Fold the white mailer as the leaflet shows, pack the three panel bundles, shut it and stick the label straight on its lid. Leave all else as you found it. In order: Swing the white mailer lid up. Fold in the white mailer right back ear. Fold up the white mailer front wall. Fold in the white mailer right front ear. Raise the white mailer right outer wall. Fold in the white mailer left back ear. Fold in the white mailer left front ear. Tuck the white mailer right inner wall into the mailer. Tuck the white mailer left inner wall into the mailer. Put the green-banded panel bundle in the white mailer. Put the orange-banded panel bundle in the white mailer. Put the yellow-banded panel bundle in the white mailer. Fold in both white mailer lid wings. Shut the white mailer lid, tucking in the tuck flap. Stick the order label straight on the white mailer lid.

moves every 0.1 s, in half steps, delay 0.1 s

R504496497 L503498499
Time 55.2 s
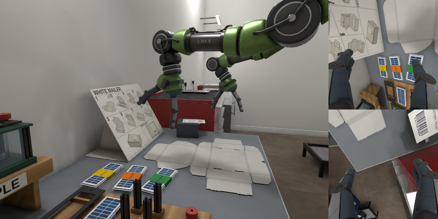C511 R580551521500600500417500556126t500425646i512574647m488574647e629465481 L492539433460588527573548451126t500575645i512426647m488426647e573477378

R491486504503498506500 L507486504503506504500
R472470519510496515500 L513466514504514509500
R446448532517488527500 L526440523507528517500
R424430538524480540500 L544420529508540523500
R419422531528470549500 L563410527508548527500
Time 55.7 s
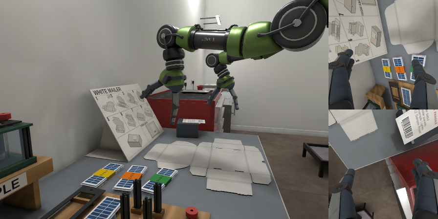C511 R573545525490599506415489552126t500425646i512574647m488574647e630466479 L494533435458585533565553445126t500575645i512426647m488426647e576479377

R427422517531462551500 L581412524507554529500
R445428497530454549500 L599422515503560531500
R461436479532448545500 L617436507501564532500
R483450456533442539500 L628458495495568529500
R504464438533436532500 L633484486492570527500
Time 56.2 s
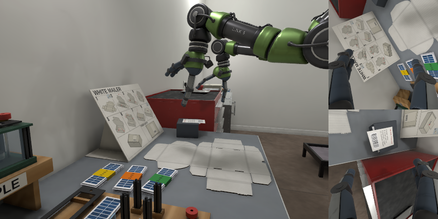C511 R559531527454587517415451519126t500425646i512574647m488574647e638478471 L513517440459574553525565428126t500575645i512426647m488426647e592490371

R527482421532432524500 L633512477486572526500
R547498410532430517500 L628538470480572523500
R567516402532428508500 L620562463475570521500
R584530398531428501500 L613582457473568517500
R596542395529428493500 L603596454470564513500
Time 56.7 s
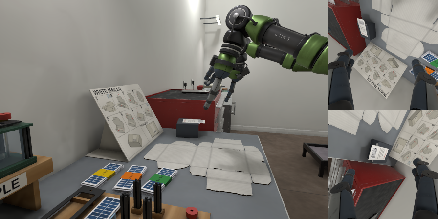C511 R566529510435576507427441465126t500425646i512574647m488574647e657494455 L540522435476576561474555421126t500575645i512426647m488426647e612499357

R604550397526432487500 L594606449469562510500
R610554403523434483500 L579600452473552508500
R614558409520438479500 L562586458477542505500
R604554423518446480500 L541558470485528503500
R588544439512458482500
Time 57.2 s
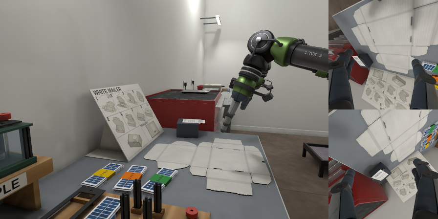C511 R589540489445583491449457425126t500425646i512574647m488574647e681501438 L557543425493586551441537428126t500575645i512426647m488426647e625501344

R561530460508472486500
R534516480
R514506492502494496500
hold
hold
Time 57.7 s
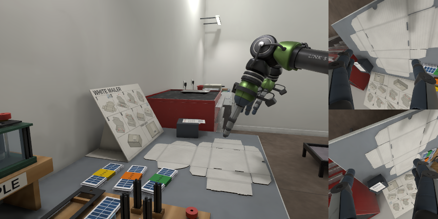C511 R599545483453587487459465416126t500425646i512574647m488574647e691501432 L559545424495587549438535430126t500575645i512426647m488426647e626501342

hold
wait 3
R501498498 L504498497
hold
hold
R504498497
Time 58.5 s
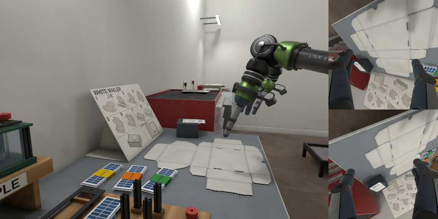C511 R599545482453587487459465416126t500425646i512574647m488574647e692501432 L559545424495587549438536430126t500575645i512426647m488426647e627501342

hold
hold
B500499501
B503491510
B509478526
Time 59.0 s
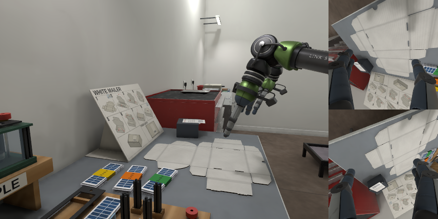C511 R599545482453587487459465416126t500425646i512574647m488574647e692501432 L559545424495587549438536430126t500575645i512426647m488426647e627501342

B515464542
B519453553
R502504513 L502500513 B522447559
B523447560
B521453556
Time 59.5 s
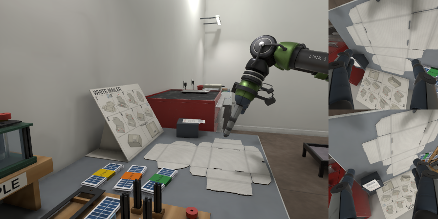C511 R587545490455587479473465410126t500425646i512574647m488574647e687501455 L557545426487587548449535421126t500575645i512426647m488426647e636501356

B516462546
B510475531
B505489514
hold
hold
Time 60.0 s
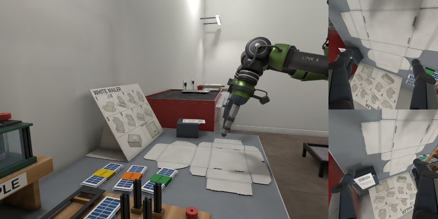C511 R574545496459587473486465408126t500425646i512574647m488574647e678501475 L554545429481587545462535415126t500575645i512426647m488426647e643501370

hold
hold
hold
hold
hold
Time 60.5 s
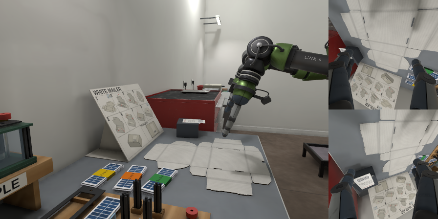C511 R575545495459587473486465407126t500425646i512574647m488574647e678501474 L554545428481587545461536415126t500575645i512426647m488426647e642501369

hold
hold
R501502498 L501502498
R500514500e497514501 L500514500e499514502
R502528501e497530501 L500528500e499530502
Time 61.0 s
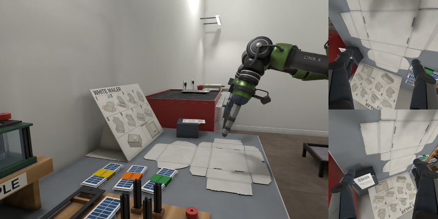C511 R575545495459587473486465407126t500425646i512574647m488574647e678501474 L554545428481587545461536415126t500575645i512426647m488426647e643501369

R502534501e500538500 L502534501e500538500
R503526499e500532500 L503526499e500532500
hold
hold
hold
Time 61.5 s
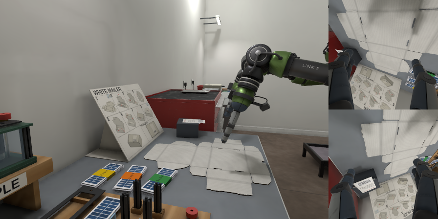C511 R574550495459587473486465408126t500425646i512574647m488574647e678507474 L554550428481587545461536415126t500575645i512426647m488426647e643507370

hold
hold
L476510510495494504500
L452522521491486509500
L421536536484478516500
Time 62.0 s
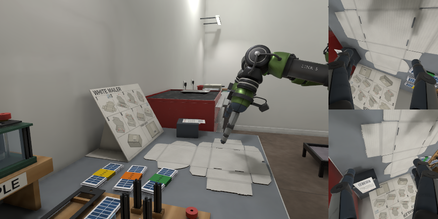C511 R575550495459587473486465407126t500425646i512574647m488574647e678507474 L552551429479587544462534414126t500575645i512426647m488426647e642507370

L400544545479472525500
L392546551478474531500
R498500499t500504500i500496500m500496500 L393546549478478536500
R479504497494506503500t500512500i500488500m500488500 L400546545481486535500
R454510493487514507500 L406546542484494533500
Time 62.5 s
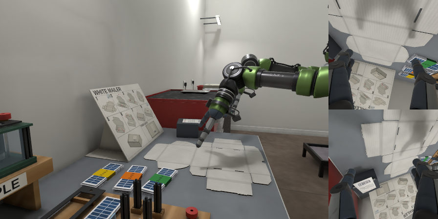C511 R574551495459587473486465408126t500428646i512571647m488571647e678507474 L531561438456586526474515405126t500575645i512426647m488426647e627505383

R422518489476528514500t500511499i500490499m500489499 L416548536490500526500
R400524486467538518500t500511500i500489500m500489500 L425554532493504521500
R388526484458548523500t500511500i500489500m500489500 L439560524495504513500
R383528484453552524500t500512500i500488500m500488500 L455564516498502508500
R383530484452554526500t500511500i500489500m500489500 L475558509
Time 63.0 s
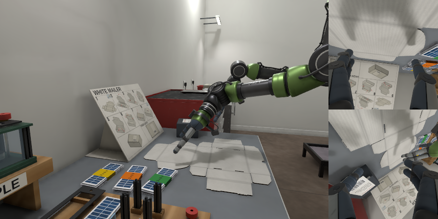C511 R555555493443575468470444422089t500446646i512552647m488552647e668507477 L514572445443580520472504404126t500575645i512426647m488426647e613499396

R384532482452554526500t500508500i500494500m500494500 L489548503
R390542481453552527500t500502500i500498500 L500536500
R400554482457550524500t500507500i500494500m500494500 L503530499
R428560486467540518500t500518498i500486499m500486499 L503526499
R457558490477528513500t500504500i500497500m500497500 L501522498
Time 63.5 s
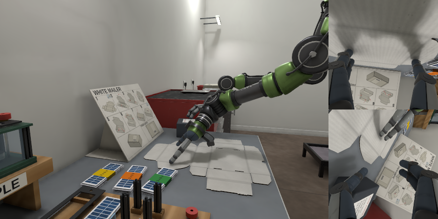C511 R531563489419552472460418460067t500458646i512542647m488542647e654505480 L511582446442579520472504404126t500575645i512425646m488426647e605493402

R483542493486516508500t500494500i500504500m500504500 L502518496
L505518496497500501500i500502501
R496508498497502501500i500504500
Li500503501
hold
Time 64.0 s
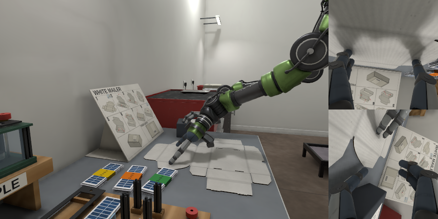C511 R528570488415546476461413471069t500456646i512543647m488542647e649504480 L511582446441578521472505404126t500576645i512425646m488426647e603491404

Lt500498501
R500500500 Li500503502
hold
R497502501 Li500504502
R496502503 Lt500497501
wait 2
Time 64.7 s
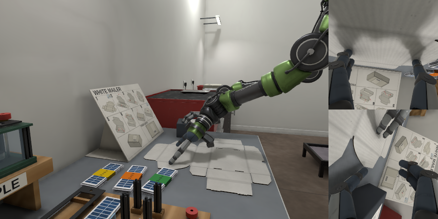C511 R527570489415546476461413470070t500456645i512543647m488543647e649503481 L511582446441578521472505404126t500576645i512425646m488426647e603492404

Li500505502
hold
R498500499 Lt500496502
R498506499498498504500 L503520495
R499518497496498511500 L503522495i500506502
R501524498495498513500 L503524495
R502526501496498511500 Lt500495502i500506503
R500520500498500508500
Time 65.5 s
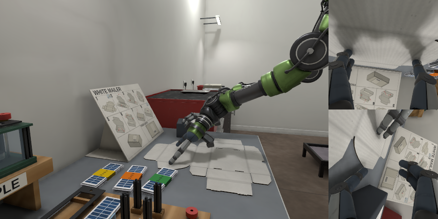C511 R528572488413542474465411472070t500456645i512543647m488543647e649503481 L511582446441578521472505404126t500576645i512425646m488426647e603491404

R496514500
R491508495499500502500 Li500507503
R489506492 Lt500494503
R487504491
R487504491 Li500508503
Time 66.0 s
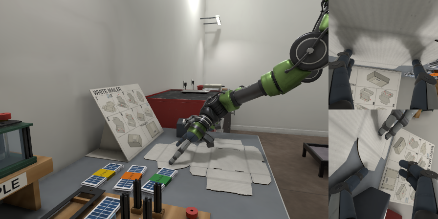C511 R527574488411538474469409472069t500457645i512543647m488543647e648503481 L511582446441578521472505404126t500576645i512425646m488426647e603491404

R489504492t500498500
R487504491
Lt500493503
R489504492 Lt500492503
R489502492t500499501 Li500508503
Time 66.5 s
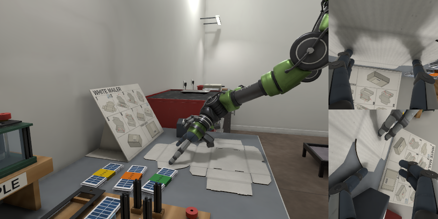C511 R527574487412539474468410472070t500456645i512543647m488543647e647503481 L511582447441578521472505404126t500577645i512425647m488426647e603491404

R490500492
R490498492t500500501 Lt500491503
R490498492
R490496492t500502501 Li500509503
R489494492t500504501 Lt500491503
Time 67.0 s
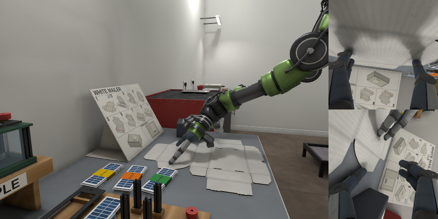C511 R526573487412540474468410471073t500453646i512543647m488543647e648503481 L511582446441578521472505404126t500576645i512425646m488426647e603491404

R489494492 Lt500490503
R490492492t500507500 Li500510503
R490492492t500509500 Lt500490504
R490492490t500510500 L505524496i500511503
R490492490t500511500 Li500511504
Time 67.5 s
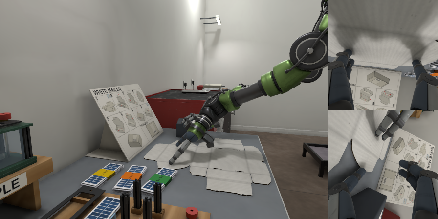C511 R526572487412540474468410471075t500451646i512543647m488543647e648503480 L511582446441578521472505404126t500576644i512424646m488426647e603491404

R488490489t500511500 Lt500489505i500511504
R488490489t500512500 Lt500488505
R486492488t500512499 Li500511504
R485490485t500512499 Lt500487505i500511505
R485484482t500512500
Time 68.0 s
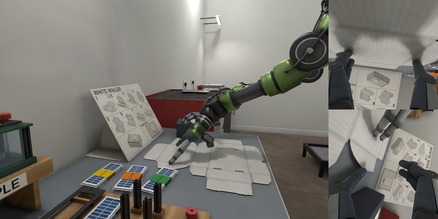C511 R526570486412540475467410471072t500454645i512543647m488543647e649504480 L511582447441578521472505404126t500577645i512425646m488426647e603491404

R483482477 Lt500487505i500512505
R479482475 Lt500487505
R485490485t500504501 Lt500487505
R498504508t500501501 Lt500486505
R509520525t500497501 Li500513504
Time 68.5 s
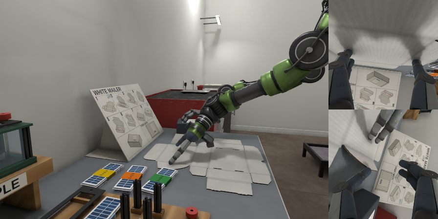C511 R525566483412540474467410471061t500465645i512543647m488543647e649504480 L511582446441578521472505404126t500576645i512425646m488426647e602491405

R514534533497500505500t500496501
R513538526t500493500
R505534512498500504500t500494500 Li500515505
R497524501
R492514498
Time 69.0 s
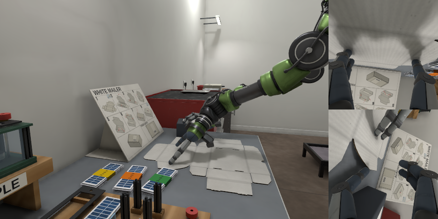C511 R528571488411537473470409473067t500458646i512543647m488543647e650504481 L511582446441578520473504404126t500575646i512424646m488426647e602491405

Rt500499500 Li500516505
R496504500
hold
Lt500486504i500517505
hold
Li500517506
R497504501
R496504503 Li500518506
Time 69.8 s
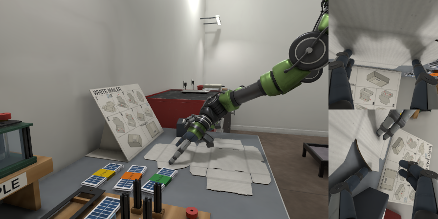C511 R527573487411537473470408473069t500456646i512543647m488543647e649504481 L511582446441578521472505404126t500576645i512424646m488426647e602491404

R495504502 Lt500486505
hold
Li500519506
hold
Lt500485506
L506522494i500519506
L505508496
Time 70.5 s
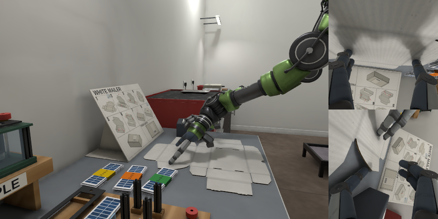C511 R527573488411537473470408473069t500456646i512543647m488543647e648503481 L511582446441578521472505404126t500576645i512425646m488426647e603491404

L511494497i500520506
L545490502497500501500
L583492507501500503500
L619496499502500505500t500501499i500510502
R506498497t500499500 L638498489t500510496i500503500
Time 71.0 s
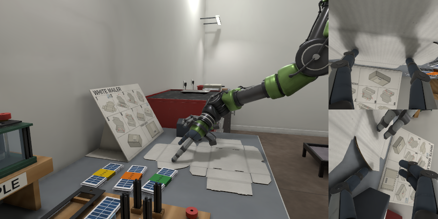C511 R526574488411537473470408473069t500457646i512543647m488543647e649504481 L515580448441578521472504404112t500562651i512439651m488426647e610496400

L641500475t500512495i500497499
L638500464t500510496i500493498
L633500452t500505498i500487497
L628498440499500497500i500487496
L623498430498500495500
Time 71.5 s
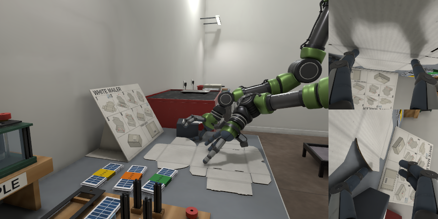C511 R526574488411537473470408473070t500456646i512543647m488543647e649504481 L544580443439577521472504404126t500574645i512436650m488426647e631505384

L611500426497500494500i500495498
L578508445
L541516468
R494500494 L513522489
R488502489 L504524497
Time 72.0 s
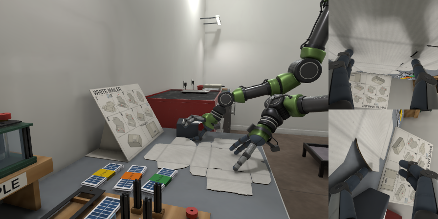C511 R526573488411537473470408473070t500456646i512543647m488543647e649503481 L564581431442579520472504404126t500575645i512426647m488426647e644507368

R482502483500498500500 L503520499
R481502480
R480502471499498502500
R477500458
R480500448501496503500 Lt500499501
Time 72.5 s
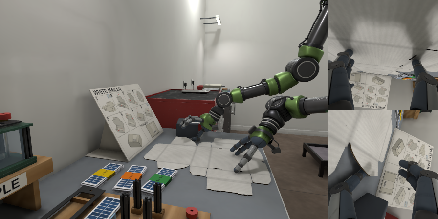C511 R523574484411537473471408473069t500456646i512543647m488543647e645502481 L564582431441578521472505404126t500576645i512426646m488426647e644507367

R482498445502492501500
R489492453505478498500
R495486463507462495500
R504476477510450494500
R510468485511442492500
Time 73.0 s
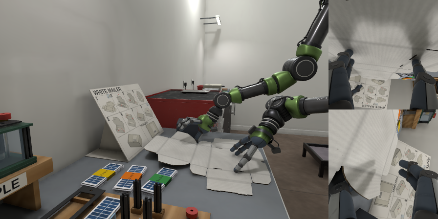C511 R520573474415538464473409467071t500454646i512543647m488543647e641501479 L564582431441578521472505404126t500576645i512426647m488426647e644507367

R517464489512440491500 Lt500498501
R521464491510440490500t500503500
R525470491510440490500
R527476492510438490500t500504500
R531484494510438490500
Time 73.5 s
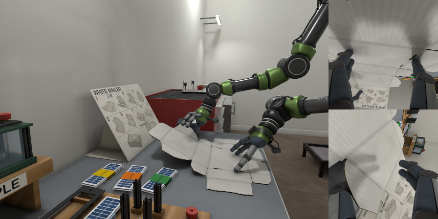C511 R524567471439547436485414451072t500453646i512543647m488543647e636499483 L564582431441578521472505404126t500576646i512426646m488426647e644507367

R532488495512438491500t500505499
R537494495510438494500
R541498495509440496500 Lt500498501i500500501
R548500496507450504500t500503500
R553502495506462510500m500501500 L501520498
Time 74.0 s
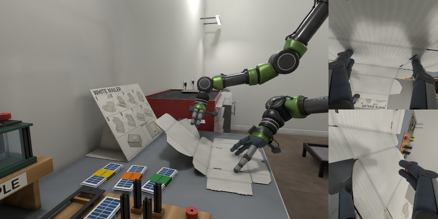C511 R532565469474554420505418443070t500456645i512543647m488543647e627494486 L564582431441578521472505404126t500576646i512426647m488426647e644507367

R559510492504474518500 Lt500498500
R560512490503482524500t500501500i500502500m500502500
R561514488502488533500
R563510489501490539500t500500501i500503500m500503500 Lt500497501
R566506488502492547500t500500501 Li500501500
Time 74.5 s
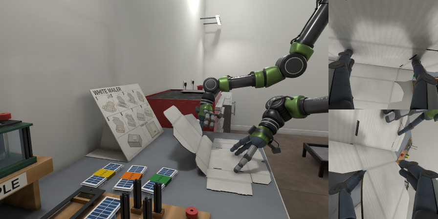C511 R542566468483554418529423443073t500454645i512544647m488544647e638499484 L564582430441578521472505404126t500575645i512425647m488426647e644507367

R564502487503492549500
R546500491502496538500
hold
R513502498 Li500502500
Rt500504500 Lt500497502
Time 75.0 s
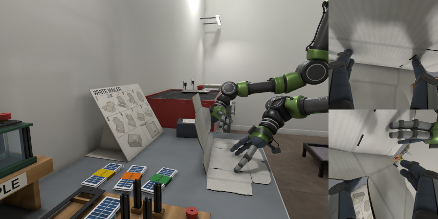C511 R552567466473550418553436444078t500451646i512546647m488546647e657505480 L564582431441578521472505404126t500576645i512425646m488426647e644507367

hold
Li500503501
R514504496500498509500t500501500i500503500m500503500 Lt500496502
R532506492502494526500 Li500503502
R550508488504490539500t500498500i500505500m500505500
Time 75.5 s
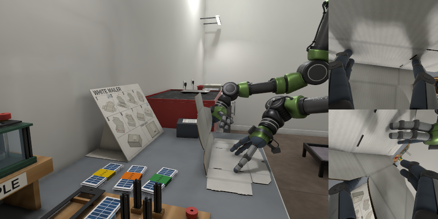C511 R553567466472549417554437444078t500451646i512546647m488547647e658506480 L564582431441578520473504404126t500576645i512425645m488426647e644507368

R560512487503488545500
R561516488501488539500t500497500i500504500m500504500
R559522489499488531500i500503500
R548520492497490521500 Lt500495501i500504502
hold
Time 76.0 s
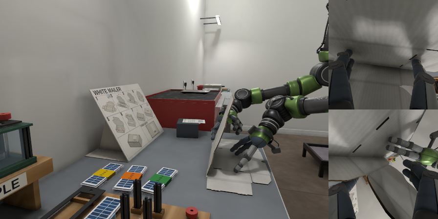C511 R563568464467542416574456449090t500445645i512552647m488552647e671507477 L564582431441578520473505404126t500576646i512425646m488426647e644507368

R509504500499500497500t500505501i500497500m500497500
R487494507500506484500t500513501i500492500m500493500
R471486511500510470500t500523500i500485500m500485500 Li500505502
R460482519499514461500t500532497i500479499m500479499 Lt500495502
R458484523498516453500t500524498i500486499m500486499
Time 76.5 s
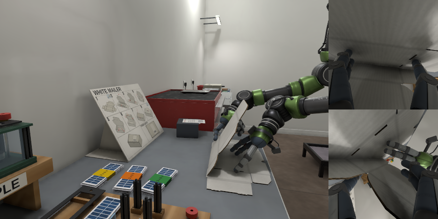C511 R564569464468542415574456450079t500449646i512545647m488546647e671507477 L564582430441578521472505404126t500575645i512425646m488426647e644507367

R456490526497518451500t500521496i500485498m500485498 Lt500495503i500506502
R458498527497520448500t500510498i500493499m500493499
R458504532497522448500t500497500i500504500m500504500
R459512532495524447500t500489502i500511501m500510501
R461518533494526449500t500481502i500517501m500517501
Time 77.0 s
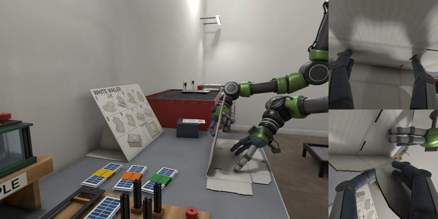C511 R555567469474550418549433444038t500473643i512528645m488528645e658506481 L564582431441578520473505404126t500576645i512425646m488426647e644507368

R474518536490524456500t500491502i500506501m500506501 Li500506503
R493512537482520467500t500490500i500506500m500506500
R513504530479516477500t500494500 Lt500494502
R527492513482514479500
R532484492488512480500 Li500507502
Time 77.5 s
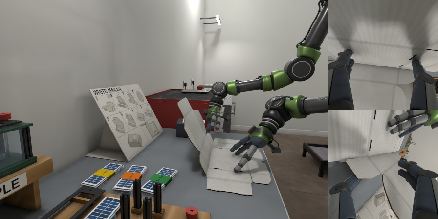C511 R551570477476549416518418446070t500454646i512542646m488542646e645502486 L564582431441578520473505404126t500575646i512425647m488426647e644507367

R532480474492512477500
R526482464492512477500t500502500
R517482457493512476500
R505488453494512478500t500503500 Li500508503
R496492452494510481500t500504500
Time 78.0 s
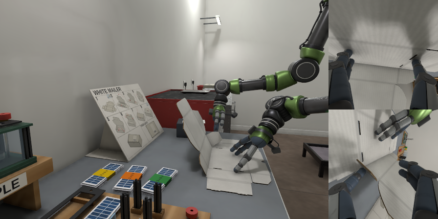C511 R557566472475547415500413451074t500452645i512543646m488543646e649503484 L564582431441578521473505404126t500576645i512425646m488426647e644507368

R488496452495508484500t500504500 Lt500493503
R482500454495506488500t500504500
R476506457
R474512461t500503500
R468516467 Li500509504
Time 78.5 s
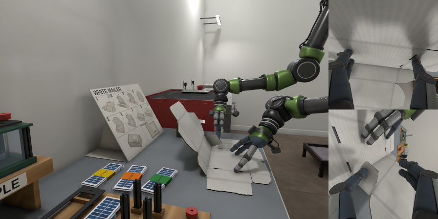C511 R554566463475547415488412455070t500456645i512543646m488543646e647503482 L564582431441578520473505404126t500576645i512425646m488426647e644507368

R465518472
R470518479
Lt500493503
R503498506t500499500
R531480531
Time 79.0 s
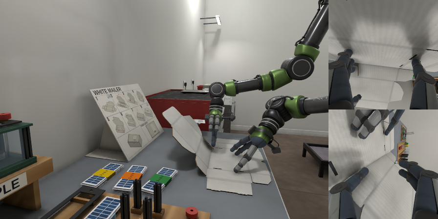C511 R548569457476547415487412455068t500458645i512543646m488543646e640501482 L564582431441578521473505404126t500575645i512425647m488426647e644507367

R544474561 Li500510503
R542480589t500498500
R527490588
R513498560
Lt500492502
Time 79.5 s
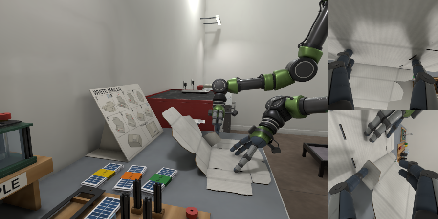C511 R555565469475547415488412455069t500456645i512543646m488543646e646502484 L564582431441578521473505404126t500576646i512425646m488426647e644507368

hold
Li500510504
Lt500492503i500511504
hold
hold
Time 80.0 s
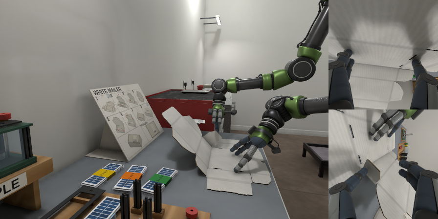C511 R555565473475547415488412455070t500456645i512543646m488543646e646502485 L564582431441578521473505404126t500575645i512425646m488426647e644507367

Li500512504
R503498499 Lt500492504
hold
Lt500491504i500512504
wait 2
R551504514501510503500 L501504498
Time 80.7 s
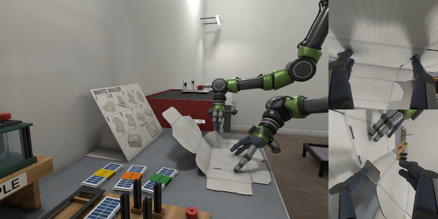C511 R556565473475547415488412455070t500456645i512543646m488543646e646502485 L564582431441578521473505404126t500576646i512425646m488426647e644507368

R600508525503520506500 L496490500495500497500
R631506515506534506500 L468476517488502484500t500491503i500513504
R629494489508546507500 L440466535481502469500
R618486460510558503500 L419460547474504456500t500504498i500502500
R610482442508566502500 L416462550473506449500t500507497i500492498
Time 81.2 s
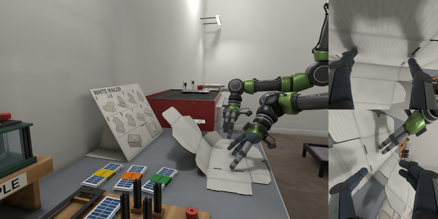C511 R573566475461549422482413455070t500456645i512543646m488543646e670507477 L560579433448584517472502404119t500567649i512436650m488426647e640507372

R607480429503568499500 L418466546477508446500t500507497i500490497
R607484422498566499500 L422468542483508447500
R592504420496556495500 L425474537489508453500i500496498
R570532422494544494500 L431480530492506461500t500501500i500498499
R535554437492530493500 L447492521496506475500
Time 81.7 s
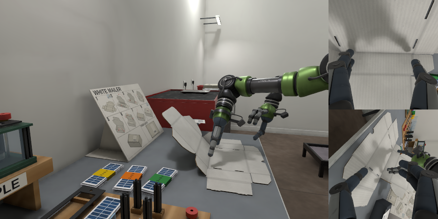C511 R594563461431552449462414465070t500456645i512543646m488543646e709500470 L543573442483598504467498406126t500574645i512427647m488426647e617500396

R507562454494522494500 L465500513
R496546475 L479508505
R493526484499506497500 L487510502
R483508489 L491508500
R467504486 L493506501
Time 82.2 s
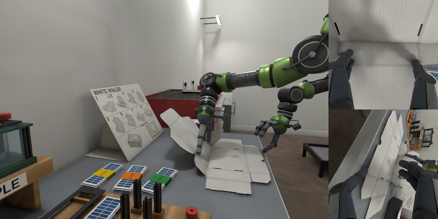C511 R597573453425553459454415474070t500456645i512543646m488543646e712499480 L535573445494600502464500407126t500575645i512427647m488426647e606493404

R454502484
R449502486
R465502490 L504498497
L509494496
L514490496
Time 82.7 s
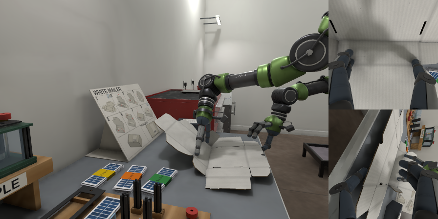C511 R589574450426553459454415474070t500456645i512543646m488543646e704502480 L534574446494600503464500407126t500575645i512426647m488426647e605492405

R502498496 L520490493500498500500
L543496480497496496500
L570506461497492494500
L589526442494488490500
L588542434494486490500
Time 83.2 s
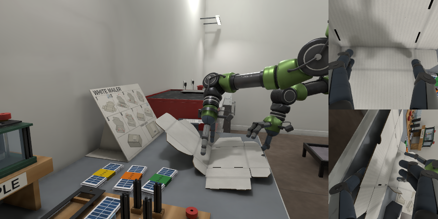C511 R588574450426553459454415474070t500456645i512543646m488543646e703502480 L541573443495600501466500406126t500575645i512426647m488426647e610496401

L565544449
L534536471
R500500500 L512528491498498499500
L503524499
L500524500
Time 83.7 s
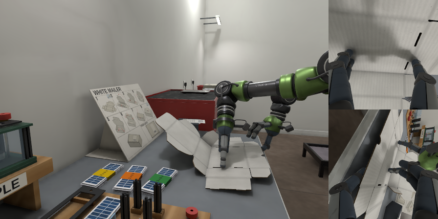C511 R588574450426553459454415474070t500455645i512543646m488543646e703502480 L553581434499600499472499404126t500575645i512426646m488426647e617500394

Rt500501500 L501526498
Li500501501
hold
Rt500502500 L503516499i500502501
Li500502501
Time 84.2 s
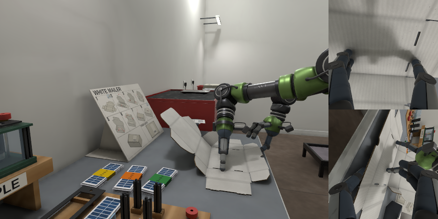C511 R588574450425553459454415474071t500455645i512543646m488543646e703502480 L552583434500600500472500404126t500576645i512425646m488425646e616500394

Lm500502501
Li500502501
R498494504500492500500
R496484511500476500500
R493476521500460500500t500503500 Lt500498501i500503501
R491472525501448498500 Lm500502501
R489472524501442498500 L505516496i500503502
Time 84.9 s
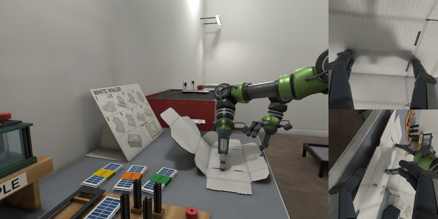C511 R588572451430552451457415470071t500454645i512543646m488543646e702503477 L552583434499600500473500404126t500576645i512425646m488425646e616500395

R487472523500440500500t500504500 Li500504502
R486474522500440500500t500505500 Lm500503501
R482476520502440501500
R477478517502444501500 Li500505502
R471480516502448501500t500504500 Lm500503502
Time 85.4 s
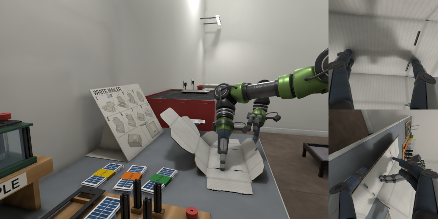C511 R587568455456552427473415455070t500456646i512543646m488543646e689506473 L552583434499600500474500404126t500575645i512425646m488425646e616500395

R464484517502460501500 Lm500504502
R459488516t500502500 Li500505502
R456496514 Lt500498501
R456502514502496501500 Li500506502
R456508514t500499500
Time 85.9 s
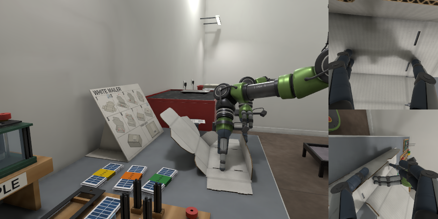C511 R581565457476552418485415450067t500458646i512543646m488543646e675507475 L552583435499600500474500404126t500576645i512425646m488425647e616500395

R457516513
R464516512t500498500
R476512507
R496502503t500497500
R514488499t500495500 Lt500497501i500506503m500504502
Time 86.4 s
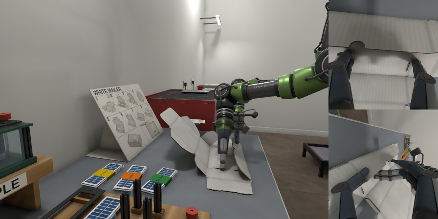C511 R574567459477552418485415450066t500460646i512543646m488543646e666507477 L552583435499600500474500404126t500576645i512425646m488425647e616500395

R530484500t500494500
R542486502t500494500 Li500507503
R548494508t500494500 Lm500505501
R549502511
R543510517
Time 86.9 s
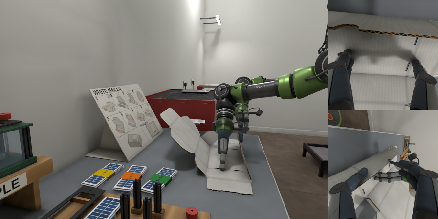C511 R580565460476553418485415449070t500456646i512543646m488543646e673507476 L552583435499600500474500404126t500575645i512425647m488425647e616500395

R539518521 Li500508502
R528518529497500501500 Lm500505502
R511516538489500503500t500501499
R491508536486500504500t500502500
R471502528t500503500
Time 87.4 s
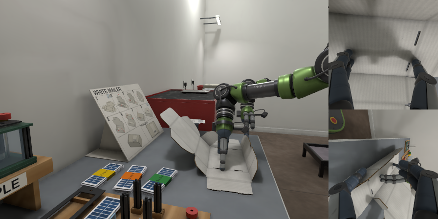C511 R587568465476551417486414451072t500453645i512543646m488543646e677507474 L552583435499600500474500404126t500576645i512425646m488426646e616500395

R458496514 Li500508503
R452494501
R451494489t500501500 Lt500496501
R454494479 Lt500496502
R459494471
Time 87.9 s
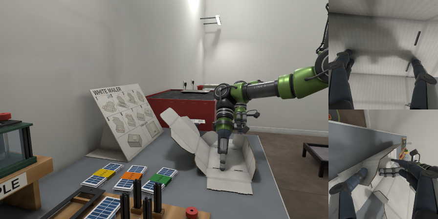C511 R579568468475547415487412455070t500456645i512543646m488543646e669507477 L552583435499600500474500404126t500576645i512425646m488426646e616500395

R466496463 Li500509504m500505503
R474498456
R483500452t500502500
R495504447
R504506447
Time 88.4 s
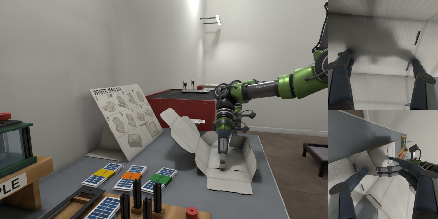C511 R572567461475547415487412455070t500456645i512543646m488543646e665507478 L552583435499600500474500404126t500575645i512426647m488426647e616500395

R512510449 Lt500496502
R517512452
R518512462 Lm500505501
Rt500500501 Lt500495501
R501498507 Li500509503
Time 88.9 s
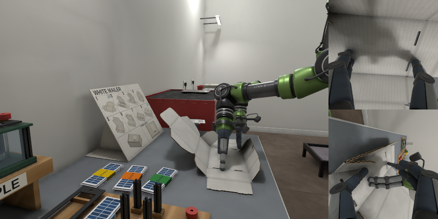C511 R574569451475547415487412455068t500457645i512543646m488543646e668507476 L552583435499600500474500404126t500575646i512426647m488426647e616500395

R485486544t500499500
R488480576t500499500
R509484596
R524492586 Lm500506502
R522496555 Lt500496502i500510503
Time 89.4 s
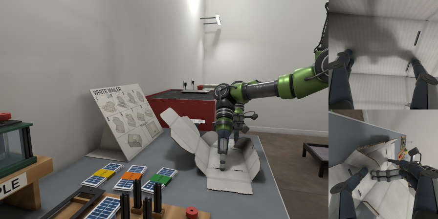C511 R573567460475547415487412455069t500456646i512543646m488543646e666507478 L552583435500600500473500404126t500575645i512425646m488426646e616500395

hold
hold
R500500500 Lt500495503
hold
Lm500505503
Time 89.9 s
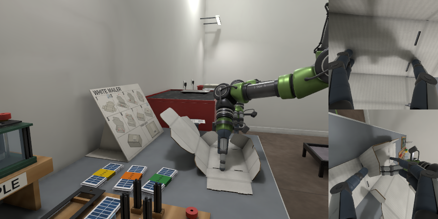C511 R576567467475547415487412455069t500456646i512543646m488543646e667507478 L552583435500600500473500404126t500576645i512426646m488426646e616500395

hold
R502500501500504500500t500496499i500504500m500504500 L504514493i500510504
R515506510501522498500t500494499i500506500m500506500 L504502493t500495502
R527512522504544497500 L499486497
R537514527505560496500t500497500 L476466519498506504500
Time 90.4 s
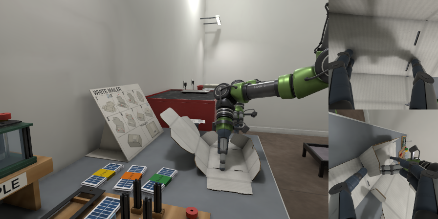C511 R576567468472547416486412455075t500453645i512546646m488546646e668507478 L552582435499600500473500404126t500575646i512426647m488426647e616500395

R537512527505566496500 L445450543501508507500m500505501
R537512527504570497500 L416442561506510510500t500502499i500498499m500499499
R536514526503568499500 L407448561506510510500t500504498i500493497m500496498
R534516525502558501500 L429468543i500492497m500495498
R529514523501546503500 L457488524
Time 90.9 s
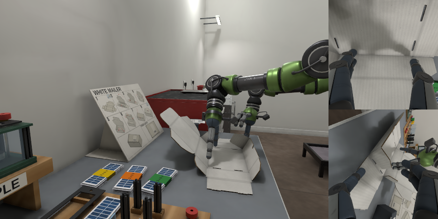C511 R583570474440550438464414465081t500450645i512548646m488548646e687506470 L541574443495600502468500405125t500573647i512432649m488429648e609495401

R520508513501528503500 L479502509i500497499
L487508502
L491508500
R499500497 L491510500
R483502493 L492508502
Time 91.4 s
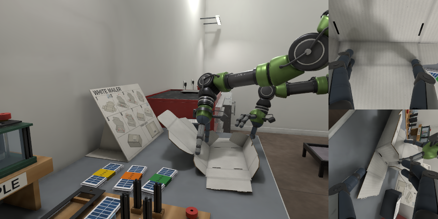C511 R586572478428550453458413472081t500450645i512548646m488548646e695504466 L534573446494600502467500406126t500575646i512427647m488427647e604491405

R467502489 L495506502
R457502483500500500500
R455502482
R467502486 L504496497
L509492496
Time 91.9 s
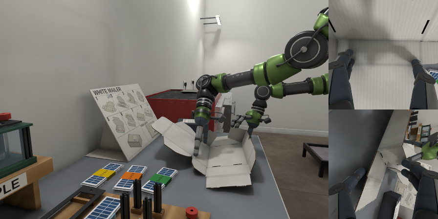C511 R580572476428550453458413473081t500450645i512548646m488548646e691505469 L533575446494600502467500406126t500575646i512427647m488427647e602490407

L515488494
L523488492
L552494476498496499500
L587504459496492495500
L614524437494488490500
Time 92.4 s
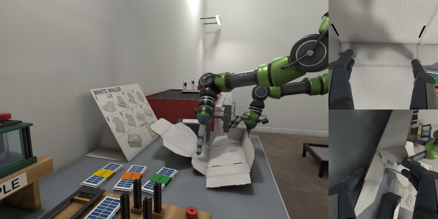C511 R577572475428550453458413472081t500450645i512548646m488548646e690506470 L536573445494600502468500405126t500575646i512427647m488426647e606493404

L618540430494488490500
L585542444496490491500
L547536469
L515528490
L504526497
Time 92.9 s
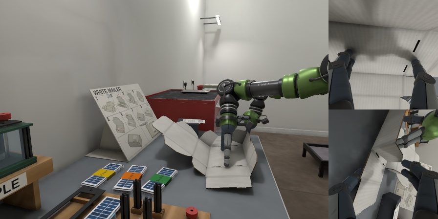C511 R578572475428550453458413472081t500450645i512548646m488548646e690506470 L556579434499600499475499403126t500575646i512426646m488426647e619501393

R500498500 L503526499
L503524499
L504518497i500502501
hold
hold
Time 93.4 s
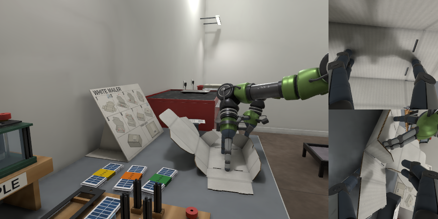C511 R578572475427550452459413472082t500449645i512548646m488548646e689506470 L556583434500600500475500403126t500576645i512425646m488426646e619501393

Li500503501
L504516497
Rt500502500
R498490499500498500500 Li500503502
R494476499500494500500 Li500504502m500501501
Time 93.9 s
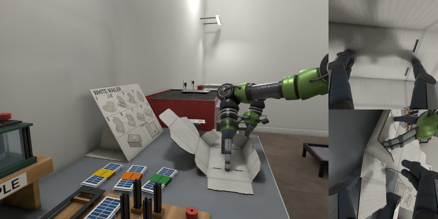C511 R578572475427550452459413472082t500449645i512548646m488548646e689506470 L556583434500600500475500403126t500576645i512425646m488426646e619501393

R489464496500490500500t500502501
R486456488500486500500t500503501 Lt500498501
R482456479499484502500
R482462470498480504500
R481468464496478503500t500505500 Li500504501
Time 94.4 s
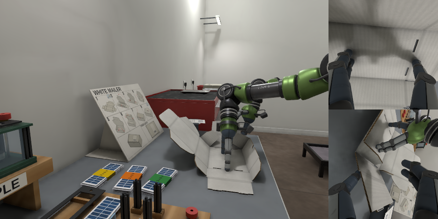C511 R576565472431549446461413469083t500448646i512548646m488548646e688506471 L556583434500600500475500403126t500576645i512425646m488426647e619501393

R479476459495476504500
R477484455495478504500t500505500 Li500505501
R478492453495478504500 Lt500497501i500505502
R483498461496484503500
R489498474 Lm500501500
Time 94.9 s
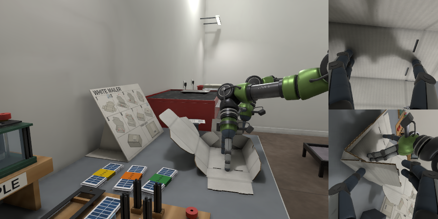C511 R572561464440546435469411466081t500450646i512548646m488548646e683507473 L556583434500600500475500403126t500576645i512426646m488426647e619501393

R499500493500500500500
R511500513501512498500
R521502528502522496500
R532506533502530496500 Lt500496501
R537510532502530496500t500501500
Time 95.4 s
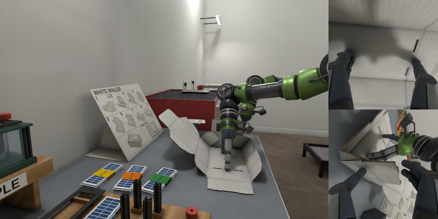C511 R573561465437547438466412467079t500453646i512548646m488548646e684507473 L556583434500600500475500403126t500576645i512425646m488426646e619501393

R545512527502528496500
R547512519501524498500t500499500 L504504497t500496502
R551510512501522498500 L504480497i500506503m500502501
R551488494506510501500t500501500i500499501m500498501 L497452489503502495500t500489501i500511501m500510501
R552448467513494505500t500510499i500492500m500492500 L484424475518504485500t500488500i500512500m500513500
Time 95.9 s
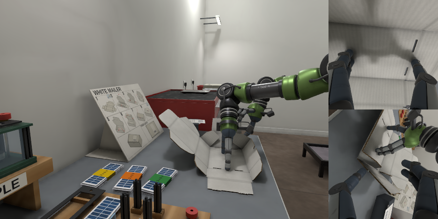C511 R582564470428549452459413472079t500452646i512548646m488548646e695505470 L556581434500600499475500403126t500573646i512428648m488427647e619501393

R537424441525474509500t500522497i500483499m500483499 L471418457534506475500t500490499i500508499m500511500
R510426423536456506500t500501500i500498500m500498500 L463430443549510470500t500490499i500508499m500510499
R474448419545448502500i500502500m500502500 L459452434560512474500t500489499i500510499m500511499
R441470424554448498500 L453468431567512482500t500489500i500510500m500511500
R416490438559454492500 L454480427569510495500t500488500i500511500m500512500
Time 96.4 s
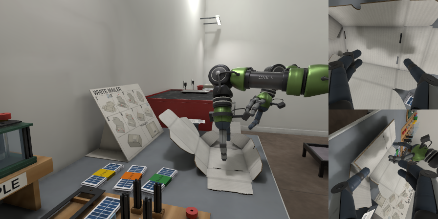C511 R585552458438559448471421445066t500458645i512542647m488541646e702503474 L550568425518594528472533410091t500554645i512445647m488446646e619503384

R402506451565464485500 L453482424570508506500t500494500i500510500m500506500
R397522464568474480500 L448484419566504518500t500495500i500504500m500505500
R405538473566482475500 L440488414558500527500t500499500i500499500m500501500
R422552480562488470500 L428508431542498528500t500487499i500508500m500510500
R444564485556492465500 L422536464524498518500t500499500i500503500m500502500
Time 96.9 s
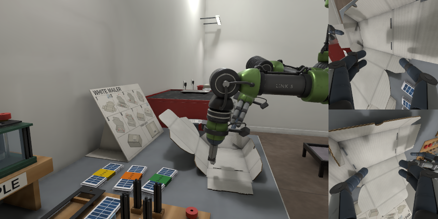C511 R565556449458586470480459411069t500456646i512543646m488542646e671507475 L538564410515572568464567436074t500545645i512454647m488455646e622505373

R465574490545496463500 L425550495t500492500i500507500m500507500
R481582494532498463500 L442552514t500505500i500499500m500497500
R492582498521498461500 L465536517t500504500
R498574499516500463500 L484520512
R501558498514500467500
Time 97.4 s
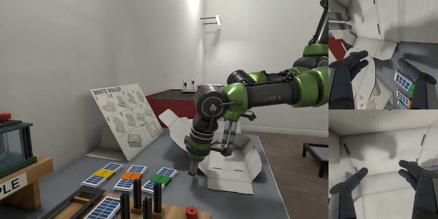C511 R559573448484599494477490403069t500456646i512543646m488542646e646502465 L525573409511568573461570441068t500543645i512458647m488458647e611502372

R503538499510500474500
R503526499505500482500
R504522502503500490500
R504524502 L504498502
R504524502
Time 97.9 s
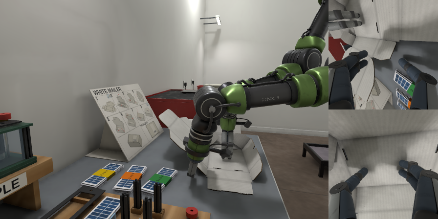C511 R559581448500600500476500403069t500456646i512543646m488542646e632496459 L525574409510568573461570440070t500544645i512458647m488457647e610501372

R504520502
Rm500501501
Ri500501501
Rm500502501
Ri500502501
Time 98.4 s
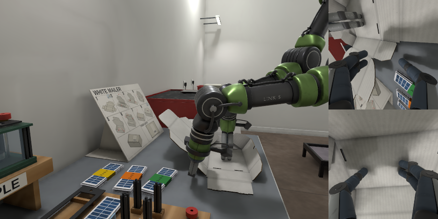C511 R559582447500600500476500403069t500456645i512542646m488542646e630494459 L525573409510568573460570440070t500544645i512458647m488457647e610501372

hold
Rm500503501
hold
Ri500502502 L499500502
Rm500503502
Ri500503502 L498500504
Rt500500501m500504502
Rm500504501
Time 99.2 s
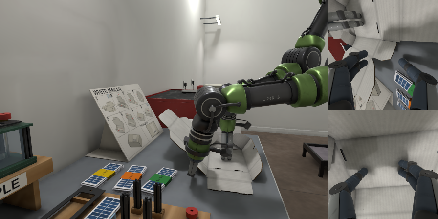C511 R559582448500600499476499403069t500456645i512542647m488542647e630495459 L525574409510568573460570440070t500544645i512458647m488457647e609501372

R504518502m500505501
hold
Ri500504500 L501500503502500501500
Rm500505500 L504500514514506499500
L506500526528512495500
Rm500506500 L508500536538516493500
Ri500504501 L511500538539516492500
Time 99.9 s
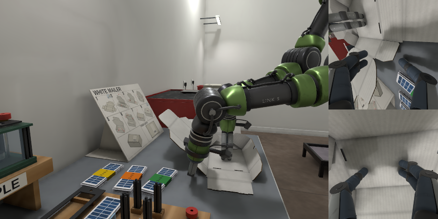C511 R559582448500600500476500403069t500456646i512542647m488542647e630494459 L526574411513563577460574446070t500544645i512458647m488457647e608500372

L523492524529512493500
Rt500499500 L534482509
Ri500505501 L542476498505500496500
Rm500506501 L544472495499496490500
L544472499497492485500
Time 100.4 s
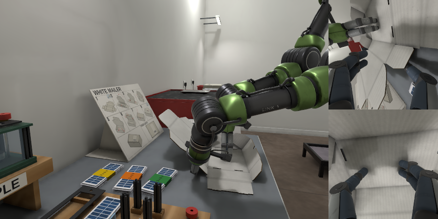C511 R559582448500600500476500403069t500456646i512542646m488542646e630494459 L531571416521547585460584464070t500544645i512458647m488457647e607500371

Rm500507501 L542472507495490479500
L541474518495488477500
L535476528494486474500
L529482539495486477500t500498500
L522488547495488479500
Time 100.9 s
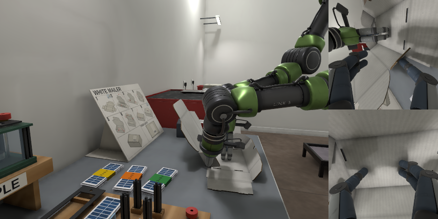C511 R559582448500600500476499403069t500456645i512542646m488542646e630494459 L539565418521547586474587458071t500545645i512458647m488457647e615503372

Ri500506501 L515496552496492482500
Rm500508501 L508502552498494487500
L501508553t500498500
Rt500498500 L497514551500498496500
L492520548
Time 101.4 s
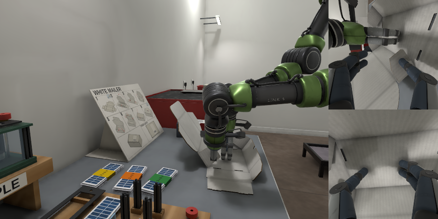C511 R559582448500600499476499403069t500456645i512543646m488542647e630494459 L542565428521547585487588454070t500544645i512458647m488457647e615503374

L487524541
L487518527t500500501
Rt500498501 L494508511
Ri500506501m500508501 L504488477
L510472444
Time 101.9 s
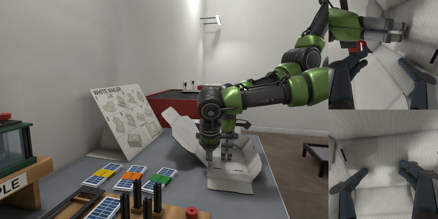C511 R559582448500600499476499403069t500456645i512543647m488542647e630495459 L540568435522547586489588455069t500543646i512458647m488457647e610501377

Rt500497501 L498474412
L486486397t500501500
L511502388t500501499
Rm500508500 L552512385
L592518386
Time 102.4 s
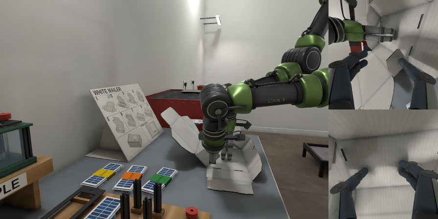C511 R559582448500600500476500403069t500457646i512543647m488543647e630494459 L540565418521547586489588455069t500544646i512458647m488457647e614503372

Rt500497500 L612518392
Rt500497500 L626520412
Rt500497500i500507501 L633522441
Rm500504501 L620522502
Rm500503501 L592516553
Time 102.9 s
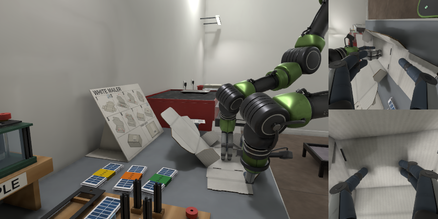C511 R559582447500600500476500403071t500456646i512542646m488547647e630494459 L563569397521547586489588455070t500544645i512458647m488457647e636507369

Ri500508501m500502501 L542504564
Rm500501501 L499494547
Rt500497500 L468486526
Rm500499500 L457484515
L455486516
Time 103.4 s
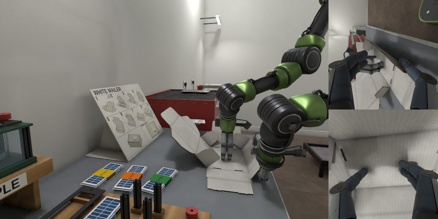C511 R559582448500600499476499403072t500456646i512542647m488547647e630494459 L572569406521547586488588454070t500544645i512458647m488457647e645507370

Rt500502500i500501500 L457488520
Rt500507500i500496500m500496500 L460490528
Rt500510499i500494500m500493500 L466490534
Rm500494500 L473492540
Rt500507500i500496500 L480492544
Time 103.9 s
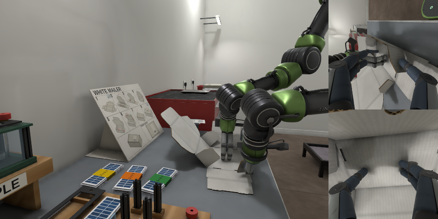C511 R559582447500600499476499403070t500457645i512542646m488546646e630494459 L563567410522547586489588455070t500544645i512458647m488457647e637507370

Rt500502500i500498500 L490496547t500499501
Rt500500501i500499501 L501498548
Rt500499501m500496501 L510502549
Ri500500501m500497501 L517504548
Rt500498501 L524506543
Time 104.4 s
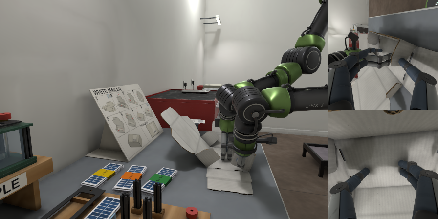C511 R559582447500600500476499403066t500460645i512541646m488545646e630494459 L561566419522547586489588454070t500544646i512458647m488457647e635507371

Ri500501501 L531510540
Rm500498501 L535514533
Rt500497500m500498500 L534516525t500500499
L527512517
L511504506
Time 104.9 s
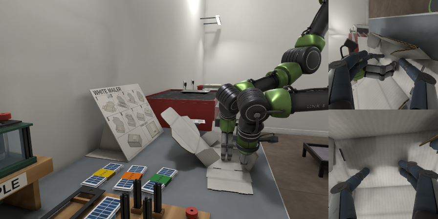C511 R559582447500600500476500403066t500460645i512541646m488545646e629494459 L567568427521547586489588454069t500544646i512458647m488457647e639507370

Rt500497501 L482490483
L458480456
L455480425
L466486408
L483494427
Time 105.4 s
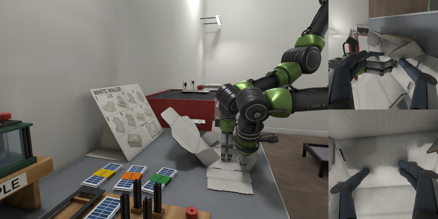C511 R559582447500600500476500403066t500460645i512541646m488545646e629494459 L564567422521547586489588455070t500544645i512458647m488457647e637507370

Ri500502501
L500500488
hold
hold
hold
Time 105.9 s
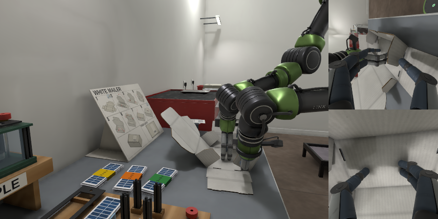C511 R559582447500600500476500403066t500460645i512541646m488545646e629494459 L561566412521547586489588455070t500544645i512458647m488457647e636507370

hold
L484492491488494518500t500508500i500491500m500492500
L468484483473488537500t500517500i500483500m500484500
L461480479461484554500t500523500i500477500m500477500
L464480483455486562500t500521501i500476500m500480501
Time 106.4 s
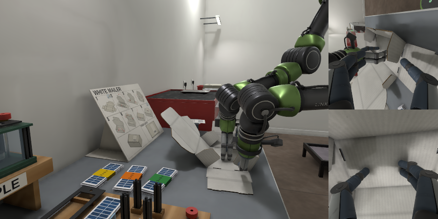C511 R559582447500600500476500403066t500460645i512541646m488545646e629494459 L559565411515553583483584449085t500551645i512450647m488450647e639507370

L467484486453488565500t500512501i500484499m500487500
L467486486455492566500t500508499m500492499
L467490486455496569500t500504499
L467494486457502570500
L467498486459510571500
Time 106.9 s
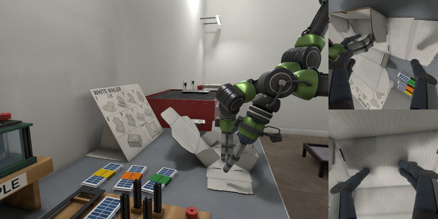C511 R559582447500600500476500403066t500460645i512541646m488545646e629494459 L551563406478576561456548424126t500574646i512426647m488427647e654506367

L465500485462516570500m500499500
L463502484464524569500
L460506485465530568500
L457512483474536561500
L451518482486542551500
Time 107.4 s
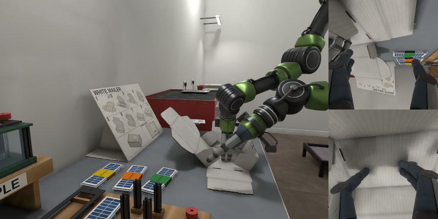C511 R559582447500600500476500403066t500460645i512541646m488545646e629494459 L542562402446571545435498424126t500575645i512426647m488426646e663505362

L449528481504544539500
L451536482516546529500
L473542492522552519500
L495542504518560512500
L518538517507570504500
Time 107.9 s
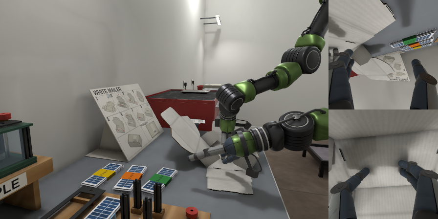C511 R559582447500600500476500403066t500460645i512541646m488545646e629494459 L532568399444554563418477447126t500575645i512426647m488426646e655506369

L530532524496576495500
L536524526484578487500
L536522526480576478500
L534520525475574470500
L532518524474570468500
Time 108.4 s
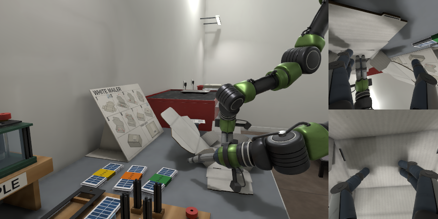C511 R559582447500600500476500403066t500460645i512541646m488545646e629494459 L538575403485557581402481496126t500575645i512426647m488426646e639507369

L527512522476558469500
L522508519480544473500
L514504512486526483500
L508502507493514492500
hold
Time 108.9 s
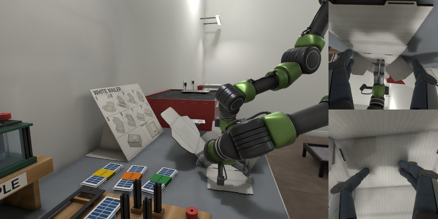C511 R559582447500600500476500403066t500460645i512541646m488545646e629494459 L544578407528567569406503535126t500575645i512426647m488426646e624505368

hold
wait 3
L500500504
hold
hold
hold
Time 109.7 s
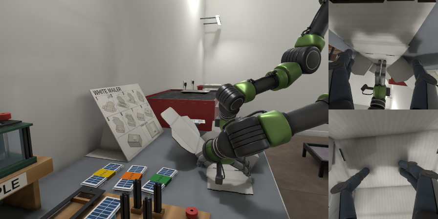C511 R559582447500600500476500403066t500460645i512541646m488545646e629494459 L544578407530567568407504537126t500575645i512426647m488426646e623505368

L501500503
Lt500505498i500495498m500496498
Lt500514493i500486493m500486493
Lt500522486i500477486m500477486
Lt500522484i500477484m500477484
Lt500515488m500484488
hold
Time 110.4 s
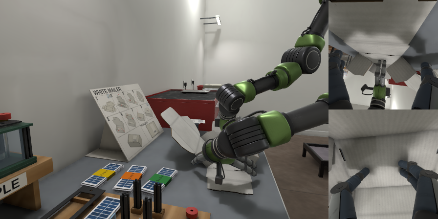C511 R559582447500600500476500403066t500460645i512541646m488545646e629494459 L544578407530567568407504537126t500595633i512406635m488406635e623505368

hold
hold
L507520524
L515536547
L520540563
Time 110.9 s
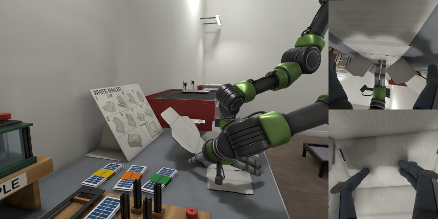C511 R559582447500600500476500403066t500460645i512541646m488545646e629494459 L545580409530567568407504537126t500602628i512399629m488398629e623505369

L519528561
L529510543501494503500
L539498524502490508500t500499500i500501500
L542490511504486509500m500502501
L536486506506486510500t500496502i500504502m500505503
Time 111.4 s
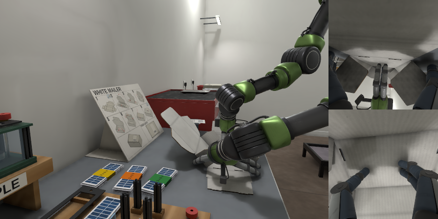C511 R559582447500600500476500403066t500460645i512541646m488545646e629494459 L551584419526567569406502534126t500600629i512400630m488398629e627506370

L524486506506490506500t500498502m500502502
L511488504505494503500t500495504i500504503m500504503
L503488504504496500500t500491506i500505504m500506504
L496488503504498497500i500505504
L496486503505498498500t500491505i500506504m500506504
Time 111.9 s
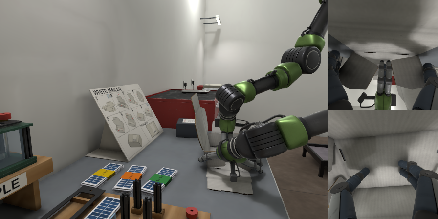C511 R559582447500600500476500403066t500460645i512541646m488545646e629494459 L554581419519565573404498527126t500593634i512407635m488405633e637507370

L495486504505498498500
L498486504506498497500t500489505i500510504m500510505
L498484504506498497500t500491505i500509504
L496484503507498495500t500491505i500508504m500509504
L496486503508498498500
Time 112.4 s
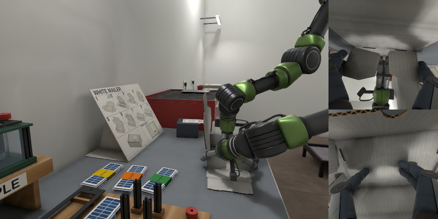C511 R559582447500600500476500403066t500460645i512541646m488545646e629494459 L553579419520562576403499525126t500583639i512418641m488414638e637507370

L498490504t500494503i500503502m500505503
L501494503503500499500t500495503i500503502m500504503
Lt500485507i500513506m500514508
Lm500514508
Lt500484507i500516507m500516508
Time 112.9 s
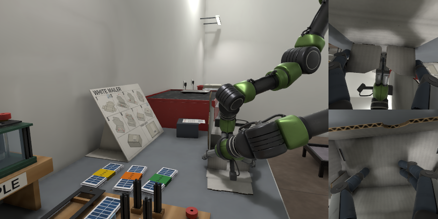C511 R559582447500600500476500403066t500460645i512541646m488545646e629494459 L552577419520559578403500525126t500576643i512425645m488422643e636507370

R506512506 Lt500483505i500519505m500513505
R506494506 Li500519505m500512504
R506472506499500502500t500502500i500497500 Li500519504m500510503
R508456507495502513500t500507499i500493500m500495500 L502500505i500520505
R511446506490506526500t500512498i500489499m500492500
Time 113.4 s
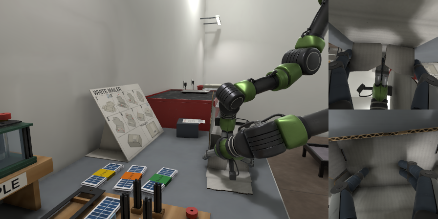C511 R559580448500600499476499403065t500460645i512540646m488543646e631495459 L552577419520559578403500525126t500575644i512427646m488425645e636507370

R516444509484514537500t500514498i500488499m500489500 Lt500484504i500522505m500508503
R518438512476522544500t500504501i500496501m500494501
R520430518470534547500i500499501m500495501
R521424523465544547500t500498501m500499500
R520422529462552545500t500505499i500496499m500496499
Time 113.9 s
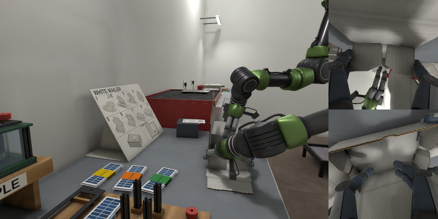C511 R561567450471595487465477409045t500470645i512530647m488533647e650504467 L552577419520559578403500525126t500575643i512427646m488426645e636507370

R521426537459558541500t500499500i500499500m500497500
R522430544457562536500
R523434549459566530500 Lt500485505i500521505m500506503
R524436556459568525500i500501500
R521436562460568524500
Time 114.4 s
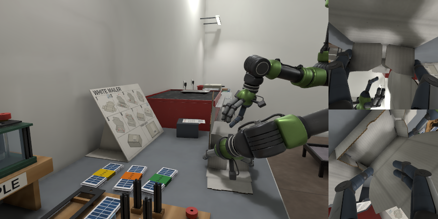C511 R565552458440578482443442442044t500469645i512529647m488530647e671507475 L552577419520559578403500525126t500575643i512427646m488425645e636507370

R515436572461568524500
R506434581465564522500
R492444580476550519500
R481458572488534514500
R483476548496518507500
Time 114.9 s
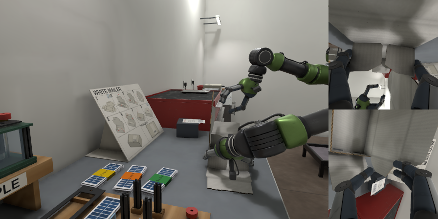C511 R565538473423564496437424486044t500469645i512530646m488530647e681507476 L552577419520559578403500525126t500575644i512427646m488424645e636507370

hold
hold
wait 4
L503500499
L504500497
hold
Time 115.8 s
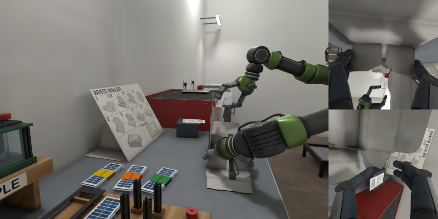C511 R563536478422562499438422490044t500469645i512530646m488530647e680507475 L552577419520559578403500525126t500575643i512427646m488425645e636507370

hold
R503498499
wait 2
R483514502500502491500
R464528503500502484500
R448540503502502476500
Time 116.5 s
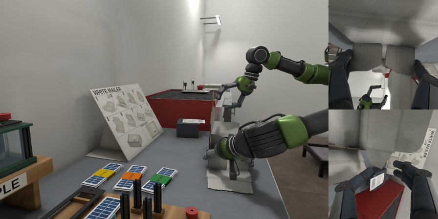C511 R562537478423564500436424490044t500469645i512530646m488530647e679507475 L553577419520559578403500525126t500575643i512427646m488425645e636507370

R443542503502500476500
R455530503506488481500
R471514502508474489500
R483504502510462494500
R489500503509458496500
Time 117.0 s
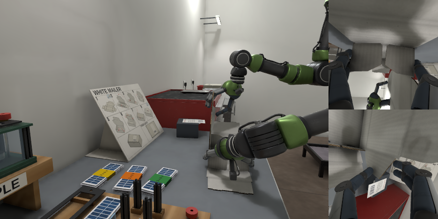C511 R553544479433574496428433482044t500469645i512530646m488530647e663506476 L553577419520559578403500525126t500575644i512427646m488425645e636507370

R490500501508458498500
R489498503510458499500
R487498502510458499500
R486498501510456499500
R484500500510456499500
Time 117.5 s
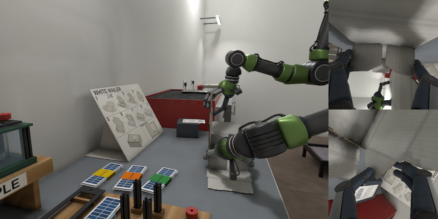C511 R550544479438576481436437456044t500469645i512530646m488530647e659506476 L553577419520559578403500525126t500575643i512427646m488425645e636507370

R482500499510456499500t500501501
R479500497511458497500
R478500495511460497500
R485500494508472498500
R493500496504488500500
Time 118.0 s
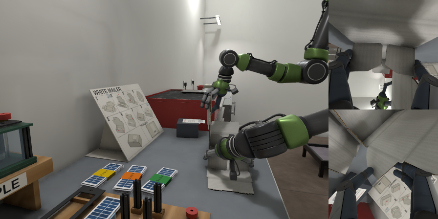C511 R546544478447579468452441435043t500469646i512530646m488530647e653505477 L552577419520559578403500524126t500575643i512427646m488425645e637507370

R505500498499512502500
R516500500494534503500
R522500501489550503500
R526498503489556503500t500500499
R526498503487556502500
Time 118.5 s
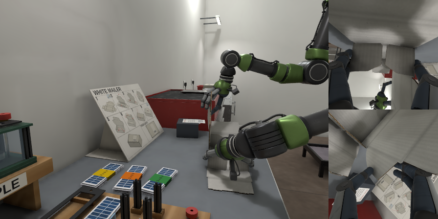C511 R548545479442577475443439445044t500469646i512530646m488530647e654505477 L552577419520559578403500524126t500575643i512427646m488425645e637507370

R531494506489554503500
R555470516492538502500
R584446530494518503500t500504500i500496500m500495500
R601448549490496506500i500495500
R604468564485478510500t500504500m500495500
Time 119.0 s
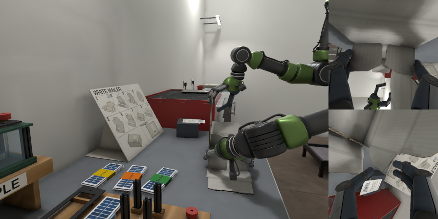C511 R558539482435575487432435467040t500471645i512528646m488528647e664507476 L552577419520559578403500524126t500575643i512427646m488425645e637507370

R593492572481466514500i500499500
R581508569476458519500t500506499i500496499m500495499
R569524565473454520500t500502500i500499500m500498500
R565536561471450520500t500506498i500495499m500495498
R560556553469446524500t500498501i500500501m500501500
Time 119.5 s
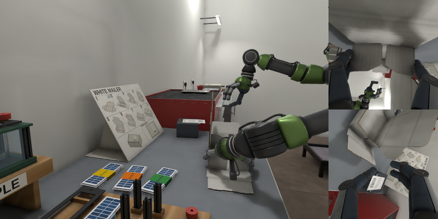C511 R576539495434563458449422463029t500477645i512524646m488522646e678507473 L553577419520559578403500525126t500575643i512427646m488425645e636507370

R552572542468444526500
R540582527468446526500m500503501
R526586512471448523500
R512586502475454521500
R499582497480462516500
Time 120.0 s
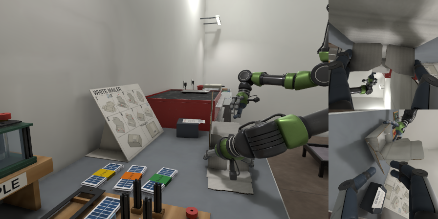C511 R584554501449538423478408469032t500475646i512524647m488524647e671507478 L553577419520559578403500525126t500575643i512427646m488425645e636507370

R472580496485474510500
R447576493492484507500
R435564485
R443548475
R464526478
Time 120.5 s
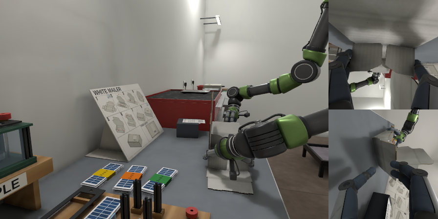C511 R576570500460527412489404476032t500475646i512524647m488524647e657504491 L552577419520559578403501525126t500575644i512427646m488425645e636507370

R483512486
hold
hold
hold
R495494479500496500500t500496500i500504500m500504500
R485490460498492499500t500491500i500510500m500510500
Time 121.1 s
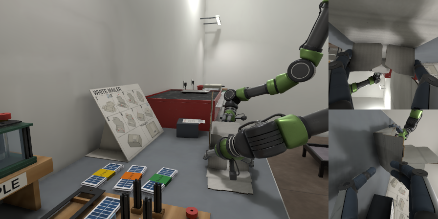C511 R573572498460527413489404475032t500475646i512524647m488524647e654503492 L552577419520559578403500525126t500575643i512427646m488425645e636507370

R481486444497488501500
R476486439497488501500
R476486439497488501500
R476486439497488501500t500499500
R476486439497488501500
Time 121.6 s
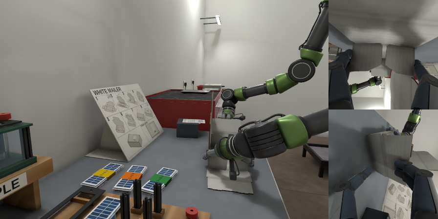C511 R569570488466526410491404475050t500466646i512533647m488533647e652503490 L552577419520559578403500525126t500575643i512427646m488425645e636507370

R477486437497488501500
R479486438497488501500
R480486441502488501500t500499500i500502500
R483490452516490495500
R488492464534494491500i500503500
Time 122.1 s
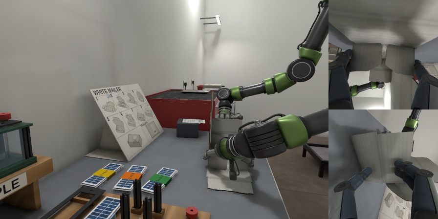C511 R564567475475525406493403476050t500466646i512532646m488534647e649503488 L552577419520559578403500525126t500575643i512427646m488425645e636507370

R495496472548498488500
R497500476555500487500
R498502478558502486500t500501500i500499500
R497506480558502486500i500500501
R496510482558500486500t500505499i500497500m500497500
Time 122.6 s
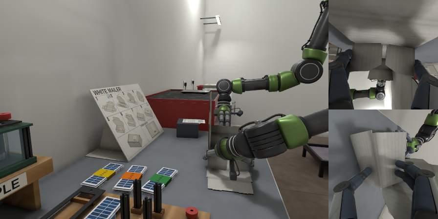C511 R562567469480554418487416448052t500465646i512535646m488533646e652504482 L552577419520559578403500525126t500575643i512427646m488425645e636507370

R496514482558500486500t500508498i500494499m500494499
R497518485558500486500t500510498i500492498m500492499
R499524486558500486500t500504499i500497499m500496500
R500530488555500487500t500502500
R500536491550500488500
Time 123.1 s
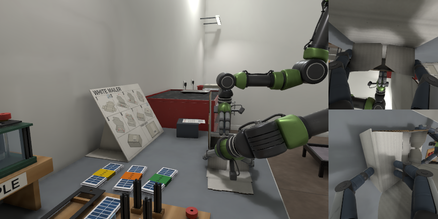C511 R562571467487584447480445419041t500472644i512530646m488530646e651504477 L552577419520559578403500525126t500576643i512427646m488425645e636507370

R502536496540500490500
R503534499530500491500
R503528504522500494500
R505524507516500495500t500503500i500497500m500496500
R504520509514500496500
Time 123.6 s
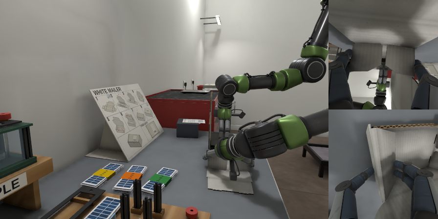C511 R561577466493596472477471407042t500472644i512530646m488530646e646503473 L552577419520559578403500525126t500576643i512427646m488424645e636507370

R506516510511500497500t500503500i500496500m500495500
R505512507508500498500
Rt500503500i500496500m500495500
Rt500504499i500495500m500494499
Rt500505499i500494500m500493499
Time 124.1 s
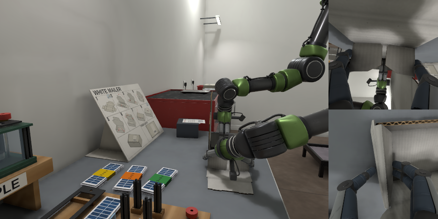C511 R562580467495598478477478405034t500475644i512527646m488527646e644502472 L552577419520559578403500525126t500576643i512427646m488424645e636507370

Rt500506499i500494499m500493499
Rt500506499i500494499m500493499
Rt500507499i500494499m500493499
Rt500507498i500494499m500493499
Rt500507498i500494499m500493499
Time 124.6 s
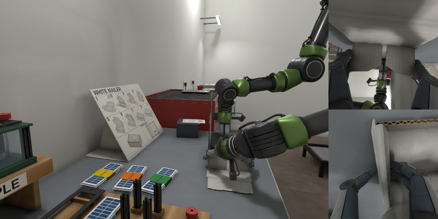C511 R562581468495598479476478405024t500480644i512521645m488521646e644502472 L552577419520559578403500525126t500576643i512427646m488424645e636507370

Rt500508498
hold
Rt500507499i500497500
Rt500504499i500499500m500498499
Rt500503500i500500501m500499500
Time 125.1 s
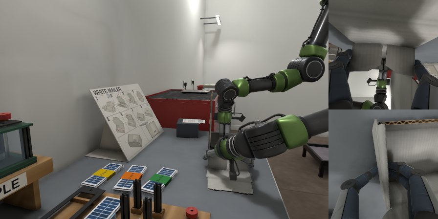C511 R562581468495598479476478405019t500482644i512518645m488518646e644502472 L552577419520559578403500525126t500576643i512427646m488424645e636507370

Rt500508497i500496499m500495499 Lt500477506i500529506m500513504
R502500501t500516493i500490496m500489496 Lt500464507i500540506m500522506
R503500504m500488496 Lt500462506i500543505m500523506
R502500505t500517493i500490497m500489496 Lt500462506i500545505
R503498504t500516494m500491497 Li500546505
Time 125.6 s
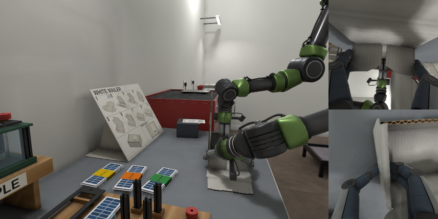C511 R562581468495598479476479405011t500486643i512514644m488513644e644502472 L552577419520559578403500525126t500575644i512428646m488426646e636507370

R501498503t500515494i500493498m500492497 Lm500521506
R501498503497500501500t500515494i500492498m500490497 Li500547505m500520506
Rt500516493i500490497m500489496
Rt500516492i500489496m500488495 Lt500478506i500529506m500512504
R500498500t500517492i500488496m500487495 Lt500496502i500505502m500502501
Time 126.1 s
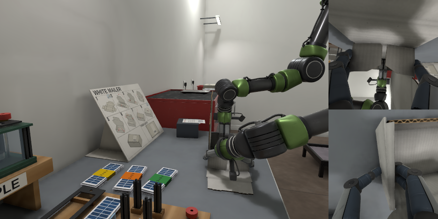C511 R562581469495598478476478405005t500490642i512511644m488511644e645502473 L552577419520559578403500525126t500575643i512428646m488426645e636507370

Rt500518491i500488495m500486494 Lt500501500i500499500m500499500
Rt500519490i500487494m500486494 Lt500502500i500498500m500498500
Rt500520490i500486494m500485494 Lt500502500i500497499m500498499
Rm500484493 Lt500505499i500495498m500496499
Rt500521489i500485494m500483493 Lt500512493i500488492m500488492
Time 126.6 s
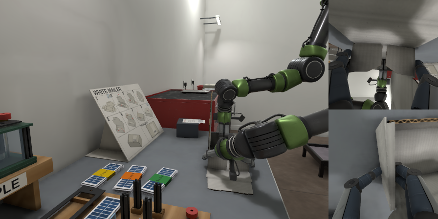C511 R562581469495597478476478405003t500490642i512511644m488511645e645502473 L552577419520559578403500525126t500579642i512424646m488422644e636507370

Rt500521488i500484493m500482492 Lt500512493i500490494m500487491
Rt500522488i500483492m500481491 Lt500507495i500493495m500494495
Rt500522487i500482491m500480490 Lt500500499m500500499
Lt500498501
Lt500498501m500501501
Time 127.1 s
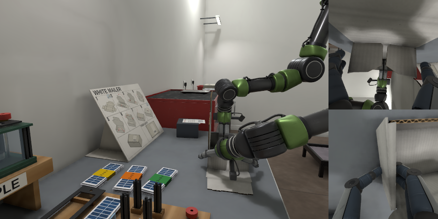C511 R562581469495597478476477405003t500491642i512511645m488511645e645502473 L553577419520559578403500525126t500589637i512413638m488413638e637507370

L501496498
L500494491
L496490477
L492488457
L501478448501500503500t500494504i500506504m500506504
L535462457500498509500t500489507i500511507m500512507
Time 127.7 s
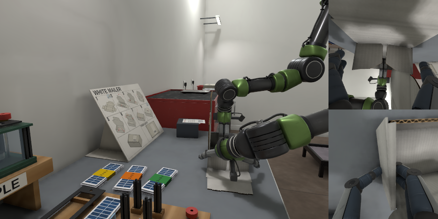C511 R562581469495597478476477405003t500491642i512511645m488511645e645502473 L551576415520559578403500525126t500588637i512413638m488413638e636507370

L568450492499502515500t500489507i500511507m500512507
L581448547499516515500t500489505i500511505m500511505
L573458592504528514500t500489503i500511503m500509503
L552474613511526508500t500489501i500510501m500511501
L535488603520508504500t500488500i500513500m500513500
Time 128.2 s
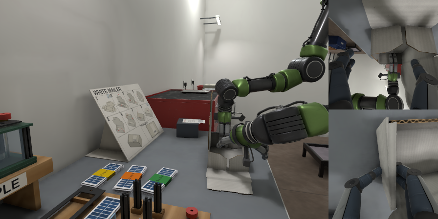C511 R563581469495597478476477405003t500491642i512511645m488511645e645502473 L564567420521561577406491533124t500571646i512430647m488429646e650507370

L522498576532478499500t500489500i500512500m500512500
L516502550540454494500t500489500i500512500m500512500
L514502533542438486500t500489500i500512500m500513500
L513504526536434481500t500489500i500512500m500513500
L511504529521436478500t500489500i500512500m500512500
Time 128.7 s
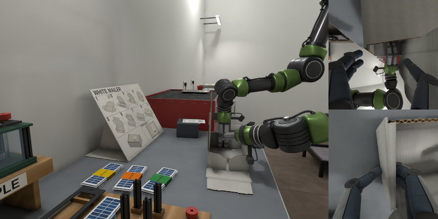C511 R562581469495597478476477405003t500491642i512511645m488511645e645502473 L567566434504540591401488509087t500553646i512449647m488449646e657506367

L510504531503444479500t500489500i500512500m500512500
L510502535482454483500t500489500i500512500m500512500
L512502536470462484500t500488500i500512500m500512500
L510500535469464481500t500489500i500506500m500505500
L510498533476462473500t500495500i500498500m500505500
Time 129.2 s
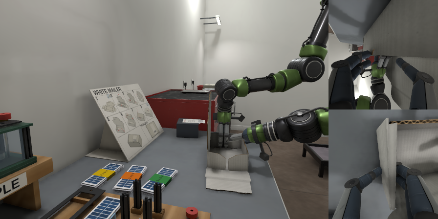C511 R562581469495597478476477405003t500491642i512511645m488511645e644502473 L568567441476546586404500474053t500536646i512465647m488467646e664504357

L507498529489460458500i500501500m500501500
L506502526501460444500t500496498i500506499m500504499
L507504524509462434500
L504504525512466429500t500495499i500507500m500504500
L502502526514470425500
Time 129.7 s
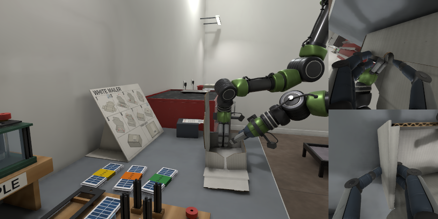C511 R562581469495597478476477406003t500491642i512511644m488510645e644502473 L570567446473559576420530449043t500529644i512467646m488471646e658504354

L499502527515476424500
L497502526517480423500t500503501i500503500m500499500
L495502527517484423500i500503500
R503500499t500522488i500481491m500480490 L496506523517490423500
L502506526516496429500
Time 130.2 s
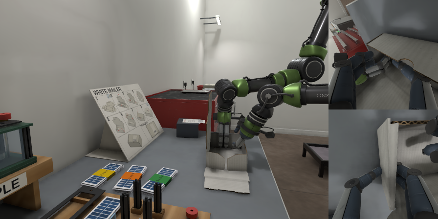C511 R562581469495597478476477406003t500491642i512511645m488510645e644502473 L571569452494560580457571444042t500530645i512471646m488472646e650507364

L507510541510506448500
L510514549503510470500
L508512539501510487500
hold
hold
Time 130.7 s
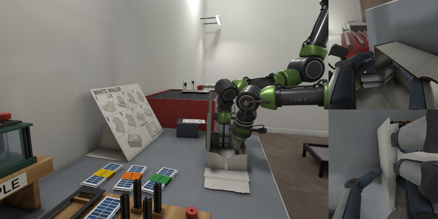C511 R562581469495597478476477405003t500491642i512511645m488510645e645502473 L572571460514554583478583449042t500530645i512471646m488471646e637507373

hold
hold
hold
L500504500500504500500
L498508499498506499500
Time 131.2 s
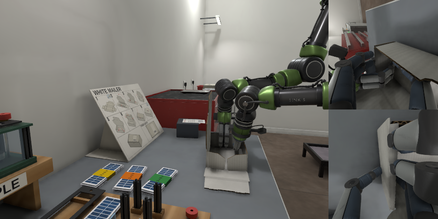C511 R562581469495597478476477405003t500491642i512511645m488510645e645502473 L572571460515554583478584450042t500530645i512471646m488471646e637507374

L498514499
L498518499
L501520498
L500522496499500502500i500503500
L503526495i500506500
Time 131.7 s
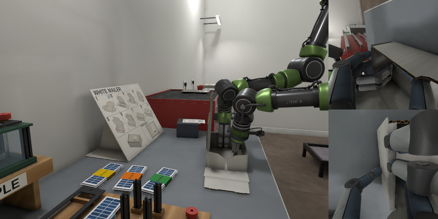C511 R562581469495597478476477405003t500491642i512511645m488510645e645502473 L572574460517554582477584450046t500530645i512466647m488468646e635507375

Rt500517492i500485494m500485493 L503528495i500509500m500505500
Rt500506498i500495498m500495498 L505528496i500512499m500508500
Rt500499500i500501500m500501500 L505526496i500516499m500512500
R502496501500500500500t500498500i500502500m500502500 Li500520498m500515499
Rt500497500i500503500m500503500 Li500523498m500518499
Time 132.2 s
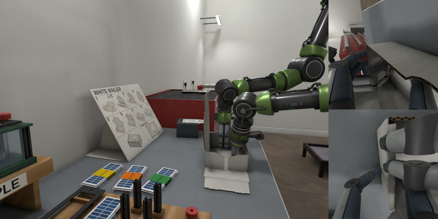C511 R562581469495597478476477405007t500488643i512513646m488512646e644502473 L571576460517553583477584451055t500530645i512457648m488460647e634506375

Rt500497500i500504500m500504500 Li500526496m500521498
Rt500493501i500506500m500507500 Li500529496m500523498
R500500500i500506500m500507500 Li500531495m500525497
Rt500494502i500506501m500506501 Li500533494m500526496
Rm500503501 Li500534493m500527495
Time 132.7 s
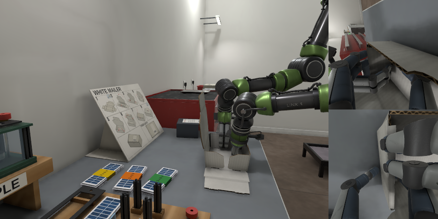C511 R563581469495597478476478405022t500481644i512521646m488520646e644502473 L571576460517552584477585452053t500530645i512459648m488461648e634506375

Rm500500501 Li500536492m500528494
Li500537491m500529494
Rt500499500i500498500m500498500 L506520494t500506500i500532492m500524495
L506512494i500532492
L507500495i500532492
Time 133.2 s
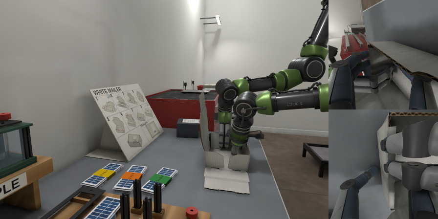C511 R563581469495597478476477405027t500478645i512523647m488522647e644502473 L571575460517552584477585452053t500533645i512462647m488465647e634506376

Rm500498499 L506490494i500531491m500522495
Ri500498499 L504484489i500530491
L504490489i500524492m500514496
Ri500497499 Li500519494m500509497
Ri500496499 Li500513496m500503498
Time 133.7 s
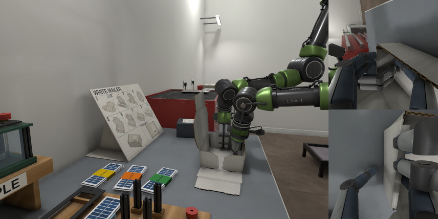C511 R562581469495597478476477405027t500478645i512523647m488521646e645502473 L571572460517554583477584450040t500536645i512479643m488480644e635507375

Rm500498500 Li500509498m500499500
Li500506499m500496501
Ri500495499 Li500503500m500494502
Li500501500m500492502
Ri500495499 Li500499500m500490502
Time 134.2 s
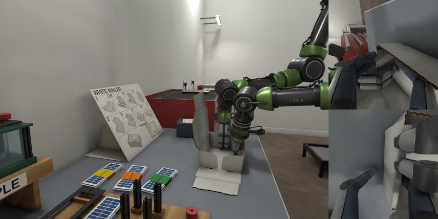C511 R562581469495597478476478405026t500478645i512522647m488520647e645502473 L571572459517554582477583450043t500536645i512477645m488475645e635507375

Rm500501500 Li500498500m500491501
Li500497501
Li500496501
Li500496501
Li500496500
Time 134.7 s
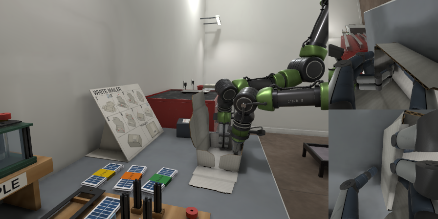C511 R562581469495597478476478405025t500478645i512520646m488521647e645502473 L572573459517555582477583449051t500536645i512471646m488466646e635507374

Li500496500
Li500496500
Ri500499500
hold
L498494495
Ri500500499 L496486486t500501500i500498500m500499500
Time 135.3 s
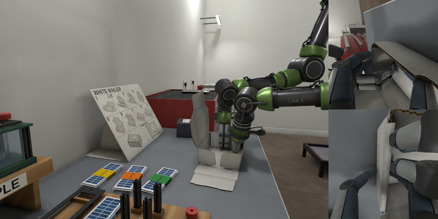C511 R562581469495597478476478405025t500478645i512519646m488521647e645502473 L572573459517555582477583449053t500536645i512466646m488465646e635507374

L490474472501496507500t500505500i500494500m500495500
Ri500501500 L485466453500492521500t500501500i500499500m500499500
L485466448496490537500t500508500i500492500m500491500
L491474458493494551500t500503500i500498500m500497500
L497482473488498560500t500508500i500491500m500491500
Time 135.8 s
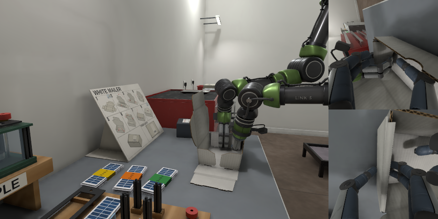C511 R562581469495597478476477405026t500478645i512521646m488521647e645502473 L569568452509556582471580448061t500539645i512462646m488462646e641507370

Ri500499500 L498488483486504563500t500504500i500497500m500497500
L497490485486508563500t500508500i500492500m500492500
L497492485488512564500t500507500i500496500m500496500
L498492483489514562500t500507500i500492500m500492500
L500494484489518562500t500508500i500493500m500493500
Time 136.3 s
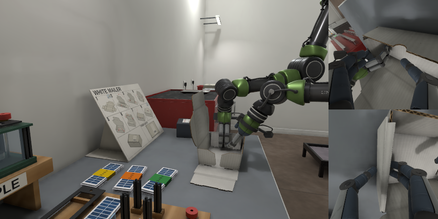C511 R562581469495597478476477405027t500478645i512521646m488521647e645502473 L567566448485562577439555443080t500550645i512453646m488453647e653506361

Rt500501501 L500494484490522560500i500492500m500492500
Ri500498500 L500494484490526560500t500509500i500491500m500491500
L496494482492528557500t500506500i500492500m500493500
Rt500501500 L495496479498530554500t500510500i500491500m500491500
L493498476508530543500t500506500i500493500m500493500
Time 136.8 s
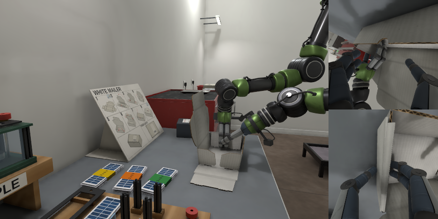C511 R562581469495597478476478405026t500478646i512521647m488521647e645502473 L566564444470558576414518452103t500561646i512441647m488441647e659504355

Rt500501499 L494498474520528534500t500510500i500490500m500490500
L493498471530526524500t500506500
L493498471535524519500t500509498i500492498m500492498
L491496470527528522500i500494498m500493498
L489492471514534528500t500508496i500492496m500491496
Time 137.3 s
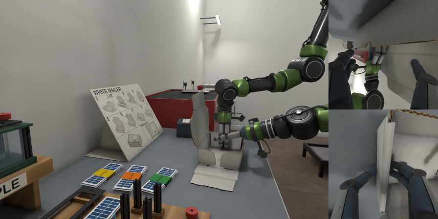C511 R562581469495597478476478405026t500478646i512521647m488521647e645502473 L564564439474540588404500471126t500573645i512428646m488428646e664504358

L489492474499542531500i500493497
L490494476485548531500t500512492i500487492m500488492
L492494477477554526500t500510494
L491496479471554520500
L493496480466554516500i500497498
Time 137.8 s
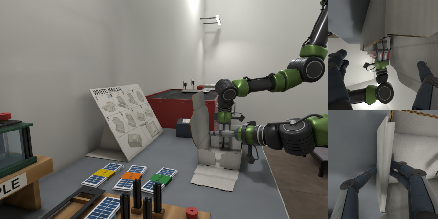C511 R562581469495597478476478405026t500478646i512521647m488521647e645502473 L562562434494537593402481501126t500587638i512414639m488415639e658506367

L491496479464554512500
L488494473464550508500
L483494464463542505500
L473500442470520500500
Rt500501499 L460508419481496497500
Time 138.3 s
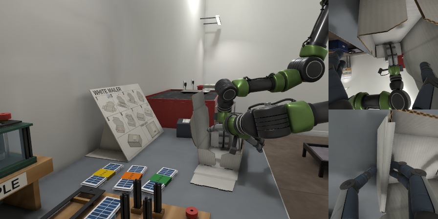C511 R562581469495597478476478405026t500478646i512521647m488521647e645502473 L560562428522559578412478542126t500590636i512411637m488411637e645507369

L448524412491480491500
Ri500498499 L439540423499478486500
L441554454500486479500
L445556488499496477500
L458550511499504477500
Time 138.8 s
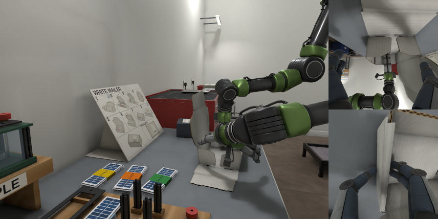C511 R562581469495597478476478405026t500478645i512521646m488521647e645502473 L549568413522562575408488537126t500590636i512411637m488411637e635507369

Rt500502500i500498500 L472538521499506481500
L486522517500506488500
L496510511
hold
Rt500501500
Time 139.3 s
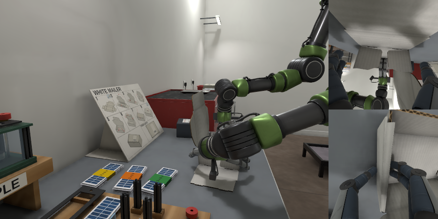C511 R562581469495597478476478405026t500478645i512521647m488521647e645502473 L543576415532559574408500539126t500590636i512411637m488411637e619504369

hold
hold
L507502516
Rt500501500 L514504533500498500500
L521506546
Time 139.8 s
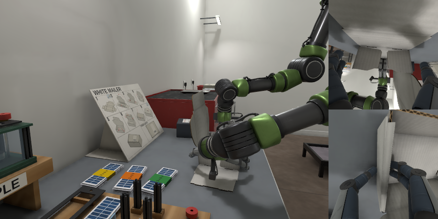C511 R562581469495597478476478405026t500478645i512521647m488521647e645502473 L543576417532559574408500540126t500590636i512411637m488411637e619504369

L521506546t500496503i500503503m500502502
L513502530t500489507i500511507m500510507
L504498514t500495504m500510507
Lt500501499i500506504m500499500
Lt500498501i500499500m500501500
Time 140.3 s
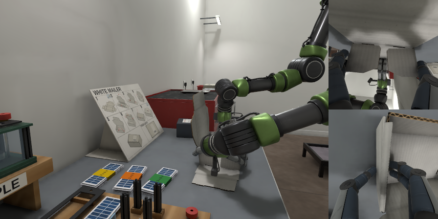C511 R562581469495597478476478405026t500477646i512520647m488521647e645502473 L546577423531559574408500539126t500585640i512420643m488416641e622505371

Ri500499500 Lt500492504i500501501m500504502
Lt500487506i500506502m500510505
Lt500486506i500509503m500512505
Ri500499499 Li500509503m500510504
Rt500503499 Lt500486506i500514506m500513506
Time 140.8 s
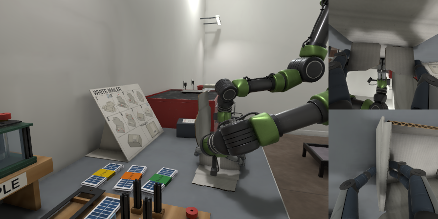C511 R562581469495597478476478405027t500477646i512521647m488521647e645502473 L545577423531559575408500539126t500576644i512423644m488422643e622505371

Ri500500499 Lt500483505i500520506m500516506
hold
hold
Rt500504499i500499500
hold
L509500500500496500500
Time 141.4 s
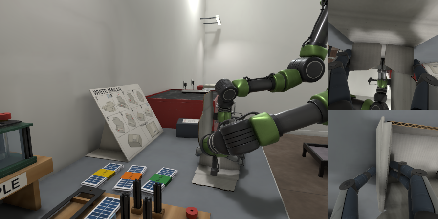C511 R562581469495597478476478405027t500477646i512521646m488521647e645502473 L546577423532559574408500539126t500574645i512426646m488425645e621505371

L516500500500492500500
Rt500505499 L523500496500488500500
Ri500499501 L525500496500486500500
L525500496500486500500i500519505m500513504
L523500496500488500500
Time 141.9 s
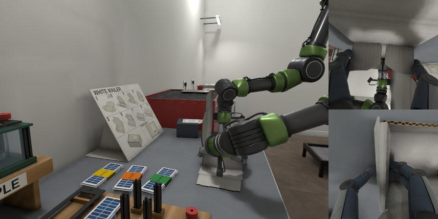C511 R562581470495597478476478405027t500477646i512521647m488521647e645502473 L548577422527559576406500534126t500574644i512426646m488425645e627506370

L517500498
L512500500500494500500
Rt500505499
Ri500498499 L504500502t500484504i500520505m500512504
hold
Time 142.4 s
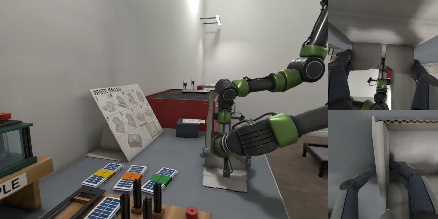C511 R562581470495597478476478405026t500477646i512521647m488521647e645502473 L551577422524559577404500530126t500574644i512426646m488425645e632507370

Rt500506499
R502500501t500501500m500495500 Lt500475506i500528506m500519506
R504500505500502500500i500499500 Lt500462506i500538506m500528507
R505500507500504500500m500495500 Lt500462506i500539506m500529507
R507500508500506500500t500507498i500495499m500496499 Lt500462506i500540506
R508498511500506500500t500519493i500486495m500487495
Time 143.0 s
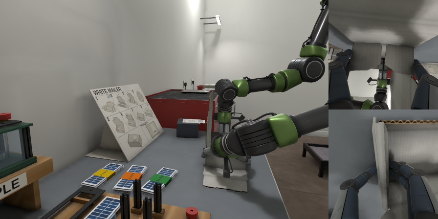C511 R563581470495597478475478406025t500478646i512520647m488519647e645502473 L551577422524559577404500530126t500573644i512426646m488426645e632507370

R508498511499506502500t500528486i500478491m500478490
R504498509499506502500t500526486i500479490m500478489
Rt500523488i500483493m500482492
R502498501t500520490
hold
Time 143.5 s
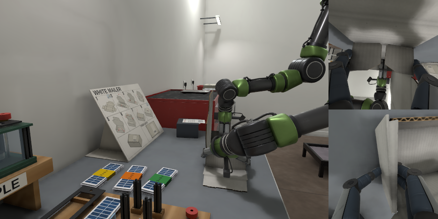C511 R563581472493597478472477407003t500489641i512510644m488510644e646503474 L551577422524559577404500530126t500573644i512427646m488426645e632507370

Rt500520490i500484493m500482492 Li500541506
Rt500521490
Lt500481505i500521505m500514504
Lt500499500i500499500m500500501
Lt500501500i500498500m500499500
Ri500483492m500481490 Lt500502500i500498499m500498500
Lt500503501i500498499m500498500
Lt500507498i500494497m500495498
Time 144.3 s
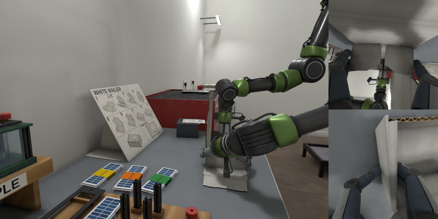C511 R563581472493597478472477407003t500490642i512510644m488510645e646503474 L551577422524559577404500529126t500577643i512423645m488421644e632507370

Lt500514491i500488492m500489492
Lt500512492i500491494
Lt500506496m500495496
Lt500501500m500499500
Lt500498501m500501501
hold
L500496496
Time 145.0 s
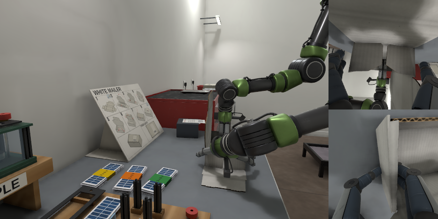C511 R563581472493597478472477407003t500490642i512510644m488510645e646503474 L551577422523559577404500529126t500589637i512413638m488412638e633507370

L499494490
L494490474m500501500
L488486455
L504476447500498504500t500493505i500508505m500509506
L538460455500496512500t500489507i500511507m500510507
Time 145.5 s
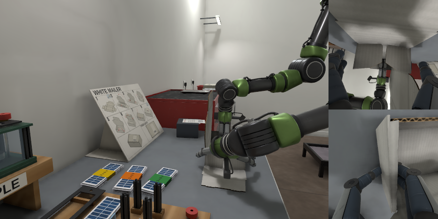C511 R563581472493597478472477407003t500490642i512510644m488510645e646503474 L549575417523559577404500529126t500588637i512413638m488414638e632507370

L571452496500504516500t500489507i500511507m500511507
L584450551499518518500t500488504i500510505m500512504
L576460594504526514500t500488502i500511503m500513502
L558476611511524508500t500488501i500511501m500511501
Rt500519490m500480489 L536490600521504503500t500488500i500513500m500512500
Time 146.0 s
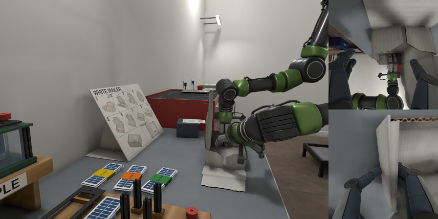C511 R564581472493597478472477407003t500490642i512510644m488510645e646503474 L562567422523561576408490537121t500569646i512430647m488432647e647507370

L524498573533476498500t500489500i500511500m500512500
L518502546541450493500t500489500i500511500m500512500
L516502529542436486500t500489500i500512500m500512500
L515502527533432482500t500489500i500512500m500512500
L514502528519436478500t500489500i500512500m500512500
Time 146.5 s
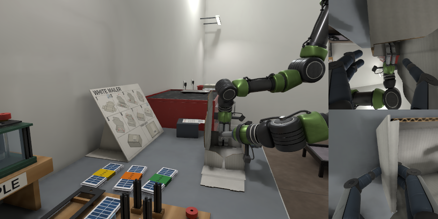C511 R563581472493597478472477407003t500490642i512510644m488510644e646503474 L566565436505540591401487511085t500551646i512449647m488450647e655506367

L514504533500444479500t500489500i500512500m500512500
L513504535480454482500t500489500i500512500m500512500
L512502536468460483500t500488500i500512500m500512500
L512498536468462480500t500497500i500503500m500503500
R503498499 L511498534477460467500t500497499i500503499m500502499
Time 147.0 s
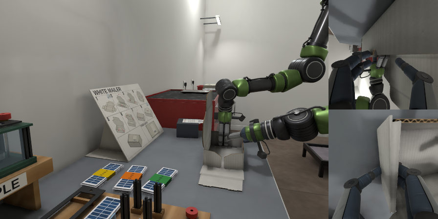C511 R563581472493597478472477407003t500490642i512510644m488509644e646503474 L568566443477547585403498475051t500535646i512465647m488468647e663504357

L509500530492458452500t500495498i500506499m500505499
L506502526501460439500t500493498
L504502525508464431500t500495500
L505504523511468426500t500498500
L503502524512472424500
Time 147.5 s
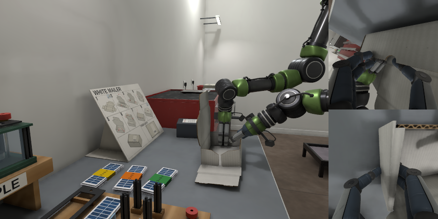C511 R563581472493597478471477407003t500489642i512510644m488509644e646503474 L569567449476560576420531449041t500528644i512468646m488472646e656505355

L501502523513478423500
L498502524516482422500t500502501i500502501m500498501
L497504526516488420500
L495504527518490421500i500503502
L498510533514498433500i500502501
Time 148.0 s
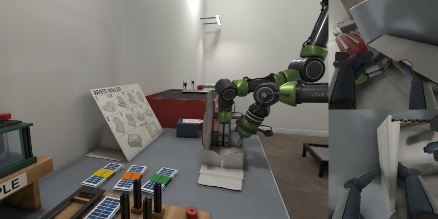C511 R563581472494597478471477407003t500489642i512510644m488509644e646503474 L571568454500560580457572446042t500530645i512470647m488471647e648507365

L507512545507506454500i500501500
L511514547502510476500i500500499
L510510533499508490500
hold
Li500499500
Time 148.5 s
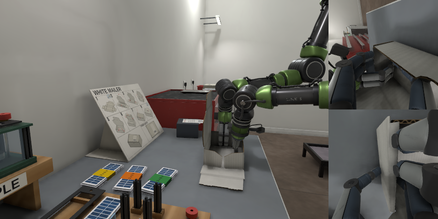C511 R563581472493597478472477407003t500489642i512510644m488509644e646503474 L573571462518554582476583450042t500530645i512472646m488471647e635507375

hold
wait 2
R500498500500500500500
R500496500
hold
Li500500501
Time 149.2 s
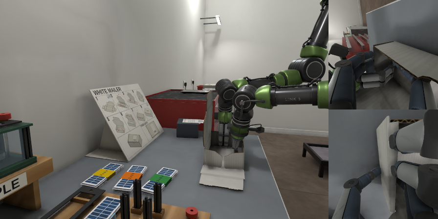C511 R563581472493597479472478407003t500489642i512510644m488509644e646503474 L572571462519554582476583450042t500530645i512471646m488471647e635507375

hold
hold
R503500499 L502504501500504500500
R503504499 L502510501500508500500
R503506499t500520491i500482491 L500516500
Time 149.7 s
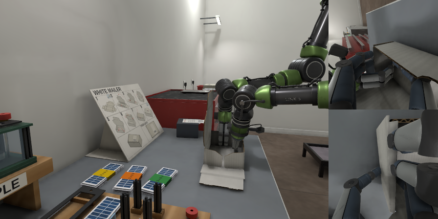C511 R563581472493597479472478407003t500489642i512510644m488509644e646503474 L573571462519554582476583450043t500530645i512470647m488471647e634507375

R502506501 L500520500i500501499
L501522498
L502524496i500504499
L503526495
L503528495i500510499m500505499
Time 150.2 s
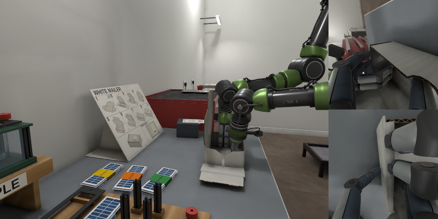C511 R563582472493597479472478407003t500489643i512509644m488509644e646503474 L572574462522553582475584452048t500530645i512464647m488467647e633506377

L502526496i500512499m500508499
Rt500516493i500487494m500486493 L502524496t500491498i500511499m500511498
Rt500506498i500496498m500495498 Lt500480493i500521496m500521495
Rt500499500i500501500m500501500 L504520500t500471487i500530493m500531492
Rt500498500i500502500m500502500 Lt500479490
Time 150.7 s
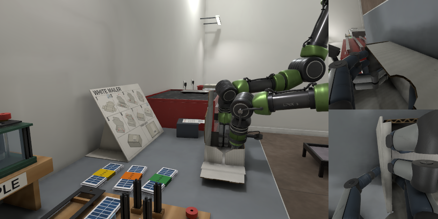C511 R563582472493597479472478407004t500488644i512509645m488509644e645503474 L572576461522552583475585453044t500520643i512458647m488461647e632506377

Rt500497500i500503500m500503500 Lt500493497i500528494m500529493
Rt500496500i500504500m500503500 Lt500528511i500512501m500510500
Rt500493501i500507501m500508501 Li500513500m500510500
Rt500491501i500507501m500508501 Li500516500m500512500
Rt500490502m500506501 L506518501t500511502i500520499m500516499
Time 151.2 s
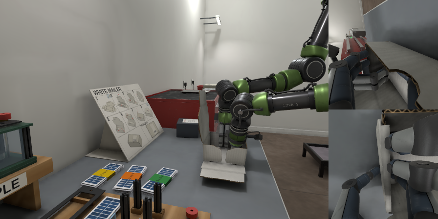C511 R563582472493597479472477407013t500484643i512515645m488514645e645503474 L572576461522551583475585454043t500520644i512459647m488461647e631506377

Rt500490503i500503501m500503501 Lt500507500i500522498m500518498
Rt500491503i500502501 Lt500506500i500525498m500520498
R501502503t500491503m500501501 Lt500506500i500526497m500521497
R501502503 Li500528496m500522496
R501500503t500492502 Li500529495m500523495
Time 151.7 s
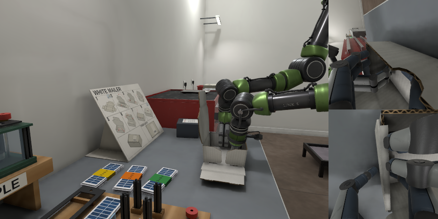C511 R563581472493597479472477407025t500478645i512520647m488520646e645503473 L572576461522551583475585454051t500530645i512461648m488463648e631506377

R501500503t500492502 Li500530495m500524495
R503498504 Li500532494m500525495
Li500533493m500526494
R501500503t500496501 Li500534492m500526493
Rt500498501 Li500535492m500527493
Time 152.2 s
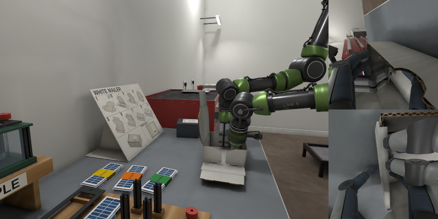C511 R564581472493597479472478407031t500473646i512521647m488521647e646503474 L572576461522551583475585455051t500531645i512462648m488465648e631506377

Rt500499500 Li500537491m500528492
Rt500501500 Lt500501501i500538490m500528492
Li500538489m500529491
Rt500502499 Li500539489m500529491
Rt500503499 Lt500499500i500540488m500530490
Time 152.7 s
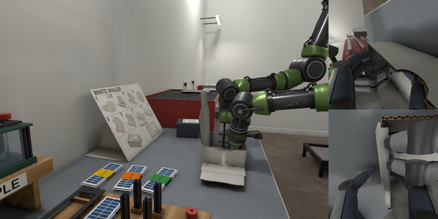C511 R564581472493597479472478407031t500473647i512521647m488521647e646503474 L572575461523550583475586455050t500533646i512464647m488467647e631506377

Rt500503499 Lt500498499i500540487m500530490
Rt500503500 Li500541487m500530490
Lt500498500i500541487
R495502504t500502500 Lt500499500i500540487m500529490
R495504504
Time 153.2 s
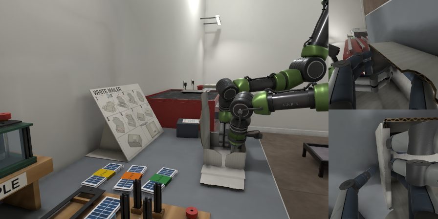C511 R564581472493597479472477407027t500477646i512521647m488521647e646503474 L572575461523550583475586455045t500531645i512467647m488470647e631506377

Li500540486m500529490
hold
hold
L505518498t500501500i500539486m500528490
L505504498t500505500i500535488m500524492
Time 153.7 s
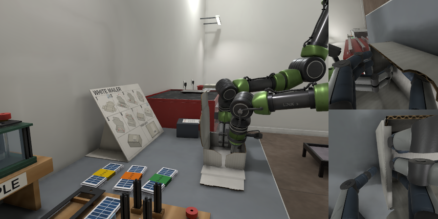C511 R563581472493597479472477407026t500478646i512521647m488521647e645503474 L572575461523550584475586455044t500530645i512468647m488471646e631506377

L505494498t500506500i500533489m500521493
L505488498i500530490m500517494
L502490496t500502500i500526490m500512495
Li500522491m500485504
Rt500499500 Li500498500m500478506
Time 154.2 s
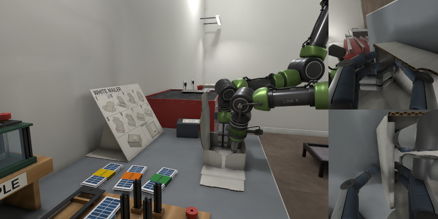C511 R563581473493597478472477407025t500479646i512521647m488521647e645503474 L572572462522553582475584452031t500536645i512487642m488489640e633507376

L503496499499502502500i500475508m500479505
Li500472508
Li500479504
hold
R502496501495500502500 L493480484500498500500
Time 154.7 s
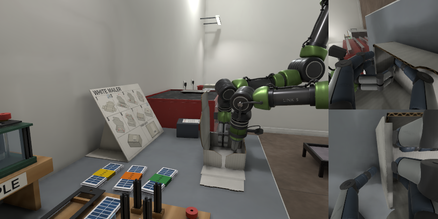C511 R563581472493597478472477407026t500478646i512521647m488521647e646503474 L572572461522554581474583451051t500536645i512470646m488466646e633506376

R503490504485502506500 L478442456501496498500
R504484505476502507500 L463412425499492497500t500508500i500491500m500491500
R506480506472504510500 L454406402500492496500t500512500i500487500m500487500
R506482506475502509500t500505500i500495500m500495500 L448424383500490496500
L443448371500490496500i500494500m500494500
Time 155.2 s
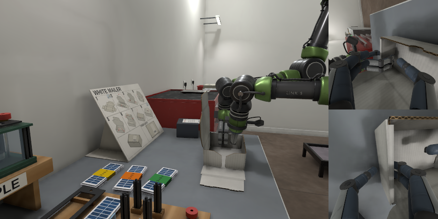C511 R563579473490594468472466410026t500478645i512521647m488521647e649504475 L567560451520554582477584450066t500542646i512459646m488459646e636507373

Rt500505500i500495500m500494500 L442470361500490496500
Rt500505500i500495500m500494500 L439484357498488495500
Rt500505500i500495500m500494500 L438492354499488493500
Rt500505500i500495500m500494500 L438496354499488493500
R502500501497500501500t500505500i500495500m500497500 L438502354500488496500
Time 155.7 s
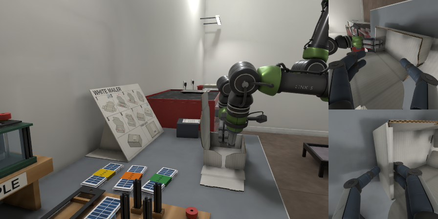C511 R563578473487591462472460413011t500485646i512514647m488513647e651504476 L554553423515553583484584449077t500548645i512453646m488453646e634507371

R504500502493500501500t500505498i500496498m500495498 L440512355498488495500
R504500505489500503500t500514493i500489495m500488494 L444538369498490495500
R504500505486500504500t500522488i500483492m500481491 L453572390498490495500
R503500504486500504500t500523487i500481491m500480490 L468594425499492497500
R503500506486500504500i500480491 L484594462498494499500
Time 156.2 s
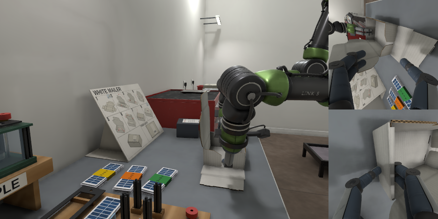C511 R564578473486589457473455415005t500489645i512511647m488511647e651504477 L541558395511553584492585448077t500548645i512453646m488453646e622505367

R504500505488500505500m500480490 L497572489498496499500
L503542499
R504498502
hold
hold
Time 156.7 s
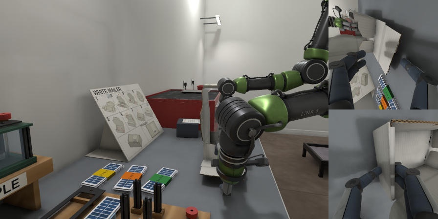C511 R564578474484586451474449418005t500489644i512511646m488511647e653505478 L539572390509552585494585448077t500548645i512453646m488453646e617504366

hold
hold
R504498500 L502498501
hold
hold
R504498500
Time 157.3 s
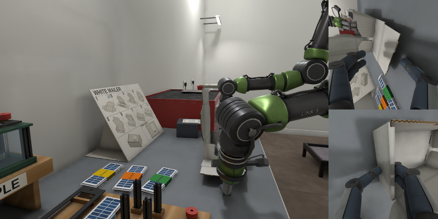C511 R564578474484586451474449418005t500489644i512511646m488511647e653505478 L539572390509553584494585447077t500548645i512453646m488453646e617504366

hold
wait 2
Rt500523487i500478489m500477489 L507500517
R503498499500500500500t500525485i500476487m500476487 L512500536
R503498499503500499500t500526485m500475487 L518502551
R504498497508502498500 L519502554
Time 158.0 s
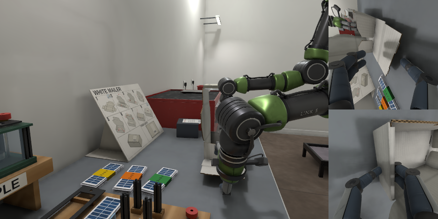C511 R564578474484586451474449418004t500489644i512511646m488511646e653505478 L540572392509553584494585447077t500548645i512453646m488453646e618504366

R504498497511502497500 L514500537
R504498497514502496500t500520490i500482491m500481491
R501498494522500494500t500507497i500493497m500493497
R500496488531500490500t500499500i500501500m500501500
R498498487535500490500t500498500i500502500m500502500
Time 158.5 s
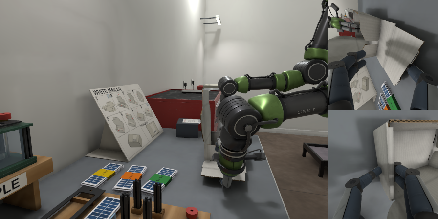C511 R565578473486590459472456415005t500489644i512511646m488511646e652505477 L542573399509553584494585447077t500548645i512453646m488453646e621505368

R498500487534500489500t500501499i500501500m500501500
R498502487531500490500t500500499i500501500m500501500
R498504487528500490500t500497499i500504500m500504500
R498504487525500491500t500485500i500513500m500514500
R500506488524500493500t500491501i500505500m500505500
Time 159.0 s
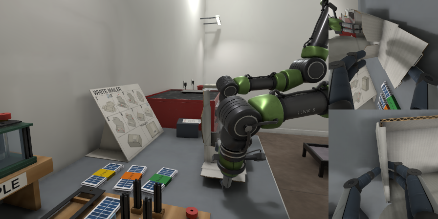C511 R564578471494598481469480407010t500486644i512513646m488513647e647503473 L542573399509553584494585447077t500548645i512453646m488453646e621505368

R497506489523500492500t500488501i500510500m500510500
R499508490523500492500t500495501i500505500m500505500
R500510491517500493500t500489501i500513500m500513500
R505516491514500496500t500492500
R507518492510500499500
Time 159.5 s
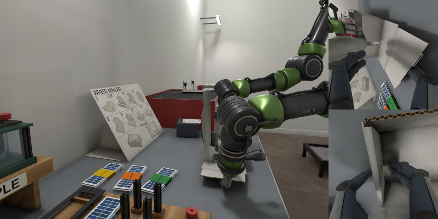C511 R563580469500600498468498405039t500470645i512527646m488527647e640501469 L542573399509553584494585447077t500548645i512453646m488453646e621505368

R507518492508500498500t500498500
R505514496
R505512498i500502501
Rm500505501
Ri500504502
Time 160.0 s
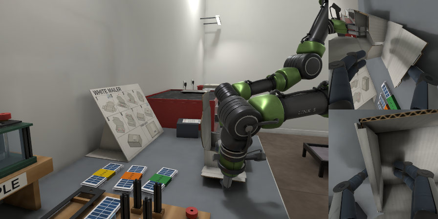C511 R563582468500600503468503405049t500465645i512531645m488530645e638499467 L542573399509553584494585448078t500548645i512453646m488453646e621505368

Ri500505502m500507502
hold
Ri500506502m500508502
Ri500506502m500509502 L501498503
Ri500507502
Rm500510502
Ri500508502
Ri500508503m500511502
hold
Ri500509503m500512502
Ri500509502 L500498500
L502498508
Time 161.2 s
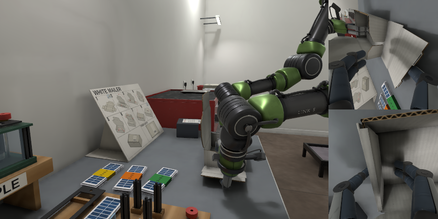C511 R564582468500600502468502405051t500465645i512532647m488534647e638500468 L542573399509553584494585447078t500548645i512453646m488453646e621505368

Ri500510502 L509496521
L516494534
Ri500511502 L519494540500502500500
L517494539507508499500
L513494535518520496500
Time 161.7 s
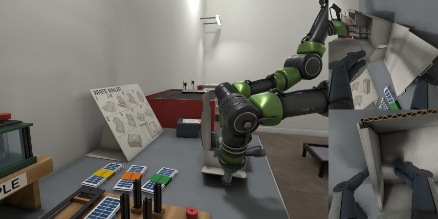C511 R564582468500600502468502405051t500465645i512532647m488534647e638500468 L544572405509553584494585447078t500549645i512453646m488453646e623505369

Ri500511502 L507486529531522494500i500499500
Ri500512501m500510501 L500472521538514493500t500500501
L499460515542502494500m500499500
L501456514548492492500
Ri500512502 L503460515550488491500
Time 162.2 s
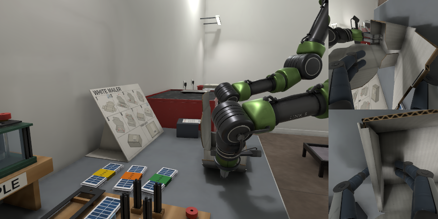C511 R564582468500600502468502405052t500465645i512533646m488534646e638500468 L545567410519532593494595469082t500552646i512453646m488453646e617504368

Ri500512502 L502468517555488491500t500496500
L502480517554490493500t500498500i500503500m500503500
Ri500512502m500509502 L502490517551492494500t500495500i500505500m500505500
L503500515540494494500t500494500i500506500m500506500
Ri500513502 L502506513t500492500i500506500m500506500
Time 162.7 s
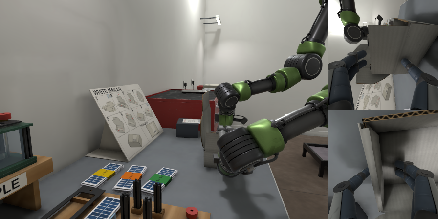C511 R564582468500600502468502405052t500465645i512533646m488535646e638500468 L546561413513494599500600506077t500550646i512456646m488456646e613502366

L502512508t500491500i500507500m500507500
L503516506500502500500t500490500i500508500m500508500
L502516508496504500500t500491499i500508499m500508499
L502516508493506501500t500489498i500509499m500509499
L503512511485510503500t500491499
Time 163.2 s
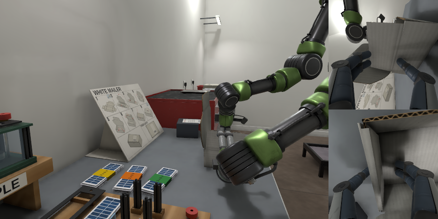C511 R564582468500600502468502405052t500465645i512534647m488535647e638500468 L546564414513489599501599511055t500538645i512466646m488466646e607500365

Rm500508502 L502508513471516507500t500499501i500497501m500497501
L502504517458522509500i500496501m500496501
L503502520450526512500
L506502522448522512500
L507500524447516514500t500504501
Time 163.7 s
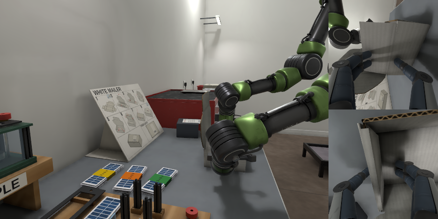C511 R564581468500600502468502405052t500465645i512534647m488534647e638500468 L546566417526513596496599487050t500533645i512466646m488466646e608501368

Rm500509501 L510500524446508516500
Ri500512501 L510502524443504517500
L508504523442502518500
Rm500508501 L509506521444500519500i500502500
L507506520444500519500t500498500m500502500
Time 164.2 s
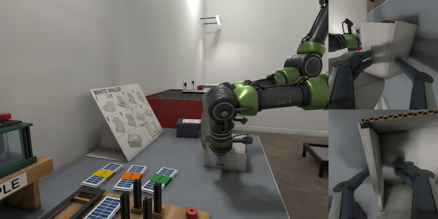C511 R564582468500600502468502405053t500465645i512535647m488535647e638500468 L547567421527552581484585450054t500536646i512466646m488466646e618504373

Ri500511501 L508510518444500519500t500493499i500504500m500504500
L507514517444500519500
L507520517444500519500t500494499i500504500m500504500
R506498501496500500500 L506528515444500519500
R510474510481500506500i500510501 L505536512444500519500
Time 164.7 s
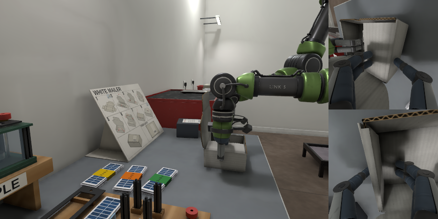C511 R564582468500600502468502405053t500465645i512535646m488535647e638500468 L548570423518583553474556422046t500532645i512469646m488469646e623505377

R512442520469500510500m500506501 L503540506449500518500
R517412527463500514500i500496500m500497500 L502536501460500515500t500495499i500504499m500505499
R519398524461500513500i500491499m500494499 L502532496470500513500
R518396512464500512500i500491499m500494499 L499528493479498509500i500504500
R514406483459498516500m500496499 L499522490485498506500t500497500i500503500m500503500
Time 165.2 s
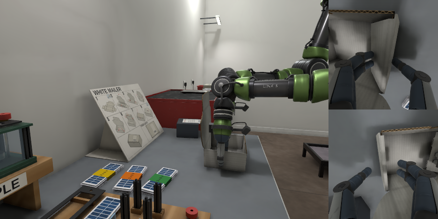C511 R566568472493598479469478408056t500465645i512538647m488537647e649504473 L548578424509596526469527409038t500527644i512472646m488472646e622504381

R513430443449496522500i500497500 Li500503500m500503500
R511458413441496529500t500505500i500495500m500495500 L500506496495500502500t500497500i500503500m500504500
R509486400433496534500i500495500m500495500 Lt500497500i500504500m500505500
R508506395431496535500t500501500i500499500m500499500 Lt500496500i500505500m500505500
R506524389431496535500t500504499i500497499m500497499 Lt500495499i500506499m500506499
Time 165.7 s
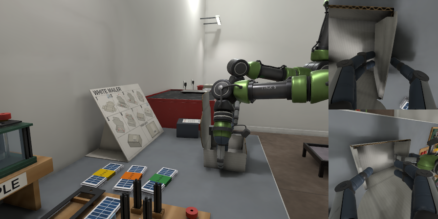C511 R568557457478580444479440423046t500469646i512531647m488531647e661506475 L548580423507598521469522407032t500524644i512475646m488475646e621504383

R505524404442498530500t500501500i500498500m500498500 Lt500493499i500506499m500507499
R501518439463500518500t500504500i500497500m500497500 Lt500492498i500506499m500507499
R501508473t500507498i500494499m500494499 Lt500492498i500507499m500507499
Rt500499500i500499500m500499500 Lt500492498i500507498m500507498
Rm500501500 Lm500507498
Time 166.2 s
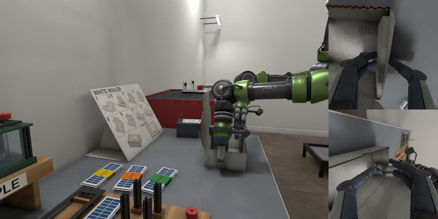C511 R568559442468554422491417445036t500474644i512527646m488527646e670507476 L548580423507598521469522407023t500519644i512480646m488480646e621504383

Rt500496501i500502501 Li500507498m500507498
hold
hold
Li500505499
R502502496 Lt500494499m500506499
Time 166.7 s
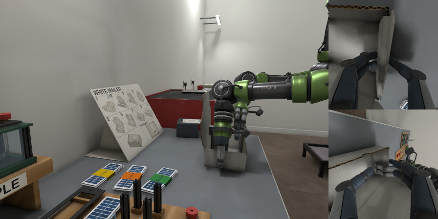C511 R568559442468554422491417446042t500470645i512529647m488529646e670507476 L548580423507598521469522407021t500519644i512481646m488481646e621504383

Lt500495499i500504499m500505499
Lt500496499i500503499m500504499
Lt500498499i500502499m500503499
Lt500499500i500501500m500502500
Lt500500501i500500501m500501500
R501500498 Lt500497499i500502500m500503499
R499506490 L500500496t500487495i500510497m500510497
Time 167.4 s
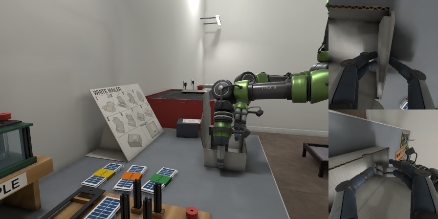C511 R568560442468554422491417446042t500470645i512529647m488529646e670507476 L548580423507598521469522407023t500520645i512480646m488480646e621504383

R494514481 Lt500479490i500517493m500517493
R488524468 L499502493t500480490m500518493
R485530457 L499502493t500479491i500518494m500519493
R484534450 L499502493t500479491i500518494m500519493
R483532447 L499500493t500478490i500519493m500520492
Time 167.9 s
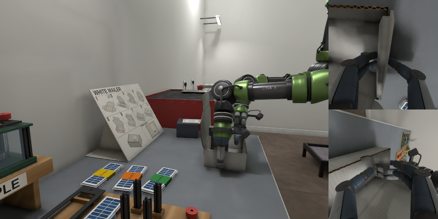C511 R566563437468554422491417446042t500470645i512529647m488529646e668507475 L547581422507598521469522407019t500517643i512482646m488481646e621504383

R483530447
R481526446 Lt500477489i500520492m500521492
R485522453
R489514462501500503500 Lt500476488i500521491m500522491
R495508477
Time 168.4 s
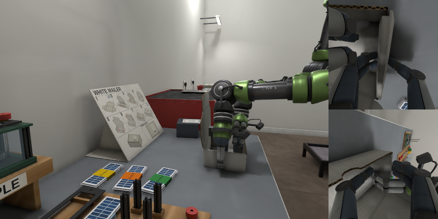C511 R562570427468554422491417446042t500470645i512529647m488529646e662506474 L547581421507598521469522407018t500517643i512482646m488482646e621504382

Lt500475487i500520492m500522491
R500498496500500500500
R503498499
hold
hold
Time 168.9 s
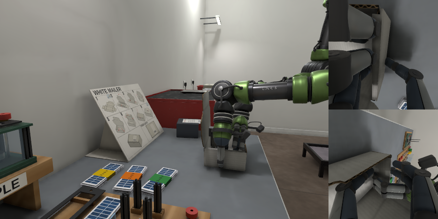C511 R561571424468554422491417445042t500470645i512529647m488529646e660506473 L547581421507598521469522407004t500510641i512489643m488490643e621504382

hold
hold
R501498503
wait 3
R498504499 L503500499
R495510497
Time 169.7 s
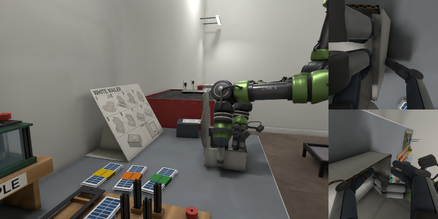C511 R561571424468554422491417445042t500470645i512529647m488529646e660506473 L547581421507598521469522407004t500510641i512489643m488490643e621504382

R496516498
R498518499 L502500501
R502522501
R503522504
R504524505
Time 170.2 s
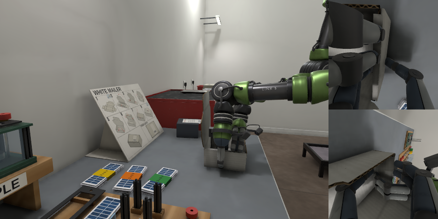C511 R560574424468554422492416446044t500470645i512533647m488530646e658506473 L547581421507598521469522407004t500510641i512490643m488490643e621504382

R505526503i500494499 Lt500485493i500511496m500513495
R505526503i500491499m500495500 Lt500495498i500504499m500504499
R506524501i500487499m500492500 Lt500501500i500499500m500499500
Ri500484498m500489500 Lt500502500i500498500m500498500
R505518498i500480498m500486499 Li500497499m500498499
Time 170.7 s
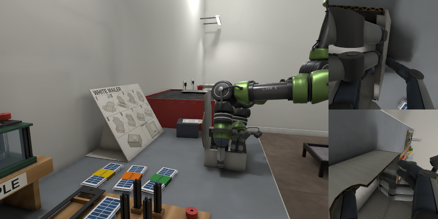C511 R560576425467552421492415447053t500470645i512541647m488538647e658506473 L547581421507598521469522407007t500513642i512489644m488489644e621504383

Rt500503500i500491499m500493499
Rt500505499i500494499m500494499 Lt500500499m500499500
R505516498i500495499m500494499 L499498497
Rm500493499
R505512496504500497500
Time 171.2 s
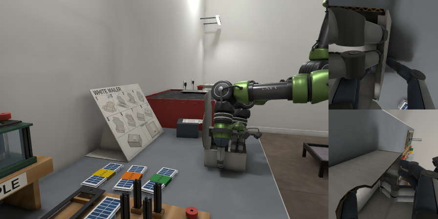C511 R560577425467552421492416447051t500475644i512544646m488541647e658506473 L547581421507598521469522407010t500514641i512486643m488487644e621504383

R505510496
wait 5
R505508496
R505498496t500497500m500492500
R505486496t500492501i500491500m500493500
R504474497t500489501
R504468500i500493500 Lt500499500
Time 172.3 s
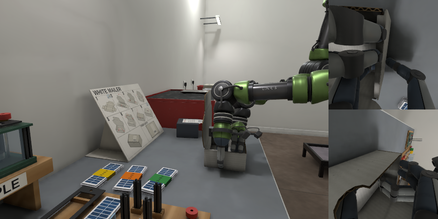C511 R560576425468553422491416447051t500472644i512542646m488539646e658506473 L547581421507598521469522407010t500514641i512486643m488487644e621504382

R504474500i500495501
R504484500i500498500
hold
hold
hold
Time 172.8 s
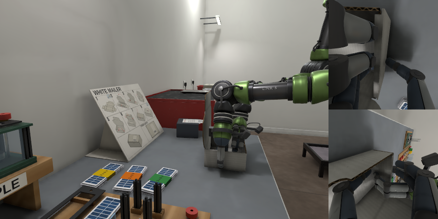C511 R561572425468554422491416446053t500464645i512534646m488535646e660506473 L547581421507598521469522407010t500513641i512486643m488487644e621504382

R507470520 L501486498
R514438542502500501500 L502468496
R516400561509496500500 L502436496
R516378575517490502500 L503406495
R518372588526484503500 L511382476502504501500
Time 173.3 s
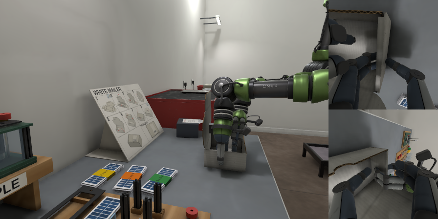C511 R562564430468555423491417444053t500464645i512535646m488535646e663506474 L547577421507598521469522407010t500513641i512486643m488487644e622504382

R525378600532480504500t500504500i500496500m500496500 L517370452499510502500
R534390612537478504500t500505500 L520366434498526504500t500503502i500498502m500497501
R542402623539476503500t500505500i500495500m500495500 L515364424494544506500t500509503i500492503m500491502
R547416631541476504500t500505500i500496500m500496500 L506366419493560508500t500519503i500483502m500482502
R551426635544474503500t500505500i500496500m500496500 L496370416492568510500t500525503i500476502m500476502
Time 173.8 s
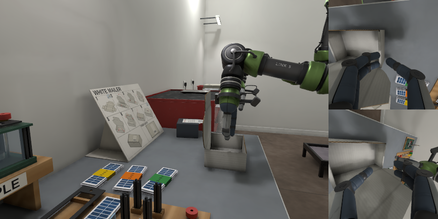C511 R567540451476570433502432427046t500468645i512531646m488531646e666507476 L549550412507598519458521412016t500516643i512483645m488484645e629506377

R554432639544474503500t500501500i500500501m500500501 L484374413492574511500t500528502i500473501m500473501
R556436640544474503500t500504499i500496500m500497500 L472380414491576513500
R556436640543476505500t500501500i500498500 L453388424491578513500i500489500
R557436638543476505500t500505499i500496499m500496499 L432400445491578513500m500495500
R557438638539478503500t500499501i500499500m500499500 L406434487491578513500
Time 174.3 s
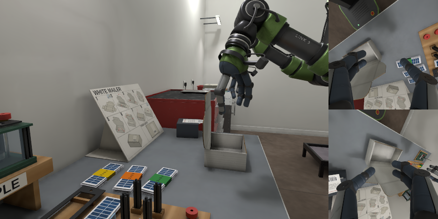C511 R578526481483587454519457412037t500473645i512527647m488527646e667507477 L545524394507599511418512444078t500549646i512453647m488453647e629506374

R555440637536480501500 L390470531491574513500m500499500
R546448619529484502500t500498501 L385508569492568511500
R538458594521488503500 L390528588492560510500
R526474557 L410536585495544509500
L432530570
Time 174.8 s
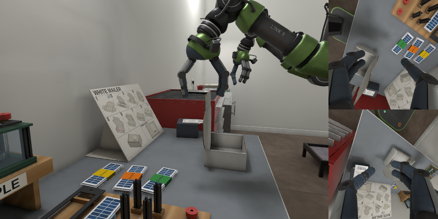C511 R588514507486595472532478408036t500473646i512526646m488526646e667507478 L523518399503600501400503493081t500550646i512452647m488451647e613502378

L461520542500510504500
R502498501503500499500
hold
hold
hold
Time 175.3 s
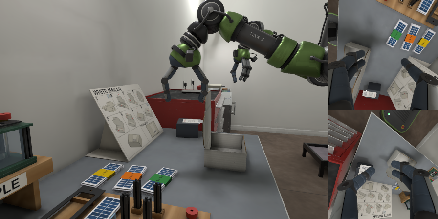C511 R590513511486596475533481408036t500473646i512526646m488526646e667507479 L514523409500600500400500504081t500550646i512452647m488451647e607499382

hold
hold
L503500499
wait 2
B503503500
B513511500
B524521500
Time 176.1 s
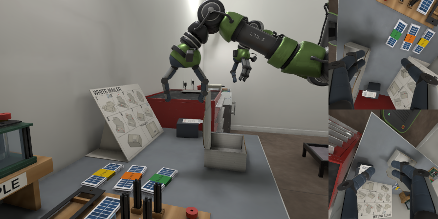C511 R589513510486596475533481408036t500473646i512526646m488526646e666507479 L513522408500600500400500504081t500550646i512452647m488451647e607500381

L492504493 B531527499
B530526500
R494500494 B522519500
hold
hold
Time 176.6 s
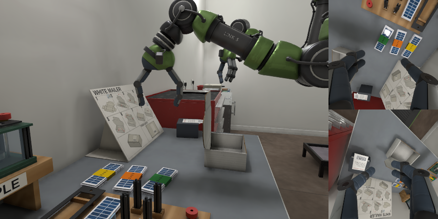C511 R569513502487596476533481407036t500473646i512526646m488526646e650507471 L494525400501600501400501504081t500550646i512452647m488451647e590499374

hold
hold
hold
hold
hold
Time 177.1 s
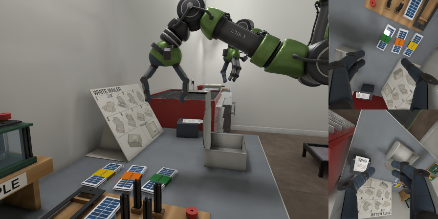C511 R574513504486596475533481408036t500473646i512526646m488526646e650507471 L499522402500600500400500504081t500550646i512452647m488451647e591500374

hold
hold
hold
hold
hold
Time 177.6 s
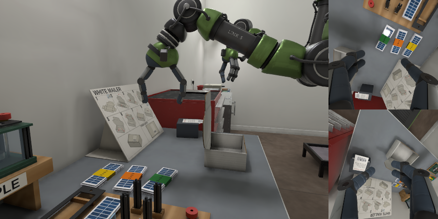C511 R573512503486596475533481408036t500473646i512526646m488526646e650507471 L498522401500600500400500504081t500550646i512452647m488451647e591500374

hold
R499500497 L499502497
R503506499e500508500 L501506498e500508500
R505518498e500520500 L505516498e500520500
R504534500e497536501 L504532500e497534501
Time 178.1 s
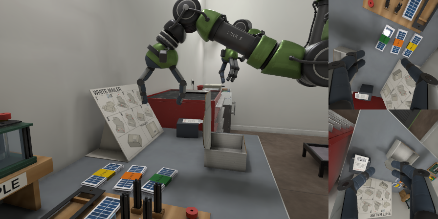C511 R573513503486596475533481408036t500473646i512526646m488526646e650507471 L497524401500600500400500504081t500550646i512452647m488451647e591500374

R503548499e497546501 L503546499e499546502
R501560498e503552499 L500560500e500552500
R501564498e505554498 L500564500e503554499
R501560498e504554497 L503562499e503554499
R503556499e500554500 L503556499e500554500
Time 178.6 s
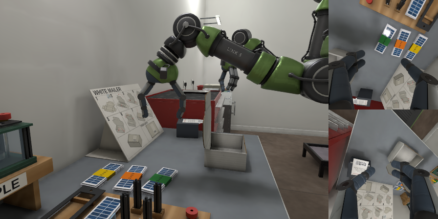C511 R573525503486596475533481408036t500473646i512526646m488526646e651516471 L497535401500600500400500504081t500550646i512452647m488451647e591509374

R503552499e497554501 L503552499e500554500
R503550499e496554503 L503548499e497554501
R503550499e496554503 L501550498e497554501
R502554501e497554501 L501554498e497554501
R502554501e500554500 L501556498e500554500
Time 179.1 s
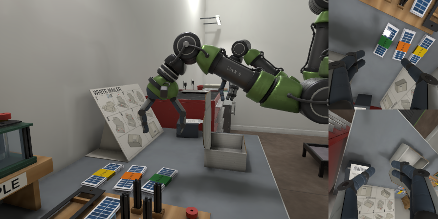C511 R573536503486596475533481408036t500473646i512526646m488526646e651527471 L497546401500600500400500504081t500550646i512452647m488451647e591520374

R503554499e500554500 L503554499e500552500
R501550498e497552501 L503550499e497552501
R501550498e497552501 L503548499e497552501
R501550498e497552501 L503550499e497552501
R503550499e497552501 L502550501e497552501
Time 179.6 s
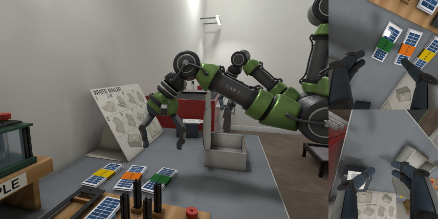C511 R573547503486596475533481408036t500473646i512526646m488526646e651539471 L497557401500600500400500504081t500550646i512452647m488451647e591532374

R503548499e496552503 L503548499e497552501
R503538499e491552504 L501538498e495550502
R503526499e491540504 L501526498e495538502
hold
hold
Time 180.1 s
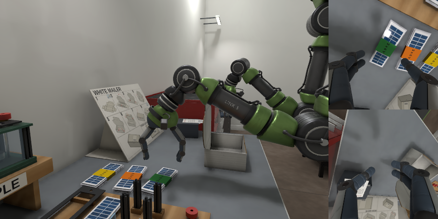C511 R573556503486596475533481408036t500473646i512526646m488526646e650549471 L497566401500600500400500504081t500550646i512452647m488451647e591542374

hold
hold
L500520496
R500500500 L497540494
L494558490500498500500
L494562490
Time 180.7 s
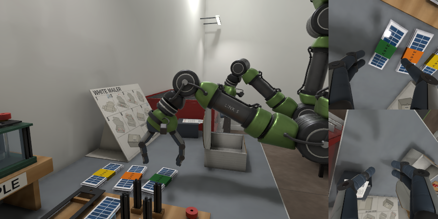C511 R573556503486596475533481408036t500473646i512526646m488526646e650550471 L497570400500600500400500504081t500550646i512452647m488451647e591543374

L495558493
L499550497
L501538498
L503526499t500497500i500503500m500504500
L501516498t500489500i500511500m500511500
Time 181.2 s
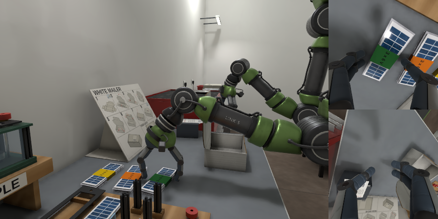C511 R573556503486596475533481408036t500473646i512526646m488526646e650550471 L496581399500600500400500503081t500550646i512452647m488451647e593544373

L498506499i500511500m500512500
Lt500489500i500512500m500512500
L497500501t500500499i500501500m500501500
L498500499t500495499i500501499m500505499
L498498499t500489498i500504499m500510499
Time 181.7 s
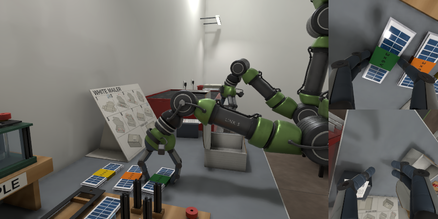C511 R573556503486596475533481408036t500473646i512526646m488526646e650550471 L495582399500600500400500503063t500540646i512462647m488459647e593544373

L500488500t500486498i500509499m500512499
L501472498t500489498
L503448499t500486497i500511498m500518497
L503428499t500487498i500512498m500517497
L502416501t500504502i500498501m500499501
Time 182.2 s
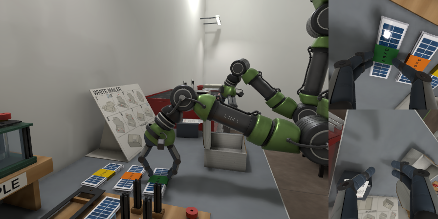C511 R573556503486596475533481408036t500473646i512526646m488526646e650550471 L495577399500600500400500503035t500526643i512473645m488473645e593544373

L502416501t500509503
L502440501
L501468498
hold
hold
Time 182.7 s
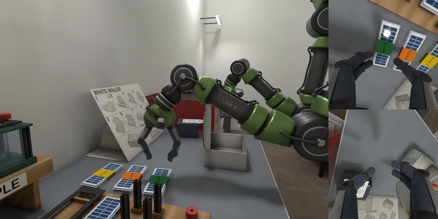C511 R573556503486596475533481408036t500473646i512526646m488526646e650550471 L495565399500600500400500503046t500532646i512469646m488469647e589542374

hold
R503498499
L502496501
hold
hold
L501498498
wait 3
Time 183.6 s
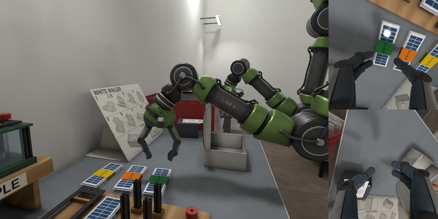C511 R573556503486596475533481408036t500473646i512526646m488526646e650550471 L495564399500600500400500503046t500532646i512469646m488469647e588542374

L498518495500496500500t500504500i500496500m500496500
L497534489500492500500t500512500i500487500m500487500
L499534490500492500500t500513500i500486500m500486500
Li500490500
hold
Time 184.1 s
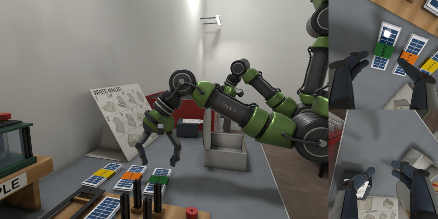C511 R573556503486596475533481408036t500473646i512526646m488526646e650550471 L494569398500600500400500499069t500543646i512458647m488458647e589543374

R503498499 L501500498
hold
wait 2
L500528500
L500556500
L503568499
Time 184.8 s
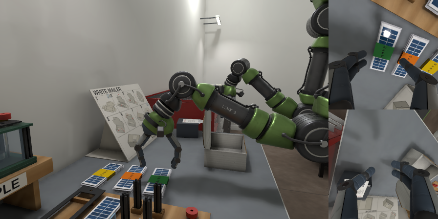C511 R573556503486596475533481408036t500473646i512526646m488526646e650550471 L494571398500600500400500499074t500546646i512455647m488455647e590543373

L503558499
L503540499
L503528499
L500514500
hold
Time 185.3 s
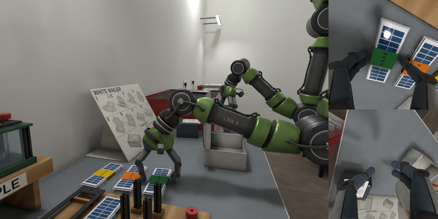C511 R573556503486596475533481408036t500473646i512526646m488526646e650550471 L494582398500600500400500499074t500546646i512455647m488455647e592544373

hold
Lt500496500i500504500m500504500
Lt500489500i500511500m500511500
Lt500496500i500503500m500503500
Lt500490498i500508499m500508499
Lt500484497i500512498m500513498
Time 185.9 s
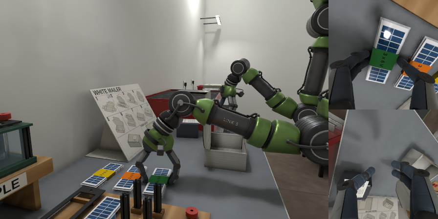C511 R573556503486596475533481408036t500473646i512526646m488526646e650550471 L494582398500600500400500499061t500539646i512462647m488461647e592544373

Lt500484497i500513498m500514498
Lt500485498i500511499m500516498
L501498498i500511499
Lt500485497
hold
L500496500
L500488500
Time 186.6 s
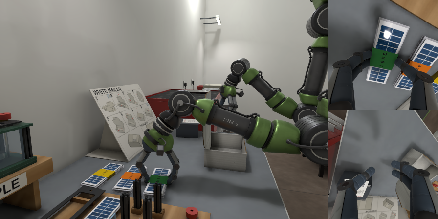C511 R573556503486596475533481408036t500473646i512526646m488526646e650550471 L494582398500600500400500499052t500534645i512467646m488463647e592544373

L502472501
L503448499
L503428499
L503414499
L502414501
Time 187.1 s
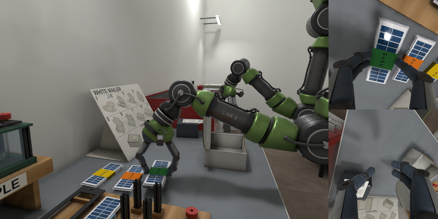C511 R573556503486596475533481408036t500473646i512526646m488526646e650550471 L494574398500600500400500499052t500534645i512467646m488463647e591543373

L500436500498500499500
hold
hold
hold
hold
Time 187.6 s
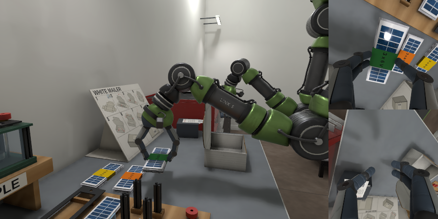C511 R573556503486596475533481408036t500473646i512526646m488526646e650550471 L494564398500600499400500499052t500534645i512467646m488463647e587542374

L512474495502498508500
L525454491507494517500
L561448481509488521500
L594456470509484521500
L620472461509482516500
L629482457509480512500
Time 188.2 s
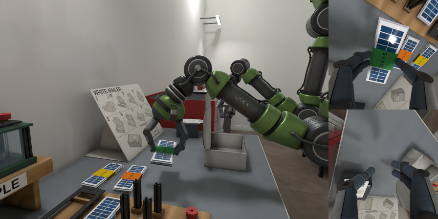C511 R573556503486596475533481408036t500473646i512526646m488526646e650550471 L501557396490599503401490493052t500534645i512467646m488463647e596546372

L631490456508478507500
L632494458507478504500
L634496471506482501500
L632498492506488501500
L613498535505500498500
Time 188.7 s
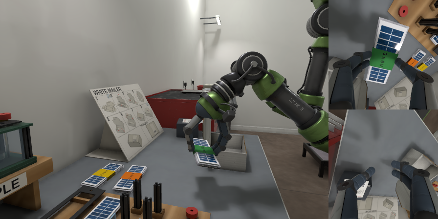C511 R573556503486596475533481408036t500473646i512526646m488526646e650550471 L528555387482598507404484478052t500534645i512467647m488463647e623551363

L591500575505510498500
L565502606505518498500
L549504623505522498500
L540502631505522498500
L538502635504524500500
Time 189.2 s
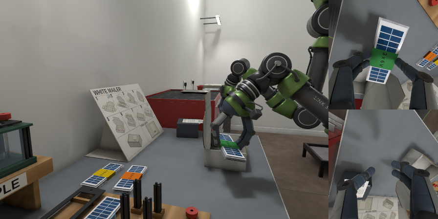C511 R573556503486596475533481408036t500473646i512526646m488526646e650550471 L547555402483598512403485483052t500534645i512467647m488463647e633550357

L538502635503526499500
L536504634501530498500
L535512631497530496500
L532528625495530493500
L527560601486524488500
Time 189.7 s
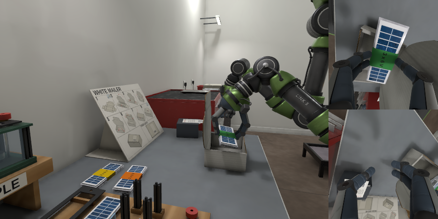C511 R573556503486596475533481408036t500473646i512526646m488526646e650550471 L554557430486598515401486502052t500534645i512467647m488463647e624551364

L519588574477516483500
L511594542476508482500
L505584521479504484500
L502568505487502491500
L501556498
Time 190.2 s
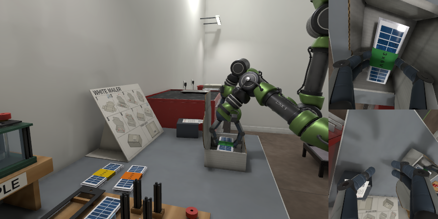C511 R573556503486596475533481408036t500473646i512526646m488526646e650550471 L558572445498600502401498514052t500534645i512467647m488463647e618550373

L499542497
L501528498t500489498i500508498m500511498
L501514498t500496500i500503500m500504500
Lt500501500i500499500m500499500
Lt500502500i500498500m500498500
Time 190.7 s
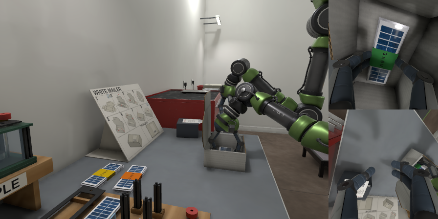C511 R573556503486596475533481408036t500473646i512526646m488526646e650550471 L558581445500600499401500515053t500535645i512467646m488463647e619550373

L501500498t500503500i500497500m500497500
Lt500503500i500496500m500497500
Lt500503500m500498500
hold
hold
Lt500502500
hold
Lt500501499
hold
Lm500498500
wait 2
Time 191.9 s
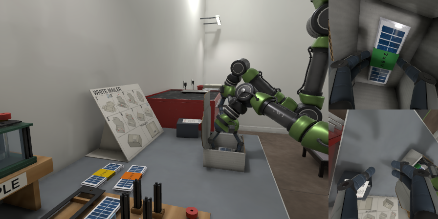C511 R573556503486596475533481408036t500473646i512526646m488526646e650550471 L558582445500600500401500515061t500539645i512463647m488459647e619550373

L501484498i500498500
L502462496504500502500m500501500
L501420494513498509500m500502500
L501386485525498516500t500505501i500495500m500498500
L495374459530492521500t500506501i500493500m500496500
L487386424530488521500
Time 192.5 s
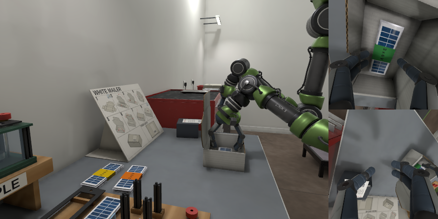C511 R573556503486596475533481408036t500473646i512526646m488526646e650550471 L557571445496600506401495514064t500541645i512460647m488459647e619550372

L476422389519482515500i500497500
L468456366510480510500
L465480355502478505500
L464492353497478505500
L465496351495476504500
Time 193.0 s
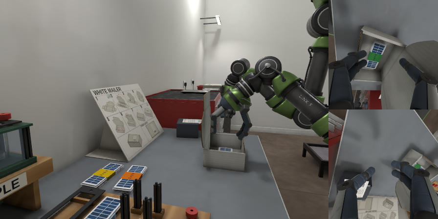C511 R573556503486596475533481408036t500473646i512526646m488526646e650550471 L552555424484597518401484501073t500546645i512455647m488455647e627550360

L463498352494474506500
L452498355494472506500
L435498369494474506500
L407500408494482506500
L380500452493494508500
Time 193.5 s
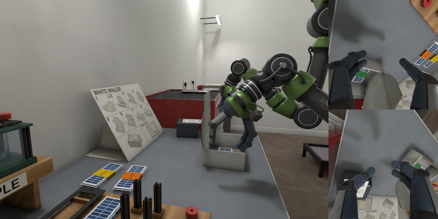C511 R573556503486596475533481408036t500473646i512526646m488526646e650550471 L542555393478597512403480484073t500546645i512455647m488455647e637550356

L361500496493506508500
L353500522492514507500
L352500537493516505500
L352500545494518503500
L353498547494518499500
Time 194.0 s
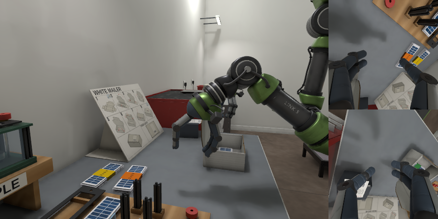C511 R573556503486596475533481408036t500473646i512526646m488526646e650550471 L514555390475596509404476487073t500546645i512455647m488455647e616550365

L353498547493516496500
L359504546493514492500
L369514544493512487500
L391536536491508479500
L417554527490504472500
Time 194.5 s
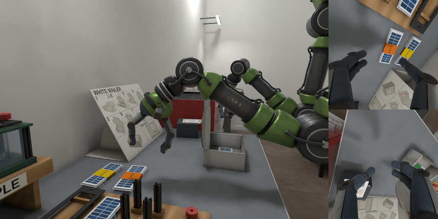C511 R573556503486596475533481408036t500473646i512526646m488526646e650550471 L484556400480598506402480499073t500546645i512455647m488455647e588542374

L451564519490502472500
L475562512493500476500
L493542505495500484500
hold
L503504499
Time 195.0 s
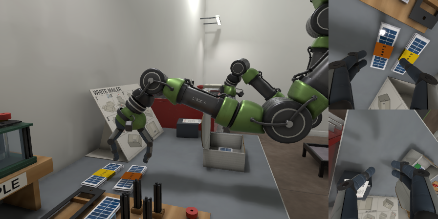C511 R573556503486596475533481408036t500473646i512526646m488526646e650550471 L473568403499600500400499501073t500546645i512455647m488455647e572532378

hold
hold
hold
L502530501
L502558501
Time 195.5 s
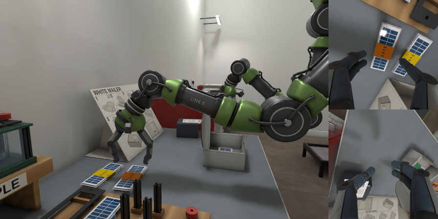C511 R573556503486596475533481408036t500473646i512526646m488526646e650550471 L473569403500600500400500501073t500546645i512455647m488455647e572532378

L502572501
L502560501
L502542501
L503526499
L503514499
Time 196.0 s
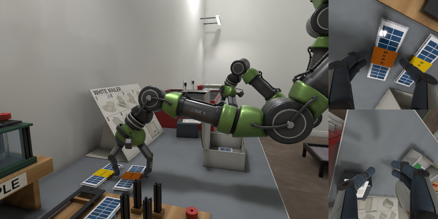C511 R573556503486596475533481408036t500473646i512526646m488526646e650550471 L473581404500600500400500501073t500546645i512455647m488455647e573533378

hold
L501500498
Lt500496500i500504500m500504500
Lt500489500i500511500m500511500
Lt500496500i500503500m500503500
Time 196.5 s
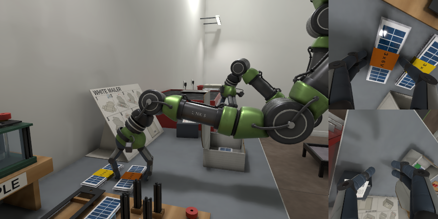C511 R573556503486596475533481408036t500473646i512526646m488526646e650550471 L473582404500600500400500501070t500544645i512456647m488457647e573533378

L500500500t500490499i500508499m500508499
Lt500485497i500513498m500512498
Lt500484497i500513498m500513498
Lt500485497i500512499m500516498
Lm500517498
hold
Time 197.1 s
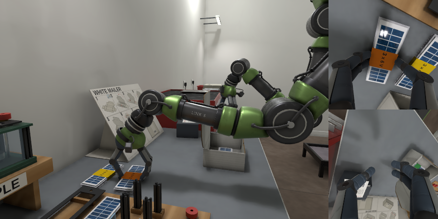C511 R573556503486596475533481408036t500473646i512526646m488526646e650550471 L473583404500600500400500501052t500534645i512467646m488463646e573533378

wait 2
L501492498
L501482498
L501462498
L501436498
L502416501
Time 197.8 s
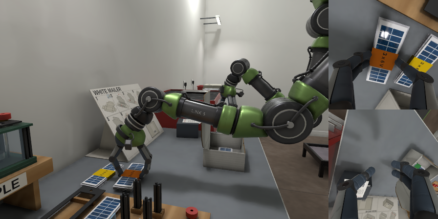C511 R573556503486596475533481408036t500473646i512526646m488526646e650550471 L473579404500600500400500501052t500534645i512467646m488463647e573533378

L502408501
L502424501
L503452499
hold
hold
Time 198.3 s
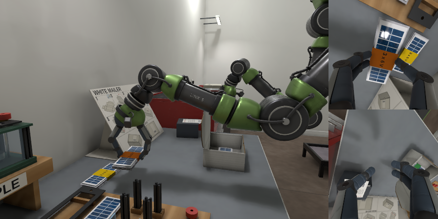C511 R573556503486596475533481408036t500473646i512526646m488526646e650550471 L473565404500600500400500501052t500534645i512467646m488463647e571531379

hold
hold
L509476496502498508500
L523456492505496516500
L553448483508492523500
L585454474510488524500
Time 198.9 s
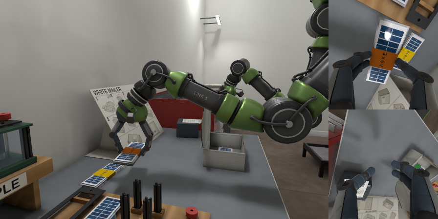C511 R573556503486596475533481408036t500473646i512526646m488526646e650550471 L475561403494600502400494500052t500534645i512467646m488463647e573533378

L616470463510484519500
L634482459508482514500
L641492454507480508500
L643494455506478506500
L643496455507476504500
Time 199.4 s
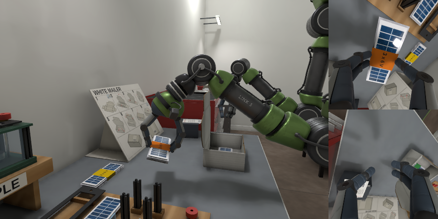C511 R573556503486596475533481408036t500473646i512526646m488526646e650550471 L499555395481598506402482487052t500534645i512467646m488463647e596545372

L645496456506476501500
L645496456505476498500
L644496463505480496500
L638496489506488494500
L630498526504498493500
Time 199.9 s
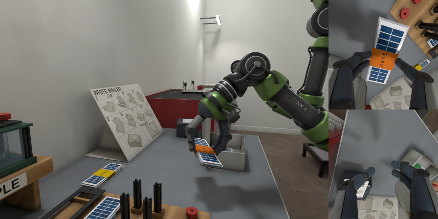C511 R573556503486596475533481408036t500473646i512526646m488526646e650550471 L529555387479597508406482471052t500534645i512467646m488463647e622550363

L605500571504510493500
L576502608503520495500
L554504630503526495500
L544504640503530495500
L541504646502532496500
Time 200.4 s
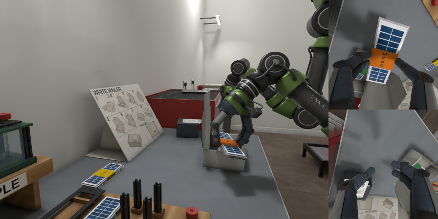C511 R573556503486596475533481408036t500473646i512526646m488526646e650550471 L547555404483598512403486480052t500534645i512467646m488463647e631550358

L541504646501536498500
L539508645499538497500
L538516642497536494500
L533546627490530490500
L525574605481524485500
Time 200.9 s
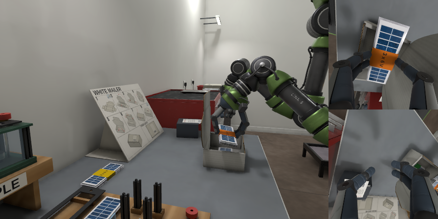C511 R573556503486596475533481408036t500473646i512526646m488526646e650550471 L555557434489598514401488504052t500534645i512467646m488463647e623550366

L517588569477514483500
L509584537479508484500
L504570514
L501558503493502496500
L501542498498500499500
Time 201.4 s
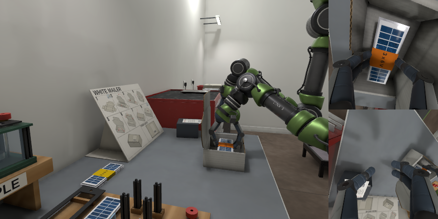C511 R573556503486596475533481408036t500473646i512526646m488526646e650550471 L558574445500600501401500513052t500534645i512467646m488463647e618549374

L501530498t500490498i500508498m500512498
Lt500496500i500503500m500504500
Lt500501500i500499500m500499500
Lt500502500i500498500m500498500
Lt500503500i500496500m500497500
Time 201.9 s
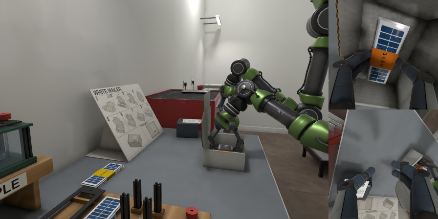C511 R573556503486596475533481408036t500473646i512526646m488526646e650550471 L557579445500600500401500513055t500536645i512466647m488462647e619550373

Lt500503500m500497500
Li500496500
Lt500502500m500501500
Lm500501500
hold
Li500499500
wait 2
L501484498
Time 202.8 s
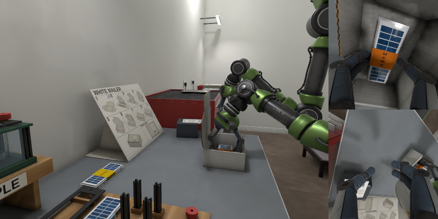C511 R573556503486596475533481408036t500473646i512526646m488526646e650550471 L557579445500600500401500513062t500540645i512461647m488460647e619550373

L502462496502500501500t500501501
L501420489513498509500
L498386474527496517500t500504500i500496500m500497500
L489382437530488521500t500507500i500492500m500493500
L480402400526482519500i500493500
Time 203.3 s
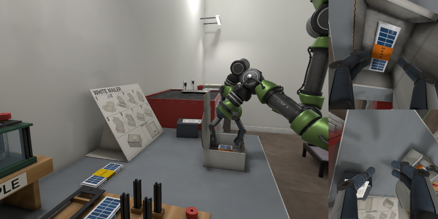C511 R573556503486596475533481408036t500473646i512526646m488526646e650550471 L557565443494599509401493511066t500542646i512459647m488459647e619550372

L470438367516476513500
L465468351508474511500
L462488345501474510500
L461496342498474508500
L460498341495472509500
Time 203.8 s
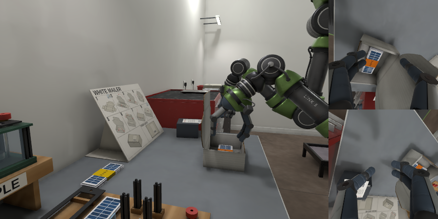C511 R573556503486596475533481408036t500473646i512526646m488526646e650550471 L550555416482597517402483494077t500547646i512453647m488453647e629550359

L455498345495472509500
L429500368496474511500
L400500400495480513500
L371502448494492515500
L353502493494504515500
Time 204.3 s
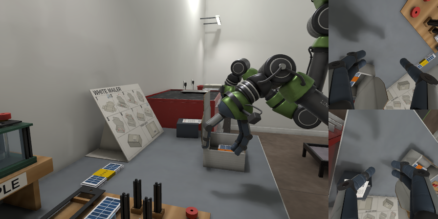C511 R573556503486596475533481408036t500473646i512526646m488526646e650550471 L535554388473596511406476477077t500547646i512453647m488453647e636550357

L345502525494514515500
L342502539495518513500
L342500543494518511500
L343500546494518511500
L342500548493518508500
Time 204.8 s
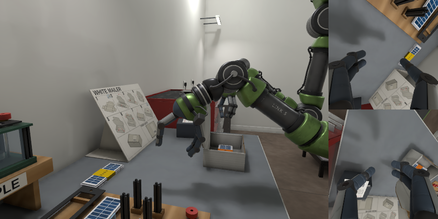C511 R573556503486596475533481408036t500473646i512526646m488526646e650550471 L503555393466594510406468487077t500547646i512453647m488453647e614550366

L342500548494518503500
L340498547493516501500
L344500547493514496500
L358504543494510490500
L374512538494508485500
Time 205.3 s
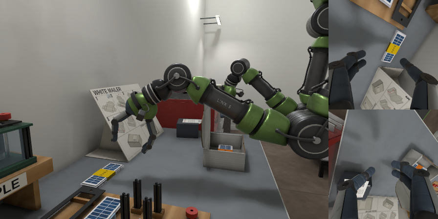C511 R573556503486596475533481408036t500473646i512526646m488526646e650550471 L470556402468594509405468500077t500547646i512453647m488453647e585541374

L399526531494504478500
L422538526490502472500
L449550518490502467500
L471554511490502465500
L487548507492500468500
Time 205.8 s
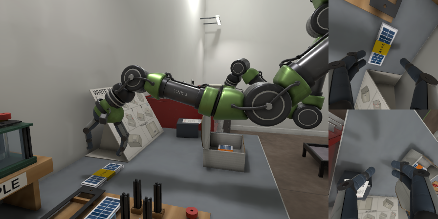C511 R573556503486596475533481408036t500473646i512526646m488526646e650550471 L452563408486599504401486504077t500547646i512453647m488453647e561523381

L496534503493500476500
L502518501
L503506499497500494500
hold
hold
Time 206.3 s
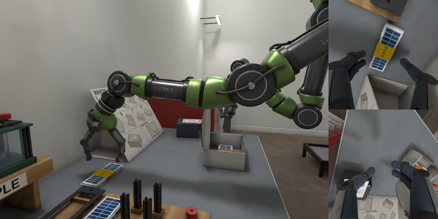C511 R573556503486596475533481408036t500473646i512526646m488526646e650550471 L451569408500600500400500504077t500547646i512453647m488453647e552512383

hold
hold
L502528501
L501554503502498501500
L503566504
L502558501
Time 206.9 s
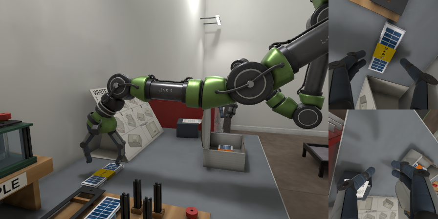C511 R573556503486596475533481408036t500473646i512526646m488526646e650550471 L451573408500600500400500504077t500547646i512453647m488453647e551511384

L502540501
L503526499t500496500i500504500m500504500
L503512499t500489500i500512500m500512500
L501504498t500496500i500503500m500503500
Lt500498500i500502500m500502500
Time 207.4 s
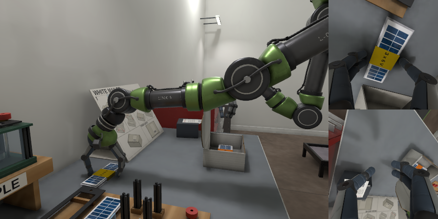C511 R573556503486596475533481408036t500473646i512526646m488526646e650550471 L451582409500600500400500503069t500543646i512457647m488457647e550508384

Lt500499500i500501500m500501500
L503498499t500492499i500507499m500507499
Lt500489498i500509499m500509499
Lt500486498i500510499m500512499
Lt500487497i500508499m500513498
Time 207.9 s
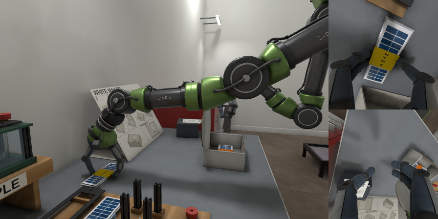C511 R573556503486596475533481408036t500473646i512526646m488526646e650550471 L450582409500600500400500503057t500537645i512465646m488461647e549508384

Lt500485497i500510499m500517498
L500496500
L500486500i500511498
L501472498i500510498
L504448497
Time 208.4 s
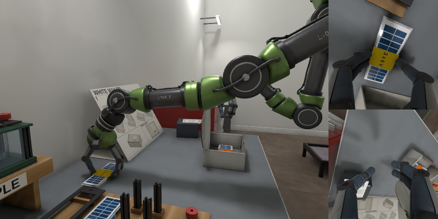C511 R573556503486596475533481408036t500473646i512526646m488526646e650550471 L450582409500600500400500503053t500535645i512467646m488461647e549507384

L505426498
L505412498
L503412499
L503436499
hold
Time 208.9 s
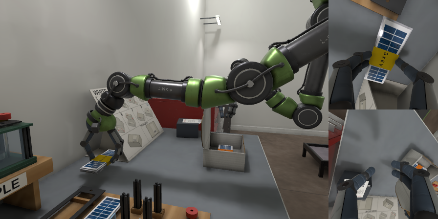C511 R573556503486596475533481408036t500473646i512526646m488526646e650550471 L450568409500600500400500503053t500535645i512467646m488461647e552511384

hold
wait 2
L503496499
hold
L503494499
hold
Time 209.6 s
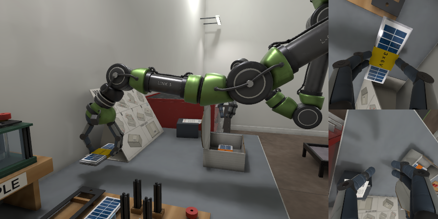C511 R573556503486596475533481408036t500473646i512526646m488526646e650550471 L450564409500600500400500503053t500535645i512467646m488461647e551511384

hold
hold
L504486497501500507500
L508474498504498514500
L521464495506498522500
L535460490509496525500
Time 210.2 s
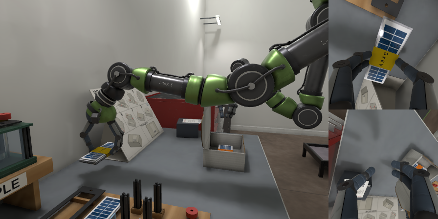C511 R573556503486596475533481408036t500473646i512526646m488526646e650550471 L450563408497600501400497503053t500535645i512467646m488461647e553513383

L560466483509494525500
L580472475508492523500
L603482470507488520500
L619488465506486515500
L633492461507482508500
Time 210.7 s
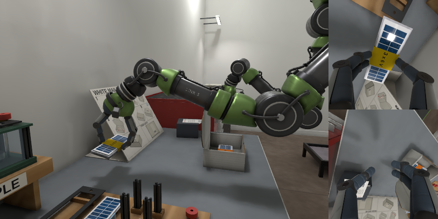C511 R573556503486596475533481408036t500473646i512526646m488526646e650550471 L462556405479598506402479497053t500535645i512467646m488461647e570531378

L638494460507480504500
L641494459507478499500
L641496459505478498500
L639496458505476496500
L639496458506476494500
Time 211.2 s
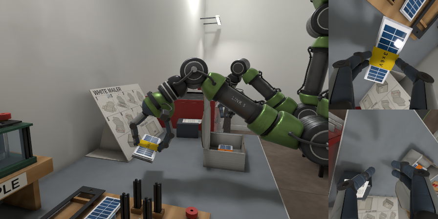C511 R573556503486596475533481408036t500473646i512526646m488526646e650550471 L490555397474596508405476483053t500535645i512467646m488461647e595545372

L641496459507476492500
L641496459507476492500
L641496459505476491500
L640496465504478489500
L637498488504486489500
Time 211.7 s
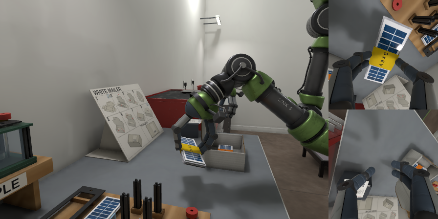C511 R573556503486596475533481408036t500473646i512526646m488526646e650550471 L519555388476597508408480466053t500535645i512467646m488461647e617550365

L628500520504496489500
L603502566501510489500
L577502601501520489500
L556502627500528491500
L545504639501532494500
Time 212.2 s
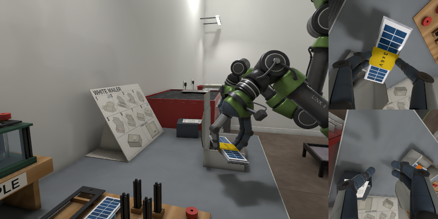C511 R573556503486596475533481408036t500473646i512526646m488526646e650550471 L544554394483598510408487464053t500535645i512467646m488461647e631550359

L541504641500536496500
L538504642499538497500
L538504642499538497500
L537510641497536496500
L534532633491532491500
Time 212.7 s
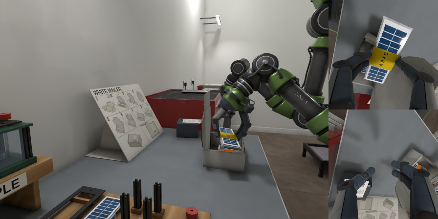C511 R573556503486596475533481408036t500473646i512526646m488526646e650550471 L552555423488599512401490488053t500535645i512467646m488461647e623550364

L530556617484526487500
L519570581481518485500
L512572545483510486500
L505566516487504491500
L503558504
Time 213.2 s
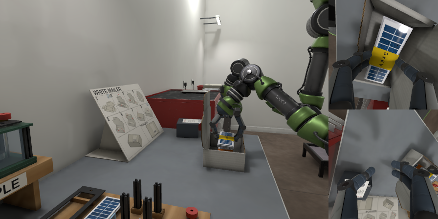C511 R573556503486596475533481408036t500473646i512526646m488526646e650550471 L558566444498600503400498506053t500535645i512467646m488461647e617549376

L501542498
L501528498t500490499i500508498m500513498
L501514498t500497500i500503500m500504500
Lt500501500i500499500m500499500
Lt500501499i500497500m500498500
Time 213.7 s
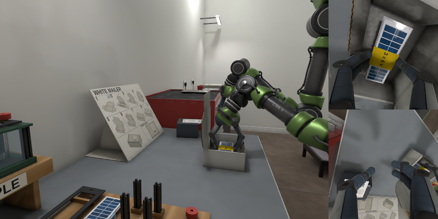C511 R573556503486596475533481408036t500473646i512526646m488526646e650550471 L558575445500600500400500506054t500536645i512468646m488462647e618549375

Lt500502500i500496500m500497500
Lt500502500m500497500
Lt500503500i500497500m500498500
Li500497500m500501500
Lt500502500i500497500
Lm500502500
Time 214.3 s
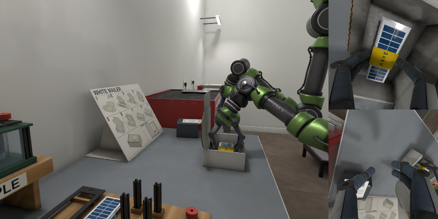C511 R573556503486596475533481408036t500473646i512526646m488526646e650550471 L558575445500600500400500506063t500540645i512462646m488458647e618549375

Lt500501501
L503500499
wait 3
L501500498
hold
Li500499501
L501500498
Li500499501
Li500499500
hold
hold
R501496498 L501498498
R501488498e500490500 L501490498e500490500
R501478498e500478500 L501478498e500478500
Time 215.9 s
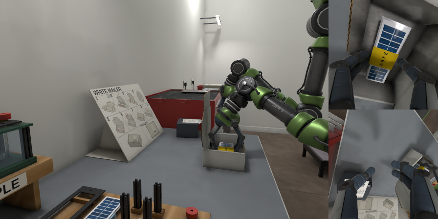C511 R573556503486596475533481408036t500473646i512526646m488526646e650550471 L558576445500600500400500506064t500541646i512460647m488460647e618549374

R501464498e500464500 L501464498e500464500
R501452498e500454500 L501452498e500454500
R501440498e496448503 L503440499e499448502
R501432498e492444502 L503432499i500501500e498444504
R501434498e494444503 L501432498e498444504
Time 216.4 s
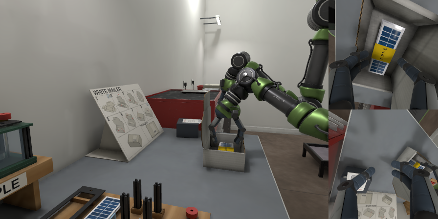C511 R573547503486596475533481408036t500473646i512526646m488526646e649543471 L558567445500600500400500506064t500541646i512460647m488460647e618542375

R503438499e496444503 L501438498e499444502
R504444497e500446500 L501444498e500446500
R504446497e501446498 L501448498e500446500
R502446496e500446500 L501448498e500446500
R501444498e500446500 L501446498e500446500
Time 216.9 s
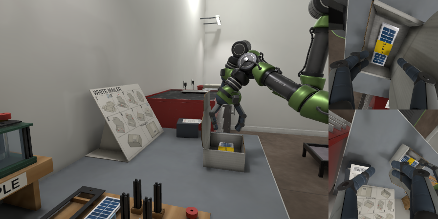C511 R573534503486596475533481408036t500473646i512526646m488526646e649531472 L558554445500600500400500506064t500541646i512460647m488460647e618531375

R501446498e500446500 L503446499e500446500
R501446498e500446500 L503446499e500446500
R501446498e500446500 L503444499e500446500
R503444499e500446500 L501444498e500446500
R503446499e500446500 L501446498e500446500
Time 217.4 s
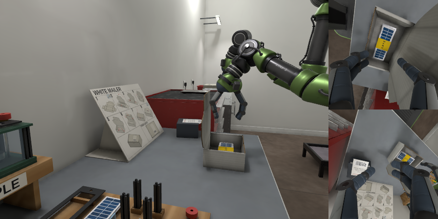C511 R573523503486596475533481408036t500473646i512526646m488526646e649520472 L558543445500600500400500506064t500541646i512460647m488460647e618519375

R503444499e500446500 L501444498e500446500
R501446498e500446500 L501446498e500446500
R501444498e500446500 L502444496e500446500
R502446496e500446500 L501446498e500446500
R502448496e501446498 L501448498e500446500
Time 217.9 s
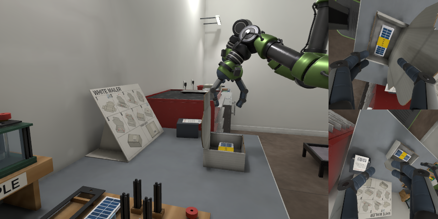C511 R573512503486596475533481408036t500473646i512526646m488526646e649509472 L558532445500600500400500506064t500541646i512460647m488460647e618508375

R502452496e505446498 L501454498e501446498
R501462498e506452497 L503462499e502452496
R501474498e505468498 L504476497e502468496
hold
hold
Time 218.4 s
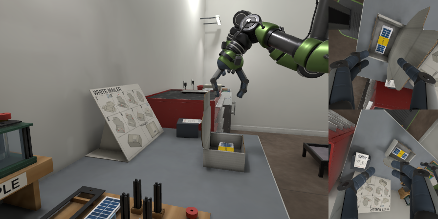C511 R573504503486596475533481408036t500473646i512526646m488526646e650498471 L558524445500600500400500506064t500541646i512460647m488460647e618497374

L501496498
hold
R503498499
hold
R502500496 L500498496t500497500i500503500m500503500
R495508488503490504500 L483502477507502499500t500488500i500512500m500512500
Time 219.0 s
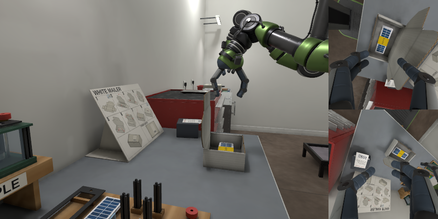C511 R573504503486596475533481408036t500473646i512526646m488526646e650498471 L558523445500600500400500506064t500541646i512460647m488460647e618497374

R488522475505478507500 L462506449516502500500t500488500i500512500m500512500
R482540458509462512500 L445512408524502502500t500496500i500502500m500503500
R479554443512450516500 L441516374532500504500t500495499i500504499m500504499
R479564429512444520500 L459518350536498506500t500497500i500504500m500504500
R484568421511442522500 L482516342536494509500t500497499i500503499m500503499
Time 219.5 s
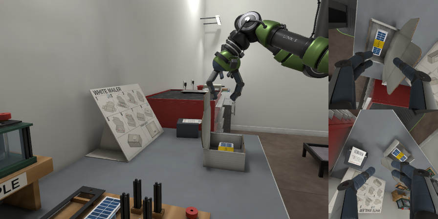C511 R570509498485596477550487414036t500473646i512526646m488526646e656498468 L550525433500599512400499507045t500531646i512469647m488469647e623498365

R495572413510442524500 L508514361532490508500t500494499i500505499m500505499
R506574410507444524500 L522510393523488508500t500499500i500501500m500501500
R514566421504454523500 L521506436513492505500t500497500i500503500m500503500
R517554436502466517500 L512502470t500502501i500500501m500500501
R512532461500480512500
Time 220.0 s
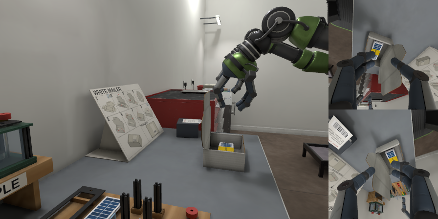C511 R569524480480595476581502441036t500473646i512526646m488526646e674496464 L550528407494595532400494501035t500526645i512474646m488474646e646495352

R509516480 Li500499500
L500500500
hold
hold
hold
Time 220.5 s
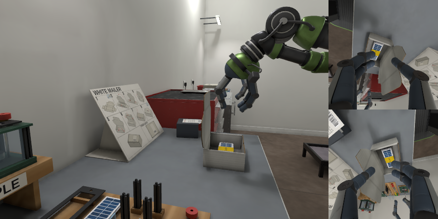C511 R570528475478594475585507448036t500473646i512526647m488526646e681495463 L550528406494594533400493501036t500527646i512474647m488474647e647495352

B501499498
B505497491
B508495486
B506496489
R498502504500498500500
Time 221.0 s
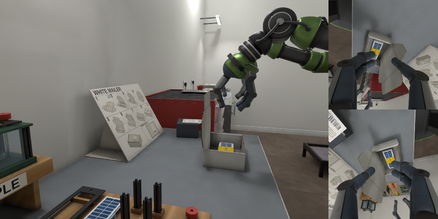C511 R571528479477594475584507446036t500473646i512526646m488526646e681495464 L549528410494594533400493503036t500527646i512474647m488474647e645495354

hold
R506496494
hold
hold
hold
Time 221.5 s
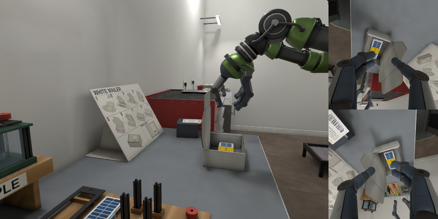C511 R571528480477594476584507447036t500473646i512526646m488526646e681495464 L548528411495594533400493503036t500527646i512474647m488474647e644495354

hold
hold
hold
hold
R479504500 L483504507
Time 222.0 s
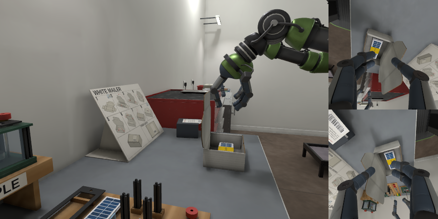C511 R571529480477594475584507447036t500473646i512526646m488526646e680495464 L548528412495594533400493503036t500527646i512474647m488474647e644495354

R452512504 L458512518
R417520509 L426520530
R397524512 L409526537500498500500
R402522512 L413524534
R423518508 L433518527
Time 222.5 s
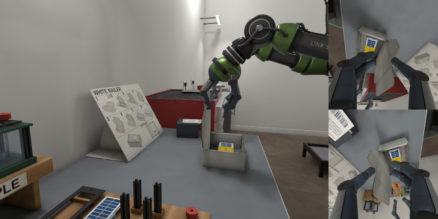C511 R560531481477594475584507447036t500473646i512526646m488526646e670497467 L538531415495594533400493503036t500527646i512474647m488474647e634497359

R455510503 L462510516
hold
R498498499
hold
hold
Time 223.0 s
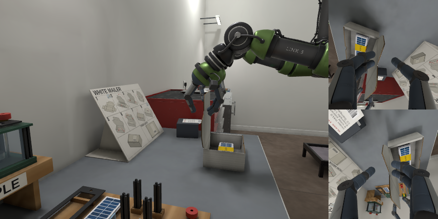C511 R549534482477594475584507447036t500473646i512526646m488526646e660498469 L529534419495594533400494503036t500527646i512474647m488474647e626498363

hold
hold
L500498500
hold
hold
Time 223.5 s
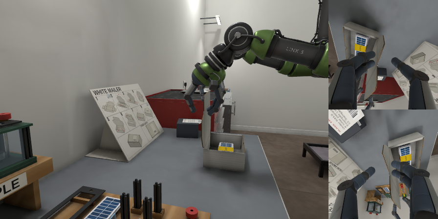C511 R549534483477594475584507447036t500473646i512526646m488526646e660498469 L529534419495594533400493503036t500527646i512474647m488474647e626498363

R508522498503500504500t500506500i500495500m500495500 L503522499502500505500t500494500i500505500m500506500
R511544497503502506500t500510500i500491500m500491500 L505546498502500508500t500490500i500509500m500510500
R511558497503502506500t500503499i500498500m500499500 L505560498503500506500t500497499i500502500m500502499
R507554499t500506498i500495499m500496499 L505554498t500494498i500505499m500505498
R504540500t500505500i500495500m500495500 L503538499t500495500i500505500m500506500
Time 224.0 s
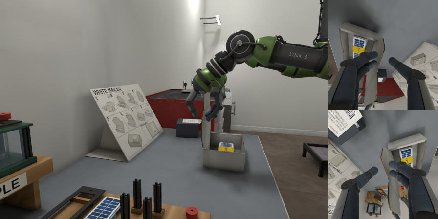C511 R550539482475594477584509446024t500480646i512520647m488521646e663498469 L529540419492594534400490503023t500520646i512480647m488480647e629498362

R502526501t500504500i500496500m500496500 L500526500t500496500i500504500m500504500
R500512500t500503501i500496501m500496501 L500512500t500497501i500504501m500503501
Rt500504500i500495500m500496500 Lt500496500i500505500m500505500
Rt500504500i500495500m500495500 Lt500496500i500505500
R503498499500502500500t500505500i500494500m500495500 Lt500495500i500506500m500499500
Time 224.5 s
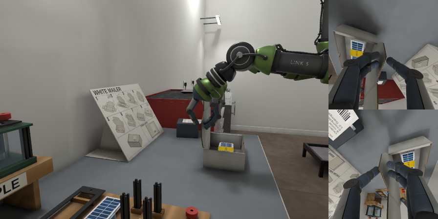C511 R550545482474594477584510446013t500485645i512515647m488516647e664498469 L529545419491594534401490502013t500515645i512485647m488485647e629498362

R506498497498512499500t500504500i500495500m500495500 L506498497499490497500t500496500i500505500
R512498495497522496500t500505500i500495500m500495500 L513498498499480493500t500496500i500505500
R519498490493536492500t500501500i500494500m500499500 L521500495502466488500t500495500i500506500
R526498487490546490500t500502499i500499499m500498499 L527500497504456484500t500499500i500502500m500501500
R527500483483550489500t500505498i500498498m500495498 L531500497506452481500t500498499i500502499m500504499
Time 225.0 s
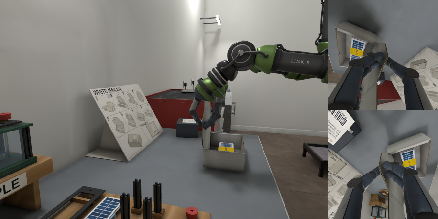C511 R552545482473594478578508437002t500490646i512507647m488512647e666498469 L531545419491594534400493493004t500509646i512493647m488484647e630498361

R528500481481552489500t500508496i500496497m500492497 L532500499509450480500t500495497i500503498m500506498
R525502479477552492500t500508496 L533500502513450480500
R523502479476550494500t500508497i500496499m500491497 L531502506518450480500t500494497
R520502477472550496500t500507497 L530502507521452482500t500493497i500502499
R517502477471550498500m500493497 L526502510521452482500t500492496m500505498
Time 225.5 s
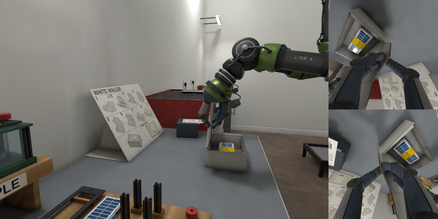C511 R557546478471593475550493414000t500491645i512505645m488510647e668498469 L537546419492592538409509459001t500509645i512496645m488486646e631498360

R514502478470550502500 L524502511525452484500i500502499
R512504479470548504500 L523504513527452485500m500503499
R512504479471548507500 L523504513526452489500t500493497i500503498
R513506477472550510500 L525506513527452492500i500504498
R513508475474550513500i500495497m500495498 L525508513527452497500i500505498m500501500
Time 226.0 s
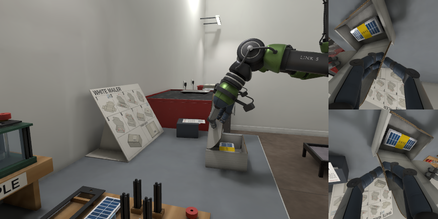C511 R560546474460586469517474405000t500491645i512506646m488509646e671497469 L541546420486586549431527433000t500508644i512495646m488489645e634497358

R514510474477550517500 L526510514529452502500
R521516475483544527500 L532516513528458511500t500494498i500506497
R528524474490536535500 L537524507530464521500m500503499
R538536477498524545500t500506498i500492497 L544536499527476533500t500495499
R543546480504514550500 L547546494526488544500
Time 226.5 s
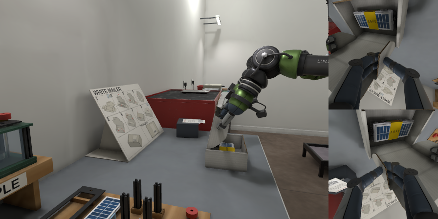C511 R562548469438574475490461409000t500492644i512507646m488509646e681495471 L546548422465574557454540421000t500507644i512492646m488489645e641495350

R544552483511504554500 L545554493524496552500i500510496
R538556484513498555500 L541560493523502554500
R533560486515496556500 L535564494521504553500
R527560488514494553500 L530564496520506552500t500498500m500505498
R520552488511494547500 L523556499517506544500
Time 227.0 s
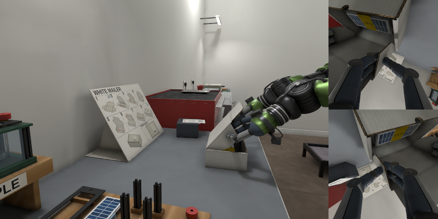C511 R571558467414548484498466406000t500492644i512506646m488510646e694490480 L554557420440547565446535424000t500506644i512492646m488488646e646490335

R512538491508496539500 L517544502515506535500
R507520492 L510528503509504521500
hold
R501500498 L503508504501502503500
hold
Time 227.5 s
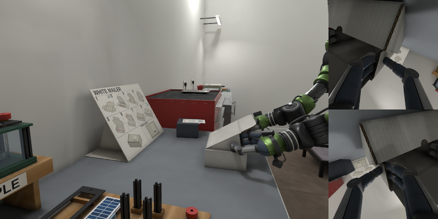C511 R573565465405526484508473404000t500491645i512507646m488508646e689491484 L558564419433526569437528428000t500507644i512492646m488488646e640491335

Ri500491496m500497499
hold
Rt500513494i500486492m500491496 L504504505500500500500t500498500i500505498m500502499
Rt500523487i500478487m500483491 L515504506500496500500t500499500i500500501m500500501
Rt500527484i500475484m500480489 L520504504498494499500t500501500i500498500m500498500
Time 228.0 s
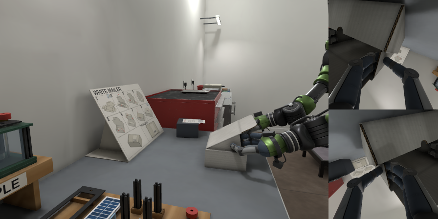C511 R574565465405526484508473404000t500491644i512506646m488508646e689491484 L558564419432525569437528428000t500508645i512492647m488488646e640491335

L519502503t500502500i500497500m500497500
Rt500525485 L519496499t500503499i500496499m500495500
L528488495t500507499i500492499m500493500
Ri500475484 L542480489t500507499i500492500m500493500
L557470483t500506499m500497500
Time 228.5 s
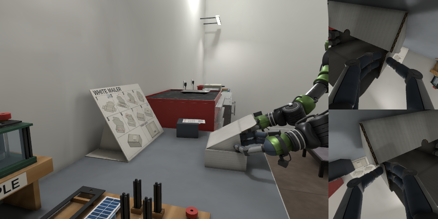C511 R574565465405526485508473404000t500493644i512506646m488508646e689491485 L563563419431526567439528426015t500517645i512486646m488483646e635491331

L545470459500494500500t500509500i500492501m500494501
L517478418496484498500t500515500i500485500m500487500
L485486387494472499500t500520501i500478500m500479501
L465486373495460497500t500524500i500474499m500474500
L448474399497452494500t500519500i500480500
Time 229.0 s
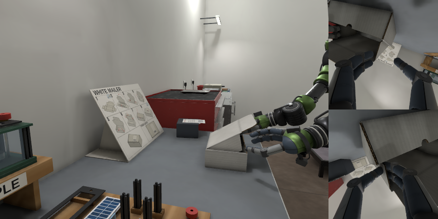C511 R574565465405526484508473404000t500493643i512506646m488508646e689491485 L567559405425528559446526420054t500536645i512466647m488465647e629486320

L433454447500448484500
L418434503502454476500
Rt500524486i500474483 L410420548505464466500
L410424581505482457500
L417438605504500447500
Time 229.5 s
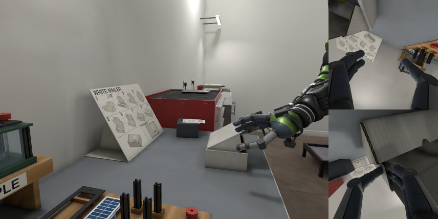C511 R574565465405526485508473404000t500493643i512506645m488508646e689491485 L552548399415540533479532408084t500551645i512450647m488450646e645487327

L435466615499520443500
L458494618496534441500
L477518613495546443500
L487530607494552444500
L493538601493556446500
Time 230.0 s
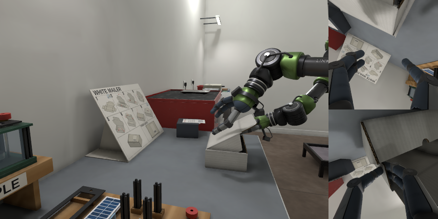C511 R574565465405526485508473404000t500493643i512505645m488508646e689491485 L541545423445571544478539411084t500551645i512450647m488450646e637496350

L493538596495558447500
L494540595496558450500
L495540593496558450500
Rt500523487i500474483 L496542587496556450500
L501544578495552451500
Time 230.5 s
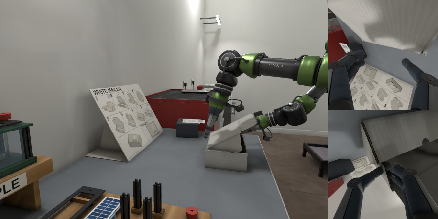C511 R574565465405526485508473404000t500493643i512505645m488508646e689491485 L541554444495584554459548422084t500551645i512450647m488450646e618498369

R500500500499496502500t500512494i500486492m500489495 L504546564494544453500
R504500500499492502500t500501500i500500501m500499500 L508546548490536456500
R507498499500492500500t500499500i500501500m500501500 L508540532490526460500
R510498499t500497500i500502500m500502500 L508530518490518469500
R516494495t500497499i500503499m500503499 L507518508493510480500
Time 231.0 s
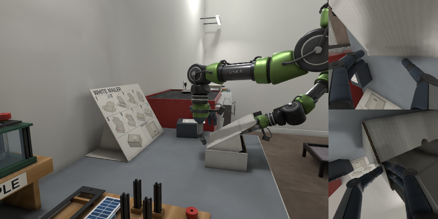C511 R574565466405526481511472405001t500491644i512507646m488511647e691491484 L543564455537581545456558431084t500551645i512450647m488450646e596492387

R527488492t500493500i500509500m500507500
R542478486t500492501i500510501m500507500 L505502498
R558466482
R573458483495496502500t500492501i500509500m500507500
R587448486483492502500t500492501i500508500m500508500
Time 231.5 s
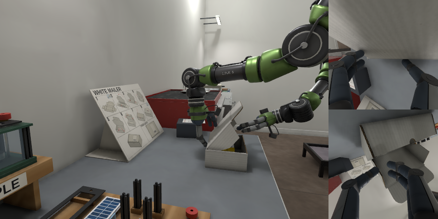C511 R581561463405526481512472405019t500481645i512517646m488518646e693488491 L543565456544580542458559431084t500551645i512450647m488450646e591489391

R585440487467492502500
R568434480452494504500i500504500 Li500499499
R541432470442504502500
R519434460433512502500 Li500499500
R503438454429522500500 L501500498
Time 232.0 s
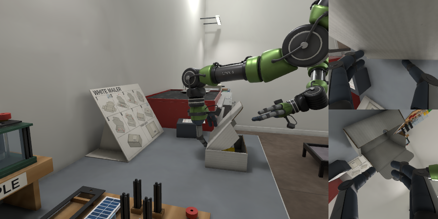C511 R595548460405518472514446417033t500474646i512525646m488525646e689479517 L544565456544580542458559431085t500551645i512450646m488450646e591489391

R495444451430530498500
R488450452434538496500
R485454453437542495500
R479458454439544494500
R475462454439546494500
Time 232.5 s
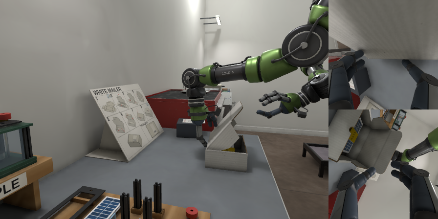C511 R593537451401510490496413451034t500474646i512525646m488525646e678480521 L543565456544580542458559431085t500551645i512449646m488450646e591489391

R470466454441550495500
R464470453444552494500 Li500501500
R461474456450548495500
R462480461459540496500
R472486471471528498500
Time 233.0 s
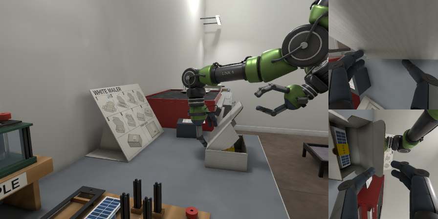C511 R586531442403515521483402494034t500474646i512525646m488525646e675489507 L543565456544580542458559431085t500551645i512449646m488450646e591489391

hold
R497496494494506499500
hold
hold
R501500498
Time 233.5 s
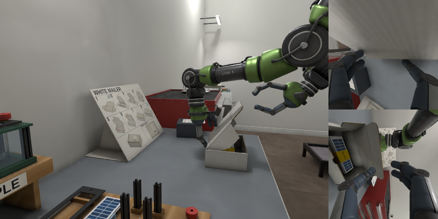C511 R583529440406519528482402505034t500474646i512525646m488525646e673492500 L543565456544580542458559431085t500551645i512449646m488450646e591489391

hold
Li500501501
R502500496
R502500496 L504500497i500502501
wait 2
R485496503498498492500t500503500i500497500m500497500 Li500502500
R467492507495498484500t500507498i500496499m500496499
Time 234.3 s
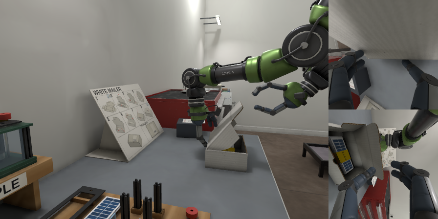C511 R583530440406519528482402505034t500474646i512525646m488525646e673492500 L543565456544580542458559431085t500551645i512449647m488450646e591489391

R453488511492498477500t500502500i500498500m500498500
R450490509492498477500t500506498i500496499m500496499
R454506509t500514495i500489497m500489497 Li500502500
R458526509498500492500t500503501i500495501m500494501
R467538510t500500502m500498501
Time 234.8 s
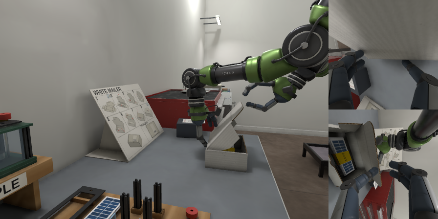C511 R574529442409532526469405509018t500484643i512519645m488519645e677493493 L544565456544580542458559431085t500551645i512449647m488450646e591489391

R474536506t500498503i500499502m500499502
R484528505t500502501i500496500m500496500
R490520501t500504500i500495500m500496500
R496510500t500504500i500495500m500495500
Rt500499500i500495500m500496500
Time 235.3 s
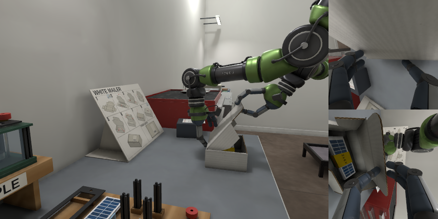C511 R569536443409533526468406509010t500486645i512514646m488513646e677494489 L544565456544580542458559431085t500551645i512449647m488450646e591489391

Ri500495500m500496500 Li500503499
Ri500495500m500495500
Ri500495500
R503500499501500503500m500495500
R504504497505500516500t500508497i500494497m500495497 L501498498500496500500
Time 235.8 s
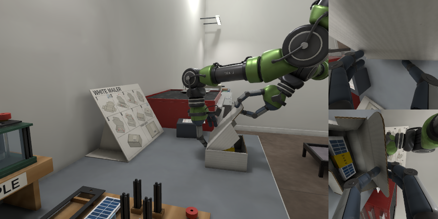C511 R568536443409534526468406509005t500485645i512507647m488508647e677494488 L544565456544580542458559431084t500551645i512450646m488450646e591489391

R506508497510500533500t500519491i500486492m500487493 L499498497500492500500i500502501
R508510498513500543500t500528484i500479487m500480488 L498498495501490498500
R508512498514500549500m500480488 L497498494501490498500i500499500
R508512498513498551500i500478487m500479488 L497498496500492500500i500498500
R506514497515498552500
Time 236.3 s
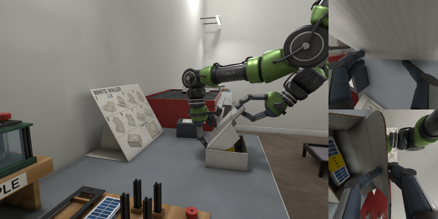C511 R569538443405512528488401503000t500489643i512505646m488505645e676494491 L543565455542579544462559429084t500551645i512452646m488450646e592489390

R506518497515498552500
R507520495515500552500
R507524495515500552500
R506528497513500551500
R505530496511498542500 Lt500500501
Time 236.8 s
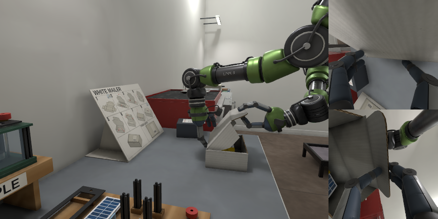C511 R570541443407475527524403493000t500490643i512505646m488505646e670496488 L543565455541580544463559428085t500552645i512450646m488450646e592489390

R502532496509498530500
R498532499t500523488m500478487
R495532502
R490532501t500520490i500476486 Lt500499500
R485530503499500497500t500519490i500475485m500476486
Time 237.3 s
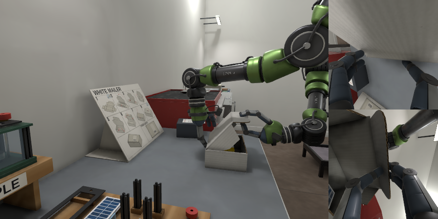C511 R571546443414454524544411488000t500493642i512506646m488506646e663498479 L543565455541580544463559428085t500552646i512450646m488450646e592489390

R481528506497502494500
R479524505497502489500
R484518505t500521488i500477487m500478488 L504500497t500498500
hold
R495506502498500495500
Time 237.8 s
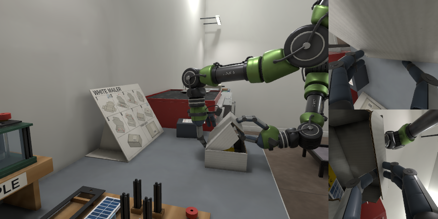C511 R568551443413457524541410489000t500490644i512505645m488505645e661498475 L543565455541580544462559429085t500552646i512450646m488450646e591489390

Rt500523486
hold
Lt500498499
R497506501499500493500t500512494i500488495m500489495
R499510502498500487500t500499500i500499500m500499500 L505500498498500499500
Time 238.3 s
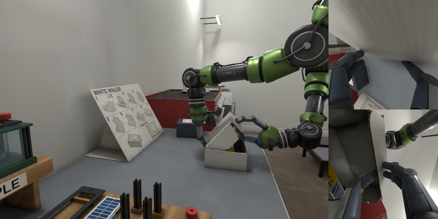C511 R568552443413458524541409489000t500490644i512505645m488505645e661498475 L543565455541580544462559429085t500552645i512450646m488450646e591489390

R502512501495502477500t500498500i500501500m500501500
R503514499490502465500t500498500i500502500m500502500 L505500498498502499500
R504512500486502451500t500497499i500502499m500502499 Lt500498501
R504510500483500440500t500492500i500507499m500507499
R507506499480500432500t500490501i500507499m500507499
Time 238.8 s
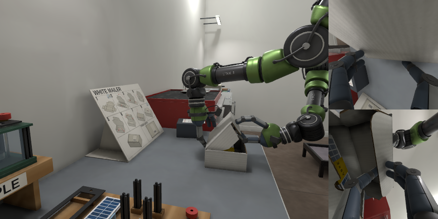C511 R568554443406478527521402494012t500486644i512514647m488514647e665497481 L543565455541580544461559429085t500552645i512450646m488450646e592489390

R512504500479500427500i500505499m500505499
R515502497480500425500t500499501i500502499m500502500 L505500498498502499500
R519504494480498425500 L505500498497506501500
R520506493479498429500i500496499 L508500498497508501500
R518508492479498438500i500495499m500496499 L508500498496508503500
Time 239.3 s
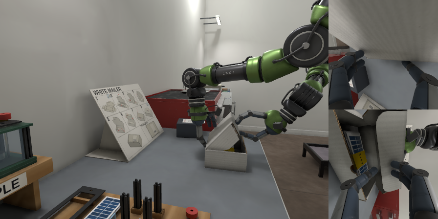C511 R571556443408530527471405507028t500479645i512524646m488525647e673495488 L543565455542581542459558429084t500551646i512450646m488450646e591489391

R516516491483498452500m500494499 L510502499495510504500
R517528489489498466500i500498500m500493499 L510502499493516505500
R517538489t500491500i500508501m500504500 L513504498492518507500
R518544492m500508500 L513504498489520508500
R517542493498500499500t500493500i500509501m500510501 L514504499488518509500
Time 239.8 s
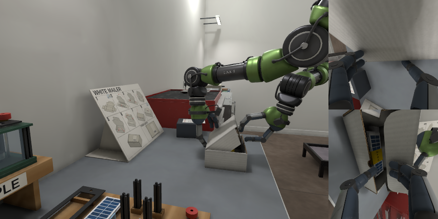C511 R575562442420555523447417515030t500475646i512522646m488522646e675495485 L544566455542584535450553432084t500551646i512449646m488450646e592489392

R515538494i500507501m500508501 L514504499488518509500
R515532494i500506501 L513506498490516510500
R512524495 L513506498490514510500i500501501
R515508494 L513508498489512512500t500501500
R520484493 L515510497488512514500
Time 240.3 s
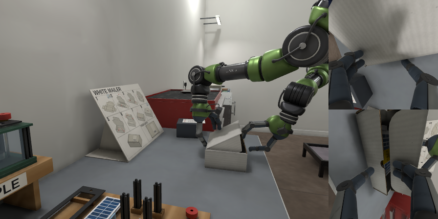C511 R578569441420555523447417515041t500471646i512529646m488529646e674495485 L545566455540589524439545434084t500550646i512448646m488450646e593489394

R521474491 L515510497488512514500
R515476494 Li500502501
Ri500500501m500501501
Ri500498500m500499500 Li500506501
Ri500497500m500497500
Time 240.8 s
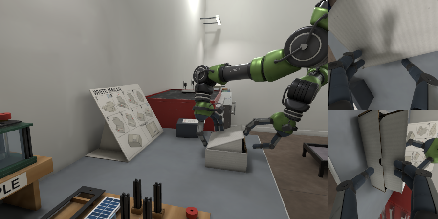C511 R581566440420555523447417515043t500471646i512531647m488531647e675495487 L547567455535592517433538436086t500551646i512446646m488450646e595489395

Li500507501
R503496499499500497500t500496500i500502500m500502500 Li500508501
R504476497498502492500 Li500509501
R501456498495504484500t500497500 Li500510501
R482454499494504478500m500501500 L505506496i500510501
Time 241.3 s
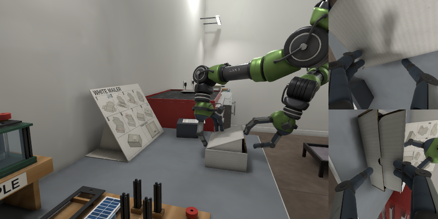C511 R581564440422558523444418516046t500468646i512531647m488531647e675495487 L547567455536592517433538436086t500551646i512446646m488450646e595489395

R467472502493506476500 Li500511501
R467512502 Li500511501
R481550501 Li500512501
R496570500 Li500513501
R502570501
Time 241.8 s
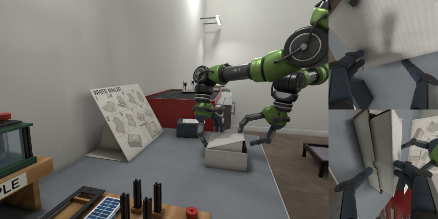C511 R576565440430568522436426521048t500467646i512532647m488532647e672496481 L547568455535592517433537436083t500551646i512452647m488450646e595489395

R503554499i500499499 L497492501i500499500
R503538499 L491480504i500493500
R501524498499500497500 L485456506
R500514500 L482438495501498503500t500503499i500492499m500497500
R500500500i500498500m500498500 L479446447501486510500t500511500i500486499m500488500
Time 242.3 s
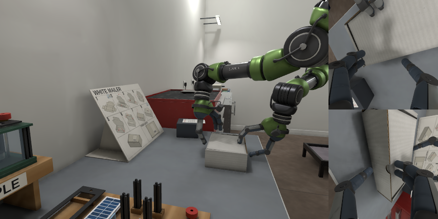C511 R576574440430568523435426521048t500467646i512533646m488533647e670497480 L545564456534592516433536436084t500551646i512452647m488450646e595489395

R502488501 L476468393501470519500t500518500i500480499m500481500
R500474500 L476488352502454526500t500518500i500481500m500481500
R501464498500500500500 L476496336501444532500t500511500i500487500m500487500
R502468496 L475498333501442535500t500507500
Ri500501500m500501500 L477498339500444534500i500498500
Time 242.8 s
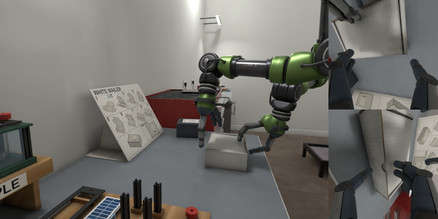C511 R576570440430568522435427521046t500467646i512531646m488531647e671497480 L539558432514596524447528420126t500572646i512427646m488427647e605495380

L479498363499454527500
L483498393498466520500
L490498435
L497500469
L500500491499498502500
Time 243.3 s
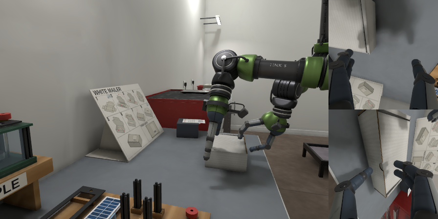C511 R576569440430568522435427521047t500467646i512531646m488531647e671496480 L535558408492597525467521408126t500575646i512426646m488426647e619498367

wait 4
R502498501
hold
hold
R507474504
R508448511t500504500i500496500m500496500
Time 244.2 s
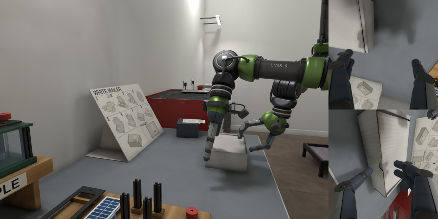C511 R576569440430568522435427521047t500467646i512532646m488531647e671496480 L534558408492597525467521408126t500575646i512426646m488426647e620498367

R498428540497500505500t500505500m500495500
R486426572493500508500t500505500i500496500m500495500
R479442600t500505500i500496500m500495500
R478460611497500505500t500504500i500496500m500496500
R481478613501498503500t500501500i500500501m500499500
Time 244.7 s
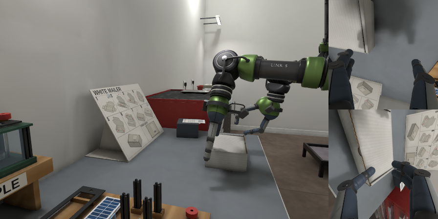C511 R574556453428567520437426523035t500474646i512526646m488525647e680495482 L535558408492597525467521408126t500575646i512426646m488426647e620498367

R484488612t500507498i500496499m500495499
R483492609503496504500t500501500i500497500m500499500
R483496609503496504500t500505499i500496499m500496499
R483496609503494504500t500498501i500499501m500501501
R481498613503492504500m500501500
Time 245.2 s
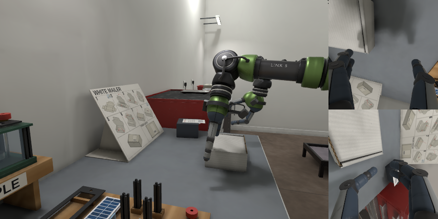C511 R570554476427566518438425521026t500479645i512522646m488522646e686494472 L535558408492597525467521408126t500575646i512426646m488426647e620498367

R479500616504490505500
R476502623506490506500
R472504631507490504500
R468506633507490504500
R471504616505490503500
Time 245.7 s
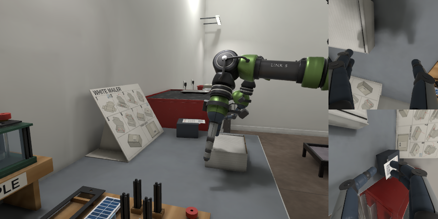C511 R565554502424563514439422514029t500476646i512523647m488523646e677496462 L535558408492597525467521408126t500575646i512426646m488426647e620498367

R478504590505494503500
R488502555
hold
R501498507
hold
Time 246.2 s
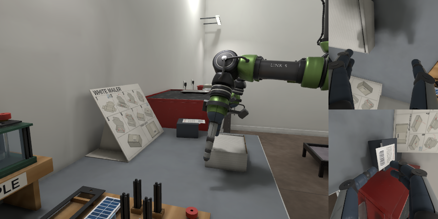C511 R561555517422561513439421510029t500476646i512523647m488523646e666498465 L535558408492597524467520408126t500575646i512426646m488426647e620498367

hold
hold
hold
R497518496501498514500m500499500
R495538497505498528500t500501500i500499500m500501500
R493552496506500540500t500504499i500496499m500498500
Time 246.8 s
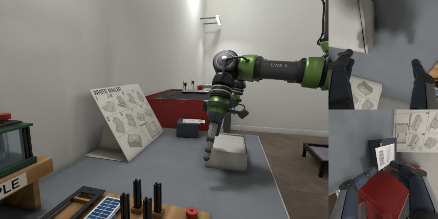C511 R560555517421560513441420510029t500476646i512523647m488523646e666498464 L534558408492597524467520408126t500575646i512426646m488426647e620498367

R489550499506500542500t500503500m500497500
R484544500506500542500t500503499
R478536502508500543500t500507498i500494499m500494499
R470528504507502541500t500504500i500496500m500496500
R467520507507502538500i500496500m500496500
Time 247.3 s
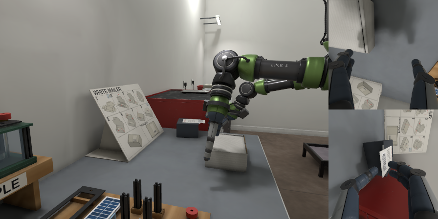C511 R556565516407534514466406506021t500481645i512518646m488520646e668497463 L535558408492597525467520408126t500575646i512426646m488426647e620498367

R468510508504502525500t500502502i500497501m500497501
R478506506t500503501i500496501m500496501
R487500502t500505500i500496500m500495500
Rt500506500i500495500m500494500
Rt500506500i500494500m500494500
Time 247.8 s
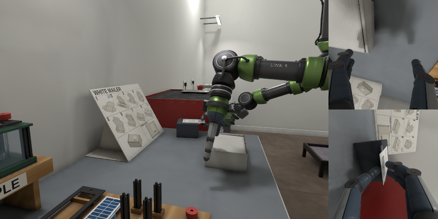C511 R550567518403517516483402503010t500486646i512512647m488514647e663498466 L534558408492597524467520408126t500575646i512426646m488426647e620498367

Rt500505500i500495500m500495500
R505492498t500505500i500494500m500494500
R507486499t500505498i500496498m500496498
R510476499t500510495i500492496m500493496
R514468496t500515491i500488494m500489494
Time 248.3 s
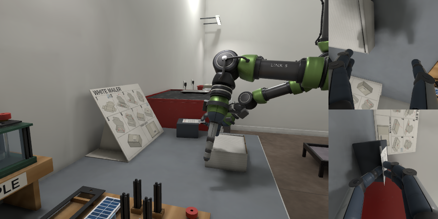C511 R551566518403517516483402503000t500492646i512507647m488507647e664498465 L535558408492597524467520408126t500575646i512426646m488426647e620498367

R518462496
R518460496t500514493i500487494m500488495
R518454496
R520448497
R520444497
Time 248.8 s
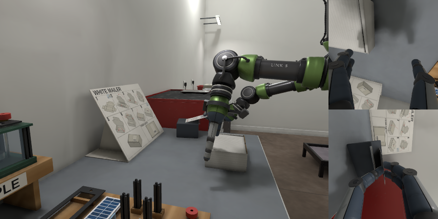C511 R553559517403518516483402503000t500494644i512506646m488507646e668497462 L535558408492597525467520408126t500575646i512426646m488426647e620498367

R521446495
R515460497
hold
hold
hold
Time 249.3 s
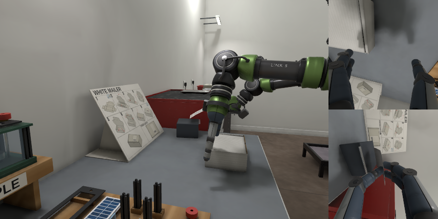C511 R557550517403518516483402503000t500494645i512506646m488506646e673496458 L535558408492597525467520408126t500575646i512426646m488426647e620498367

hold
R504498477496500498500
R506494451494500494500
R510492419491500491500
R512490399490502485500
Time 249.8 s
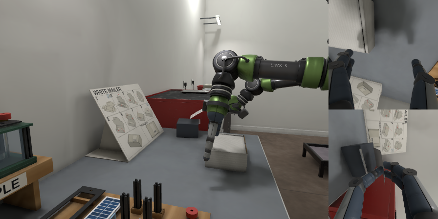C511 R557550514403519516481402505000t500494645i512506646m488506646e675496457 L534558408492597524467520408126t500575646i512426646m488426647e620498367

R513492389489504483500
R513494389492506482500
R515496394493508483500
R516498399496508486500
R517498407499510490500
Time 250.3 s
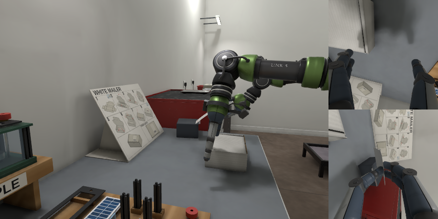C511 R559549492407532517470405512000t500494645i512506646m488506646e687493462 L535558408492597525467521408126t500575646i512426646m488426647e620498367

R517502411502508492500
R518502414505508496500
R517502416505508498500
R518504414506508501500
R518504414509506505500
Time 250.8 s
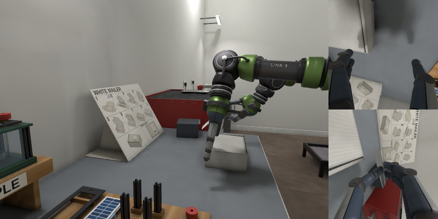C511 R563549473410537524465407512000t500494645i512506646m488506646e690492475 L535558408492597524467520408126t500575646i512426646m488426647e620498367

R519506412509506509500
R520508410507504513500
R521510404505504516500
R523510401504502518500
R521510411505500516500
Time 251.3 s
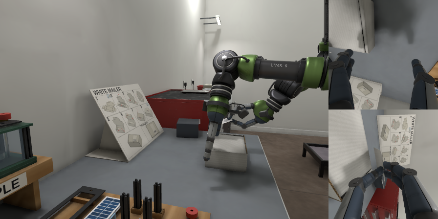C511 R566551455409529530472404508000t500494645i512506646m488506646e681494486 L535558408492597524467520408126t500575646i512426646m488426647e620498367

R517508427502498513500
R512504454502498508500
R506500476500498504500
hold
hold
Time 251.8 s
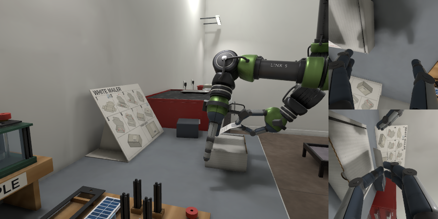C511 R569552441407520530480402506000t500494645i512506646m488506646e672496487 L534558408492597525467521408126t500575646i512426646m488426647e620498367

hold
R499504502
R496510503500502500500
R496518503499502497500
R499522502
R503524499497500494500
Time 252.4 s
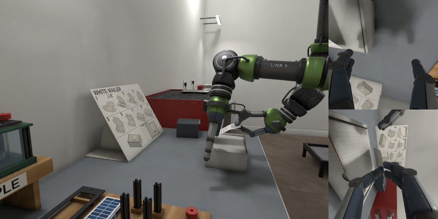C511 R568554441407521530480402506000t500494645i512506646m488506646e671496486 L535558408492597525467520408126t500575646i512426646m488426647e620498367

R505526498496500491500 L503500504
R505526498495500484500 L512500527
R505526498494500478500 L526504557
R505524498492500473500 L540514593
R505524498491500470500 L550524612
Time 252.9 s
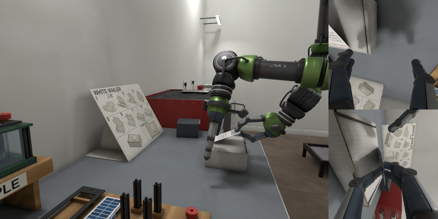C511 R569559441409529530472404509000t500494645i512506646m488506646e671496484 L536559411491597524467520408126t500575646i512426646m488426647e619498367

R505520498491500475500 L545540600
R505516498494500478500 L535550569
L519548536
R501502498497500494500 L508538514
R501500498 L504528502
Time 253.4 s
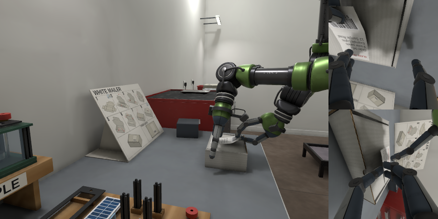C511 R570564441416546528456411514000t500494645i512506646m488506646e671496482 L544567429491597524467520408126t500575646i512426646m488426647e615498372

L503526499
Rt500513494i500487493 L501524498
L501524498
L501520498500500500500
Li500504502
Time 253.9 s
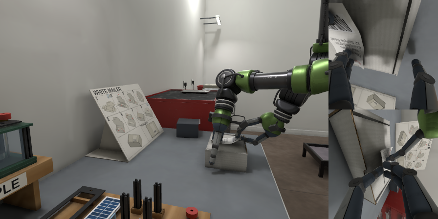C511 R570564441416547527455412515000t500494645i512506646m488506646e671496482 L544571430492596526467522408126t500575646i512423645m488425646e615497373

Li500506503m500503501
hold
L504512502i500508504m500504501
Li500509505m500505502
Li500510505
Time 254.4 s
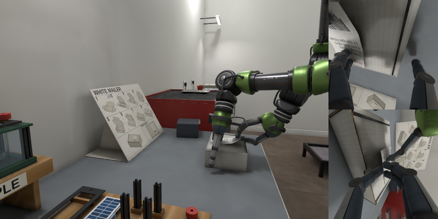C511 R570564441416547527455412515000t500494645i512506646m488506646e671496482 L543572429493596528467524409126t500575646i512421644m488424646e615498372

Li500511505m500505502
Li500512505m500505502
Li500513505m500505502
Li500514505m500506502
Li500514505
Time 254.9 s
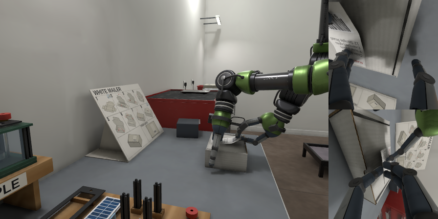C511 R570564441416547527456412515000t500494645i512506646m488506646e671496482 L544572430493595529467525409126t500575646i512422645m488425646e615498372

R499496502t500507497i500493497m500494498 Li500515505
R498488504500498500500t500501500i500499500m500499500 Lm500505502
R497484505t500498500i500502500m500501500 Li500515505
R498486504t500497500i500503500m500503500 Li500516505
R501490503t500496500i500504500m500504500
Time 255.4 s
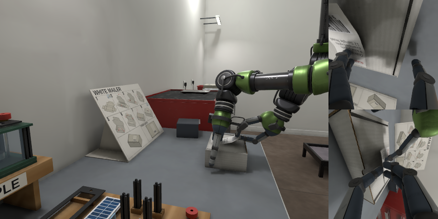C511 R569562441416547527455412515000t500493645i512507647m488507647e671496482 L544572430493595529467525409126t500575646i512423645m488426646e615498372

R504494502t500492500i500508500m500508500 Li500517506
R505498498t500489500i500509500m500509500
R508500498t500490499 Li500518506m500505502
R510500499t500493499
R511498497 Li500519507
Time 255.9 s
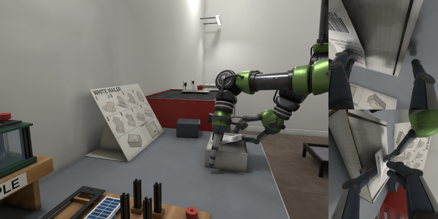C511 R569561441416547527456412515020t500479646i512516647m488516646e672496482 L544572430493595529466525409126t500575646i512423645m488426646e615498372

R514498496t500500499
R514498496t500502499 Li500520507
R514498496t500503499 Li500521507
R514498496t500504499
R515498497t500504499 Li500521507
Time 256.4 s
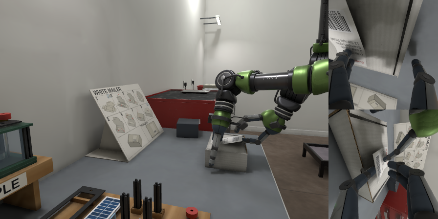C511 R570561441416546527456411514024t500476646i512518647m488518647e672496483 L544572430493595529466525409126t500575646i512423646m488426647e615498372

R515498497t500504498 Li500522507
R515498497t500504498
R515498497t500504498 Li500523507
R515498497t500505498
R515498497 Li500524507
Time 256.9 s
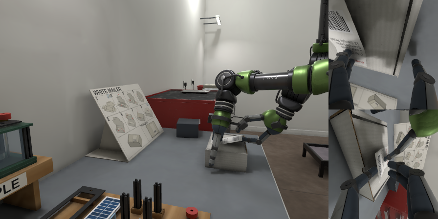C511 R571561441415546527456411515022t500479646i512518647m488518647e672496484 L544572430493595529466525409126t500575646i512424646m488426647e615498372

R514498496t500502500
R506498497t500499501 Lm500504502
R505500498 Li500524506m500503502
R509500496t500499501
R517496493 Li500524506
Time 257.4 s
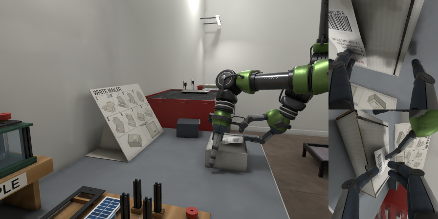C511 R574561440416547527455412515019t500482645i512518647m488518647e673496485 L544572430493595529467525409126t500575646i512425646m488427647e615498372

R531492490
R533492490 Lm500502501
R523494495 Li500524507
Lm500502500
Li500525507
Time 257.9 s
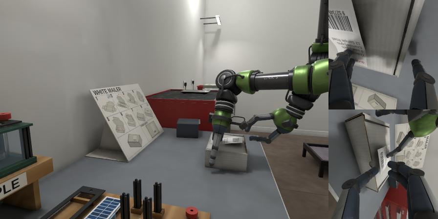C511 R579560438416547527455412515020t500481646i512518647m488518647e673495488 L544572430493595529467525409126t500575646i512425646m488427648e615498372

R498500499
hold
Lm500501500
hold
R498502499 Li500526507
R496502500
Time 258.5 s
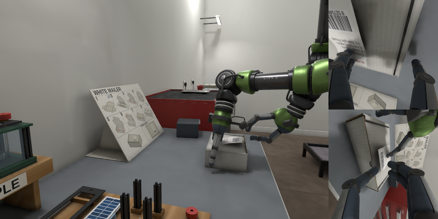C511 R579560438416547527455412515020t500481646i512518647m488518647e673495488 L544572430493595529467525409126t500575646i512425646m488427647e615498372

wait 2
Li500527507
Lm500501501
hold
R502496501 L503512495
R514480517 L506502494
R526460539t500496500i500504500m500504500 L511492492
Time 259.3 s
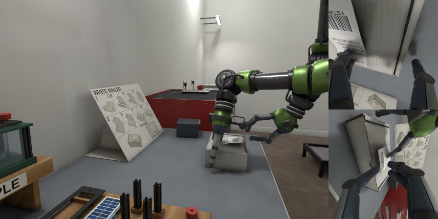C511 R579560438416547527455412515020t500481646i512518647m488518647e673495488 L544572430493595529467525409126t500575646i512425646m488426647e615498372

R538438569t500488500i500512500m500513500 L522492489i500527507m500500501
R542426589t500480500i500520500m500520500 L533498486492498502500i500524506m500499500
R538428589t500475500i500525500m500525500 L541504484i500519505
R529442575t500481500i500520500m500520500 L545510481i500515503m500500499
R516464545502500501500 L539520483i500512503
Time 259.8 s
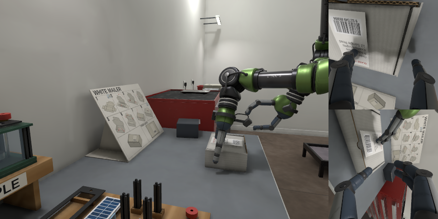C511 R585548452416548526455412515057t500462646i512536647m488536647e686489497 L547570429492596527468523408126t500575646i512436650m488426647e618498370

R506482522 L528528486i500509502
R502494505 Li500507502
L511524492i500507502
Li500508502
Li500508502
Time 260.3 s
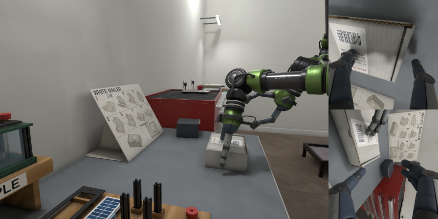C511 R587543458416547526455412514079t500451646i512548647m488548647e692486499 L551571427492595529469525408126t500575646i512431649m488426647e621498367

Li500508502
Li500508503
Li500508503
Li500507503
L511504497
L515496497
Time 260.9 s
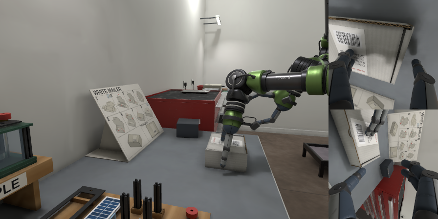C511 R587544458416547526455412514079t500451646i512548647m488548647e692486499 L552572427492596528469525408126t500575646i512428647m488426647e621498367

L524494493i500508503
L534498489
L540502485i500505502
L541506484i500504501
L532514488i500503501
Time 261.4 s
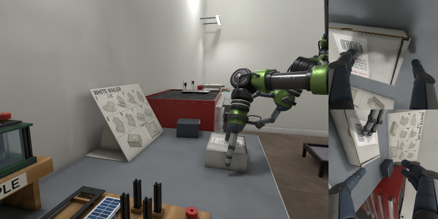C511 R587544458416547526455412514079t500451646i512548647m488548647e692487499 L556571426492596526468522408126t500575646i512430648m488426647e623498364

L524520490i500503501
L512520495i500503501
hold
L506514497
Li500507503
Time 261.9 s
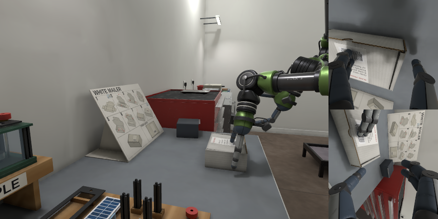C511 R587544458416547526455412514079t500451646i512548647m488548647e692486499 L560572425492596527468523408126t500575646i512425646m488426646e625498362

hold
hold
Li500509504
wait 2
Li500510504m500501501
hold
R502500501
Li500511504
hold
Li500511504
Li500511504
Li500512504
Lm500501500
L506498497
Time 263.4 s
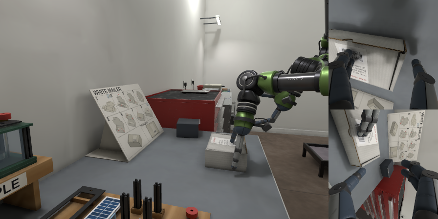C511 R588544458416547526455412514079t500451646i512548647m488548647e693486499 L560572425492596528468524408126t500575646i512425646m488426647e626498362

L506476497
L500450484
L490426460m500499500
L480422432498502499500i500497499
L473434408500500500500i500492498
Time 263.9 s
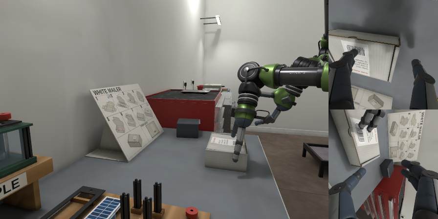C511 R587544458416547526455412514079t500451646i512548647m488548647e693486499 L560564421492596525468521408126t500575646i512436650m488426647e627498360

L468456391i500491497
L466472383499500502500
L468484391
L474490410
L482494438
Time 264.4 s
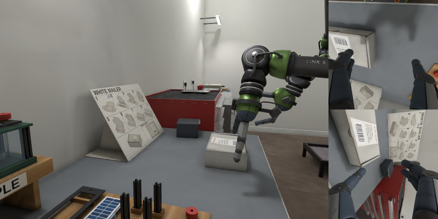C511 R588544458416547526455412514079t500451646i512548647m488548647e693486499 L553556399492596526467522408126t500575646i512426647m488426647e636497356

L491496466
hold
hold
hold
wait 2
L500500500
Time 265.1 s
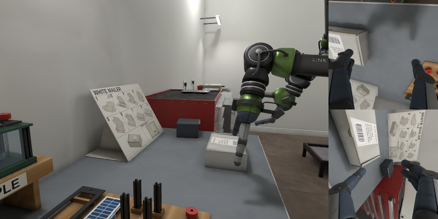C511 R588544458416547526455412514079t500451646i512548647m488548647e693486499 L551555393492596525467521408126t500575646i512426647m488426647e639496357

hold
L498502499
hold
L500500500
hold
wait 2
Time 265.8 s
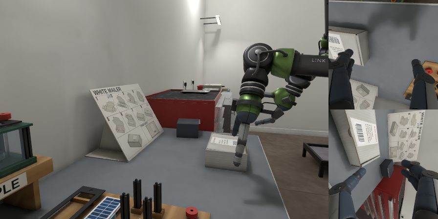C511 R588544458416547526455412514079t500451646i512548647m488548647e692486499 L551555394492596525467521408126t500575646i512426647m488426647e638496357

hold
hold
hold
hold
hold
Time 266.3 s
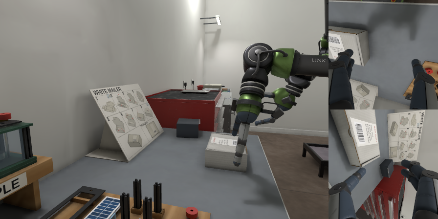C511 R588544458416547526455412514079t500451646i512548647m488548647e693486499 L551555394492596525467521408126t500575646i512426647m488426647e638496357

done
